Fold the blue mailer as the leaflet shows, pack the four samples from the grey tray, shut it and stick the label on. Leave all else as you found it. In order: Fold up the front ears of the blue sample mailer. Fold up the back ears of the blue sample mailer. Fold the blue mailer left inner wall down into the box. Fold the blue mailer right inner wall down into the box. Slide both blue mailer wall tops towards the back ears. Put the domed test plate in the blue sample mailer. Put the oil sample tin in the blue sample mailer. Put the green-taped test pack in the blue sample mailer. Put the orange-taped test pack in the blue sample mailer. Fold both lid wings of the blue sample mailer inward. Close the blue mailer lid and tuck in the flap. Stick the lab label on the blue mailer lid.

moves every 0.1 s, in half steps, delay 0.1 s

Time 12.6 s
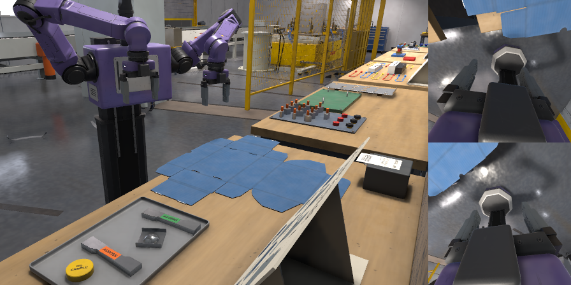C521 R437567529500600500420500440094e355495536 L500582584500600500420500440094e516505664

hold
R500494500 L500494500
R500482500e500482500 L500482500e500482500
R500462500e500464500 L500462500e500464500
R500444500e499446502 L500444500e499446502
R500432500e499440504 L499434502e498438501
R500434500e499440502 L500434500e498438501
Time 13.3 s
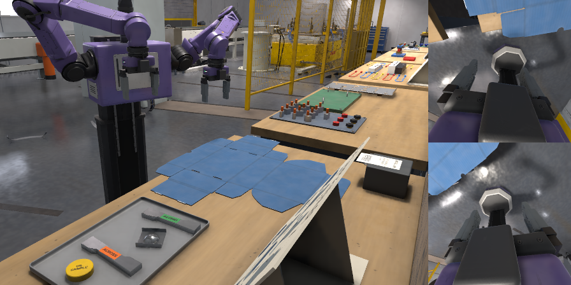C521 R437561529500600500420500440094e355489537 L500576584500600500420500440094e516499664

R500438500e499440502 L500436500e498440501
R500442500e500442500 L500440500e500442500
R500450500e501444498 L500448500e502444499
R500464500e501456496 L500464500e505456497
hold
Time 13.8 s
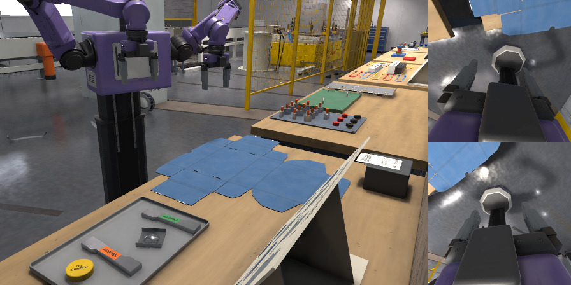C521 R437550529500600500420500440094e355478537 L500565584500600500420500440094e516487664

L500494500
R500498500
hold
hold
B502500501
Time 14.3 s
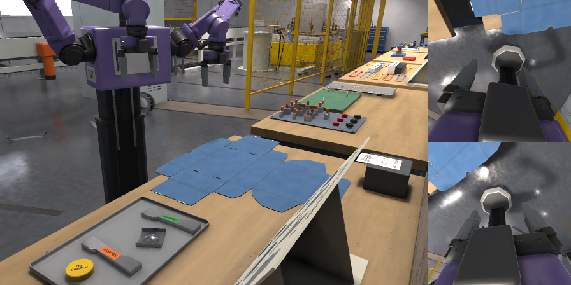C521 R437548529500600500420500440094e355476536 L500563584500600500420500440094e516486664

B510500506
B525500515
B540501524
L509506492 B552501531
B559502535
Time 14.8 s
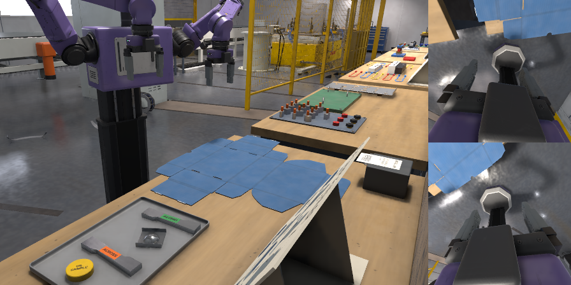C521 R449548523500600500423500436094e371476522 L509563581501600500423500436094e523486659

L504502499 B561502536
B557502534
B549501528
B537501522
B522501513
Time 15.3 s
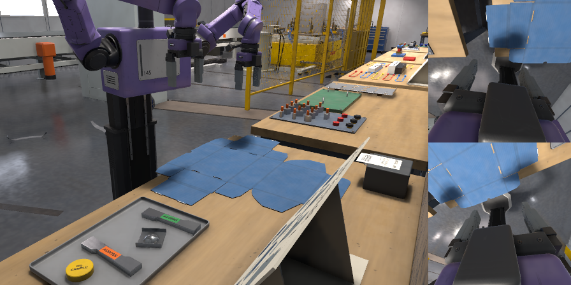C521 R482549506500600500431500428094e401476499 L535564571500600500431500428094e537486652

L493496502
hold
hold
hold
hold
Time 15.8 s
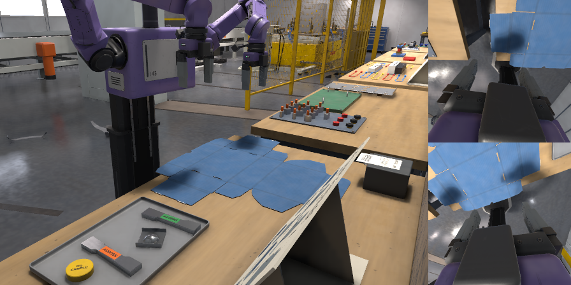C521 R484548506500600500432500427094e403476498 L536563571500600500432500427094e538486652

hold
hold
hold
B500500500
R496510493
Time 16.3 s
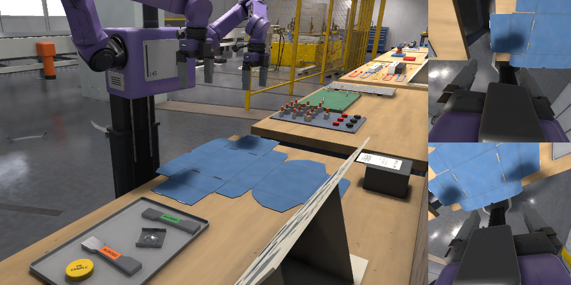C521 R485548505500600500432500427094e403476498 L537563571500600500432500427094e538486652

R489538474
R471580448500498500500e478538460
R447628431500494500500e463564440
R423668426501488498500e448586427
R407692440503484497500e436600426
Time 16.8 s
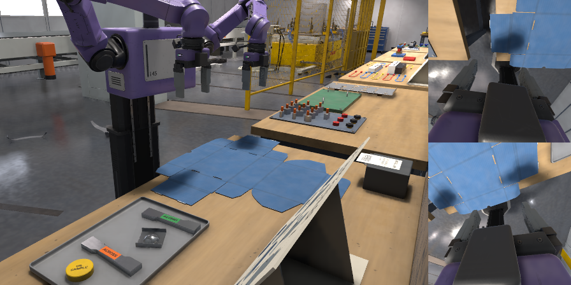C521 R480561498500600500433500426094e399484490 L537563571500600500432500427094e538486652

R401694468505480495500e431604435
R407674496508480494500e433598450
R425636516508480494500
R449588519506486493500
R473546515
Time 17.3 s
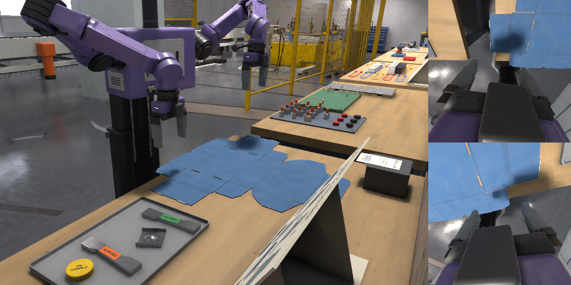C521 R463594493503600505443505418094e388501480 L537563570500600500432500427094e538486652

R488520507
hold
hold
hold
hold
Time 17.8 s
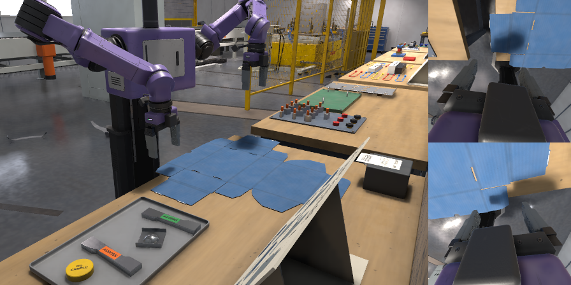C521 R461598494504600505445507417094e386503480 L537563571500600500432500427094e538486652

L498506499
L491528495501496498500e508506486
L476562491502490494500e520514468
L454600485502484494500e531528449
L428630482499480496500e540542432
L402644485494480500500e544556425
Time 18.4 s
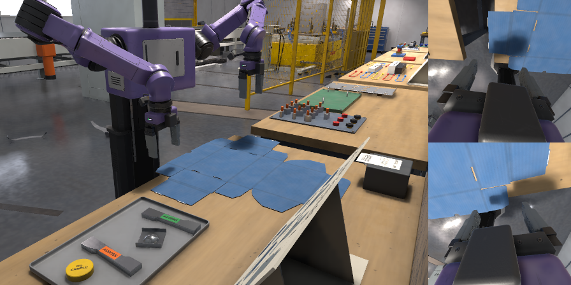C521 R461598494504600505445507417094e386503480 L532576569503600502437503422094e542489645

L383638487490482507500e543564429
L377616494486486513500e536562440
L394584499488490513500e528554454
L425550499490494512500
L460524501494498507500
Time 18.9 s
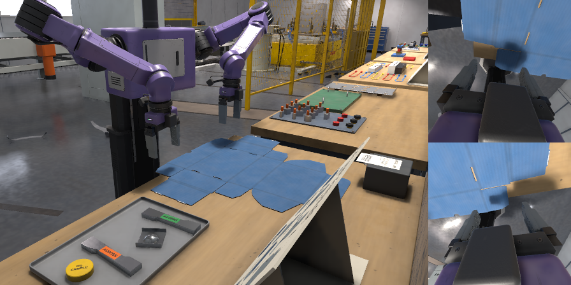C521 R461598494504600505445507417094e386503480 L512597567498600496445495417094e548500633

L484508499
hold
hold
hold
R500530500500500500471 L498530499500500500471
R500558500500500500466e524522488 L498560499500500500466
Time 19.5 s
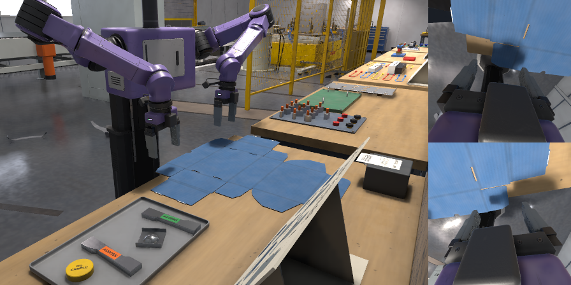C521 R461598494504600505445507417094e386503480 L509598567496600494445493417093e549501632

R500582500e534532483 L498582499
R500584500 L501586498
R499574502 L499574498e510544465
R501558504 L498558499
R501538504 L498536499
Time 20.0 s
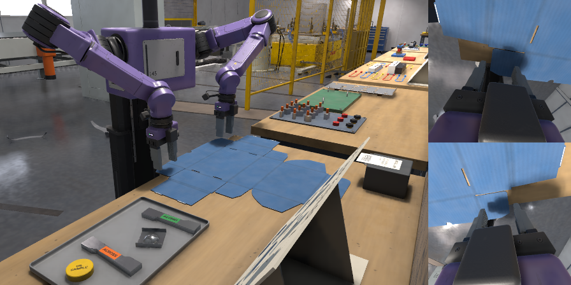C521 R461612494504600506445507417060e393508477 L509612567496600495445493417060e551508624

hold
L500508500
hold
hold
hold
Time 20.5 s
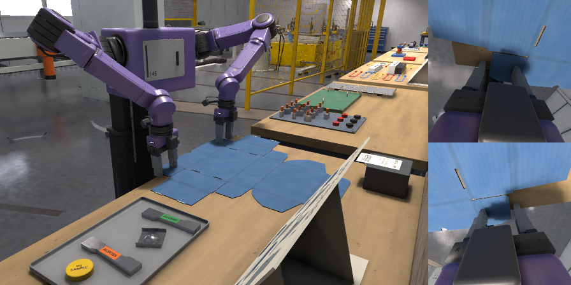C521 R461616495504600506445507417060e395509477 L509616567496600494445493417060e551510623

R503500505 L494500492
R507500510 L489502487
R512500516 L487502480
R512500518 L487500480
R509498513 L490498483
R505494510 L493494490
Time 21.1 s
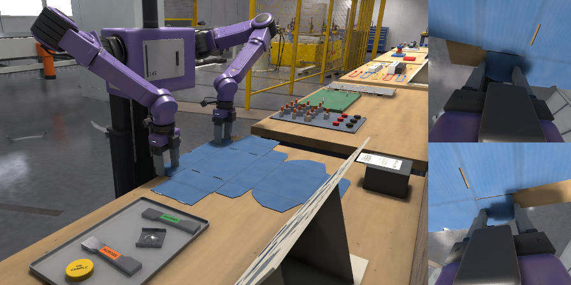C521 R463616496504600505445506417062e397508477 L508616565497600495445495417062e550509619

R505488510 L493488490
R505482510 L495482490
R507476512 L493474490
R508470515 L491468487
R512466518 L488464482e498488508
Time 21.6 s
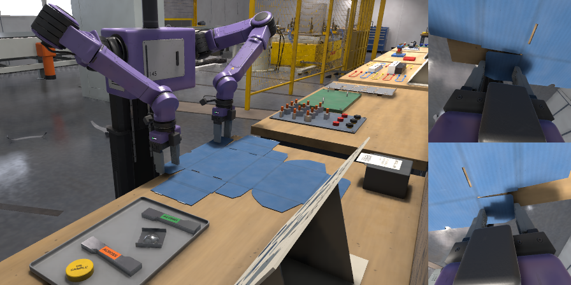C521 R463613497503600504445505417062e397506478 L507613564497600496445495417062e549507620

R512464522 L487462480
R516462525 L484462475
R516466525507500496500e489492503 L484464477493500504500
R497476510517500490500e443520496 L492474498484500512500
R478492490530500484500e396554493 L502490521474500519500
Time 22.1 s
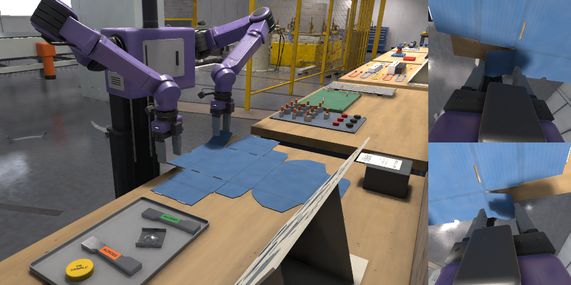C521 R464605499504600504445506417061e395503479 L506605562497600495445494417061e548504621

R469522477538500477500 L510520536464500525500
R472544475539500474500 L512542537461500526500
R488542492537500473500 L503540518462500524500
R502524507534502474494 L493522496464500523494
R509496511534500476500 L489496487467500522500
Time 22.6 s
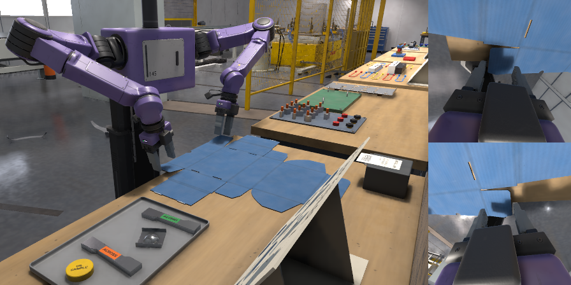C521 R461611497519594528448534421054e377517478 L507611566481594472448466422055e553516644

R507478510533500478490 L491478487467500522490
R508470515534500476500 L491468487464500523500
R512474524536500477487 L487470480462500524486
R510486522536500477500 L488484482464500523500
R500512494495500505500 L501506496500500500503
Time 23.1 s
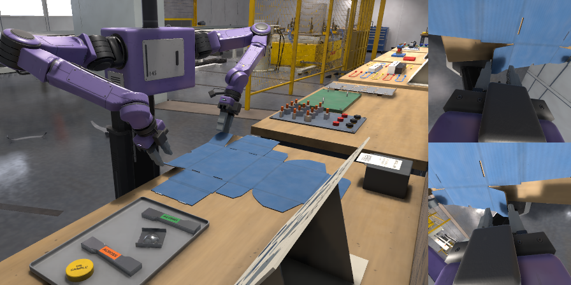C521 R460605496531584544454554429037e369523480 L507607567475589461451454426037e551519656

hold
hold
hold
hold
hold
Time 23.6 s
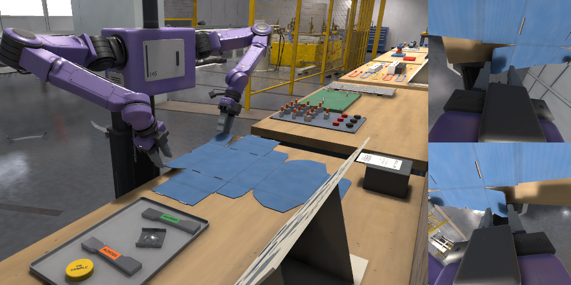C521 R460607495526588539452547426035e371521480 L508608567475589461451454426040e551520656

R503504505507500498500 L499500496494500507495
R505504505512500495496 L500500494488500511491
R505502510517500492500 L496498491484500514500
R505496510518500488496 L496494491479500515496
R507494512520500487500 L493492490479500515500
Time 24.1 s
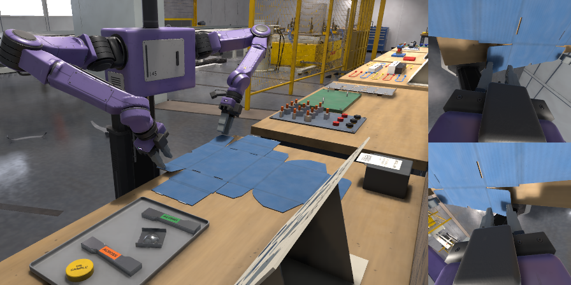C521 R461607496529584545453554430026e371522479 L507607566469584455454446430027e551522660

R507494512521500485495 L493492490477500514495
R507498512521500485500 L493496490480500513500
R507500510520500487494 L495500490480500513494
R506502508518500488500 L494502492482500512500
R505500505515500490500 L496500493485498510500
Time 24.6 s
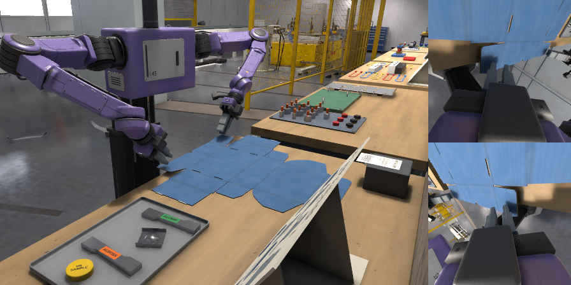C521 R462607498536575556459567438015e370525479 L506607564462574444459433439016e549526665

R503500503510500493500 L497500495490498507500
hold
L500500500
R499500502501500498484 L500500500498500499484
hold
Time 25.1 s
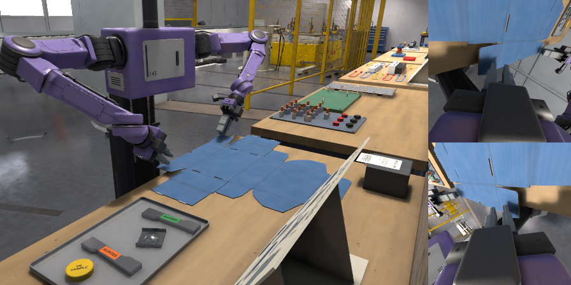C521 R463607498539571559461571441000e370526479 L506607563461570440462429441000e548528667

L500500500500500500500
hold
hold
hold
hold
R489492487492502506522 L512492516515502504522
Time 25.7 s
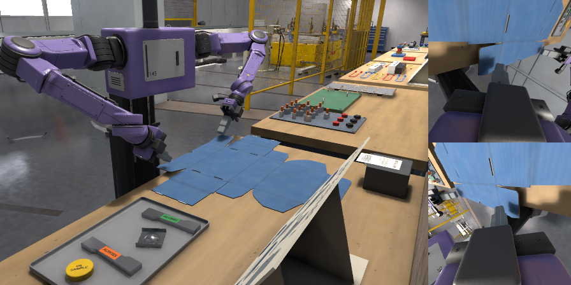C521 R463607498539571559461571441000e369526480 L506607563461570440462429441000e548528667

R481486474484502512532 L520486531529502506532
R476492466474502518500 L524492538539504503500
R476508468469500522506 L521506537541504493506
R484528477466500524500 L516526525536504483500e517470449
R492540485466500524500e528482489 L511540513532504476500e524466430
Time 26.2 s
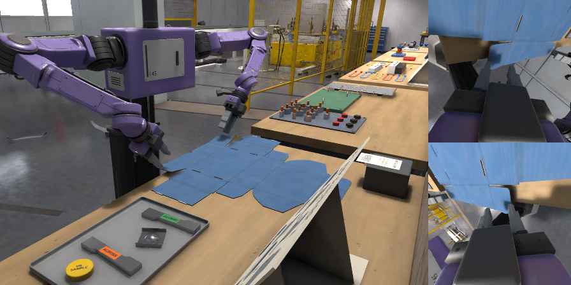C521 R459607494531582547454557431038e368524481 L509607569460581457460443428038e549524665

R500540494472500519500e533482487 L505540504526504474500
R503530503477500514504 L499532496519502478504
R510518515 L490518485509500484500
R516506525495500503500 L482506476500500492500
R516494525505500497500 L482494476492500500500
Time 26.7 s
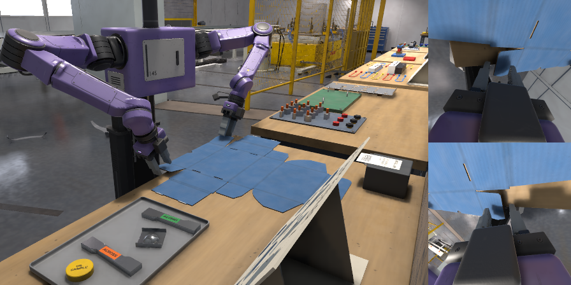C521 R460613494523591535450542425042e374521478 L509612568471590468452457423042e553518651

R512486518510500493496 L488486484486500504496
R505478510518500488500 L495478490480498511500
R504474507521500483492 L495474495477498514491
R504474507526500482500 L495474495473498515500
R504476507526500481491 L496476493471498515492
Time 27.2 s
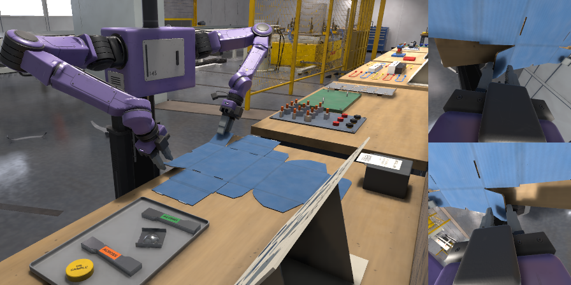C521 R461609497530585544453553430030e371523479 L507609566466584457456446428030e551521657

R506484508526500482500 L495484490471498513500
R508492509526500482494 L495492490472500511494
R507496510523500486500 L494496492474500509500
R506498508518500488500 L496498493479500507500
L497498495486498504500
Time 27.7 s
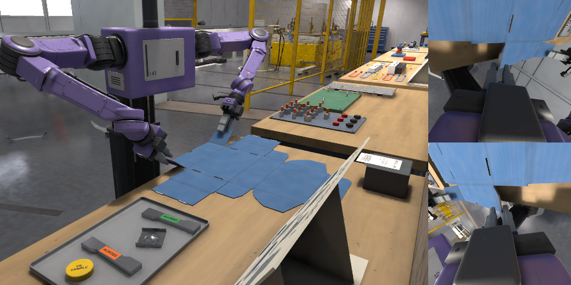C521 R462607498538573557460568439016e369526480 L506607564461572443460431439016e549526666

R501500502505500495500 L499500498
hold
R500500500502500499484 L500500500498500499484
L500500500
hold
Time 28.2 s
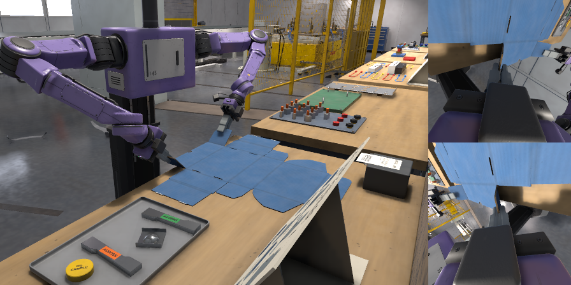C521 R463607499539571559461571441002e369527480 L506607564461570440462429441002e548527667

hold
hold
hold
R500500500505502504507 L504500501500502506507
R499498502513504506500 L508500502501502513500
R501496502521508508500 L516498502500504521500
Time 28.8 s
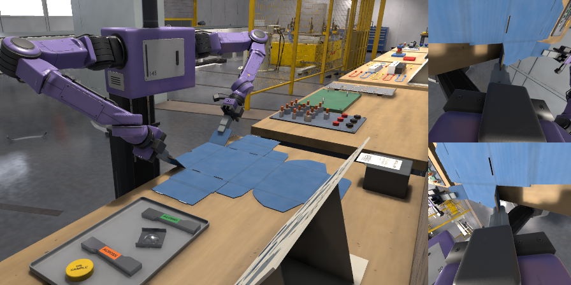C521 R463607499539569560460572443002e370527479 L506607564458569441463428442002e548528667

R503496503524512509500 L525496501501504527500
R502496507530516513500 L531496501501504532500
R502496509534520514500 L537496500500502535500
R501496511535524514500 L540496499502500536500
R502496513534528514500 L543496496502498536500
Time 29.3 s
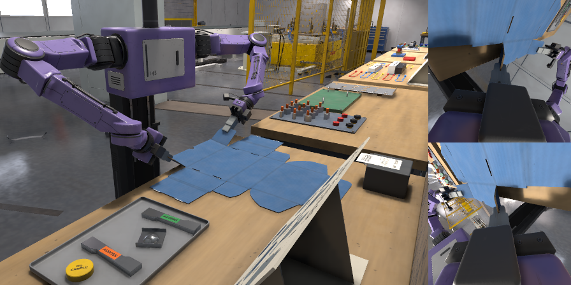C521 R463606500541559570451578462002e372528478 L511606564443559443477421443003e548532668

R502498513532532513500 L543496496505496535500
R502498515532536513500 L543498494507494533500
R500500515532538513507 L541498493509492534500
R501500513534538514500 L542500491512490532507
R502500509537538517500 L538500492515486535500
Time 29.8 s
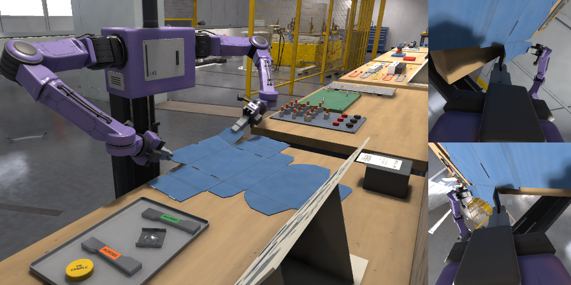C521 R463605503551547572440579491004e369530480 L519605563431546444495420440004e549535664

R502502507540536520507 L534500491520484539500
R504502501540534522500 L529500492524482540500
R505502497541530524500 L525500493526480541500
R504502493538528526500 L519502493526478539500
R505502491538526527500 L514502494529476537500
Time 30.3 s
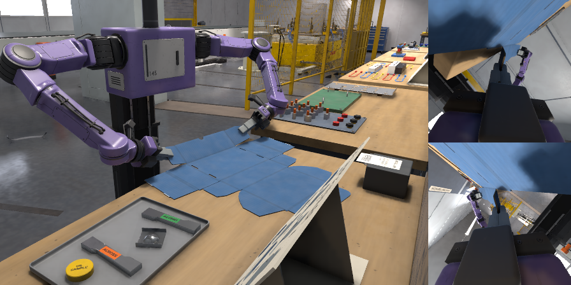C521 R464605504561535571432569525004e368531480 L525605562426535442522431431004e551536660

R502502492538526527500 L512502493529474537500
R504502493538526527500 L510500495531474536500
R504502493537524529500e499506502 L510502495531474536500e499504502
R505500491537522531507 L508500494534478535500e499504502
R507500491537520531500 L508500494534480535500
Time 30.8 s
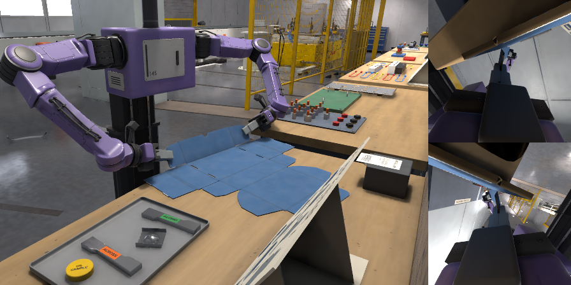C521 R464606502567529569427546551003e368532480 L527605561428528437548454425003e551537659

R507500491536518533500 L509500492534480535500
R507500491536518533507 L509500492536480535500
R507500491536518535500 L509500492536480535500
R507502491536518535500 L507500491536482533500
R506502493534518535500 L506502493535482531500
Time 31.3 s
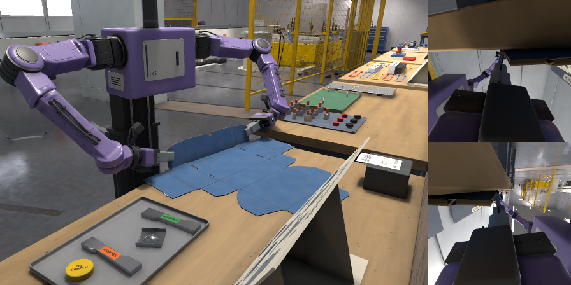C521 R466605500569526567428515568002e370532479 L529605560430526434565485425003e551537658

R504502495524514526500 L504502495527486522500
R503502497
L501500498
hold
R500502500499500504500
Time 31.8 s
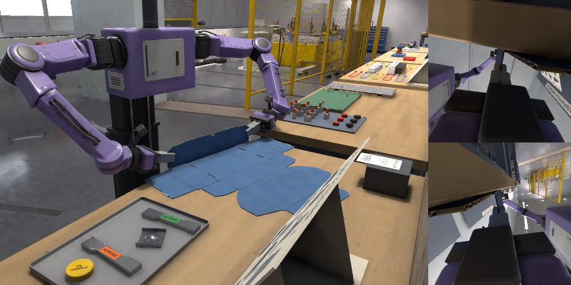C521 R466605500570526566431500573002e370531479 L529605559431527433570500428003e552536658

hold
hold
hold
R502500499512510516490 L503500497516490511490
R505500497527518531500 L504500495533482524500
R507500496535526545500 L504500493547474532500
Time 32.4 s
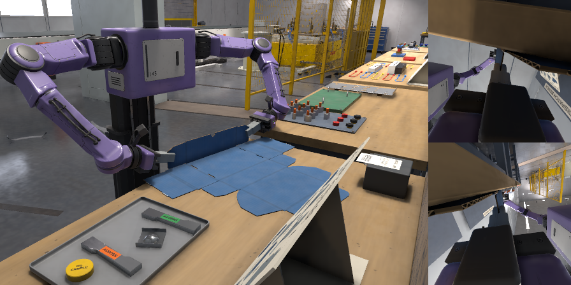C521 R466605500571527565434493575002e370531479 L530605559432527432572507431002e552536658

R508500494539530553500 L504500493555470534500
R508500494538530555500 L505500491557470533500
R510502495535530558500 L505500491559470534500
R510500495535528560500e507468498 L505500489560472532500e501462488
R512500495534526562500e521460493 L505500489562474530500e504458478
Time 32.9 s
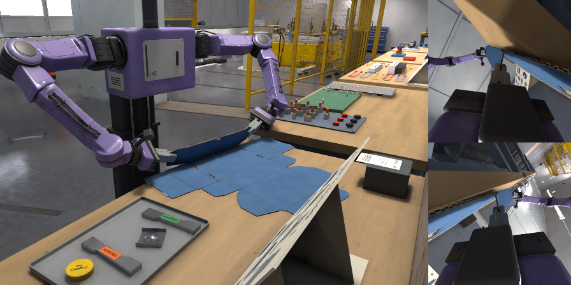C521 R468605498573535558459454579002e369527480 L530605557438536430577546456002e552530658

R514502494534522562500 L506500487563478528500
R515502492534518564500 L508502486565480529500
R517504490534516564500 L509504484565484529500
R517504490532512561500 L509504482563486528500
R512504493522508546500 L508504486546492520500
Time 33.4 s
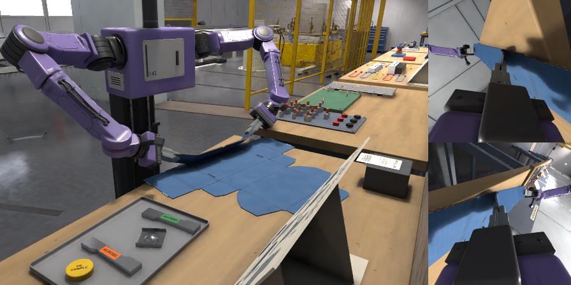C521 R471605497564549558495427568002e378518477 L532605555439550439568573492002e553521649

R507502496513502529500
L501502496513500504500
hold
hold
hold
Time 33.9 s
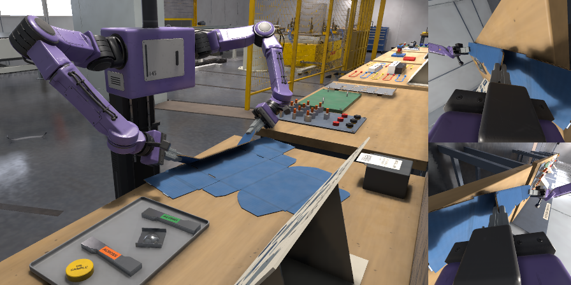C521 R472605496561553559504423564002e383514477 L533605554438553442565576501002e554518645

R491504504488480490500 L495504509487518488500
R483504508474464474500 L493504517472536475500
R476506510460448464500 L493504525459550461500
R474504511451440461500 L493504525456560452500
R477504506444436463500e496498501 L495506526459564447500e499502504
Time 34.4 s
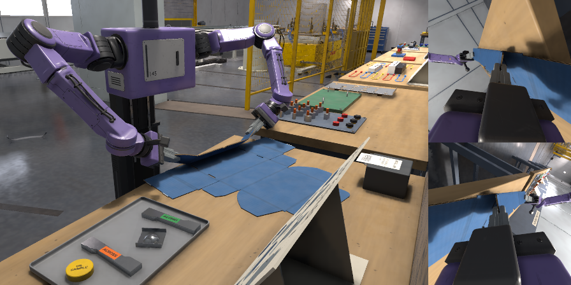C521 R469605497558552563479436573003e380516477 L532605556436553445573564476003e553520648

R480506503441436466500e499490502 L498506520462564443500
R484508499439436472500 L502508515467564441500
R488510497436438477500 L504508509473562436500
R493508496432438483500 L507506506478560433500
R497506495429440488500 L508504500481558430500
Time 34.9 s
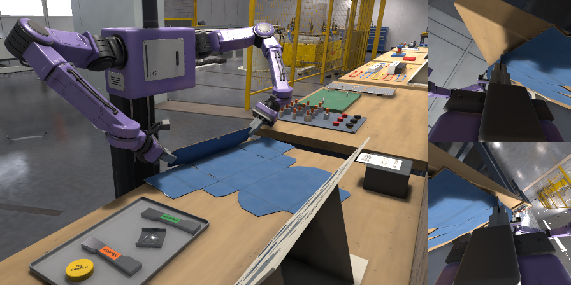C521 R466606497547565560439475575003e379514478 L532607559438565456572525435003e553518648

R504504493430440490500 L508502494484560431500
R511500491434438491500 L508500486485562435500
R524498488446432493500 L509498476488568447500e496464434
R535496487458426494500 L510496463491576458500e499480425
R543494489466420496500 L508494457493580465500
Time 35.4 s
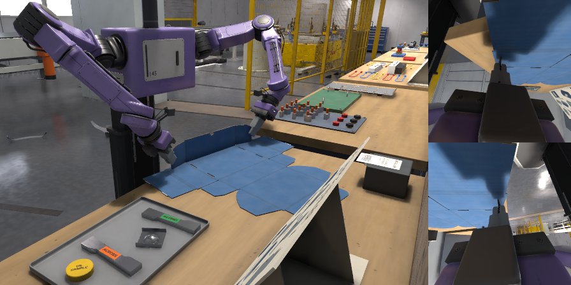C521 R467606494530583547411507545002e389505479 L535606558451582472541493409003e552511640

R548494493471418498500e596490498 L506494452496582470500
R551492498473416501500e603490504 L500492450498584472500
R551490502474416503500e605492509 L494490448501584475500
R552492509477416506500 L488490449502584478500
R552492515479416509500 L483492449506586481500
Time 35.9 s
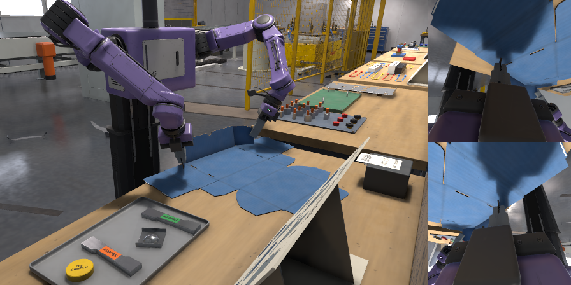C521 R476605493505590543401511488002e407504479 L535605549457590497483488402002e551511621

R550494521483414510500 L479492450507586481500
R549494524483414510500 L472494452509586484500e460508393
R546496530485414510500 L467494455509586484500e456510400
R541496532485418510500 L463496460508582486500e455510410
R530498527490440507500 L471498471507562490500e464510436
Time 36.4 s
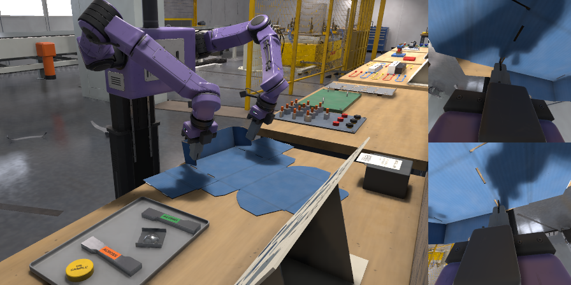C521 R485604497478594527424501435002e428504485 L530604540473594523432498427002e543512601

R516498515495468505500 L484498485504532495500e480504467
R496500499501510498500 L501498502497492503500
R481500486506542493500e451498476 L516498517491458508500
R469500479510564488500e423496463 L523500529488436511500
R463502477512574489500e409496463 L526500534488426513500
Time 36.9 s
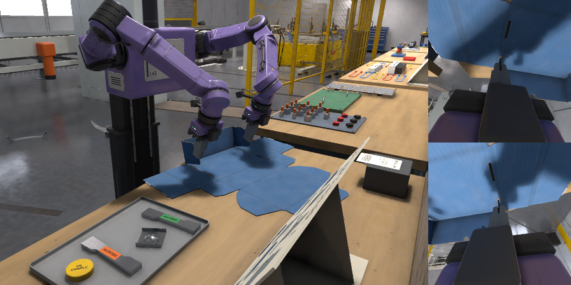C521 R485604498480594528422502437002e427504485 L531604540473594521433497425002e544511602

R460502478512576489500e405494469 L523500538490424514500
R459502482512578489500e401494474 L519502541490422514500
R456504487511578491500 L515502544490422514500
R457504492511576491500 L511502543490426512500
R468504495508556494500 L506502531493444509500
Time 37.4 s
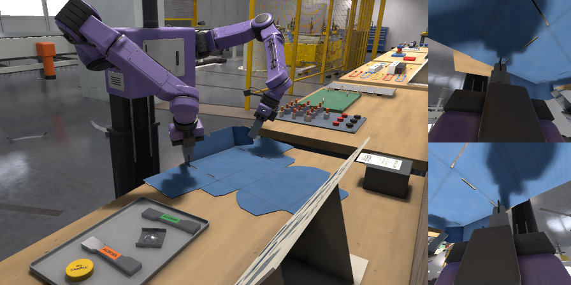C521 R477604494506592539402513483002e407503479 L535604548460592496479486403002e550509621

R482502499
L500500506
hold
hold
hold
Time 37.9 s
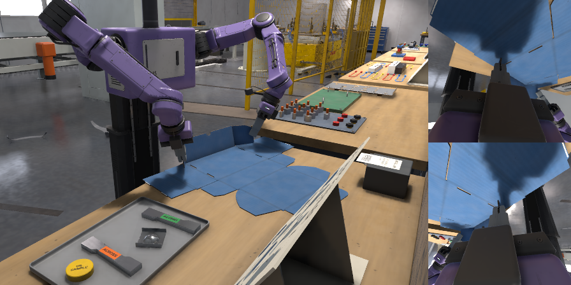C521 R475605494513590541401515497002e402503479 L535604550458590489493484402002e551509627

R498500501498508501523 L498500501499494498523
R494496500496510499500 L499496504497492497500
R491474489496510499500 L512474510e499486527
R490448476496504499505 L524450509499496496505e497480532
R497440468492490500500 L533440501498510491500
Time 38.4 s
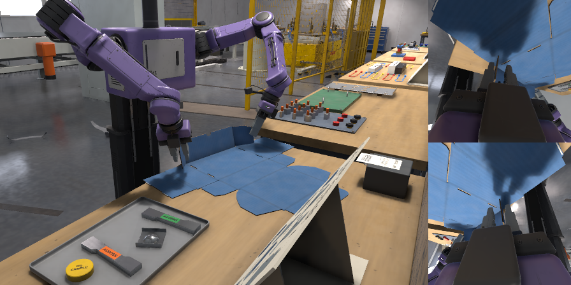C521 R474602492515591539401516501030e399500480 L536602551460591486496483402030e551507630

R509446461484474498510 L539446488498524485510
R527466458474456497500e527486508 L541466472495544474500
R540482453466440494510 L543482458493560467510
R551496452460430495500 L544494448493570460500
R553500453458426494510 L545500444491574458510
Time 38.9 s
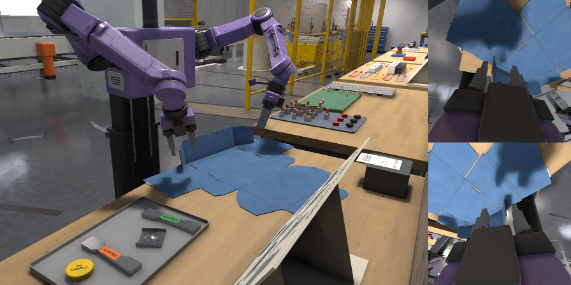C521 R478595484509596527406517471050e403497481 L544595546472596492466483407050e549504625

R556506451456426494500 L546504440492574456500
R559510448458430494500 L549512439493570459500e488514438
R573528434470448496500e570532501 L563528424494552469500
R586544418e583562495 L575546411
R583562420 L577564412
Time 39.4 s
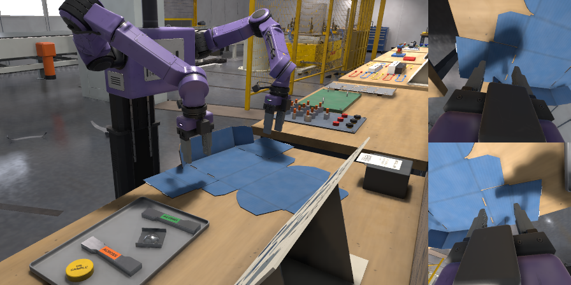C521 R491598473505600506426508433060e417500483 L554598533493600495429492430060e547508611

R570570431 L565570425499504498500
R544554454 L542554454
R521530477 L521530477
hold
hold
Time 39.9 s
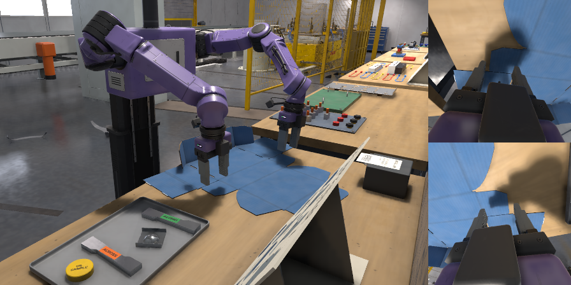C521 R500607464505600506428507431060e427511482 L563607524494600495428492432060e545519601

R500502500 L500502500
hold
hold
hold
R499526504 L497526503
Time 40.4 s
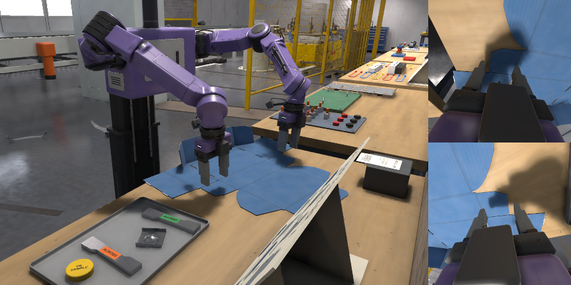C521 R500607464505600505427507432060e427511482 L563607524494600495428492431060e545519601

R498552508 L496552505
R500562508 L496564505
R503552505 L498554501
R501532502498500499500
L498514499
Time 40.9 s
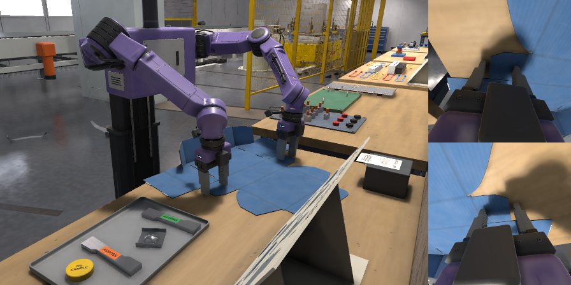C521 R500616465505600505427507432060e430515482 L563616524494600495428492431060e545523599

hold
hold
hold
R504504507 L493506496
R509504511 L486504490
R516502517 L482504484
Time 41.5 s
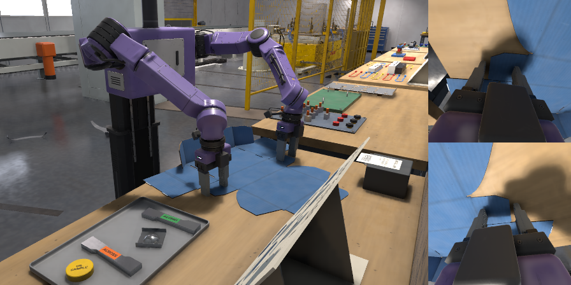C521 R500616465505600504428506431061e430515483 L563616524495600495428493431061e544523598

R519502520 L478504481
R515498515e502504501 L484500485
R510494509 L488496490
R510486509 L488488490
R510480509 L488480490
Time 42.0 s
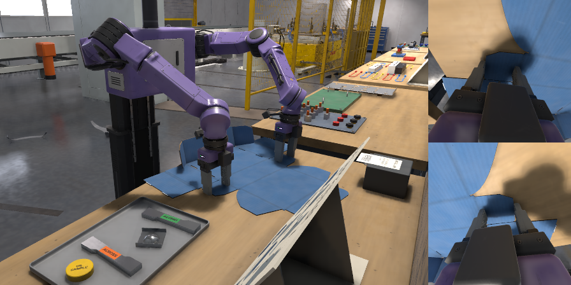C521 R502616467504600503427505431062e431515483 L561616523495600496428494431062e543523597

R511472512 L486472490e503492503
R513468514 L485468487
R514464516 L482466484
R518462518 L478464481
R523462523 L475464478
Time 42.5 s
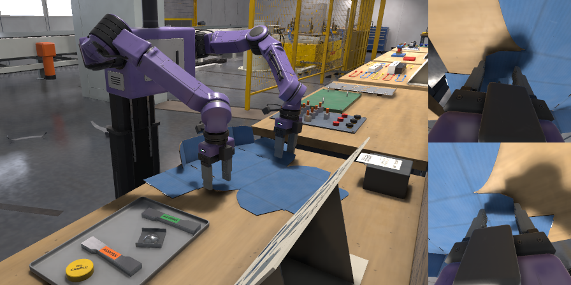C521 R502610467504600503427505431062e431511484 L560610522496600496428494431062e543520598

R523466521505500495500 L475464478496500507500
R510474501514500487500 L497474489487500515500
R494492477523500477500 L520492504478500525500
R483522466530500469500 L533524516470500531500
R479546465533500466500e422574453 L536546521468500532500
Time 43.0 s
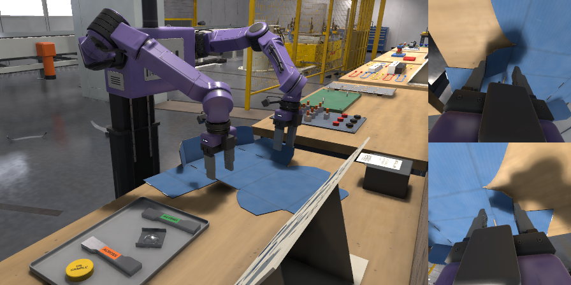C521 R504605468510599509428514432060e426512481 L560605521489599490428485432060e546520602

R490542485530500467500 L516540509468500532500
R503522503528500468494 L495520495470500531494
R511494512528500468500 L489492488471500529500
R511476512527500470489 L489476488471500527489
R511470512527500470500 L488470490471500529500
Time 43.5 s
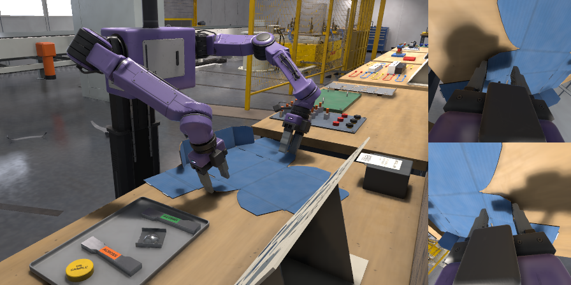C521 R502610465530591528434541437044e415522476 L562610522469591472434458438044e550529610

R508472509527500470490 L491474493473500530490e511534534
R505482505527500472500 L497482497475500528500e508542529
R501490502524500474490 L497492497476500524490
R500500500521500477500 L500500500479500523500
R501504498521500479492 L500504500479500521492
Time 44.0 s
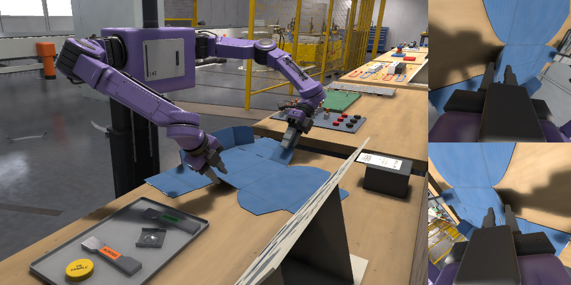C521 R504606467545578543443562446024e409529474 L561606520454578457444437447024e552536616

R500506500515500485500 L500504500
R502504501 L498504499491500510500
hold
L498502499
hold
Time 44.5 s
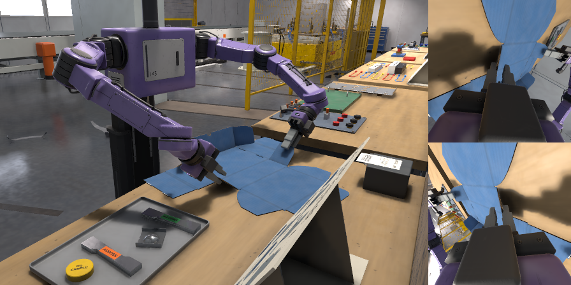C521 R504607466551571549449571451016e408533474 L561607520448570451449428452017e552540617

R499500502500500500484 L498500499500500500484
hold
L500500500
hold
hold
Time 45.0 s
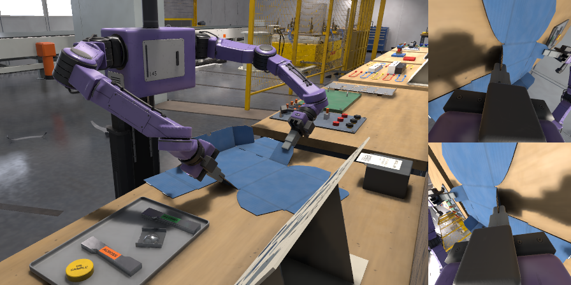C521 R504607467551571549449570451002e407533474 L561607520448570451449429452002e552540616

hold
R496500501501498482500 L498500506483502501500
R489500501502496463500 L499500510465504505500
R485502502504490449500 L498500516450508507500
R482500503501486444500 L497498518445514505500
R484500506496478447500 L495498517446522501500
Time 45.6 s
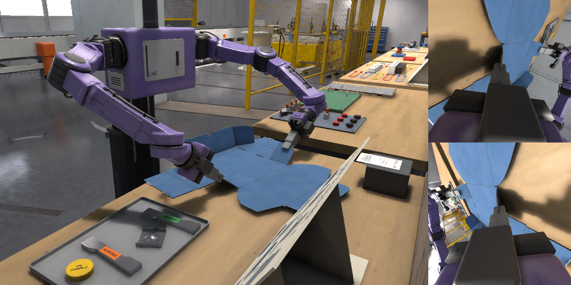C521 R502607466562560551463579452002e400539474 L561607522445560441450420465002e552545623

R484500506492468450500 L495500517447532495500
R483500508488460453500 L493500517453540491500
R483502508484456456500 L493502517456544485500
R483502508477452464500 L493500519462548479500
R483500508471450471500 L493500519468550472500
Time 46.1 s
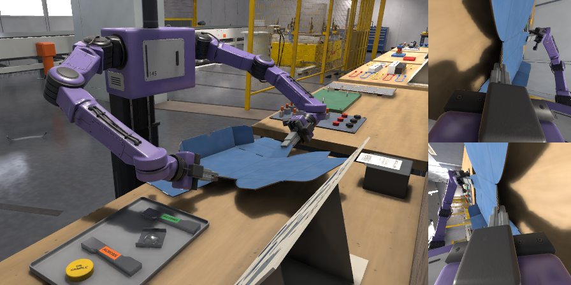C521 R499606467569540560499584445002e400547475 L561607525435540435445416503003e550553623

R481500509465450477500 L492498521474550466500
R481500507460452480500 L492500521479550463500
R481500507457452483500 L494500519481548457500
R482502505454454487500 L495500517484546456500
R484502504451456488500e507482498 L496500515486544454500
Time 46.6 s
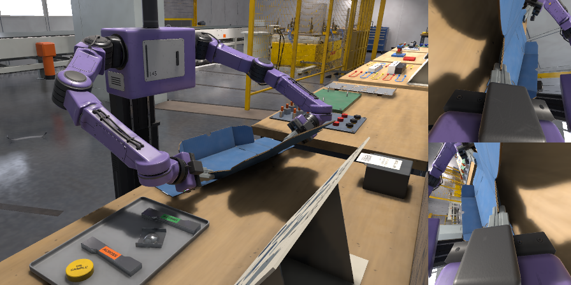C521 R496606468557544570530568433003e404546475 L559606528427544448435433534003e549552617

R484504506449460490500 L496502515487540452500
R484502506446464491500 L496500515488534449500e514474531
R483502508442470492500 L493500517489530445500e520468547
R485502508440474493500 L493500517490524441500
R485502508437478494500 L493500517490522439500
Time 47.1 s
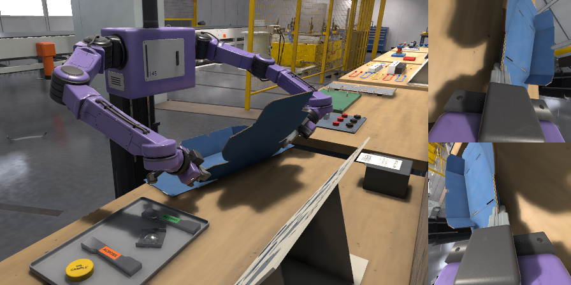C521 R493606469546561564551541424003e400542474 L559606531433562459428459556003e552547622

R485504508437482496500 L491502516492518440500
R485504510437486496500 L491502516492514440500
R483506516444504501500 L486504519497496445500
R481504522452522499500 L479502521499478454500
R481502530463540500500e428476511 L471502523498460464500e503466584
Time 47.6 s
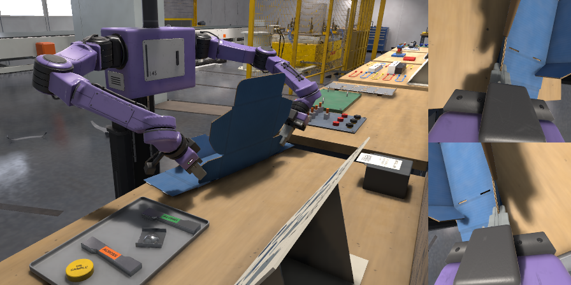C521 R490607470545580540557510418003e388535474 L558607535457580458422490562003e554540636

R482502534471548498500 L465502521497452474500e499472577
R485500537484554498500 L462500516496446484500
R491500539492556498500 L461500512498444493500
R495500538499558498500 L460500507498442499500
R497500539500558500500 L461500505499440502500
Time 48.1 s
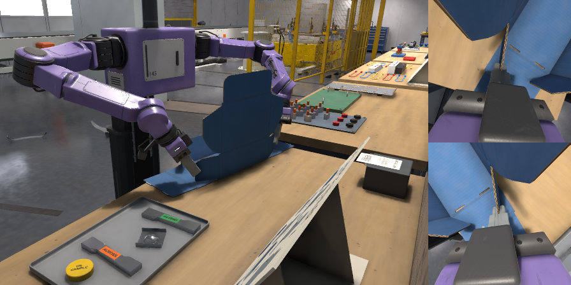C521 R486608476554584512527497404002e378532476 L552607539485584447406503533002e554535648

R499500539502558499500 L462498504499440502500e499490504
R501500540502560499500 L460498501501440504500e501496498
R504500538502560499500 L461498497499442504500e501504488
R508498538502560499500 L462498495499440504500e502510478
R510498536501560498500 L461500491497440503500
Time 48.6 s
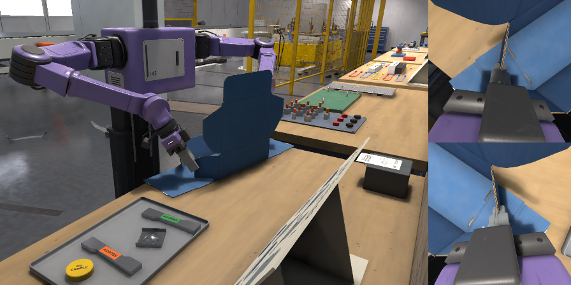C521 R486608483554584491487498401002e379532476 L545607539505584446400502493002e554534647

R515498535501560498500 L462498489497440503500
R517498534501560498500e564514487 L465498486497440503500
R517498534501560498500 L465498484497440503500
R520500533502560499500 L466498480499440504500
R522500531502560499500 L467498478499440504500
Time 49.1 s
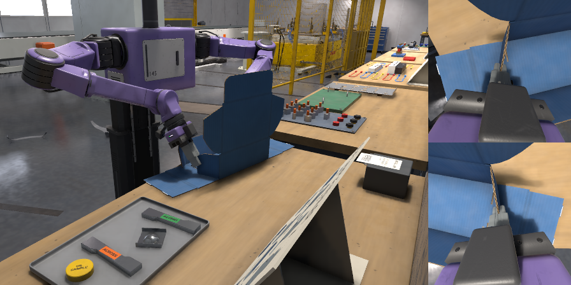C521 R488607490547584471449499414002e391534474 L539608537525584452411500455002e555537637

R525500528502560499500 L469498477498440501500
R526498526501556498500 L471498477498444501500e489514416
R519500520501542498500 L478498481498458501500
hold
hold
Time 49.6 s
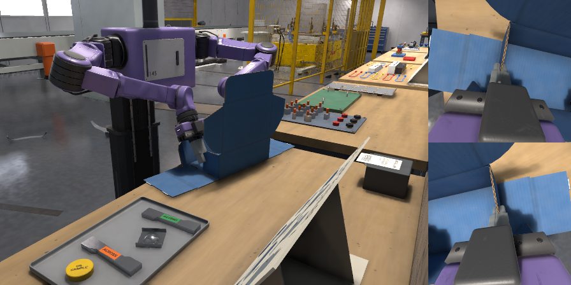C521 R492607494534584457422500437002e407534474 L534607533540584464433500426002e553538622

hold
hold
L498498499
hold
R499502502497500497500 L498506501496500499500
R499504504495500495524 L498512501493500496500
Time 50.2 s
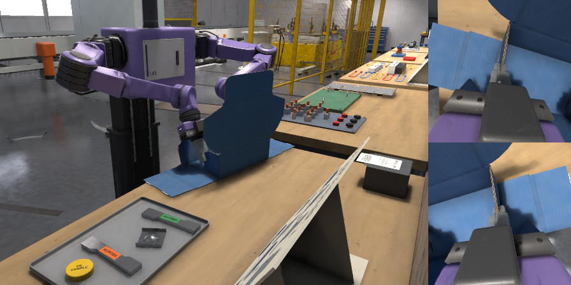C521 R492607495533584457421500439002e408534474 L533607533541584464435500424002e553539622

R499506504495500495500 L498512501493500496500
R499502502497500495500
hold
R498494501
R487468517e488490497
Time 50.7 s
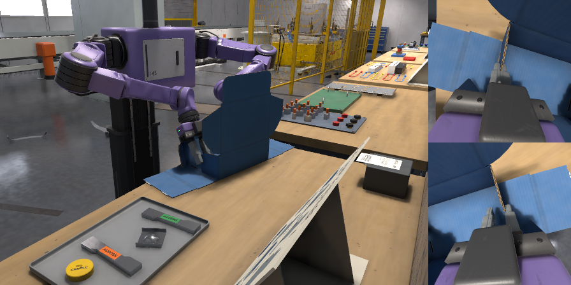C521 R492608495536582455421501439026e408535474 L533609533542582462435499424002e553540622

R474436534e486480498
R463414541501496502500
R460412537502492507506
R464434517509476519500
R471458494518458532506
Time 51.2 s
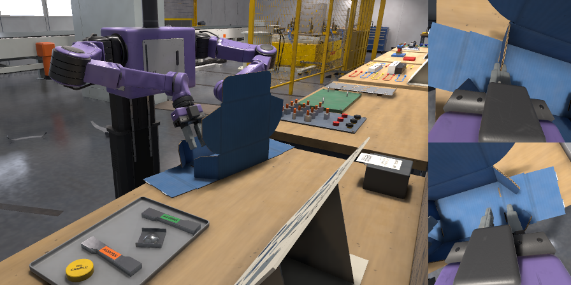C521 R486594501535583457423500436032e403529474 L533609533542582462434499424002e553540622

R476480474525444543500e434486500
R480488461528436548506e444492501
R480492455530434548500e462496502
R480492453530432548506e483494501
R480492453530432548500e506494500
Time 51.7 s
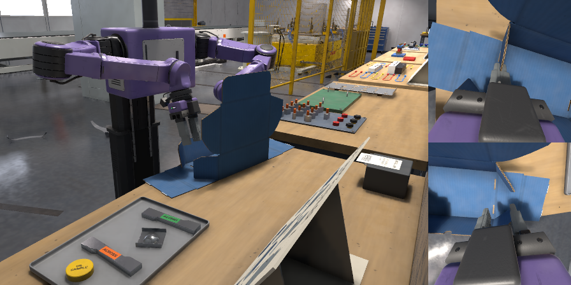C521 R482592495519597484456494411050e394527474 L533609533542582462434499424002e553540622

R478492452529432546512e519494499
R476498460519428535500e517504499
R476508468510424522512
R474512476504420509500
R473516478501418502512
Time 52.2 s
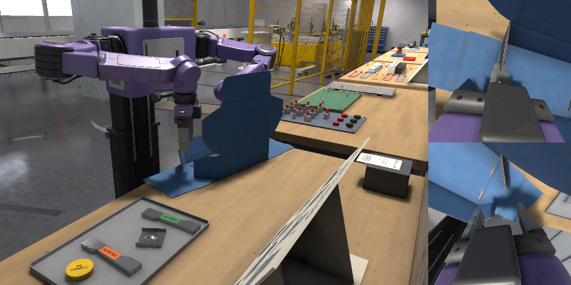C521 R477592487500600500503500400074e395528473 L533609533542582462434499424002e553539622

R474518480500418500500
R476520481500418500508e472522502
R480528484498424499500e480524503
R483540487498430499500e482530503
R493558496500444500500
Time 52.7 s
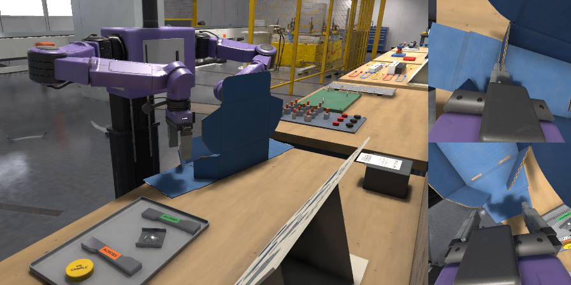C521 R473596483500600500553500415094e390532474 L533609533542582462434499424002e553540622

R504572507500458500500
R524564526500474500500
R545546540
R560524553
R570512560e583510501
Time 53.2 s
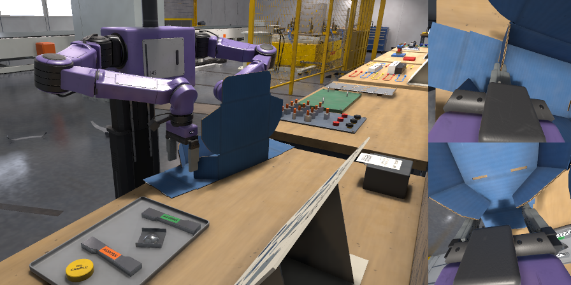C521 R478607488500600501569500427094e396536474 L533609533542582462434499424002e553539622

R578504562e588508504
R584502562e593512510
R587500560e598508515
R587500560e594504519
R572500546e580502519
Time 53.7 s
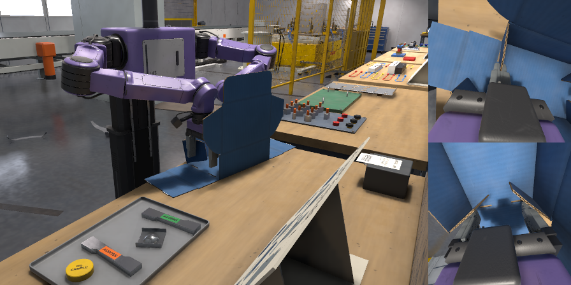C521 R493608499500600500569501427094e414537475 L533609533543582463435499424002e553540622

R554498528e558506517
R531500509e528506510
R507496498
R472474482
R441448473500504500492
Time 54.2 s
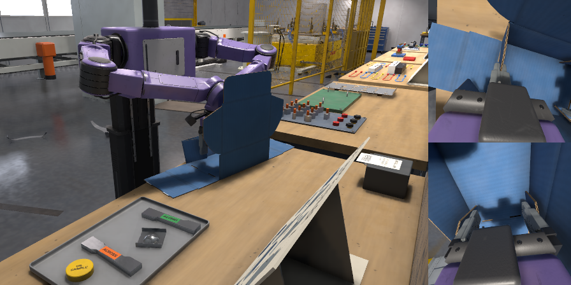C521 R499607502500600500569500427094e420538477 L533609533542582462435499424002e553539622

R429430471501520496500
R433426479504538493493e414464482
R447432489507560490500e419468485
R459438497508574486493e423472493
R472452502507582483500e433474495
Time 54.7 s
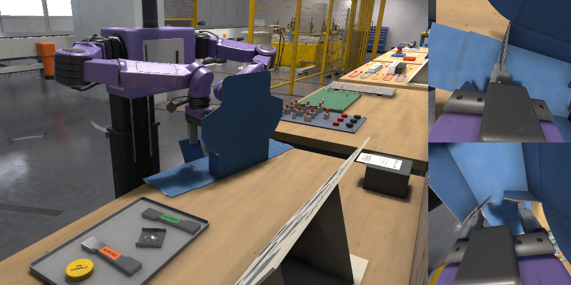C521 R487594498506600502548499412071e404531474 L533609533542582462434499425002e553540622

R479466507504586480494e442482498
R488480507500586477500e452490499
R493490504497586474494e462496502 L500500500
R495496503495586474500 L500496500503500503500
R495500505493586473494 L502490499507500506500
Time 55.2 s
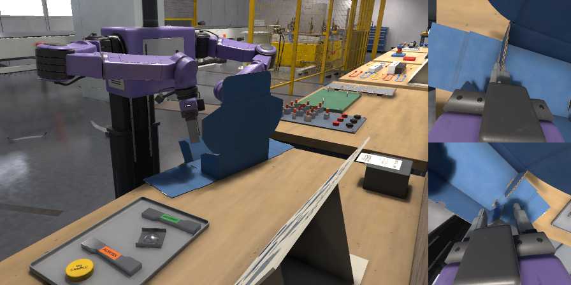C521 R485590499520598494492496400059e395528473 L533609533542582462434499424002e553539622

R495500505493586473500 L503486497509500511500
R495500505493586473495 L503484497509500511500
R493502504493586473500e510498501 L503486497
R493502504493582473500
R495500503495560480500
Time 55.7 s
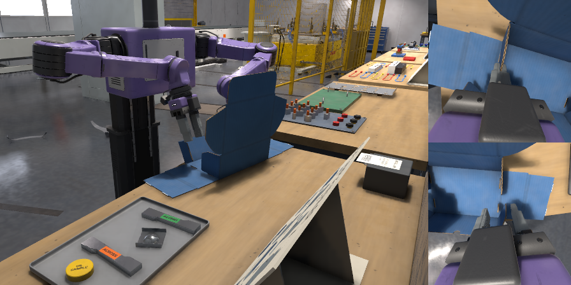C521 R483590500528593475439498421048e395527474 L533607533537587467434500425002e553538621

R498498501
hold
hold
hold
hold
R501542498
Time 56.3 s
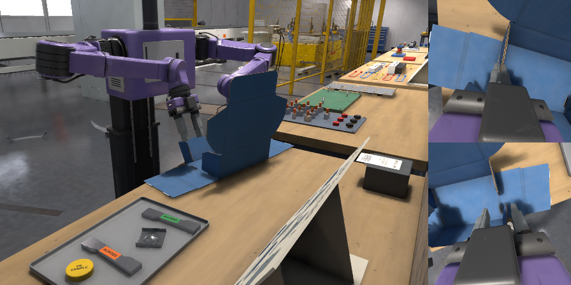C521 R483590500529591470427500431048e396526474 L534606533537587467434500425002e553538621

R501582496
R501618496500498500500e515554498 Le499504502
R501624496500496500497e515558500
R501602498e512552501
R500572500
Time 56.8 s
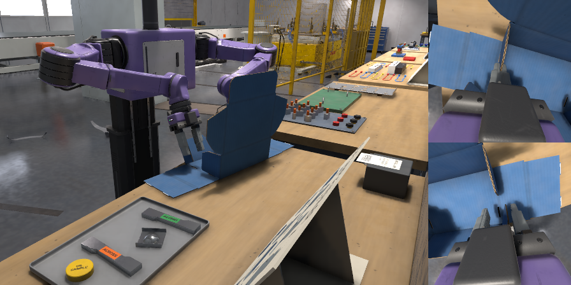C521 R483606499529591470428500431045e399535473 L534606533537587468434500425002e553538622

R502540501
R502520499
R509506490
R518506482
R527506470
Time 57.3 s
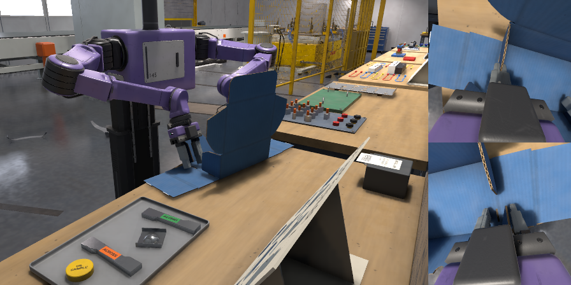C521 R484613499529591470429500430045e400537474 L533606533538587467434500425002e553538622

R535506464
R536506460
R538506463498500499477
R531502473
R522500488499500498460
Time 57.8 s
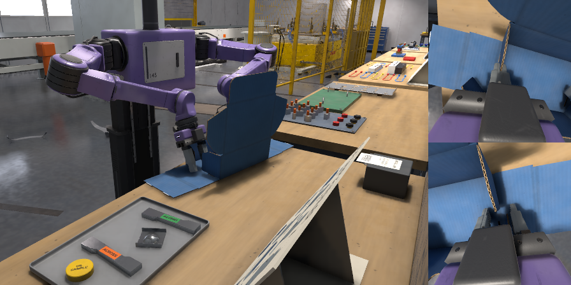C521 R490613492529591470429500430025e403536474 L534606533537587468434500425002e553538622

R515500500
hold
hold
hold
hold
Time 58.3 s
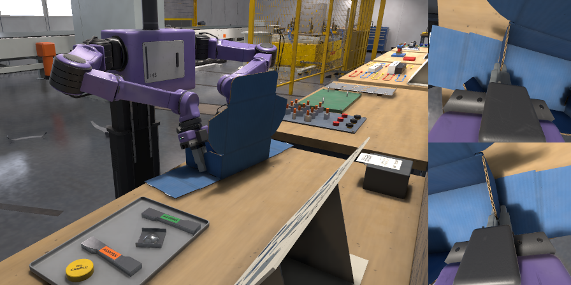C521 R493613492530591471429501430006e404536474 L534606533538587468435500424002e553538622

R502500501498502501538
hold
hold
hold
R499494498500500500500
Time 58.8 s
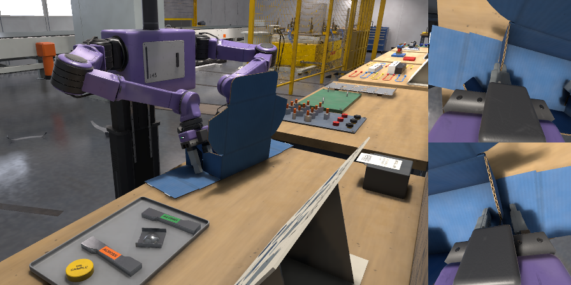C521 R493613492529591470428500430044e405536474 L534606533537587468434500425002e553538622

R495484495500498500500
R483478501
R465480521e466494496
R453488534500498500504e465500498
R451500542e469508499
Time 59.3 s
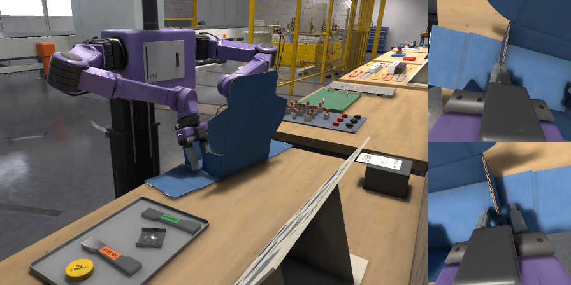C521 R489610494530591470429500430046e401535473 L534606533537587467434500425002e553538622

R462512533
R477522523
R491522510
R499516504
R507508496
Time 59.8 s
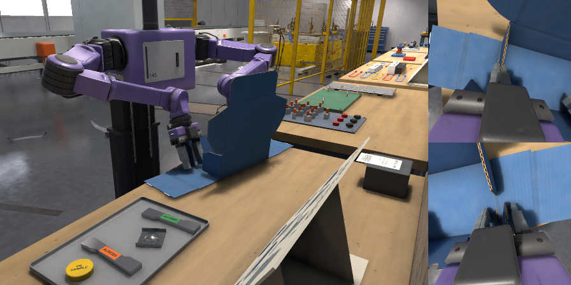C521 R484613498530591470429500429048e399537474 L534606533537587468434500425002e553538622

R514504487500500500497
R523502477
R532502470
R538502463
R538502461
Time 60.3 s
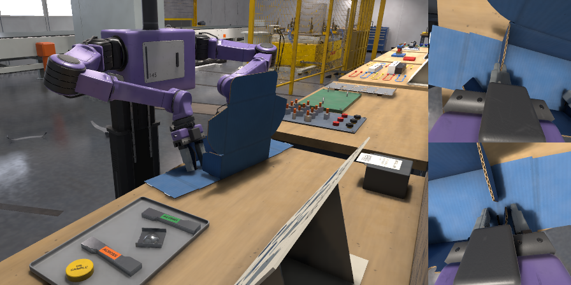C521 R488613494529591471429500429045e401536474 L534606533537587468434500425002e553538622

R534500468501500498477
R528500483
R518500495501500498478
hold
R505500504
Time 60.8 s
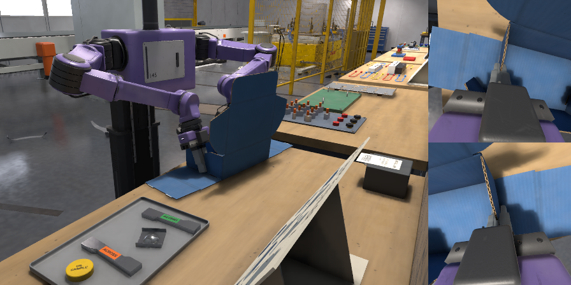C521 R493613491530591471429501429006e404536474 L534606533538587468435500424002e553538622

hold
hold
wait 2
L498500499498500501524
hold
hold
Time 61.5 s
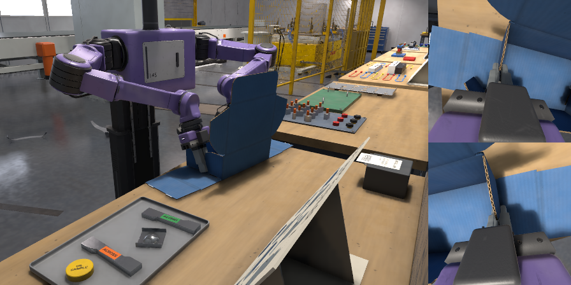C521 R493614491530591472430501429006e404536474 L533606533537587467435499424026e553538622

R501500498 L500500500500500500500
L491480508
L476444520
L470418533504506501504
R500500500 L477416537513518506500
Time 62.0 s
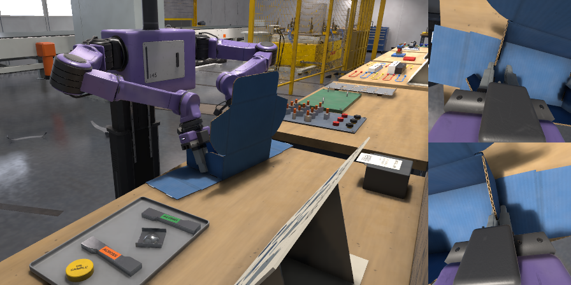C521 R493614491530591471430501429006e405536474 L531600535537587467434499425030e554535623

L493436538523534513506
L513460533534552520500e504480545
Re500502500 L529478531543564525507e505494541
Re498502499 L539488530549572526500e503500526
L544492529550574529507e500500506
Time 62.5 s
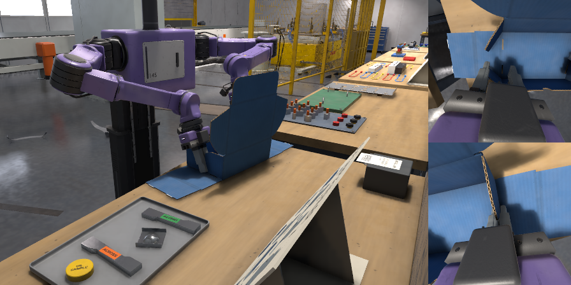C521 R493614491530591471429501429006e405536474 L533592542518596478414505450043e555530631

L546492530550574529500e497500489
L542496529541578522514e498502485
L538504526527584514500e500512492
R500500500498500499500 L535510524515588506513e500518506
L533514522506590502500e501528519
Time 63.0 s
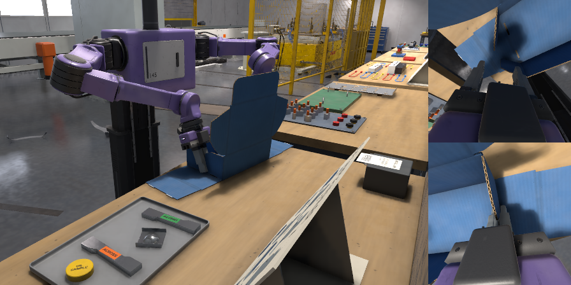C521 R493614491530591471430501429006e405536474 L541592547499600499400499501077e555531630

R500500500 L531518521502592501514
L530522519500592500500
L525538515500586500503
L519558512501572498500e498538508
L504570499501554498500e496546499
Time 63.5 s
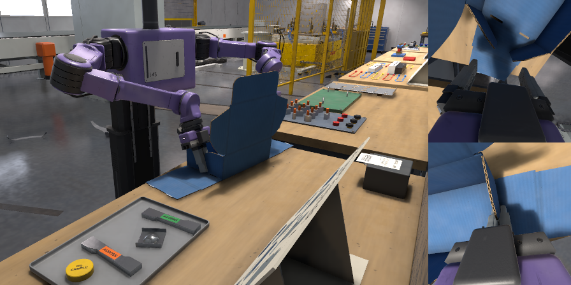C521 R493614491530591471430501429006e405536474 L546597550499600501417499556094e555537633

L485570481501536498500
L462554460500522500500
L442534442
L428518433e486514425
L417510428e482510418
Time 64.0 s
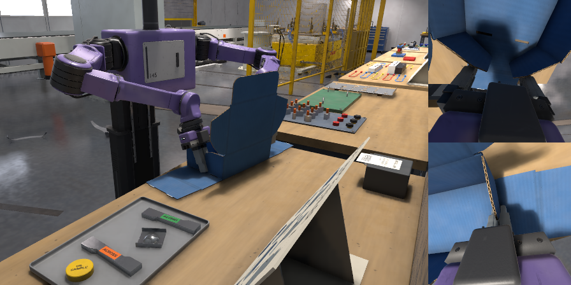C521 R493614491530591471430501429006e405536474 L540607543499600502428498569094e553543625

L411504427e478508417
L404502427e474506416
L413500433
L435500450
L472500461
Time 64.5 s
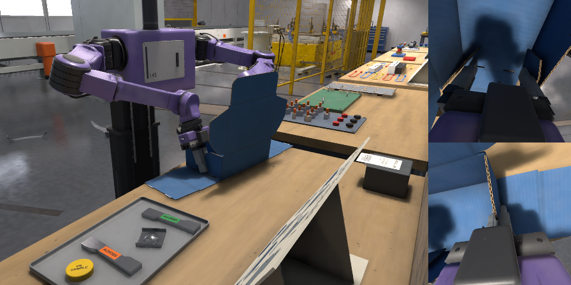C521 R493614491530591472430502429006e404536474 L523608530499600502428498569094e549544609

L510500459
L529500463
L530498475
L531498509e507506519
L538496548e523504557
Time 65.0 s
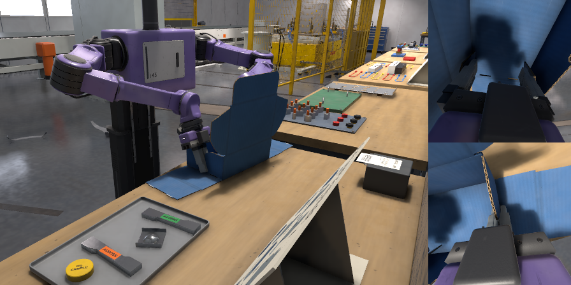C521 R493614491530591471429501429006e405536474 L526608525499600502428498569094e547543605

L559490585498498499497e536496592
L576484605498492499500e538492613
L590476615500478500494e535482624
R499500502498502499500 L598470622502458501500e527476631
R497500503 L603470621502440501496e518472626
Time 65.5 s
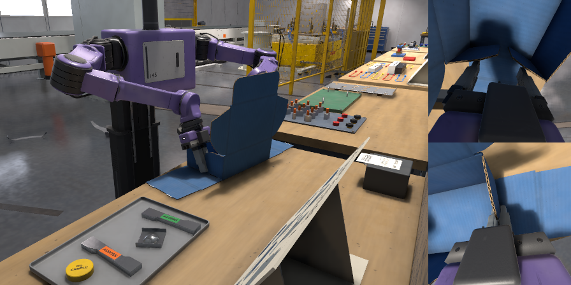C521 R493614491530591471429501429006e405536474 L540605543499600500422499563085e554542625

R496500505498504499500 L603476613502428501500e510470619
R494500507498504499500 L593486595502420499500e502480596
R494500507498506499500 L580494577502416499500
R494500507 L570500560501414498500
R492502506500506500500e500504500 L565504550501414498500
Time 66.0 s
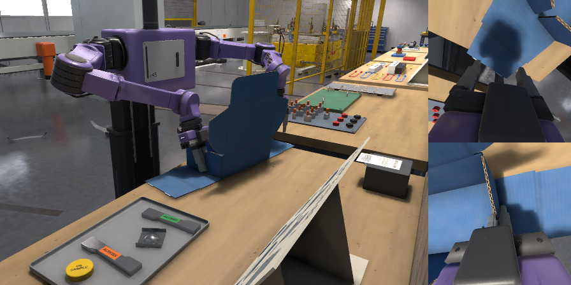C521 R492613492529591470428500431006e405536474 L558602561500600501401499516081e554538644

R494502507e500506500 L562508547501414496500
R494500507500504500500e498504499 L562510547501412496500
Re498502499 L560512546501412496500
R499500502498502499500 L558512546501410498500
L551516542501418498500
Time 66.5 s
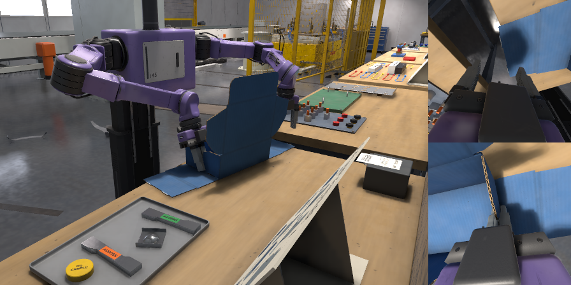C521 R491614493528591470426500433006e405537474 L569603570501600501409502458081e553536651

R500500500 L540526536501434498500
L528528525501454498500
L516520515
L509510507
hold
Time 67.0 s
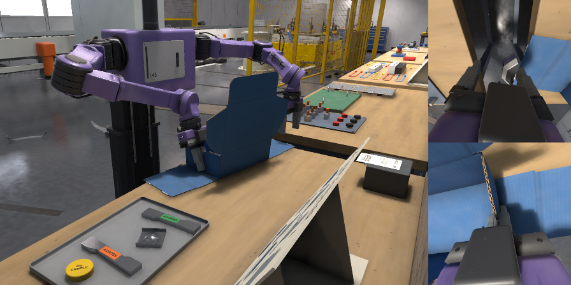C521 R491614493528591470426500433006e405537474 L575607574501600502426502432081e553536653

hold
hold
R500500500501500496500 L501520502497500503500
R500500500504500493500 L501540502496500505500
L501548502496500505500
R501500498504500493500 L498542499497500503500
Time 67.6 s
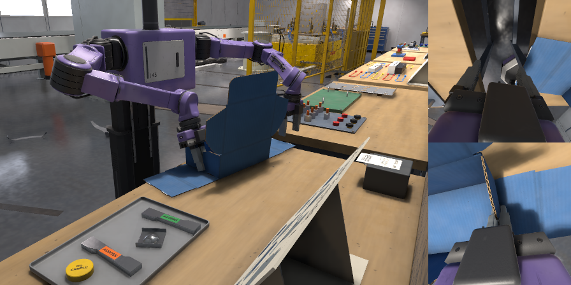C521 R491614493530591471426503433006e404537474 L575612575499600501427500432081e553538653

L491526493e499518496
L485512485e500514494
R500500500 L482502482e500510492
L482494482e503498490
L485484485495500505500e500498500
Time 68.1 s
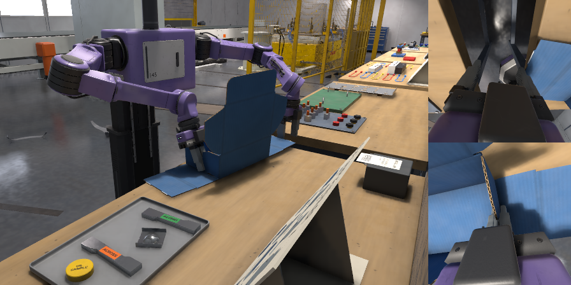C521 R491613493531591472426504433006e403537474 L573615573499600500427499432080e553540652

R500500500500500500500 L485472485491500510500e500490508
R500500500498500501500 L482460484482500518500e497492518
R501500502497500503500 L478450481476500524500
R501500502495500503500 L470444473471500529503
R501500502495500505500 L466440467470500533503
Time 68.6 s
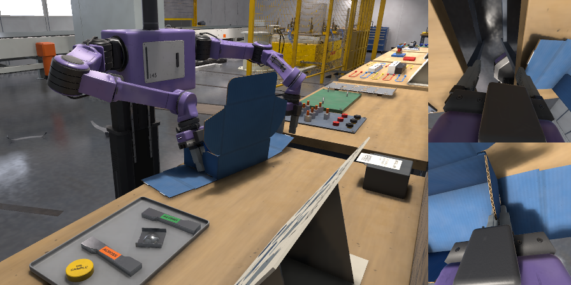C521 R491614493530591471426503433006e403537474 L570608570488599489428484433080e552538655

R502500501 L459436461473500530503
L456434458479500523500
L451432455
L447432452
L444436449e507486475
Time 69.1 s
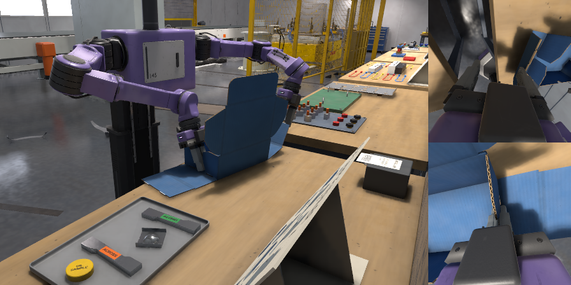C521 R491614493529591471426502433006e404537474 L562595562475594477431466436083e552535655

L441442446499500502500e509492463
L436452440
L429460436
L424472430
L424482430
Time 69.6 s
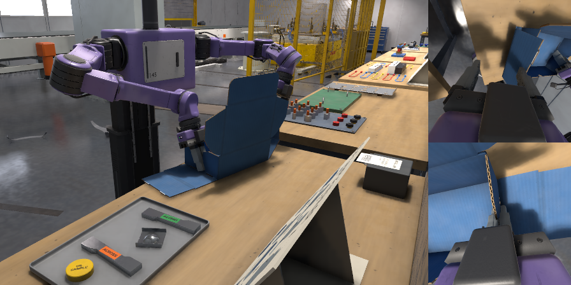C521 R491614493529591471426502433006e404536474 L549586551474594476432465436083e554533647

L442490448
L467496470
hold
hold
hold
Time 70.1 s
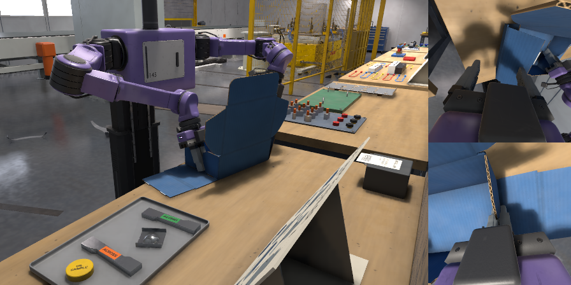C521 R491614493529591470426501433006e405536474 L542584544474594476432465436083e555532641

hold
L476508476e500510477
L454516458
L443528446
L446536449
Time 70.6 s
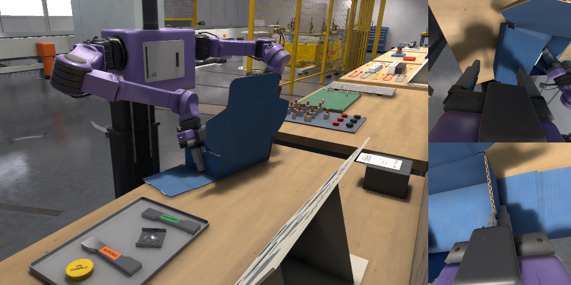C521 R491614493529591470426501433006e405536474 L537586539474594476432465436083e555533636

L457544461
L468548472
L475550478e496528476
L478550481499500498492
L481550480498498491500
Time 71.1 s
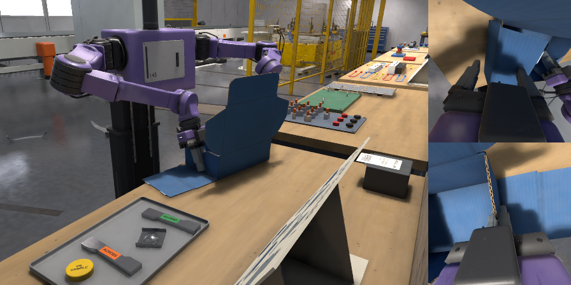C521 R491614493529591470426501433006e405536474 L531595533474594476432465436075e555537629

L485552481499496483500
L494552484499494475500
L501552488497494466491
L510552495496494462500
L515548498495494459488e498508487
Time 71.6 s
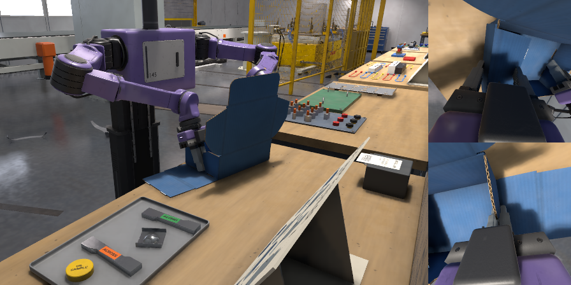C521 R491614493528591470426501433006e405536474 L529605530490596475429476434066e554538625

L518544501495494461500
L520540504496496462485
L523532507498496464500
L521524508499498466483
L523510509498498470500
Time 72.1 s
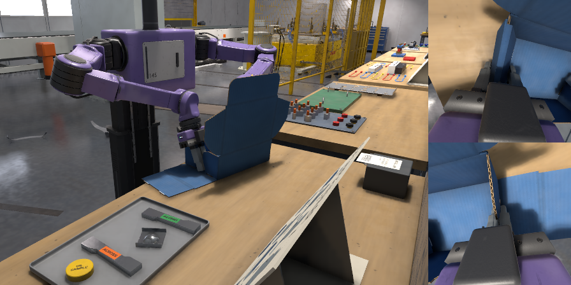C521 R491614493528591470426501433006e405537474 L533611531515595473427492432025e553539623

L517500507495500476490
L519498507493498479490
L515496506490498483491
L511496505493498490491
L507496504494498492493
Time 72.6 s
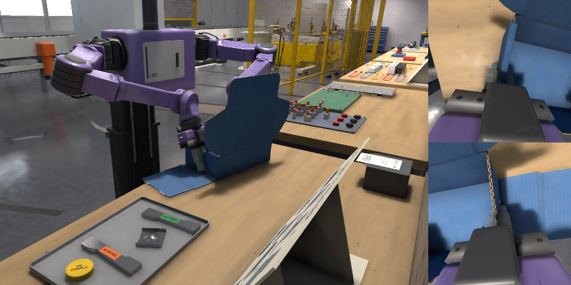C521 R492613493529591469426501433006e405537474 L536611532527591469426499433013e554538623

R499502502499500502500 L506498502497498497493
L506500500497498497494
hold
hold
hold
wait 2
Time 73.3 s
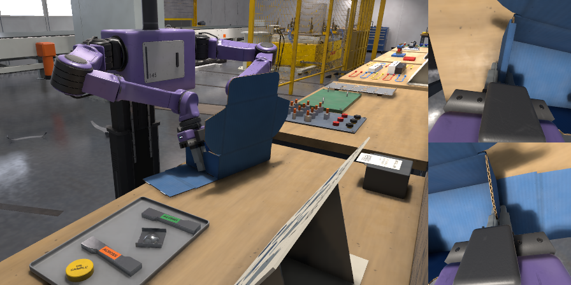C521 R492613493529590469426500433006e405537474 L536610533528591469426500433013e554538624

L504512499496498499508
L504524499e498520501
R500500500 L502536501498498499500
L501544502500498500508
L501540502
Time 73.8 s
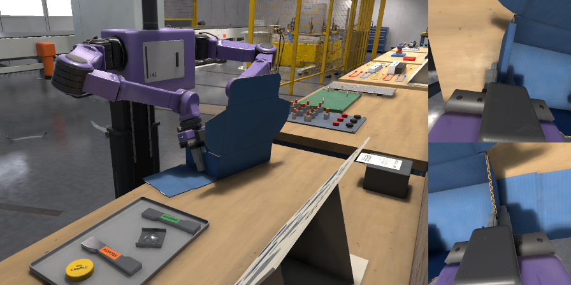C521 R491614493527591469426500433006e406536474 L536612532528590467426499433015e554540624

L503536503
hold
hold
hold
hold
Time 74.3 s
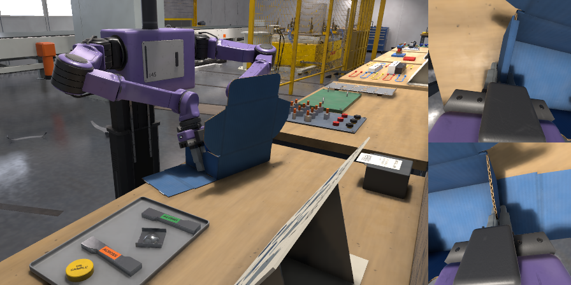C521 R491614493527591469426500433006e406536474 L536613532527591469426499433014e553540623

hold
R506490500505498504530
R510482507514496510500
R519470537524496519500e530480502
R525462572532498528500e560476507
R522464598534500533500e576476511
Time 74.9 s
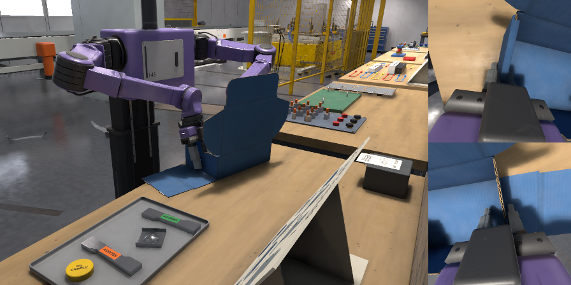C521 R492610498521596479427501432036e409534474 L536613532527591469426499433014e553540623

R514472612532500532500e577484516
R499484604524500524500
R487492588
R483488558
R488474528
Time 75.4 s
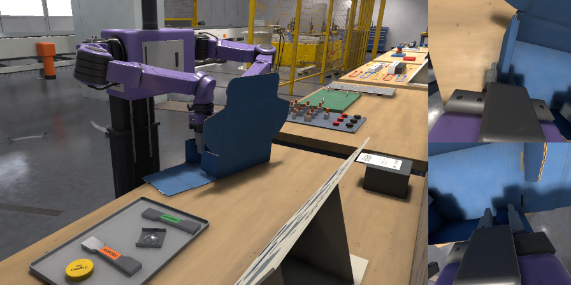C521 R492606516507600493427500432036e420531477 L536613532526591469426499433014e553540623

R497440497
R498412472502500501505e472456496
R484410441e445462490
R464428417503500503509e415480484
R441456394e390496483
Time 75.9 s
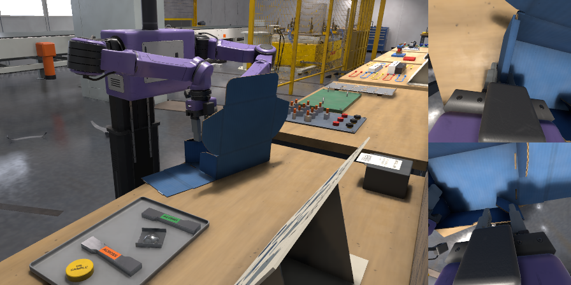C521 R489592511507600494427501432050e413524475 L535613532526591469425499433014e553540623

R425478377503500505508e379506488
R415492369503500505500e374514495
R409500368505500505508 L506528500
R408508370505500505500 L506524500
R406520371504500507506 L506518500
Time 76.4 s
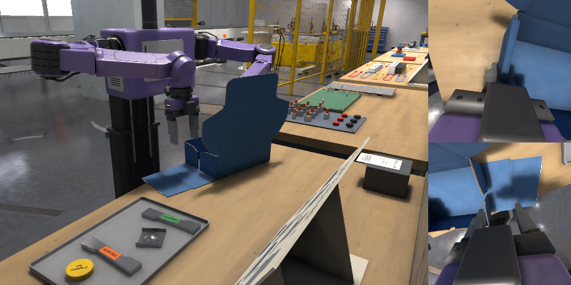C521 R473589488505600497427501432066e389526474 L535613532526591469426499433014e553539623

R407536376502500507500e407526519 L506512500
R407550380500500508507 L506506500
R406566386500500508500
R408574393500500508500
R423576413
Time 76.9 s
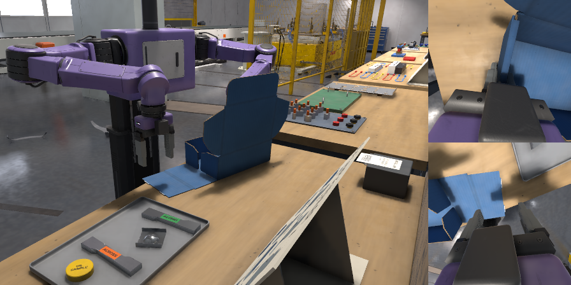C521 R455598465500600498427499432079e373531478 L536613533527591469426499433014e554539623

R442570435498500506500 L504508499
R465550461
R483530480499502504503
R496512493
R501504498500500500500
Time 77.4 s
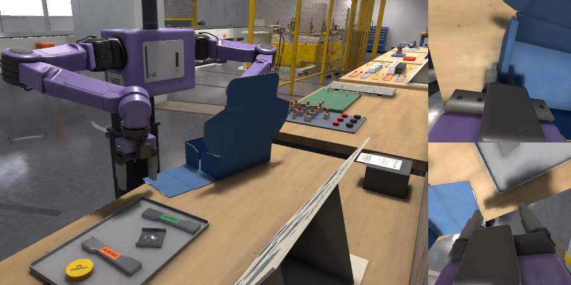C521 R447607456498600498427497432082e370533479 L536613533527591469426499433014e554539624

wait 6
R502502499
R504502499
hold
hold
hold
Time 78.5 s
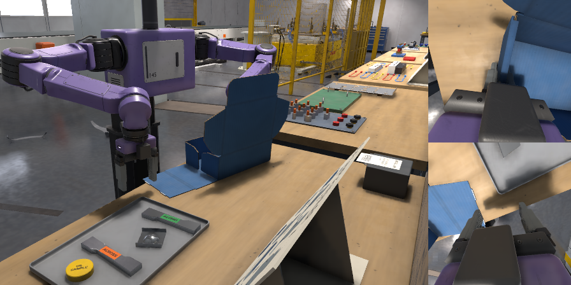C521 R448608456498600498427497432082e370533479 L536613533527591469426499432014e554539623

R495502503500504500500 L502508499497500497490
R490504507500506500500
R490522507502506499500 L504508499494500500500
R493540504505504495500 L504508499491498504500
R498548501 L504508499491498504500
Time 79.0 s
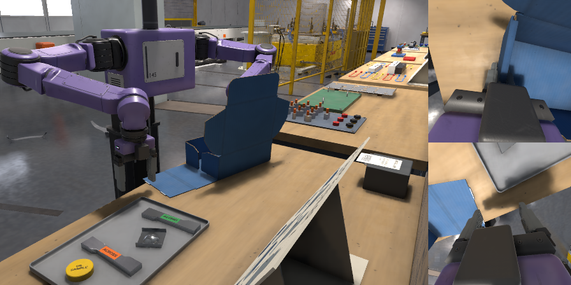C521 R446610457499600499425498434082e369533480 L536613533527591468426498433013e554539624

R501542502
R510526507
R517514513 L502508499
R520504516
R518496516
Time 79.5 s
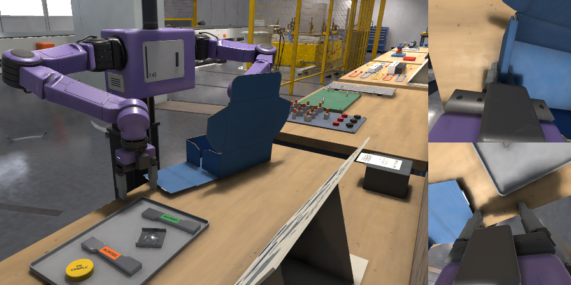C521 R448615459500600500425500434082e371534479 L536613533525591467427496432013e554539625

R517484513504500495500
R520472516510500488500
R525458522516500480500
R530450525524500474500 L499508496497500497500
R535444531528500468500 L499508496497500495500
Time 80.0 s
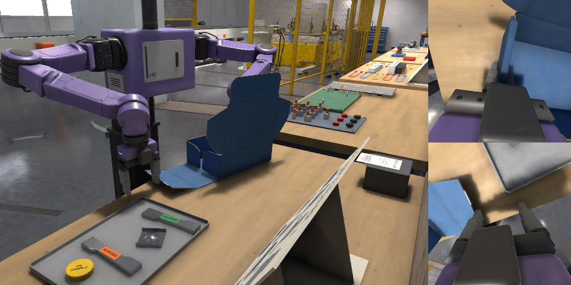C521 R450610461507600506425509434081e369533480 L536613533527591468426498432013e554539625

R541440532530500467500 L499508496497500495500
R545438538525500470500 L499508496497500497500
R549434541519500476500
R552432544513500485500e505496495
R556432545e517494490
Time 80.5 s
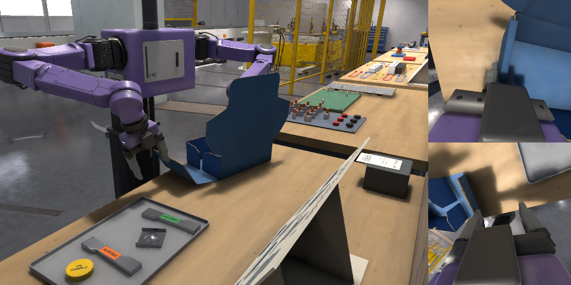C521 R458598468524595521429532438082e366532481 L536613533528591469426499432013e554539624

R559436548e527494485
R564442552
R567452557
R572460562
R577472566
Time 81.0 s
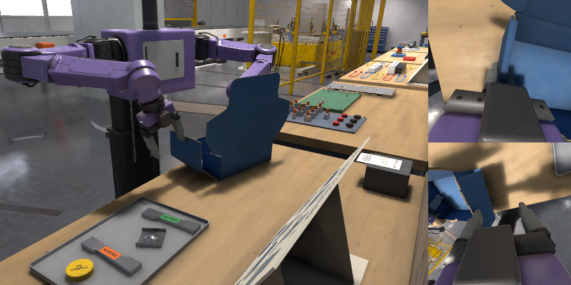C521 R470587479525594522429534438082e373530478 L536613533528591469426499432013e554539624

R579482566
R558492550
R535498531
hold
hold
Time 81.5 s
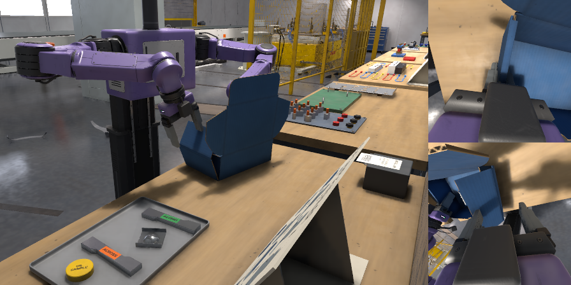C521 R480584488525594522429534438082e383528475 L536613533528591469426499433013e554539624

hold
hold
R526510520
R547518538e548504491
R561530549e563510489
R558538546500500500500
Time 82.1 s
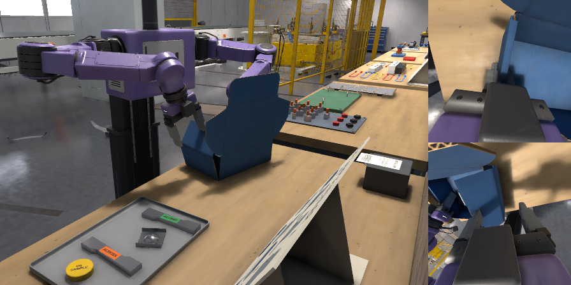C521 R484586491526594523429534438082e388528474 L536613533528591469426500433013e554539624

R544546535
R532550528
R525550522
R524550519498500499493
R523550515492502500500
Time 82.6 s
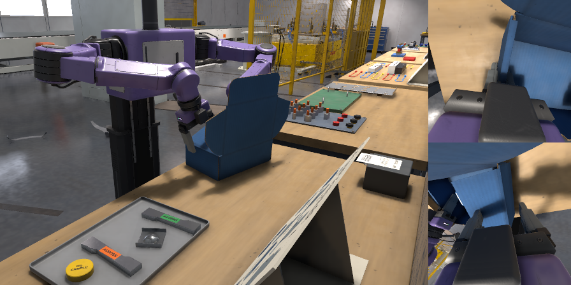C521 R492594498526594522429534438082e396531473 L536613533528591469426499433013e554539624

R522552510483504501491
R518554503475506501500e534510499
R512554495466506501493e534508499
R505552489463506500500e529508500
R501548484459506499487e527506501 Le498508499
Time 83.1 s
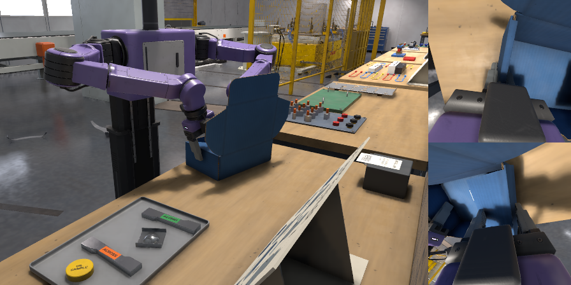C521 R495604499526596509427525436066e403532474 L536613533527591469426499433013e554539624

R497544480461506499500
R497542480463504500490
R494534477464504502486
R493528479466502503490
R493512479471502500482
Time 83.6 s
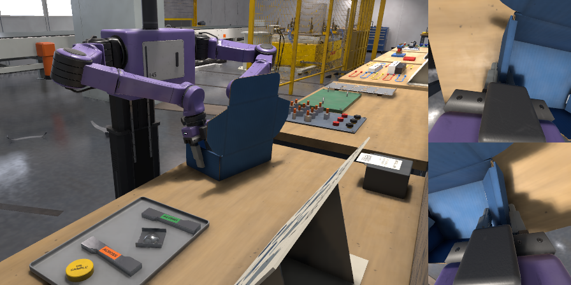C521 R494611495525595483425508434036e407532474 L536613533528591469426500432013e554539624

R493500479476500497490
R495496482479502494490
R495496482481502494490
R494496486487502494490
R496498491490502497490
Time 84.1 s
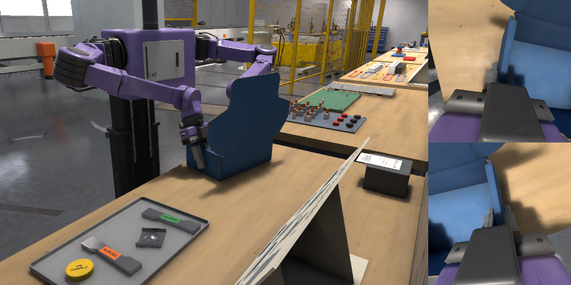C521 R493611493529591470426502433019e406532474 L536613533528591469427499432013e554539624

hold
R502500494496502501492
R501500496498502501493
R503500497500502500493
R501500496500502500493
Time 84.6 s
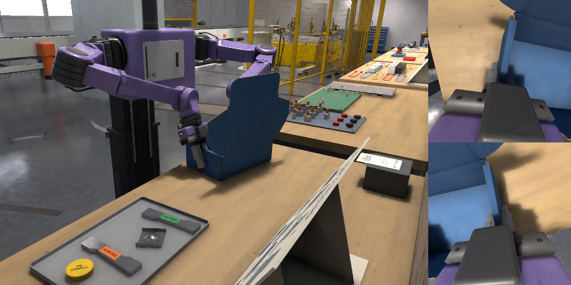C521 R492611492530590468426500433013e406532474 L536613533528591469427499432013e554539624

R501500496500502500494
hold
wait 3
R501514496500504500508
R501526496
R501538498e506520500
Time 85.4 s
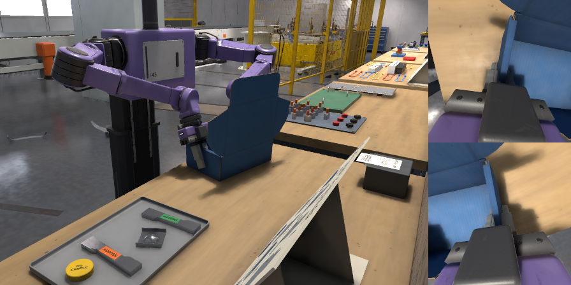C521 R492611492530590467425500433014e406532474 L536613533528591469427499432013e553539623

R501546498500502500508e512528503
R501542498
R501536496
hold
R503504497500500500500 L503504497500500500500
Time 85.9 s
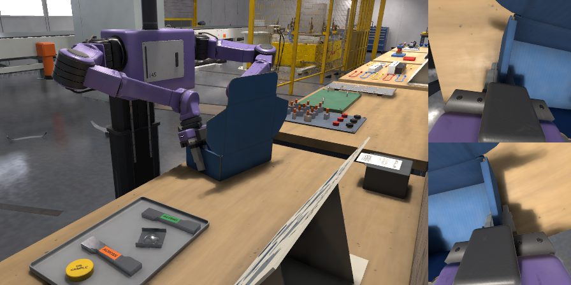C521 R492613493529591469425501433014e407533474 L536613533528591469427499432013e554540623

hold
R504502495
hold
hold
R503502497498500499490
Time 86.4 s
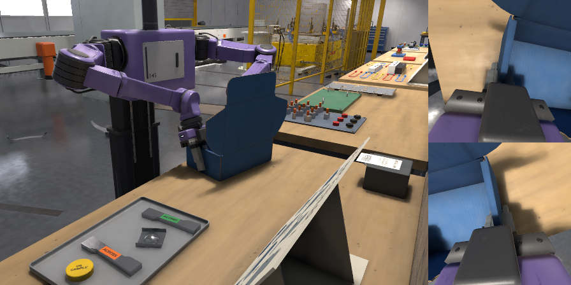C521 R492613492528591469426500433014e407533474 L537613533528591469427500432013e554540624

R502498499 L502498499
R502474499 L501474498
R502450499 L501448498
R500448500 L498446499
R499464502
L498484501
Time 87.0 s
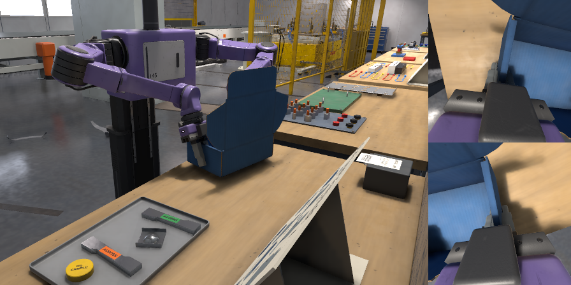C521 R493607492529591469426500433013e406529474 L537607532529591469427500432013e554536624

hold
R502498499
hold
hold
hold
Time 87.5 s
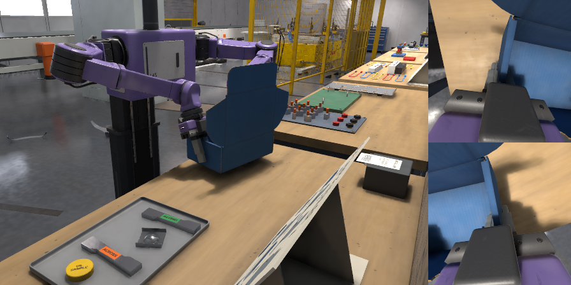C521 R493605492528591469426500433013e406529474 L537605532528591469427500432013e554535624

hold
hold
B504500500
R500500500 B516500499
B529500499
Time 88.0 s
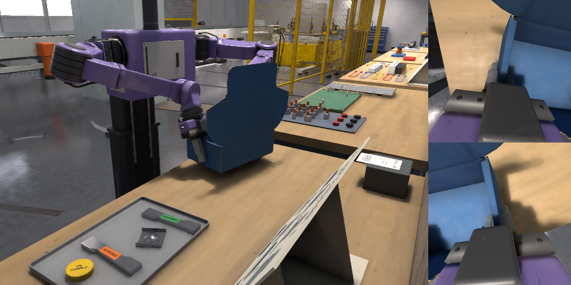C521 R494605491529590469426500433013e407529472 L538605531529590469427500432013e556535623

B534500499
B527500500
hold
L491492508500500500500
hold
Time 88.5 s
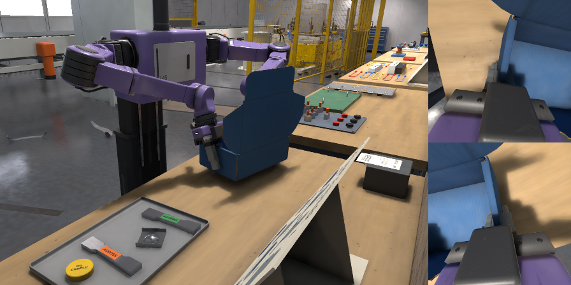C521 R503606482528591469426500433013e415529465 L547606523528591469427500432013e564535615

hold
hold
hold
hold
hold
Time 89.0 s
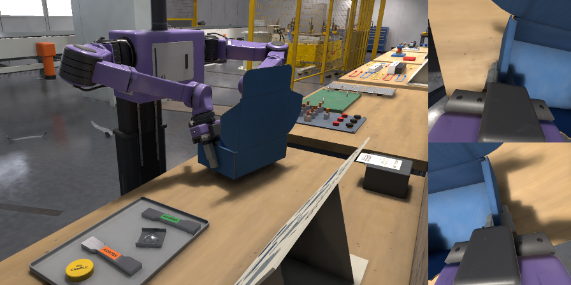C521 R502606483528591469426500433013e415529465 L547606523528591469426500432013e563535615

R511500484500498500500 L505500489500498500500
R528508460500494500500 L519508470500494500500
R548522435500490500500 L535522450500490500500
R556532422500490500500 L540532439500488500500
R545538436e522524502 L533538451e487522457
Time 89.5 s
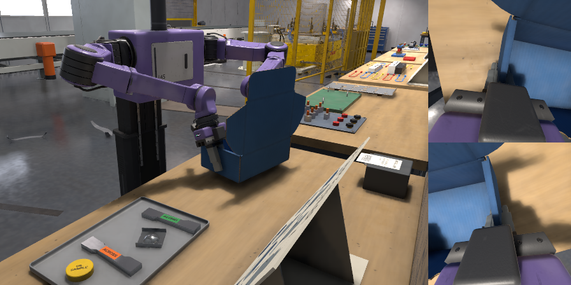C521 R507608476530591471430500429013e416530465 L550608518529591471429500429013e562536610

R531534457498496499521 L522534467499494498521e490524470
R520516473497498497500 L512516481497496497500
R511490482497498497500 L505492489497496495500
R495448496503498503500 L493450504503498503500
R478408512513498514504 L480412519511498512500e506454508
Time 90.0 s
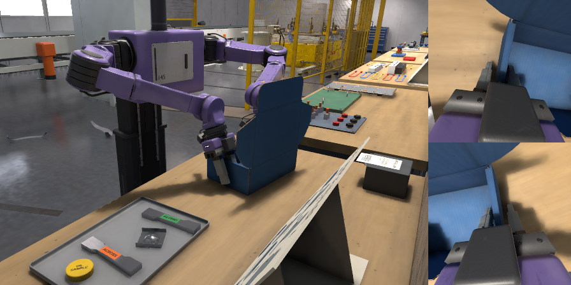C521 R512610470531591471432500427034e418532466 L553610513531591471432500427034e561538606

R463382519519498520500 L472386534519500520500
R451378511521494523525 L473378544524506524506
R439394474515484519500e438464499 L491384560526526520500e509446542
R429418430511472513511e415486499 L514398575527548516500e512462566
R421444390506464508500e402508501 L535416587526566512500e514478581
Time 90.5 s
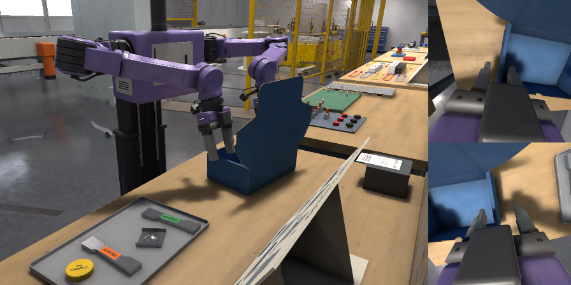C521 R503589468521596482437500423074e409523465 L550589522518597482425501434040e563527612

R417468370503460503500 L547434597526576512500e511492584
R412490363501458502500 L552446600526580512500
R411504360499458502500 L556452601524582511500
R412514358499458502500 L558456602524582509500
R410518356499458502500e454524510 L555458599523578509500e498498564
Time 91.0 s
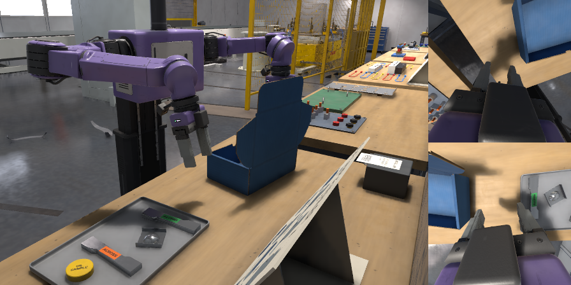C521 R487586442523597490460500408074e392526467 L560577540504600492402502480040e564525628

R410522356499456502500 L541470574519558507500
R410522358499456502500
R414526363500456500500
R420532373500460500500 L505498505
R438552403498470499500
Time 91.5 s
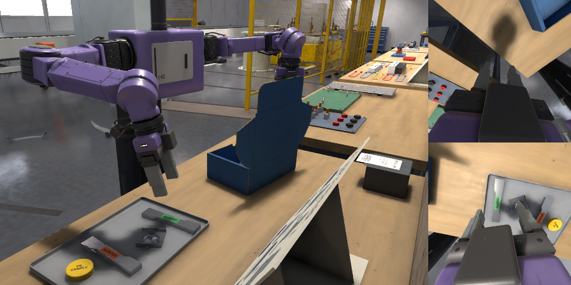C521 R470591415525597498488501401074e390530467 L565574550500600499400500505040e564525634

R459568438
R480558469
R493538488
hold
hold
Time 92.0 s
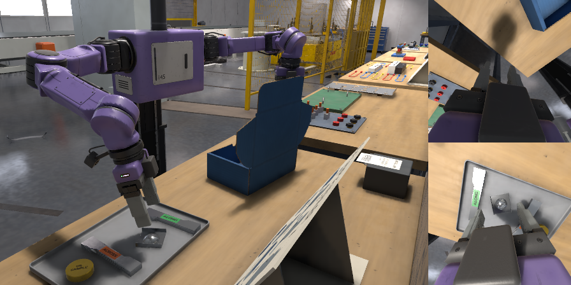C521 R465600407525597499496500400074e393533466 L565574550500600500400500505040e564525634

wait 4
R498498499
hold
hold
R502526501e509514496
R504556499499500502500e515522498
R507578498e521534498
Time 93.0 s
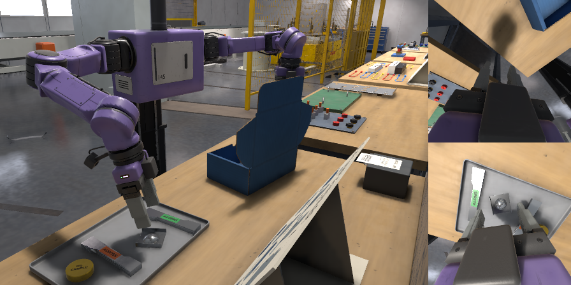C521 R465601407525597499495500400074e394534466 L565574550500600500400500505040e564525634

R505578497e521530498 L500500500
R502558499
R500536500500500500500
hold
hold
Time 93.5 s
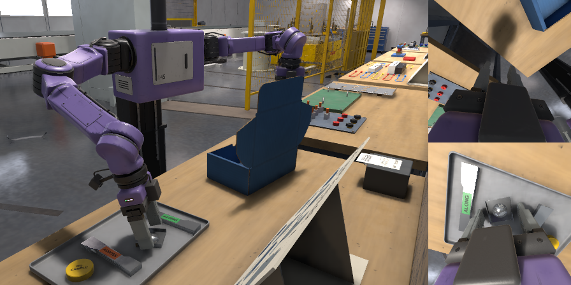C521 R466613406524597499495500400074e397538466 L565574550500600500400500505040e564525634

hold
R500502500500500500460
R500500500500500500460
R500500500500500500460
R500500500500500500490
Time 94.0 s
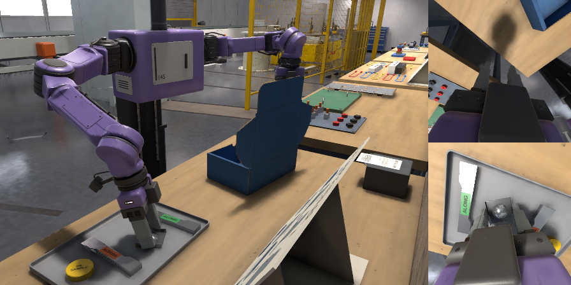C521 R466614407524597499495500400055e397538466 L565574550500600500400500505040e564525634

R500496500500500500490
R500476500500500500490
R500452500
R500432500
R499424502
R499442502
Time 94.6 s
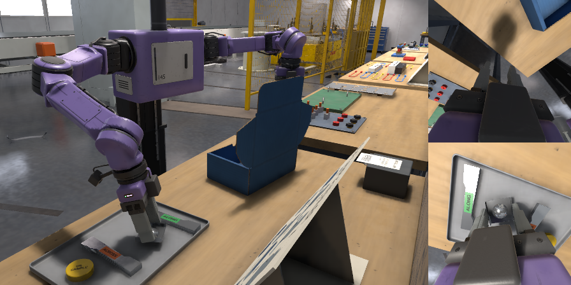C521 R466607406524597499495500400055e395535466 L565574550500600500400500505040e564525634

hold
hold
hold
hold
hold
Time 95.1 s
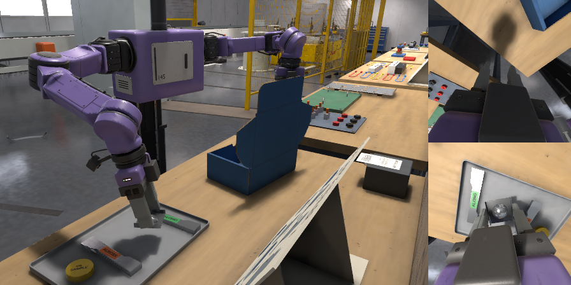C521 R466602407524597499495500400055e394534466 L565574550500600500400500505040e564525634

R512468518500504500500
R527440537500510500500
R551434571500518500500
R569448601500526500500e482484503
R584466622500530500500
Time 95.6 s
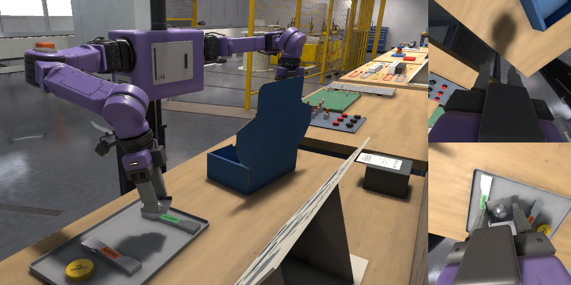C521 R472593415524597497488500401055e392530467 L565573550500600500400500505040e564525634

R590474630500534500500
R591478632502534501500
R593480635502536501500
R594478635502536499500e554478493
R594478635501536498500e564478493
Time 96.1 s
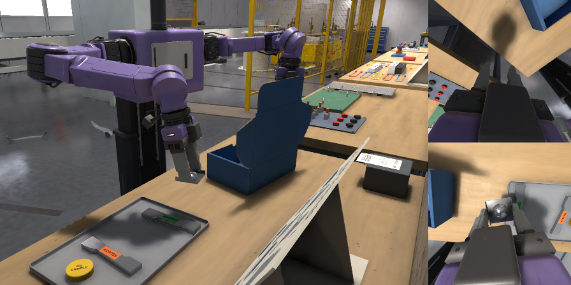C521 R489589440522597491465500406055e396527466 L565574550500600500400500505040e564525634

R595480633501536498500e578476495
R596482631500534500500e592470499
R600490629500534500500e611472505
R606498624500534500500
R609510614500534500500
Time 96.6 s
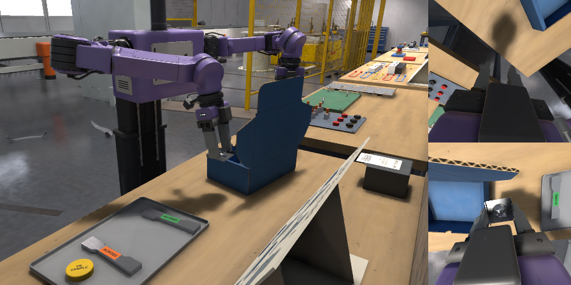C521 R508586465519597486444500417055e415521466 L565573550500600500400500505040e564525634

R606524601501534498500e630486531
R593544574501526498500e614508531
R576564547501518498500e590524528
R556584516e565544519
R539600495e546556513
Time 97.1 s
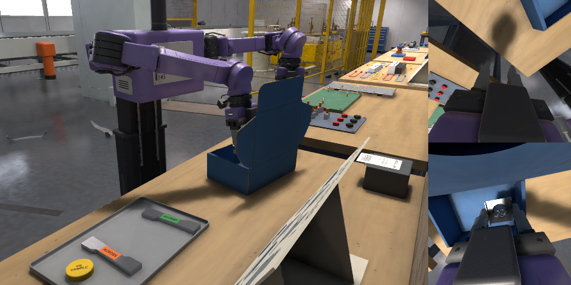C521 R526595479517597484431499427055e436522471 L565574550500600500400500505040e564525634

R528602483
R518598482
R510580486
R505558491
R499536496
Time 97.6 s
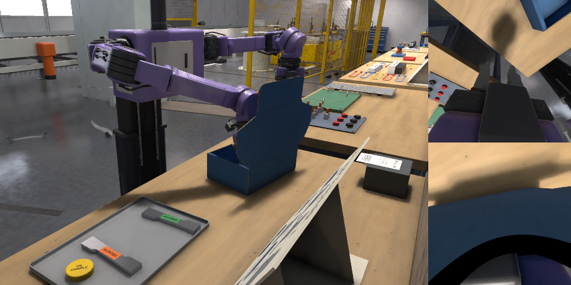C521 R530612477517597484431500428055e442531473 L565574550500600500400500505040e564525634

R499518498
hold
hold
hold
hold
R500500500500500500513
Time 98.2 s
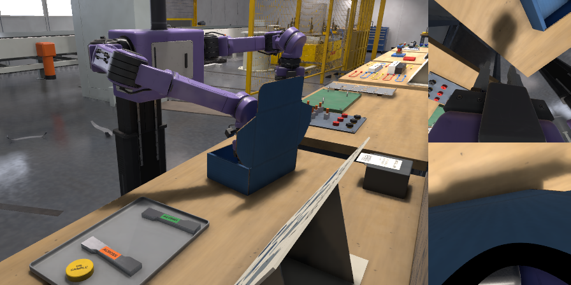C521 R530614477517597484431500428055e442532473 L565574550500600500400500505040e564525634

hold
hold
hold
R498484499
R498458499e491484495
R492420506e479462492
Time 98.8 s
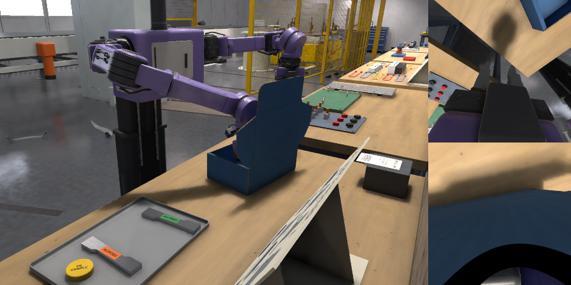C521 R530613477517597484431500428068e442531473 L565574550500600500400500505040e564525634

R482384518e470442489
R468368518500502500500e458434486
R450372508500506500500
R426402481500512500500
R403440445499518502500e403466474
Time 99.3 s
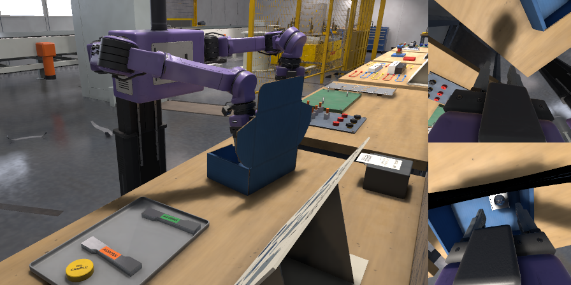C521 R525592479518597483430500429068e433520470 L565573550500600500400500505040e564525634

R384470417499524502500e385486473
R375490400501528502500e374500476
R371500390501530502500e374508483
R372502386502530501500e378514490
R375506383499530502500e387518497
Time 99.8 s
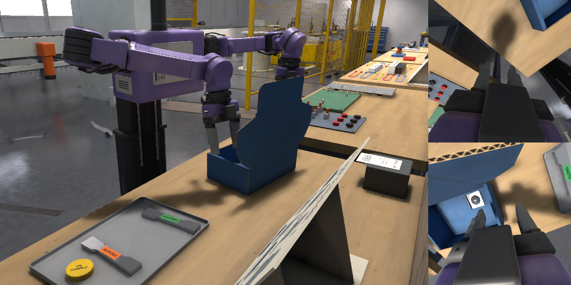C521 R503587462515597481419500441068e410519466 L565574550500600500400500505040e564525634

R376506379499530502500e395518503
R379510376499530502500e404520508
R382510375500530500500e414524511
R387510372500530500500
R389510371500530500500
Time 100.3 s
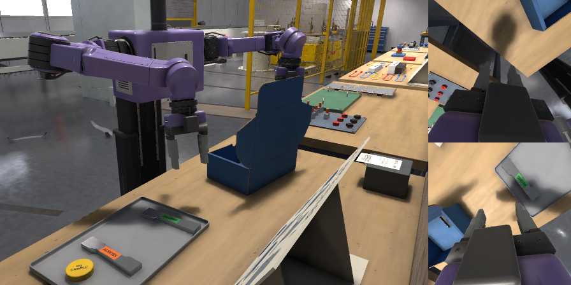C521 R480588439511597478409501458068e391523467 L565573550500600500400500505040e564525634

R392508367499530502500
R395508366499530502500
R397508365499530502500
R398508363500530500500e494516500
R398508363500530500500
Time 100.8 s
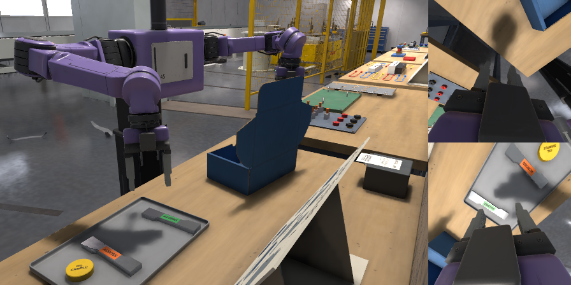C521 R460590413506597477403500476068e385525469 L565574550500600500400500505040e564525634

R398508363498530499500
R401510366498528501500
R406512371498528501500
R422528394498524501500
R446554426
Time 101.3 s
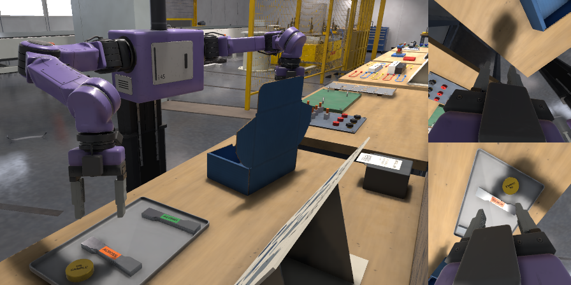C521 R441592387501597477400500496068e392527467 L565573550500600500400500505040e564525634

R470560458
R487546480
hold
hold
hold
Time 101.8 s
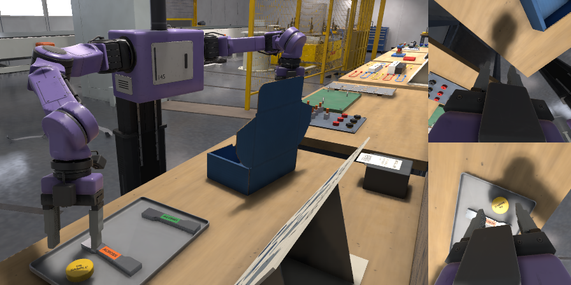C521 R435600380500597476400500501068e397530466 L565574550500600500400500505040e564525634

hold
hold
R501528498500500500497
R499556498
R499576498
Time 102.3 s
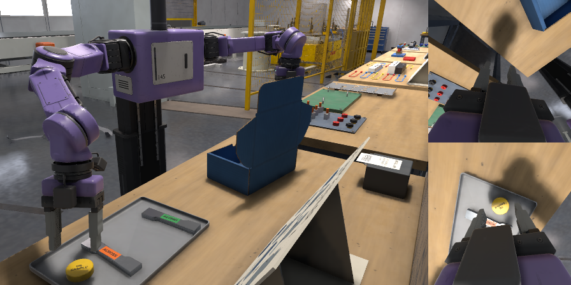C521 R436603380500597476400500501065e398531465 L565573550500600500400500505040e564525634

R499576498
R498558499e515530498
R498536499e508522500
hold
hold
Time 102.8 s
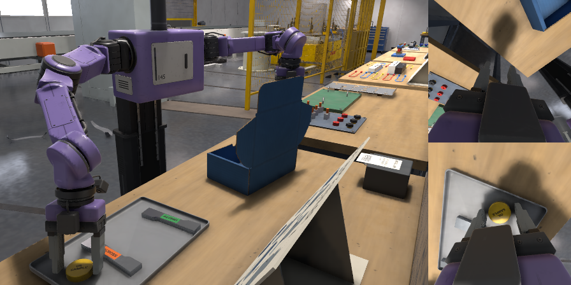C521 R435614379500597476400500501065e401536465 L565574550500600500400500505040e564525634

hold
R500500500500500500460
R500500500500500500460
R500500500500500500460
R500500500500500500490
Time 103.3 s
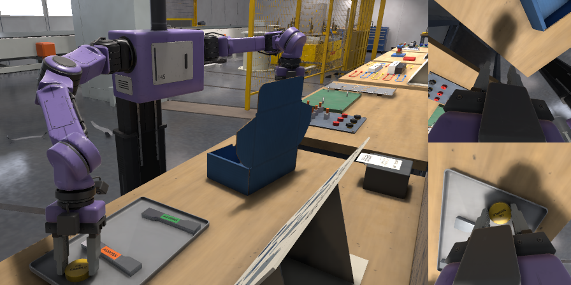C521 R435614379500597476400500501048e401537465 L565573550500600500400500505040e564525634

R500496500500500500490
R500476500500500500490
R500452500
R499430502
R499426502
R499442502
hold
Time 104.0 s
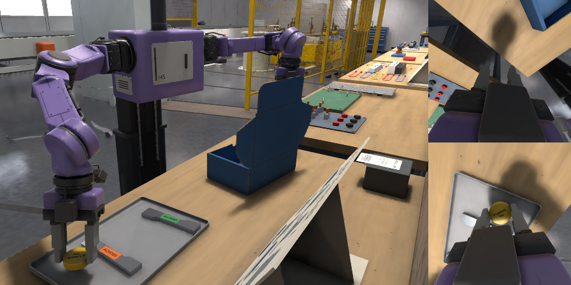C521 R435604379500597476400500501048e398532465 L565573550500600500400500505040e564525634

hold
hold
hold
hold
R515468521500498500500
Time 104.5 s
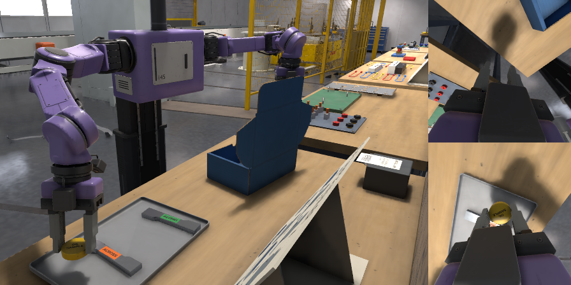C521 R435602379500597476400500501048e397531465 L565574550500600500400500505040e564525634

R532442542500494500500
R558438579500486500500e440474514
R579452610500480500500
R594470631500476500500
R602480639500474500500
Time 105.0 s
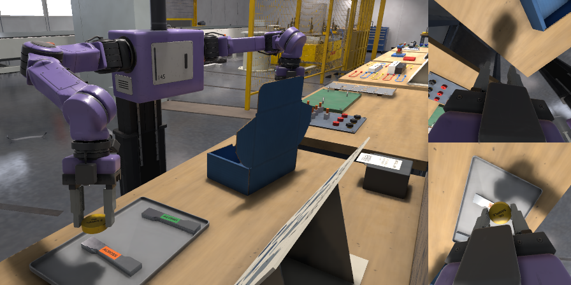C521 R446593393502597475400500492048e388527468 L565573550500600500400500505040e564525634

R605484642502474501500
R606486645502474501500e498492501
R606486645502474501500e509492498
R606486647502474501500e520490495
R606486645502474501500e536486492
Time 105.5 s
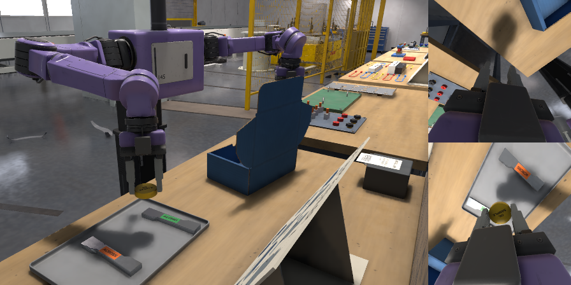C521 R466590421506597476403500475048e387525468 L565574550500600500400500505040e564525634

R609486643502474501500
R611486642502474501500
R614486639502474499500
R617486635502474499500e590476492
R618486632501474498500e603480496
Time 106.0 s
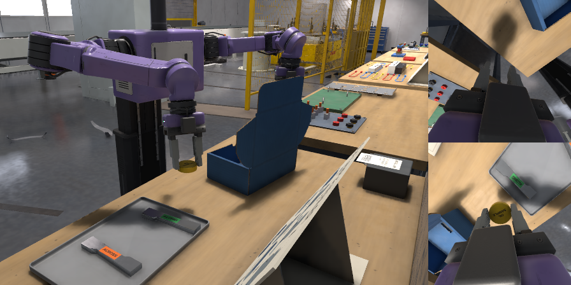C521 R487587447510597478409500459048e399520466 L565574550500600500400500505040e564525634

R621488628500474500500e614482501
R624490625500472500500e622480510
R629492624500472500500e630484518
R629498622501474498500e632490527
R631502623501474498500e633498536
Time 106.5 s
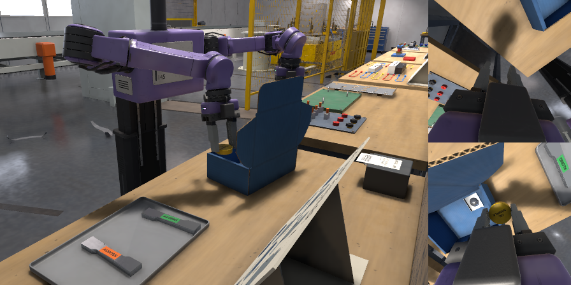C521 R511585471513597480417499444048e423517468 L565574550500600500400500505040e564525634

R632506621501474498500e634504547
R630512618501474498500e632512556
R628518612501474498500e624522562
R611538590501478498500
R593556562501484498500
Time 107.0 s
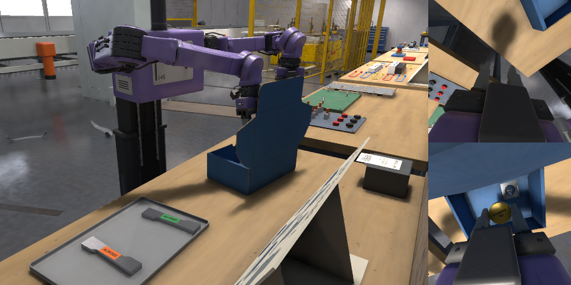C521 R536588493516597483428499431048e448519479 L565574550500600500400500505040e564525634

R569582528501490498500
R550600500e544566529
R534606485e531568521
R524604480e520566518
R513586483e513554512
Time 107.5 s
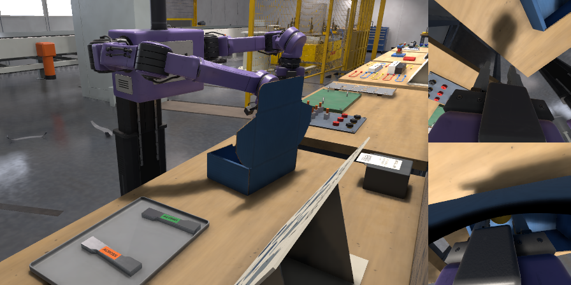C521 R546606496517597484431500428048e458530485 L565574550500600500400500505040e564525634

R507564490
R502538494
hold
R499508498
hold
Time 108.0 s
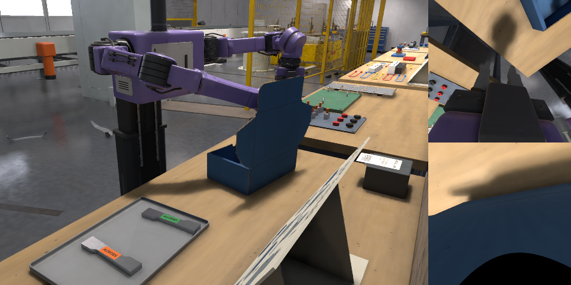C521 R547614495517597484431500428048e460535487 L565574550500600500400500505040e564526634

hold
hold
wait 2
R500500500500500500515
hold
hold
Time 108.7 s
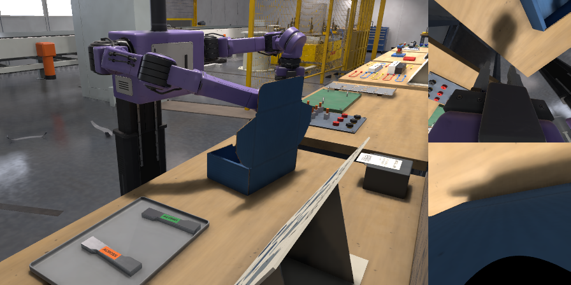C521 R547614494517597484431500428063e459535487 L565574550500600500400500505040e564526634

hold
R499484502
R498460501
R492424506
R483390516e476438481
R470372518500500500496e467426476
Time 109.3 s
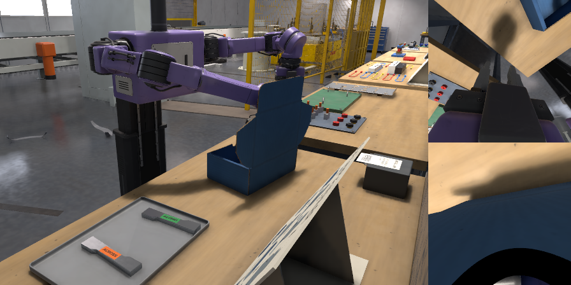C521 R547608495517597484431500428063e458530485 L565574550500600500400500505040e564526634

R455374512500498500500e455430468
R435398488501496502488e437440459
R411434454505492505500e416464445
R393466424506490508490e397482437
R382488404507488510500e383500435
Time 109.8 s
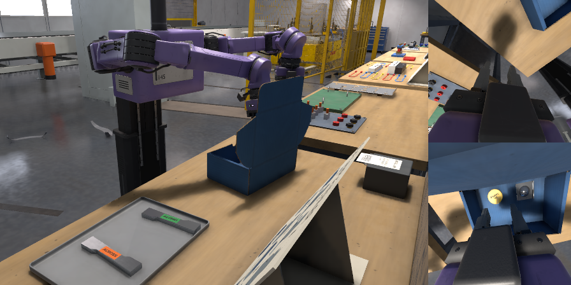C521 R536588494517597485433500426037e445519476 L565574550500600500400500505040e564525634

R378498394507488510500e381508443
R377500392507488510500e376508452
R378504390507488510500e378516461
R380504389507488510500
R383508385507486510500
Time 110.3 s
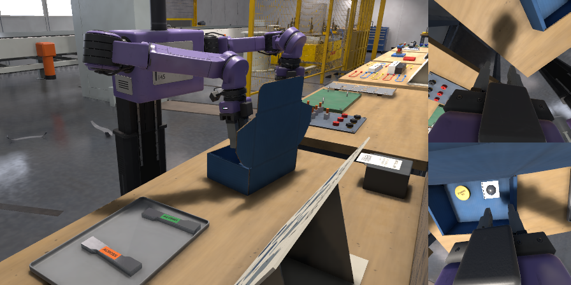C521 R513587474513599491439500421037e422521467 L565574550500600500400500505040e564525634

R387512380507486510500e402520486
R390514375507486510500e415520492
R395516372507488510500e428522496
R400516369505488512500e444522499
R403516368505488512500
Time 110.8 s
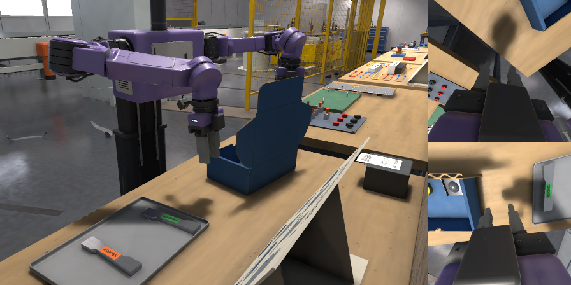C521 R493589450507600496446501416037e405525465 L565574550500600500400500505040e564525634

R408518372505486512500
R412522377505488510500
R429538399504490507500
R449560429
R472564459499496504500e502530499
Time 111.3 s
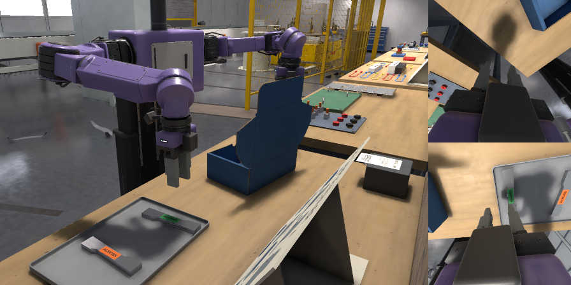C521 R476594427501600501453501412037e402528465 L565573550500600500400500505040e564525634

R487548482e504524499
hold
hold
R500502500
hold
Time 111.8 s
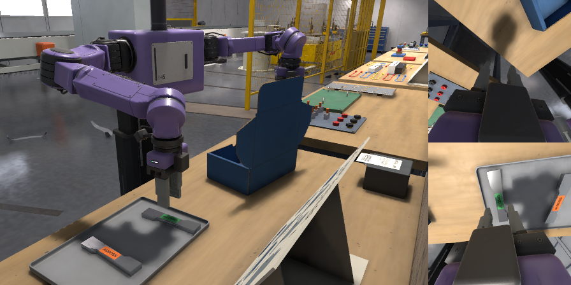C521 R474601423500600500454500411037e402531465 L565574550500600500400500505040e564525634

hold
R500528500
R500554500
R498576499
R500576500
R500558500
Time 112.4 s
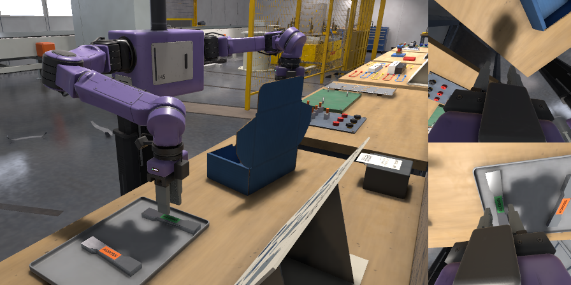C521 R473609423499600500454500411037e404534465 L565573550500600500400500505040e564525634

R500536500
hold
hold
hold
R500500500500500500463
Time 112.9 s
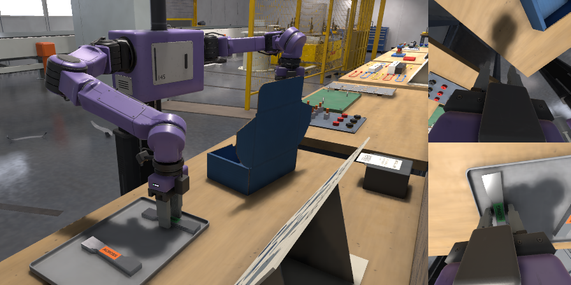C521 R474615423500600500454500411037e405535465 L565573550500600500400500505040e564525634

hold
hold
hold
R499496502
R499476502
R500450500
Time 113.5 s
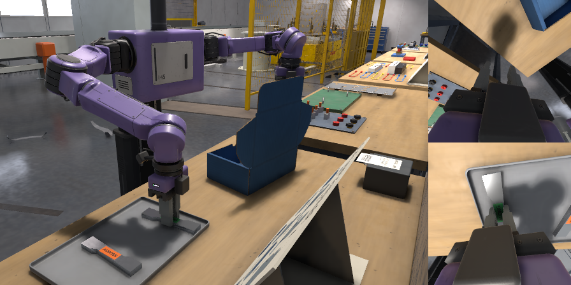C521 R473614423500600500454500411017e405535465 L565574550500600500400500505040e564525634

R500430500e485478502
R500424500e485480500
R499442502
hold
hold
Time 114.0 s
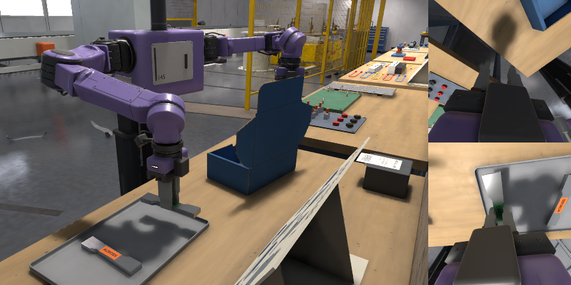C521 R473603423500600500454500411017e403532465 L565573550500600500400500505040e564525634

hold
hold
R505466518500492500500
R513438541500482500500
R527430581500464500500
R538442613500450500500
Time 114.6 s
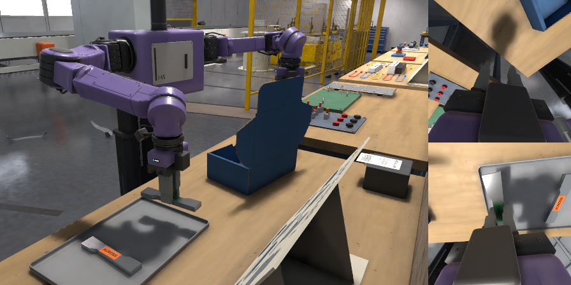C521 R475597426500600500459500409017e401529465 L565574550500600500400500505040e564525634

R550460637502438501500e498486501
R558470646502434501500e513492499
R566474648502432501500e530494498
R573476646502432501500e551488498
R582480642500432500500e569488499
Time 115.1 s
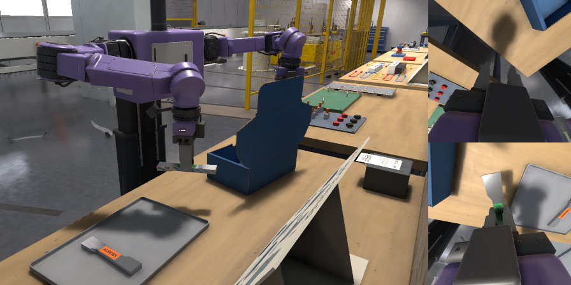C521 R485590452500600500498500400017e403526465 L565573550500600500400500505040e564525634

R588484635500436500500e585494501
R596490629500438500500
R604496623502440501500
R614500612500440500500e624504523
R621502599501442498500e628508532
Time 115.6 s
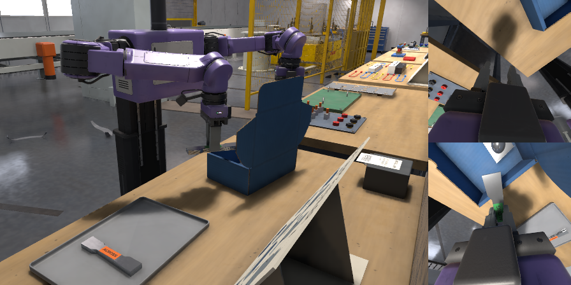C521 R503587477499600500539500408017e423525467 L565574550500600500400500505040e564525634

R627510588501442498500e631518544
R624518575501446498500e625528550
R602538558501458498500
R575560542501472498500
R542584527
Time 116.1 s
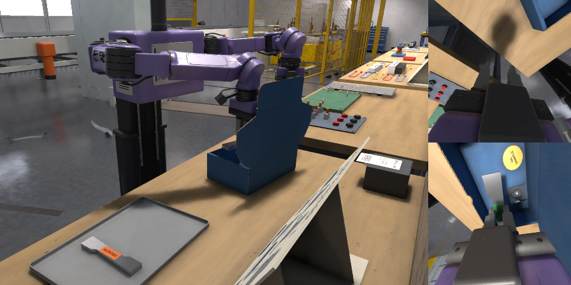C521 R525591492499600500569501428017e445530475 L565573550500600500400500505040e564525634

R519600514499492498500
R505604505e510556509
R498598501e502554507
R496578499e501544504
R498556499e501530504
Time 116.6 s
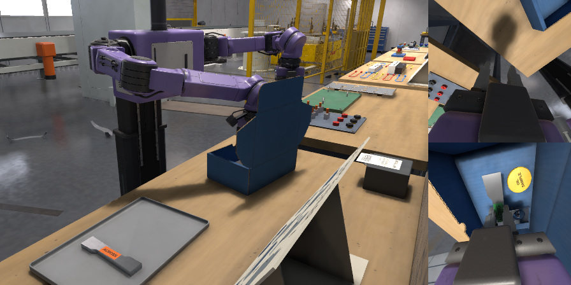C521 R529609495499600500573500431017e448539478 L565573550500600500400500505040e564525634

R498534499
hold
hold
hold
hold
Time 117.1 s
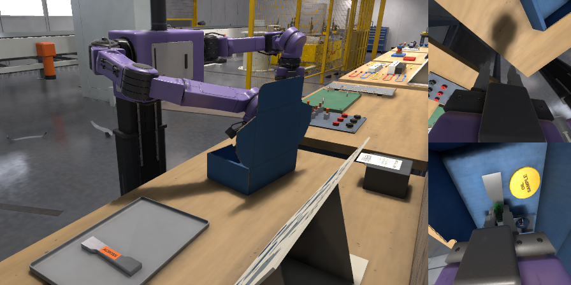C521 R529615495500600500572500431017e448542478 L565574550500600500400500505040e564525634

R500500500500500500513
hold
hold
hold
R500496500
R500472500
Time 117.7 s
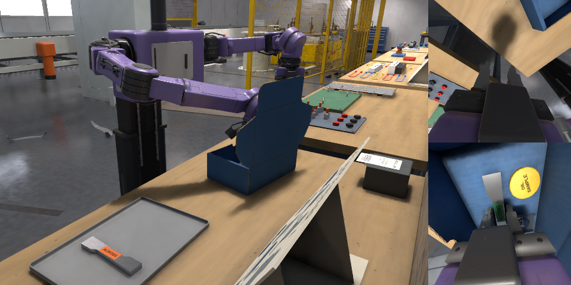C521 R529615495500600500572500431030e449542478 L565574550500600500400500505040e564525634

R500440500
R501398498e493448490
R499370496500502500500e491438489 Le500498500
R484368485502506501500e476436483 Le500500500
R462384473502514499504e454442472
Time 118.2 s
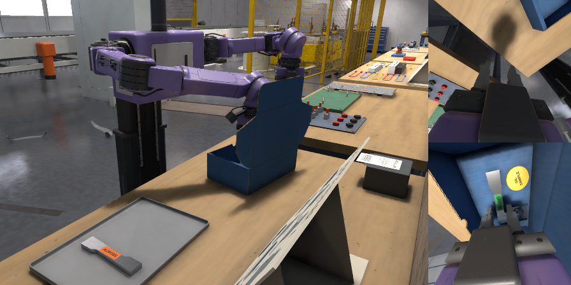C521 R529597494500600500572500430030e447533476 L565573550500600500400500505040e564525634

R426422452503526497500e415454457
R395456432505536495503e380472447
R374484418505544495500e361490448
R368496408505548495500e346496456
R373500399505550495500e349500469
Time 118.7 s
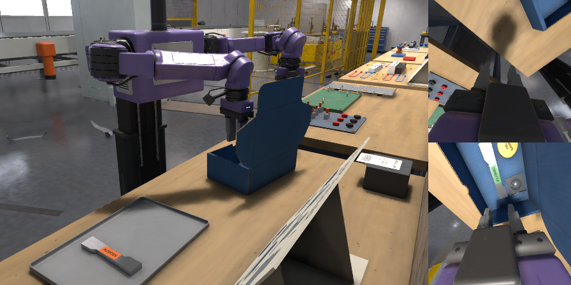C521 R511587482504600502555499416037e426527467 L565573550500600500400500505040e564526634

R379504391506550493500e354508481
R389506381504550493500e369512492
R396508370504550493500e379510501
R402508364502552492500e394510507
R405508360502552492500e412510510
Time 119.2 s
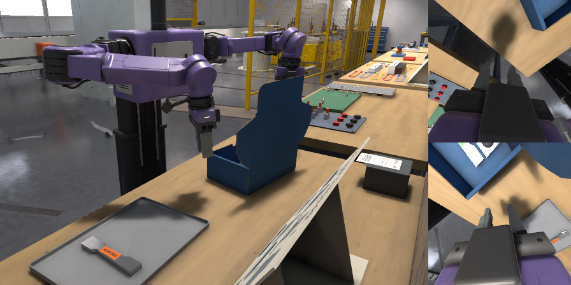C521 R490588459510599503524500403037e400529465 L565574550500600500400500505040e564525634

R407508359500550492500e421510513
R407508359500550494500e432512514
R410506358500550494500
R410506358500550492500
R410506356498550491500
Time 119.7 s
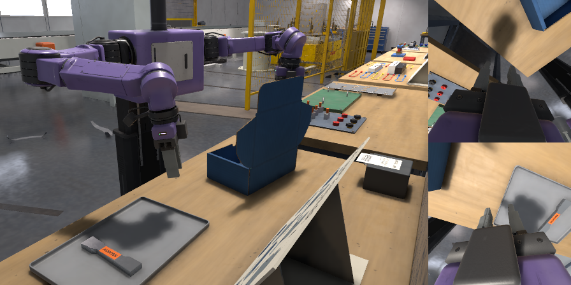C521 R472589432515599499491501400037e388531468 L565573550500600500400500505040e564525634

R410508356496550491500
R410506356496550493500
R410508358496550493500
R415510361496550493500e510508495
R420518373494546492500e520512495
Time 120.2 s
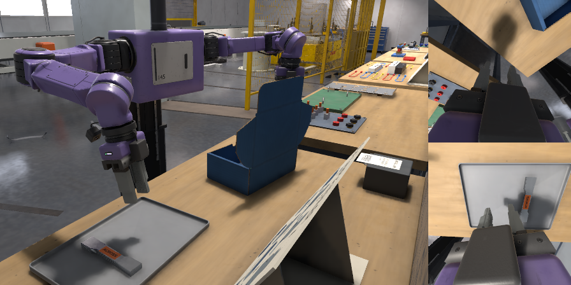C521 R455591404519598492458501409037e386531468 L565574550500600500400500505040e564525634

R440542404495534495500e523520494
R461562439
R482556470
R493536488
R499514496
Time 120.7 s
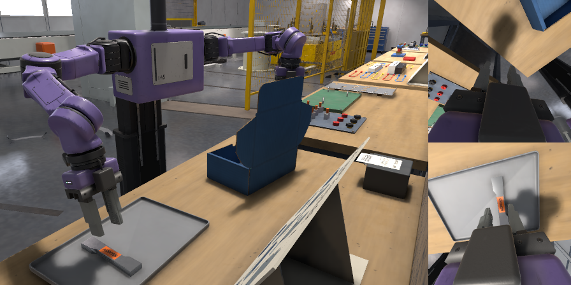C521 R447600391520597488445501416037e389534467 L565574550500600500400500505040e564526634

hold
hold
hold
R502528501500502500500
R502556501
R500576500
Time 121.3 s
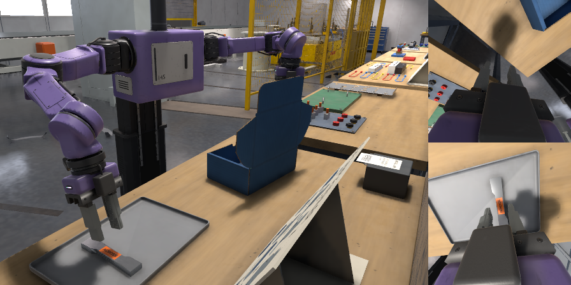C521 R447603391520597487445500417037e390535467 L565573550500600500400500505040e564526634

R500576500
R500556500
R498536499
hold
hold
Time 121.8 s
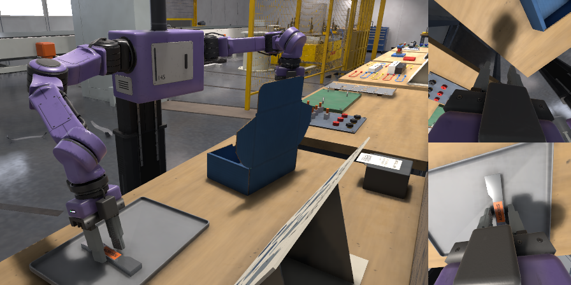C521 R447614391520597487445500417037e392538467 L565574550500600500400500505040e564526634

hold
R500500500500500500463
hold
hold
hold
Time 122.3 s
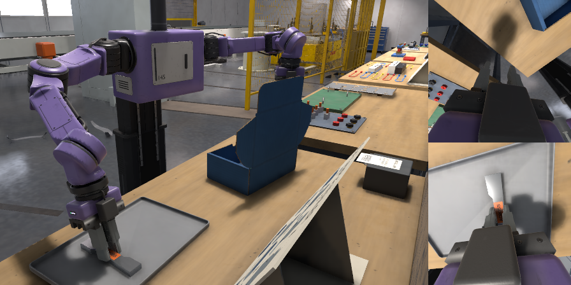C521 R447614391520597487445500417017e392538467 L565574550500600500400500505040e564526634

R501496502
R501476502
R500450500
R500430500
R499424502
R499442502
hold
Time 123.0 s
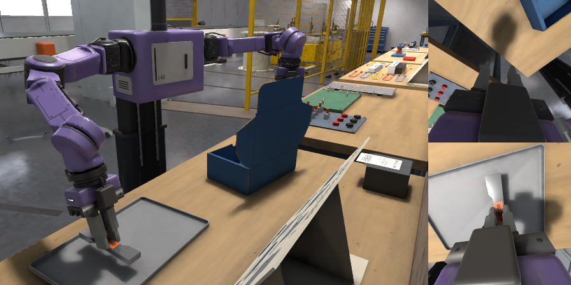C521 R447604391520597487445500417017e390535467 L565574550500600500400500505040e564526634

hold
hold
hold
hold
R513466520500494500500e486494504
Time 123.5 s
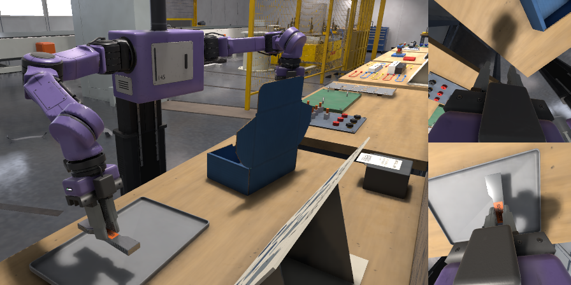C521 R447602391520597487445500417017e390534467 L565574550500600500400500505040e564526634

R527440543500486500500e475490507
R553434577500474500500
R571450610500462500500
R585468631500454500500
R592478643500450500500
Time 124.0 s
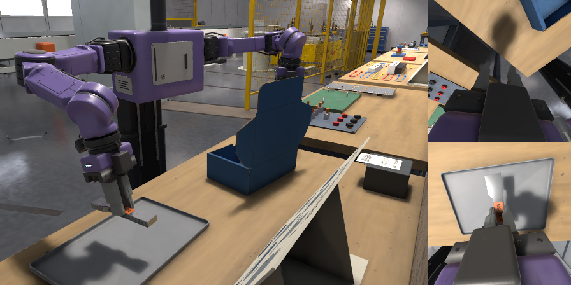C521 R457592405522597490460500409017e384532469 L565573550500600500400500505040e564526634

R594482645502448501500
R593484649502446501500e505498497
R593484649502446501500e516498494
R593484649500446500500e526502491
R594486650500448500500
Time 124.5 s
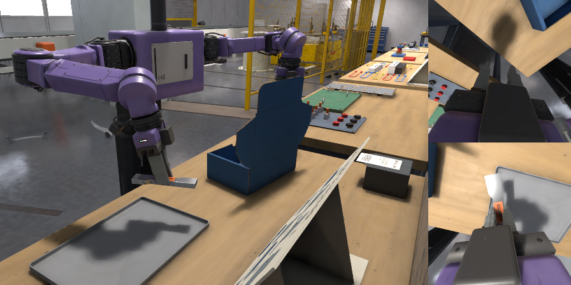C521 R475589433524597498493500400017e385531468 L565573550500600500400500505040e564526634

R594486650500448500500
R595488648502448501500
R594488645502448501500
R596490644502448501500e587498485
R602492639500448500500
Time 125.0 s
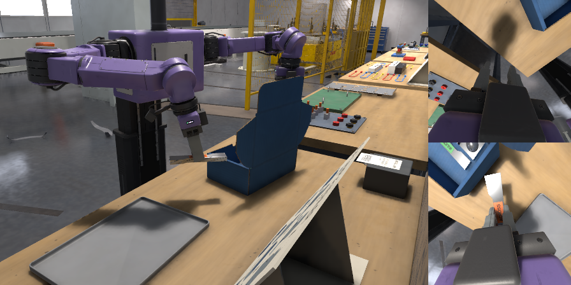C521 R493587461522597507527500404017e397529466 L565574550500600500400500505040e564525634

R608494631501448498500
R617500623501448498500e629504501
R626502611501450498500e638504512
R630508604501450498500e649514524
R620522589501454498500e637518531
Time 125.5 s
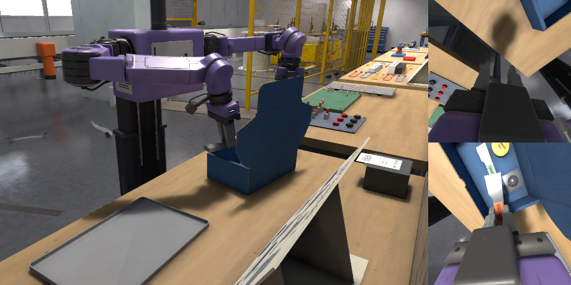C521 R515587484519597514558500419017e422530466 L565574550500600500400500505040e564525634

R601540575501460498500e617526536
R568564553501474498500e579538529
R539586532e550548521
R516598515e523550513
R505600505e510550509
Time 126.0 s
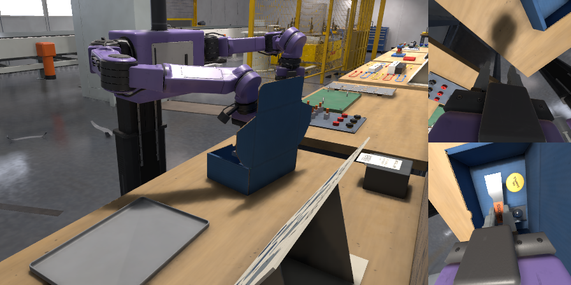C521 R529599495516597518572501431017e438537471 L565574550500600500400500505040e564526634

R499582502
R498562499498500499500
R498536499
R498518499
hold
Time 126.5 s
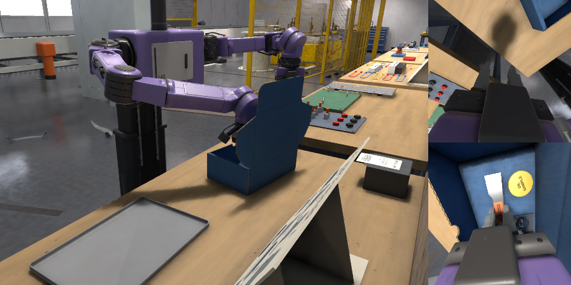C521 R529611496516597517572500431017e439542473 L565574550500600500400500505040e564525634

hold
hold
hold
R500500500500500500513 L505468468498520499500
R500496500 L512436437496540501500
R501480498 L516408407493558502500
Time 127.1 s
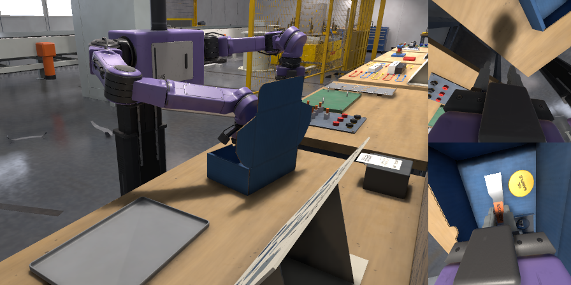C521 R529611496516597517572500431030e439542473 L566570547500600499401500513040e564524630

R499458498 L517398397493564504500
R501428496e495470495 L519402391493568504500e483476391
R501404498e493462494 L521414391493568504500
R503386497 L526450389493566504500
R500378494500500500506 L528490387493562504500
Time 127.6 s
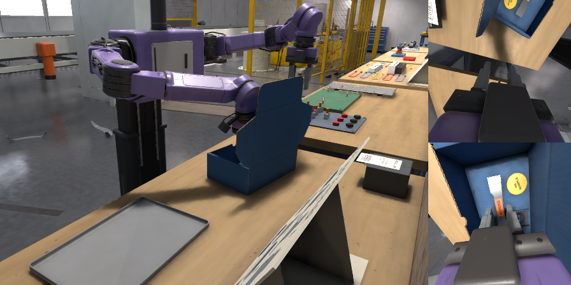C521 R529598495517597517572500431030e438537472 L570553526495600496416498554040e561519609

R473378484499500502500 L529522398495546503500e458526384
R443380475498500506504 L529536415
R421382463496500507500 L520530443
R413380454496500507500
R417380443493498509500e435444488
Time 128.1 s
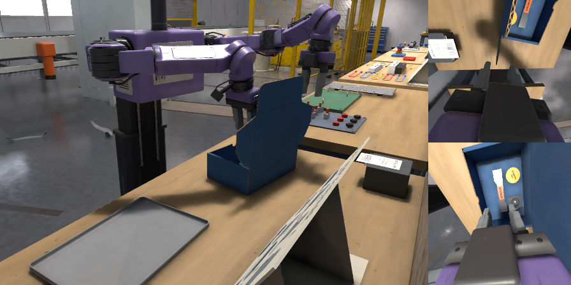C521 R520575490515598515572500431040e429524468 L574557511492600496428497570040e554522591

R426382433495498509500
R439390414495500509500
R453402397495500509500
R468424380493500509500
R481448370493500510500e514480508
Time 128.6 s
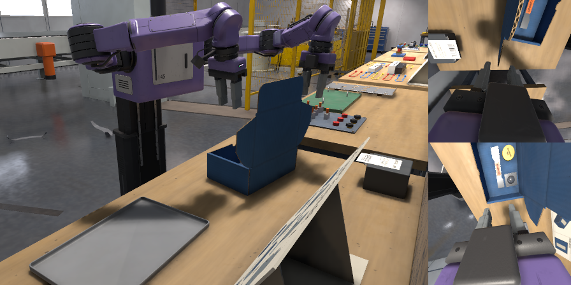C521 R509554473510599512572501431040e421515468 L575557510493600495428498570040e554522591

R501482367493500510500e541498510
R518510372493500509500
R538532396494500507500
R548540426
R541532460
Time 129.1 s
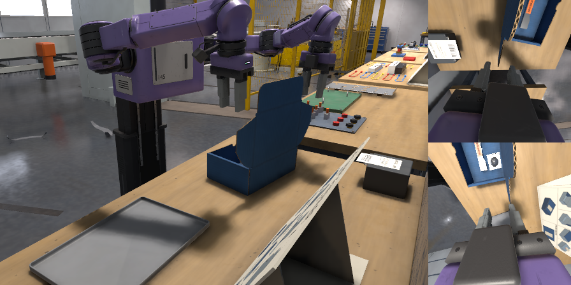C521 R512554451505600509572503431040e431516470 L575557510493600495428498569040e554522591

hold
hold
hold
hold
hold
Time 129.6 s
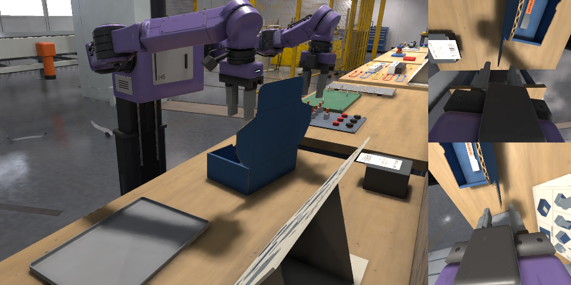C521 R515557449504600508572502431040e435517472 L575557510493600495428498569040e554522591

R502524501 L500524500
R503546503500498500494 L499546498500500500494
R503564505e492534491 L497564497
R503566505500498500491 L495566496500502500491
R503550505500500500500 L497550497
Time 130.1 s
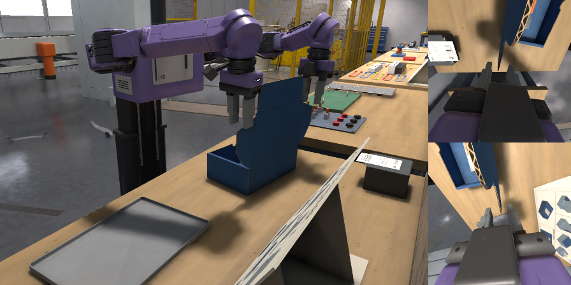C521 R516564449504600508573502431025e434520471 L574565510493600495428498570025e555526592

R501532502 L498530499
hold
L499504502
hold
R500500500500500500475 L500502500500500500475
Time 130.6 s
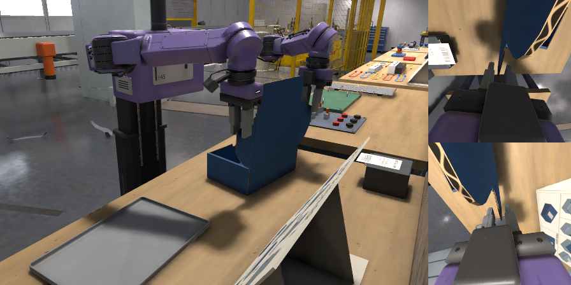C521 R516568450504600507573502431025e434522470 L574569510493600495429499570025e555528592

hold
hold
hold
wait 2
R494500507500516500500 L492500506500484500500
R490498514500532500500 L487500511500468500500e512504518
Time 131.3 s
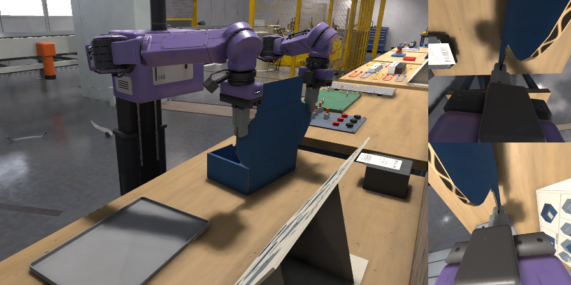C521 R516569449504600507572502431002e433522470 L574569510493600495428499570002e555528592

R486498519500546500500 L482500513500454500500
R486498521500552500500 L477500514500448500500
R487500523502554501500e475490493 L476500512500446500500
R489498524502554501500e474490495 L476500512502446501500
R491498524502554501500e480488496 L474500509502446501500
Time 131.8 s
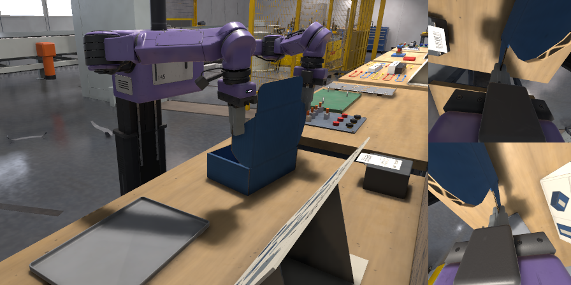C521 R513568453506600505549501413002e428520469 L571569512496600493411499545002e558527598

R493498525501554502500e484486499 L475500507502444501500
R497498526501554502500e489484501 L476500505502444501500
R498498529500556500500e492486500 L476500504502444501500
R500498529500556500500 L479500502500446500500
R502498528500554500500 L479500500500446500500
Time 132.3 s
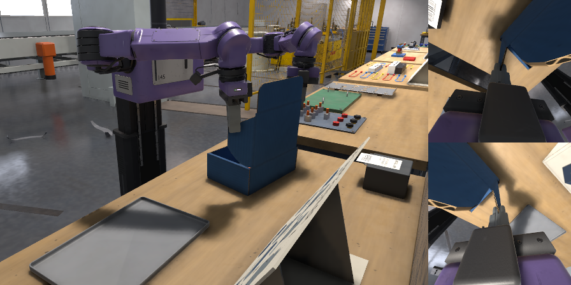C521 R512568457507600502514501401002e425517468 L566569513498600492401499510002e559524601

R507498527500554500500 L480500498502446501500
R509500527500554500500 L480500496502446501500e496486499
R511500528500554500500 L480500496501446498500
R511500528499554498500 L480500496499446498500
R513500529499554498500 L480502496497446497500
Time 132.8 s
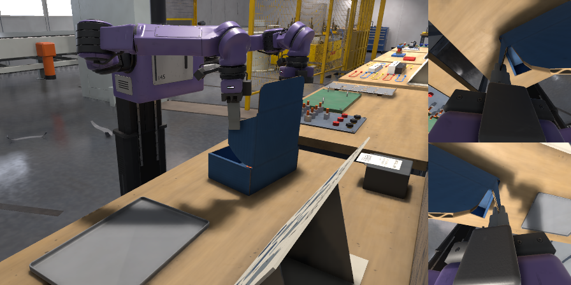C521 R513568463507600499478501403002e425513470 L562569513502600492403500474002e558521601

R513502529497552497500e507486506 L479502494497446497500
R515502529497552495500 L479502492495446496500
R515504527496552493500 L481504493493446496500e497486497
R513506529493552490500 L481506494490448493500e499488504
R510508530490550485500 L478510498486450490500e501488511
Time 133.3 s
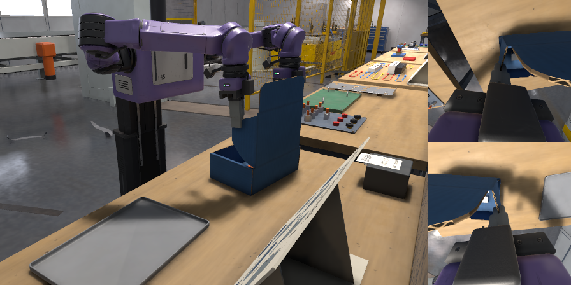C521 R516569468509599494445500417002e427510471 L558569512507599491419501442002e558517601

R505512533487544480500 L477514502481454486500e505488520
R499518531482538474500 L476518505476460483500e507490525
R491524531478526469500 L475524514469472477500e512496537
R481530530471514465500 L475530522467484470500e516504546
R477536529467506463500 L476536526464494465500
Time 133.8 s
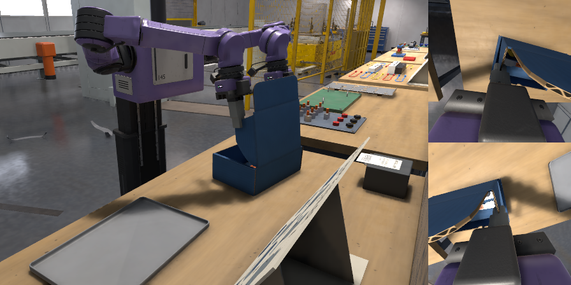C521 R516572474521596479425502434002e422507471 L553572512522595480437499423002e559515606

R473540528465502463500 L475540528465498463500
R474544526465500463500 L477544529465500463500
R474548524465500463500e478526490 L478548527465500463500
R477550521463500462500e489536487 L481550524463500462500
R480548517465500463528 L482548520465500463500e508542502
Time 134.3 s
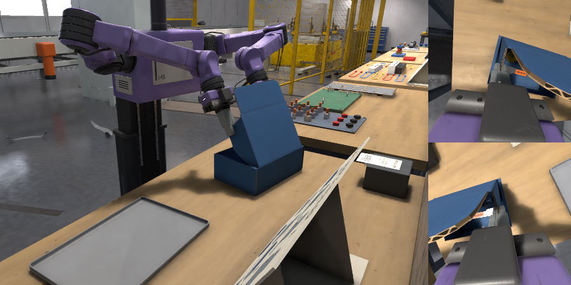C521 R512580479543580458426504433002e415510469 L549580517545580459437496423002e562519613

R484536512472496473500 L487536515472500473500e504536499
R485518510483494487500 L491520508484500485500
R473486521488494497500
R456460529498494501503
R438458505524496503500
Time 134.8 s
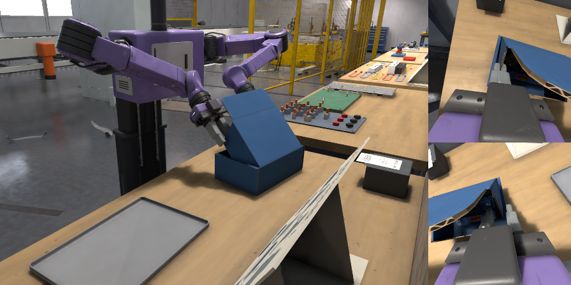C521 R508584482554566448428504430033e413513467 L547586519555566449436494423002e562523613

R431466474551498502500
R438478455574502503500
R454480458587504500500
R473480471591506501500
R488476484593508502500
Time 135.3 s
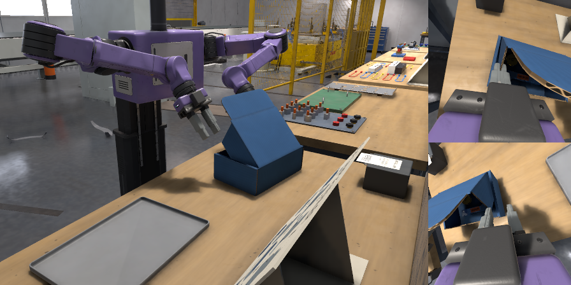C521 R496579477552582475428527437033e387517469 L546586519555566449436494424002e562523613

R496474493593508504500
R499472496593510504500
R501470498593510504500
R502468501593510504500
R505466504592508499500
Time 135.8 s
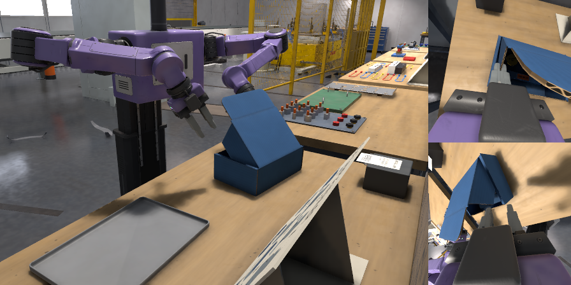C521 R495575476549584523423555467033e385520470 L547586519555566449436495424002e562523613

R507464504589508494500
R510462507586508483500e504538493
R514458510583508472500
R515456513583510464500
R517454513582512459500
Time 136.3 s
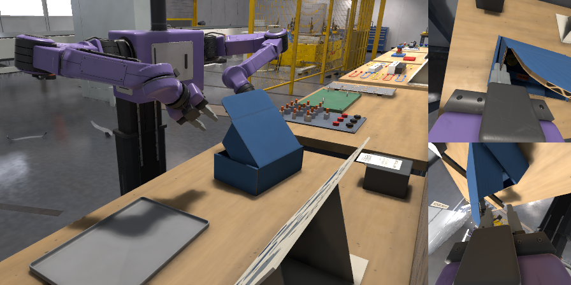C521 R496568477556554563427568507033e386526468 L547586519555566449436495424002e562523613

R519454514581512457500
R517458513576512459500
R512468508557510468500
hold
hold
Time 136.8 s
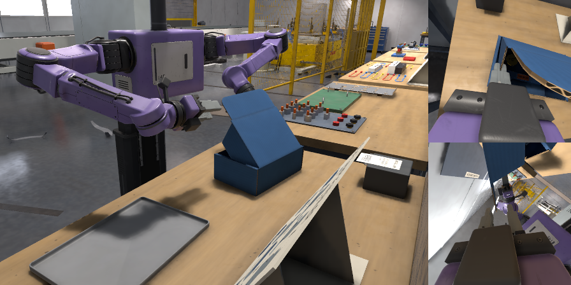C521 R499560480569505572447571546033e386533468 L547586519555566449436495424002e562523613

hold
R499500502502500499500
hold
hold
R523500515499498498500
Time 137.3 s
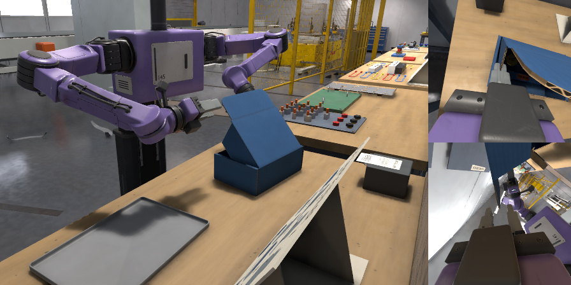C521 R499559480569500572449570550033e386533468 L547586519555566449436495424002e562523613

R542502529497496497497
R553502540
R548502543496498499492
R534500533
R519500520500500500478
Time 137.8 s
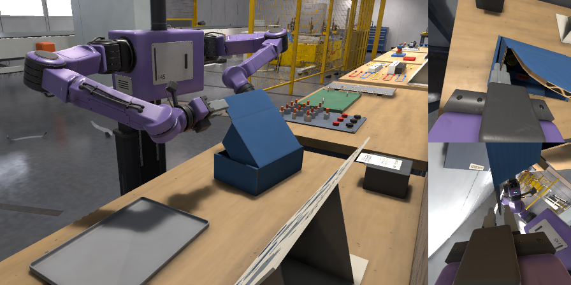C521 R507560485568500573449571548022e393533466 L547586519555566449436495424002e562523612

hold
R503500505
hold
L498500499498502499528
hold
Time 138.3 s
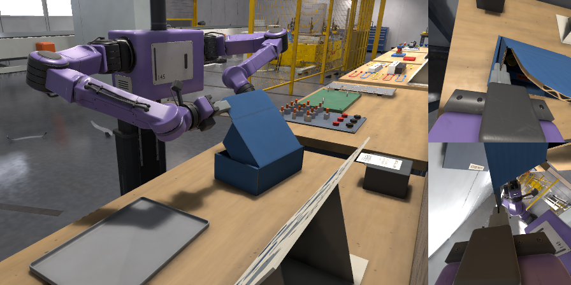C521 R508560487568500573449571548002e393533466 L547586519555566449436494423003e562523613

hold
hold
L499498502
L490486512502502499500
L481474522503502497500
L472462532504502495500
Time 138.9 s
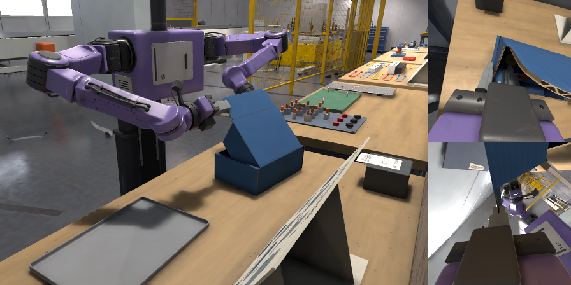C521 R508560487568499573449571548002e393533466 L546585520555566448435494424030e562522613

R499500502497498497500 L476460539504502499500
R496506505487498488500 L509464557503502518500e511490593
R494512507477498477500 L546470573504508537500e509508659
R491516510470500468500 L561466563512526537500
R490520512465500463500 L557458539524548524503
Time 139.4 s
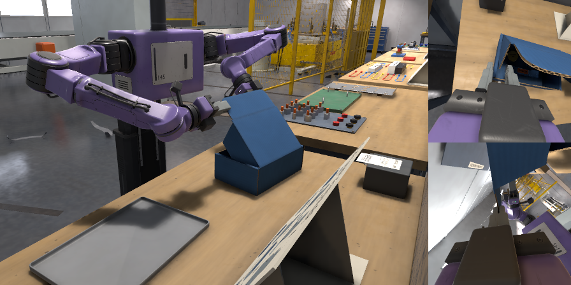C521 R508560487568500573454578543002e393534466 L547579530547572449434491426030e563520631

R491522510462500460500 L546448513533568509500
R490524505462500460500 L538444496539578501500
R491524504462500460500e493520502 L535444493540582497500e495484509
R493524504462500460500 L531446492540584497508e499484487
R495524505460500459500 L522450488540584497500e503484461
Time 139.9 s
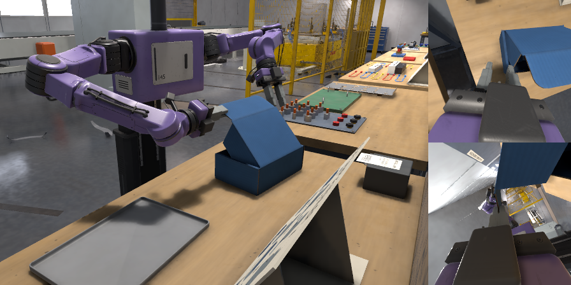C521 R506565489568499573476595523002e391537467 L556569532521586453408500460041e562517640

R497524503460500457500 L507454481540584497517
R498524501460500457500 L488462468540584497500
R498524501462500460500 L471468456540584497516
R499524502462500460500 L457472446542584498500e487472371
R500524500462500460500 L448478441542582498516e477474362
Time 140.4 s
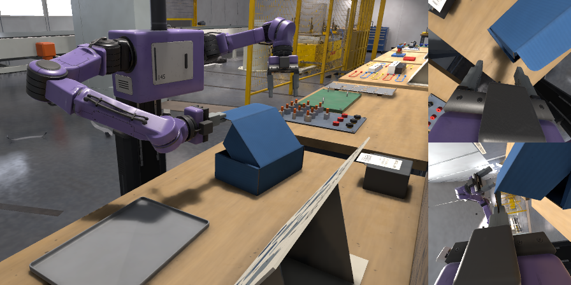C521 R505569490568499574503600498002e391540467 L555561528501596472401506516074e561512624

R502524499462500460500 L444482440541582495500e466480357
R503524497462500460500 L440488439538580496504e455484358
R503522497462500460500 L429500428530564496500e446492362
R505522495462500460500 L417516412521544498500e437500363
R505522495462500460500 L403534397e431512370
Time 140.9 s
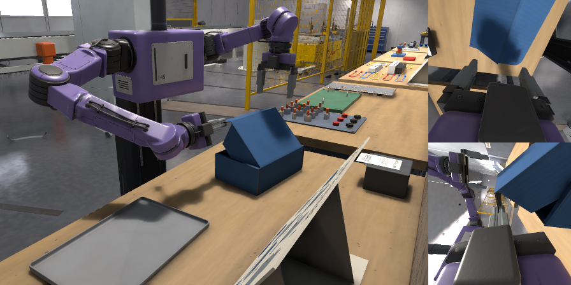C521 R506574489568500574529592473002e393543467 L544559515495600499422497563094e553509596

R506520493462500460500 L397550396504510499500e428522380
R508520494462500460500 L421560421e448532412
R508518494463500460500 L451566455
R505514495473500471500 L480566484
L494564498498500499490
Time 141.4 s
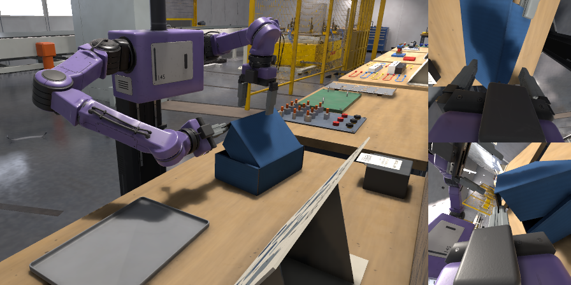C521 R507578488567500574551572453002e395546467 L529568499496600504427494568094e544514580

L498554501
L498542501
L498526499
hold
R500500500
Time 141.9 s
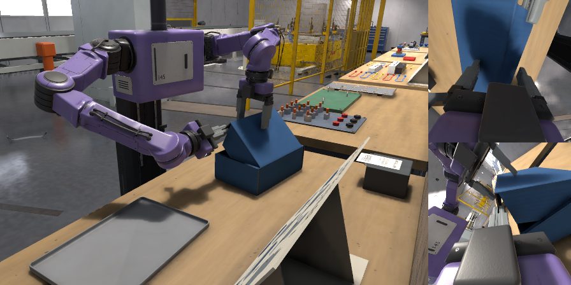C521 R507578488568500574555567450002e395547467 L528577499496600504427495568084e545517580

L499502502
hold
hold
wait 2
R499496504509502511510
R498490508519502520523
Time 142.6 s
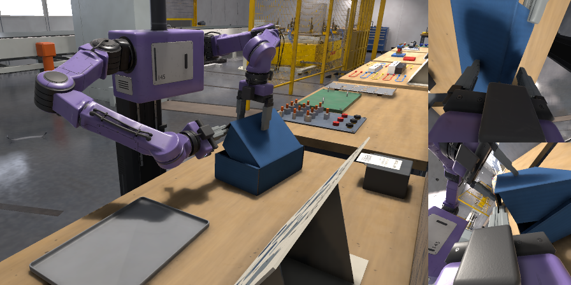C521 R507578488568500574554568451012e395546467 L528578499496600503427495568084e545517580

R494490507524502526500
R489490501521500523500
R479494486514500516500
R469496470
R462498460
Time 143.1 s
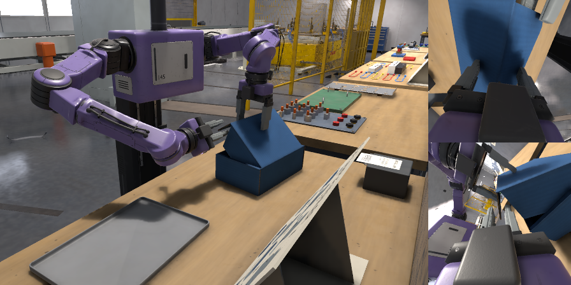C521 R504577487568500573544580459025e392544467 L528578500496600503427495568084e545517580

R464496452
R491484437494498498500
R524474422484494498500
R550480421464488496500
R560498430443482494497
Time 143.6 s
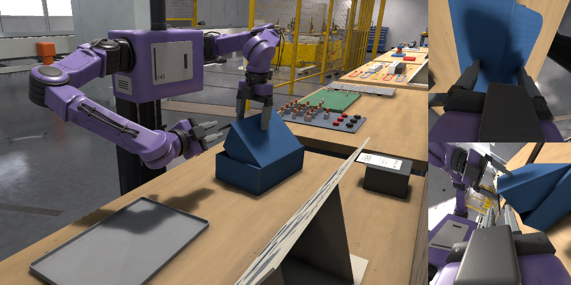C521 R504574475566504575545577455025e396543467 L528578500496600503427495568084e545517580

R563514439430478490500
R565524442422476490500e601484496
R565528440418474489500
R567530440418474489500
R568530438418474489500
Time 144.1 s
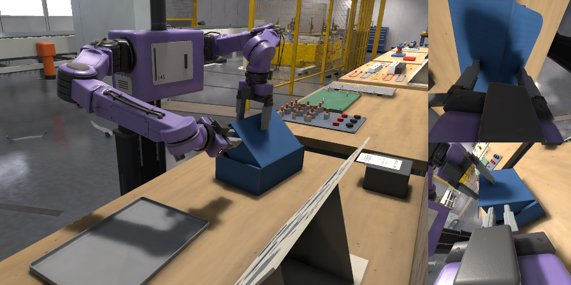C521 R516578463555537574559545433022e416539466 L528578500496600503427495568084e545517580

R567530440417474491497
R567528448417476491500
R567530463419476493494
R572530487430482503500
R575532513444488513495
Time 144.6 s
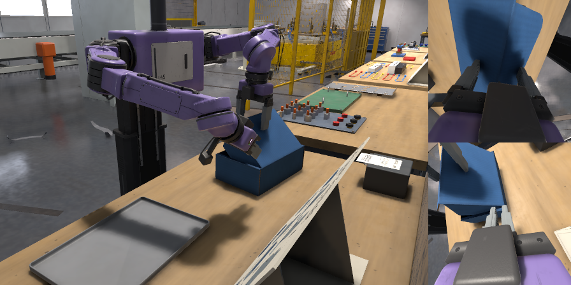C521 R528583454547569555572506431013e433534469 L528578500496600503427495568084e545517580

R578532541456496523500
R579534560463498527494
R575534571465500529500
R571538572467500528500
R557542564472500525500
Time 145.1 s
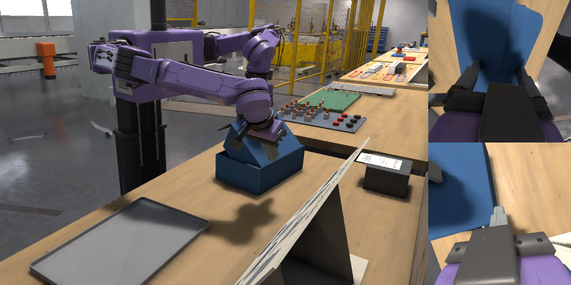C521 R543590465532588536574500432000e449529477 L528578500496600503427495568084e545517580

R543544554477500521500
R523540542484502514500e534508526
R510534532489502509500 L502502499499500498496
R502522521 L504506499494500492500
L504512501487500486494e515500519
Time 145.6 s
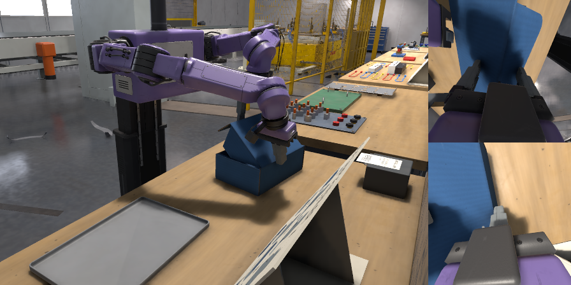C521 R548597473523594526573500432000e456530483 L528578500497600503427496568080e545517581

L506516502481500480500e521504523
L504518501479500477496e520502524
R501504502500498500500 L504518499477502477500
L504518499477502477496
L504518499477500477500
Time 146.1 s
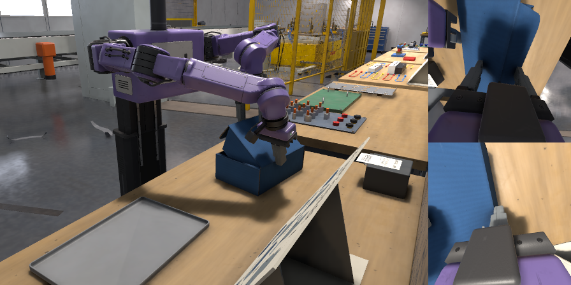C521 R548598473523594525573500432000e456530483 L529581500511599490428515567068e549517585

R499502502 L504520499477500477496
L505520497478500475500
L505520497478500475500
L502522499478500475500
L499524502476500474500e504498507
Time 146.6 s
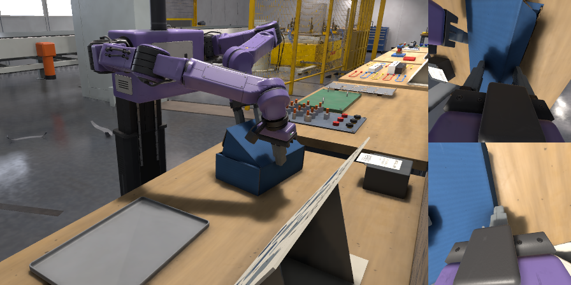C521 R548598473523594525574500432000e456530483 L529584500526594476431535564064e550515587

L497530503476500474500e505504505
L496532505477502477500
L496526505484500483500
hold
L500508500
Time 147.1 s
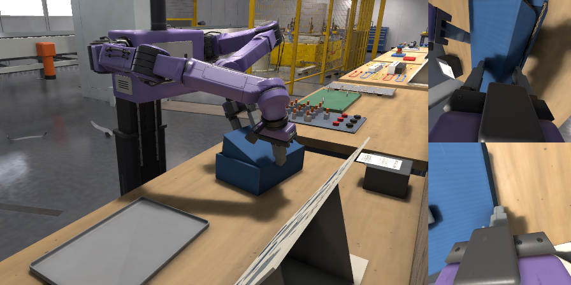C521 R548598473523594525574500432000e456530483 L528589501537586465437551558064e550516587

hold
hold
hold
L494508507503500503515
L485514515506500508519
L480522519511500512500
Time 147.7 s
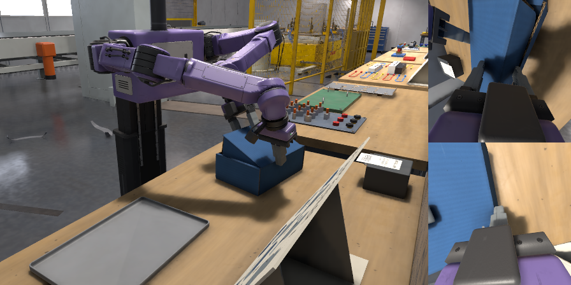C521 R548598473523594525574500432000e456530483 L528590501538586465437551559079e550516587

L479526521513500514500
L480532519515500515500
L482538518513500514500
L486540513513500514500e505530497
L489540509511500513500e505532497
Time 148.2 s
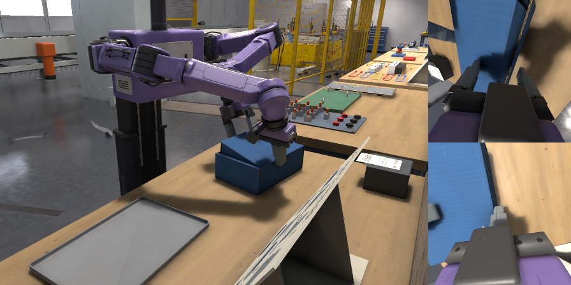C521 R548598474523594525574500432000e456530483 L524595504530591472433541562084e550518587

L492530506509500511500e503526497
hold
L497508503
hold
hold
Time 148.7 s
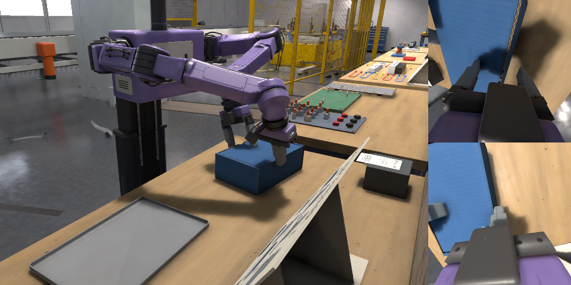C521 R548598474523594525574500432000e456530483 L523600505525594476431535564084e551521586

hold
R502476494 L500470500500500500482
R498452487 L500436500500500500464
R478428481495500503500 L500408500e498450514
R452418478492500506500 L499394502500500500482e499450518
R429412480489500509500 L498392501
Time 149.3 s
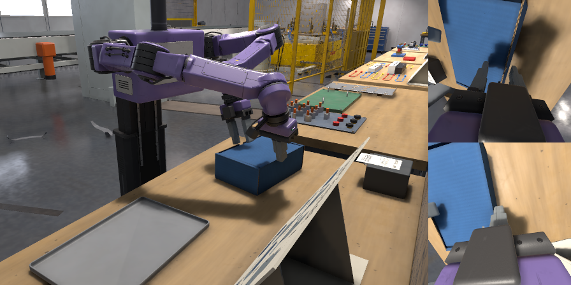C521 R547591472522594524574500432000e453525482 L523591505525594476431535564033e551515588

R414412480488500511500 L498396499
R408410480488500513500 L500424500
R410414480488500513500 L500456500
R433438487
R460464493496500507500
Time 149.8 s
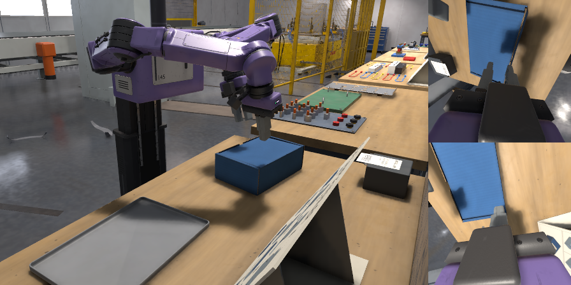C521 R531574468516597516573499432000e439510476 L523575506525594476431535564030e550508591

hold
hold
hold
hold
hold
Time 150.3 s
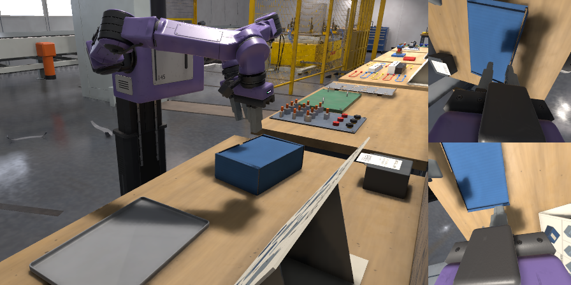C521 R528571467514598515573500432000e438509476 L523575505525594476431535564030e550508591

L498500499499498504500
L495506495497494512500
L491512489491486523500
L485518481488478536500
L481522472481468551500
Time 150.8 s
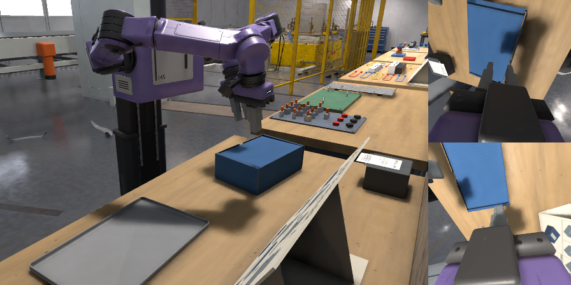C521 R527571467514598515573500432000e438509476 L522576505520595475427531560030e551510591

L480520461475458566500
L485516450470448577500e532554532
L494508440465438588500e534556541
L512496429460430595500e534562547
L539486424454422601500e535570558
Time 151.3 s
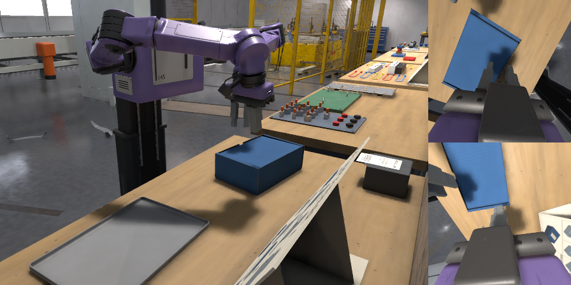C521 R528571467514598515573500432000e438509475 L519579496487590459405500530030e557520597

L572476423451416605500e534576564
Re499506498 L610470429449410604500
L648468442447406604500
L681472462447404599500
L710478487446404593500
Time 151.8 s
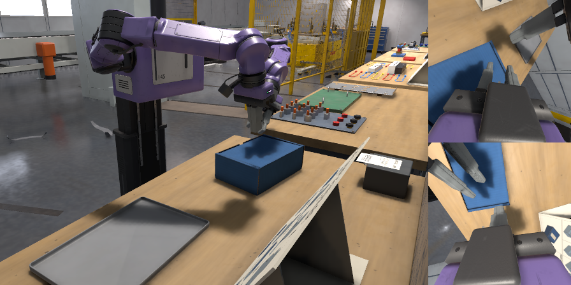C521 R527571467514598515573500432000e438510475 L535575482470554421422439487030e562534609

L727486515447404585500
L733498544447408574500
L728506567451412563500e502548567
L713514586454420553500e498542564
L690516594459430542500e497532553
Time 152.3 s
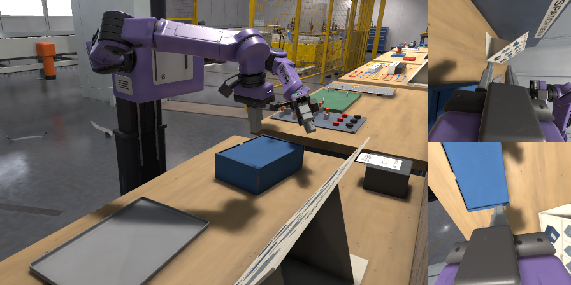C521 R528571467514598515573500432000e438510475 L577573487507516402475405482030e563545623

L659518591465440534500
L624516581472452525500
L590512563480466517500
L555508541487478511500
L527504520
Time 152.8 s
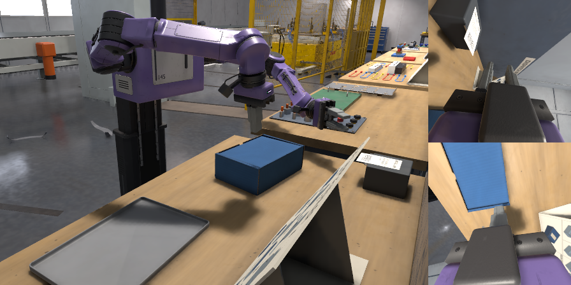C521 R528571467514598515573500432000e438510475 L604576502539501408499400498030e562548630

hold
hold
hold
hold
L502530494
L506562487
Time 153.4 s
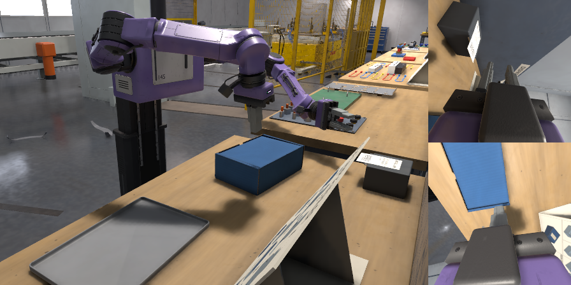C521 R528571467514598515573500432000e438510475 L606577504542500409500400500030e562549630

L507592481
R500500500 L508600479
L509592477
L510578474
L515552461
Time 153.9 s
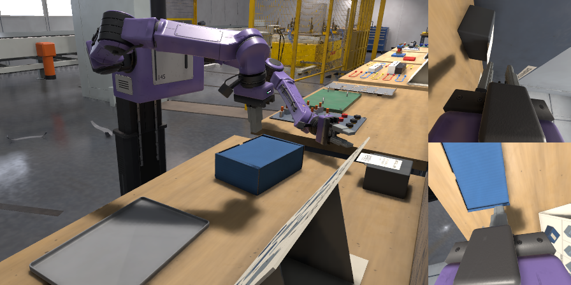C521 R528571467514598515573500432000e438510475 L608593500542500409500400500030e560557620

L523528450500500500496
L527510441
L527502443502500501495
L521500456
L514500473
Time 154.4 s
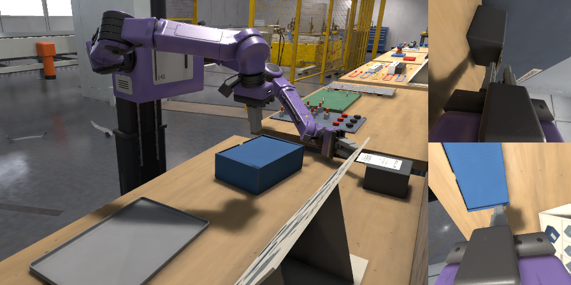C521 R527571467514598515573500432000e438510475 L612598490542500409500400500021e556558606

L508498488500498500500
hold
hold
L500500500500500500480
hold
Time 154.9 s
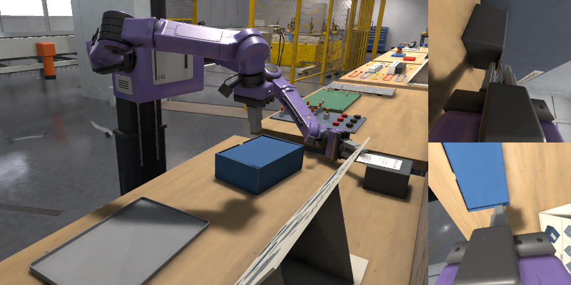C521 R527571467514598515573500432000e438510475 L613598488542500409500400500021e555558603

hold
hold
L499498502
L496482505e508500523
L494462513
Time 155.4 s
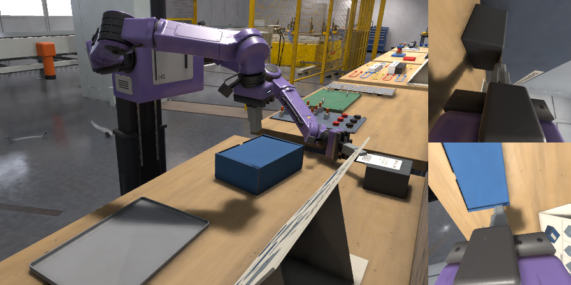C521 R527571467514598515573500432000e438510475 L613598488542500409500400500000e555558604

L488440528
L480428540
L482440534
hold
hold
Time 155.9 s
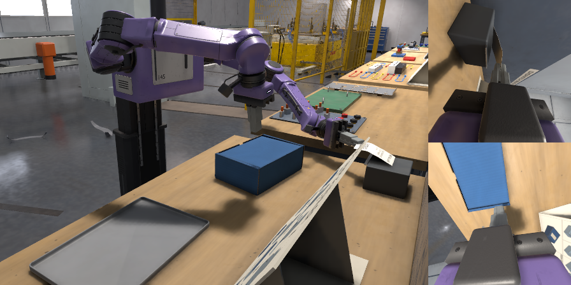C521 R527571467514598515573500432000e438510475 L611588493542500409500400500000e560555616

hold
hold
hold
L476478512
L449458519500502500500
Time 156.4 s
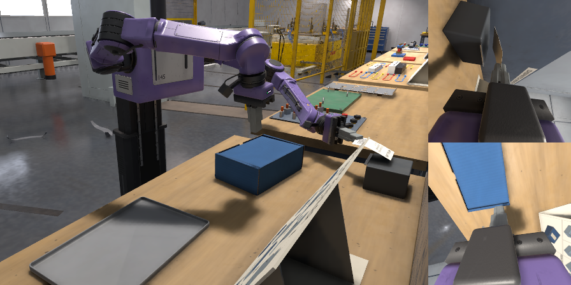C521 R527571467514598515573500432000e438510475 L611586494542500409500400500000e560555617

L413444521500504500500
L387444518500506500500
L370450513500508500500
L362456508500508500500
L359458507500510500500e505478524
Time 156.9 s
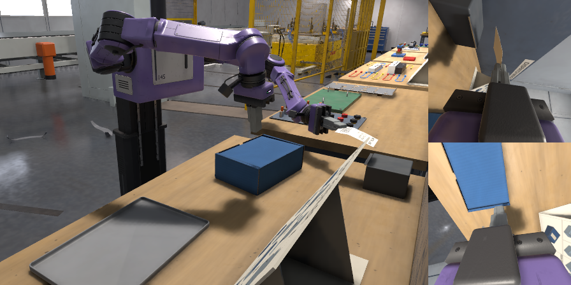C521 R527571467514598515573500432000e438510475 L593577497539500408500400500000e562549627

L357462507500510500500e503484518
L356466509500510500500e503488511
L354470508501508498500e502492501
L354476508501508498500
L354484508500508500500
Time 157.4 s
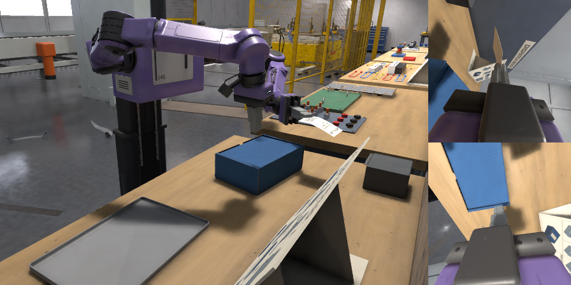C521 R527571467514598515573500432000e438510475 L566570499534500406500400500000e563546629

L359502507500508500500
R503504505 L365520507500508500500
R518522526494500507500 L373540507500508500500
R538542550486500513500 L381554508500508500500
R552558571480500517500 L401564505e481556463
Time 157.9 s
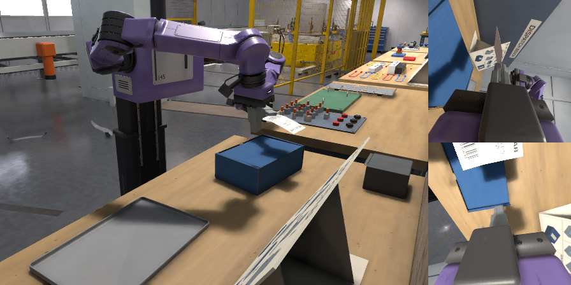C521 R528573469513598514573500432000e441510477 L539572500529500404500400500000e562550622

R558566581478500519500 L424570503500506500500
R553570576480498517500 L454572499
R543572562484498514500 L476570495
R528572539 L489564495
R515570521e530534517 L495554495
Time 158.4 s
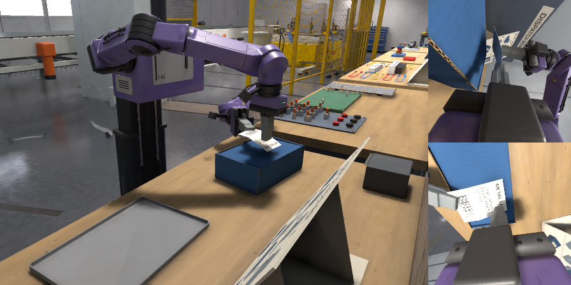C521 R538586482501600502574501433000e457513487 L527585500527500404500400500000e558559617

R505560510498500501500e515532504 L499534498
R501548502e508526500
R499530502e504516499
Re501510498
hold
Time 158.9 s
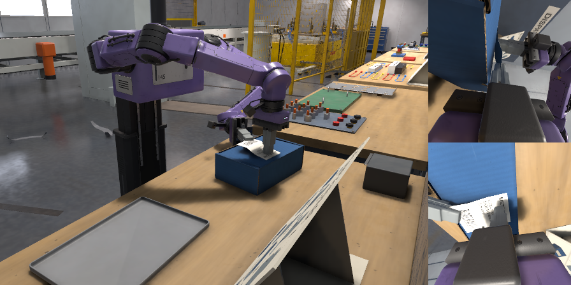C521 R540596484500600500574500433000e459518488 L527591499526500404500400500000e557561617

hold
R500502500
hold
L498500499500500500514
L498496499
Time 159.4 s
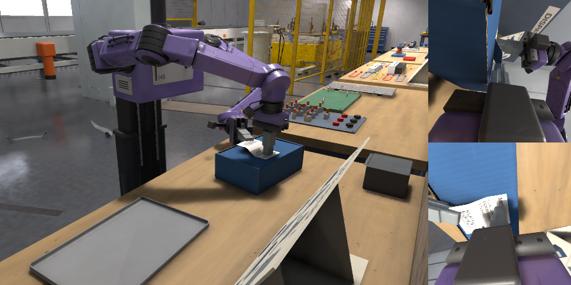C521 R540596484500600500574500433000e459518488 L527591499527500404500400500000e557561617

L499494502
L496494513
L494494529
L492494541
R498500499 L493492548500498500505
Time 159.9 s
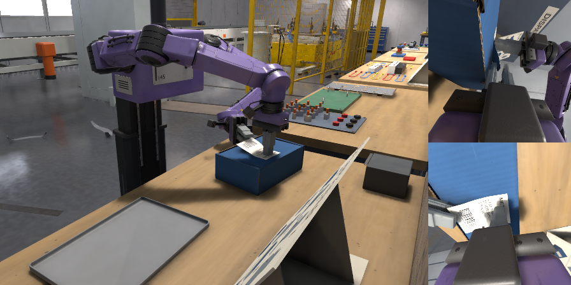C521 R540596484500600500574500433000e459518488 L527590501527500404500400500014e558560619

R490488507 L510490551500488500500
R480476517 L529486550500478500507e500506537
R466478532 L548482551498466499500
R455490541 L562478553498458499507
R461508535 L570476553500454500500
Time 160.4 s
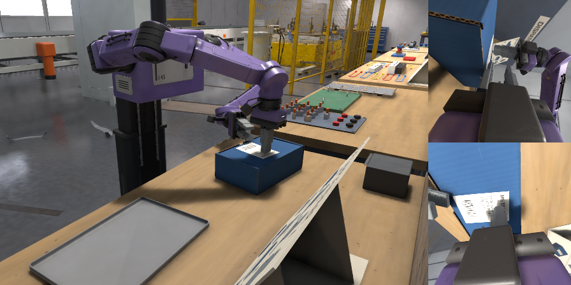C521 R536593487500600500574500433000e455513486 L530588511537500407500400500034e558561626

R475520522 L576476553500452500507
R489522509 L576476553500450500500
R496512505 L575478551500452500500
R491492510 L555482539500464500500
R480476519 Le496508505
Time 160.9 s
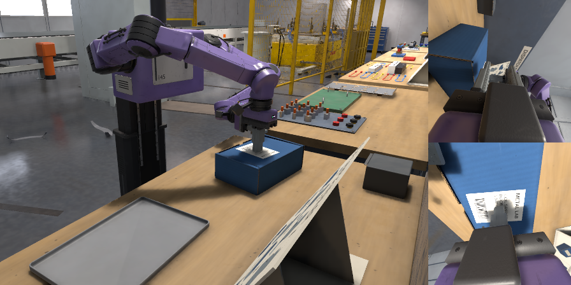C521 R532596491500600500574500433000e453512485 L544583521564500423500400500040e558561628

R464478531
R455492541
R461510535e477488487
R475522522
R489520509
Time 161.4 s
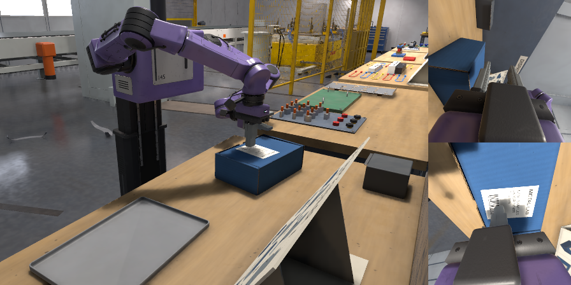C521 R526594497500600500574500433000e449508483 L547582523569500427500400500040e558562629

R497514503
hold
hold
hold
R499474498 L489470509500500500510
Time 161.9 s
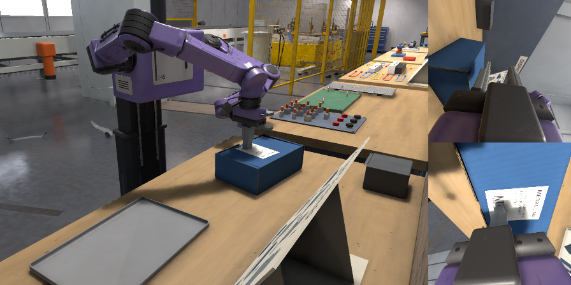C521 R525596497500600500574500433000e449509483 L547582523569500427500400500040e558562629

R496448493501502498519 L478442519500500500520
R481428474508506494500 L469416529
R464424452518512488533 L466412532
R444428428526518482500e384490442 L474432524
R435432408531522478524e364506436
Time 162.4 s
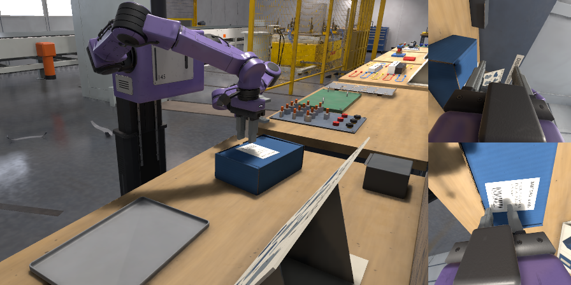C521 R522586493503600505572501430042e439504478 L543570528568500427500400500060e559558631

R427434400534524476500e354516442
R426436396536526477523e357526453
R425434397536526477500e364530465 L499498502
R429436401534524476500e380532476
R446452426526518482500e415524486
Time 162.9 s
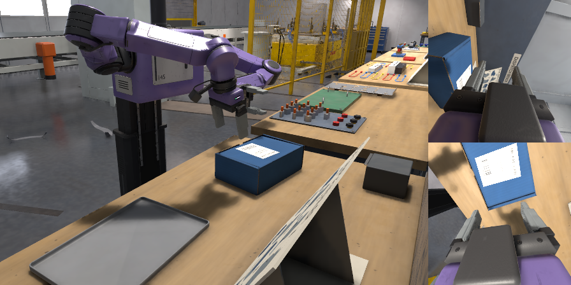C521 R509573474521595525560507420090e412508469 L542567528569500427500400500060e560558631

hold
hold
hold
hold
hold
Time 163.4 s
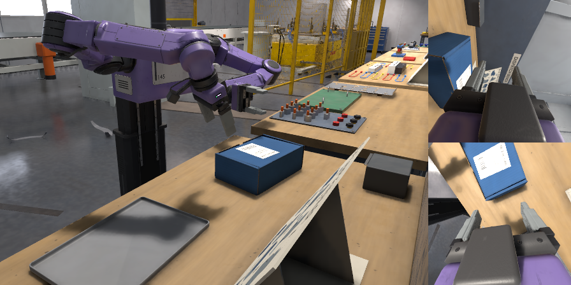C521 R504569467529591531555511417090e406510468 L542567529569500427500400500060e560557631

hold
hold
R500500500
hold
hold
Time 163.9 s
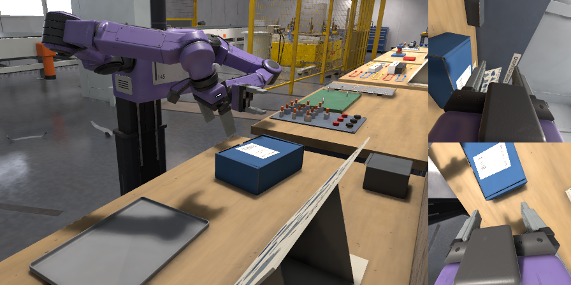C521 R503569467528591531555511417090e406510468 L542567528569500427500400500060e560557631

hold
hold
hold
hold
hold
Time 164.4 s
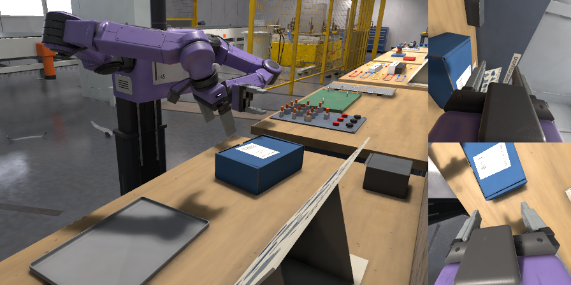C521 R503569467528591531555511417090e406510468 L542567528569500427500400500060e560557631

hold
hold
hold
hold
hold
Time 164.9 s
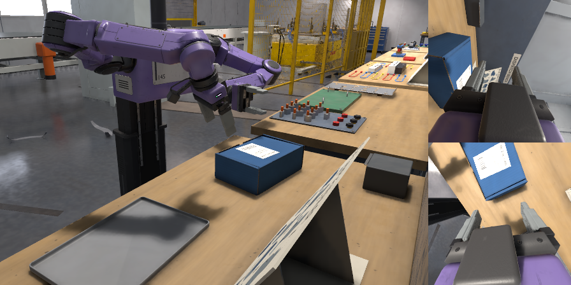C521 R503569467528591531555511417090e406510468 L542567528569500427500400500060e560557631

done
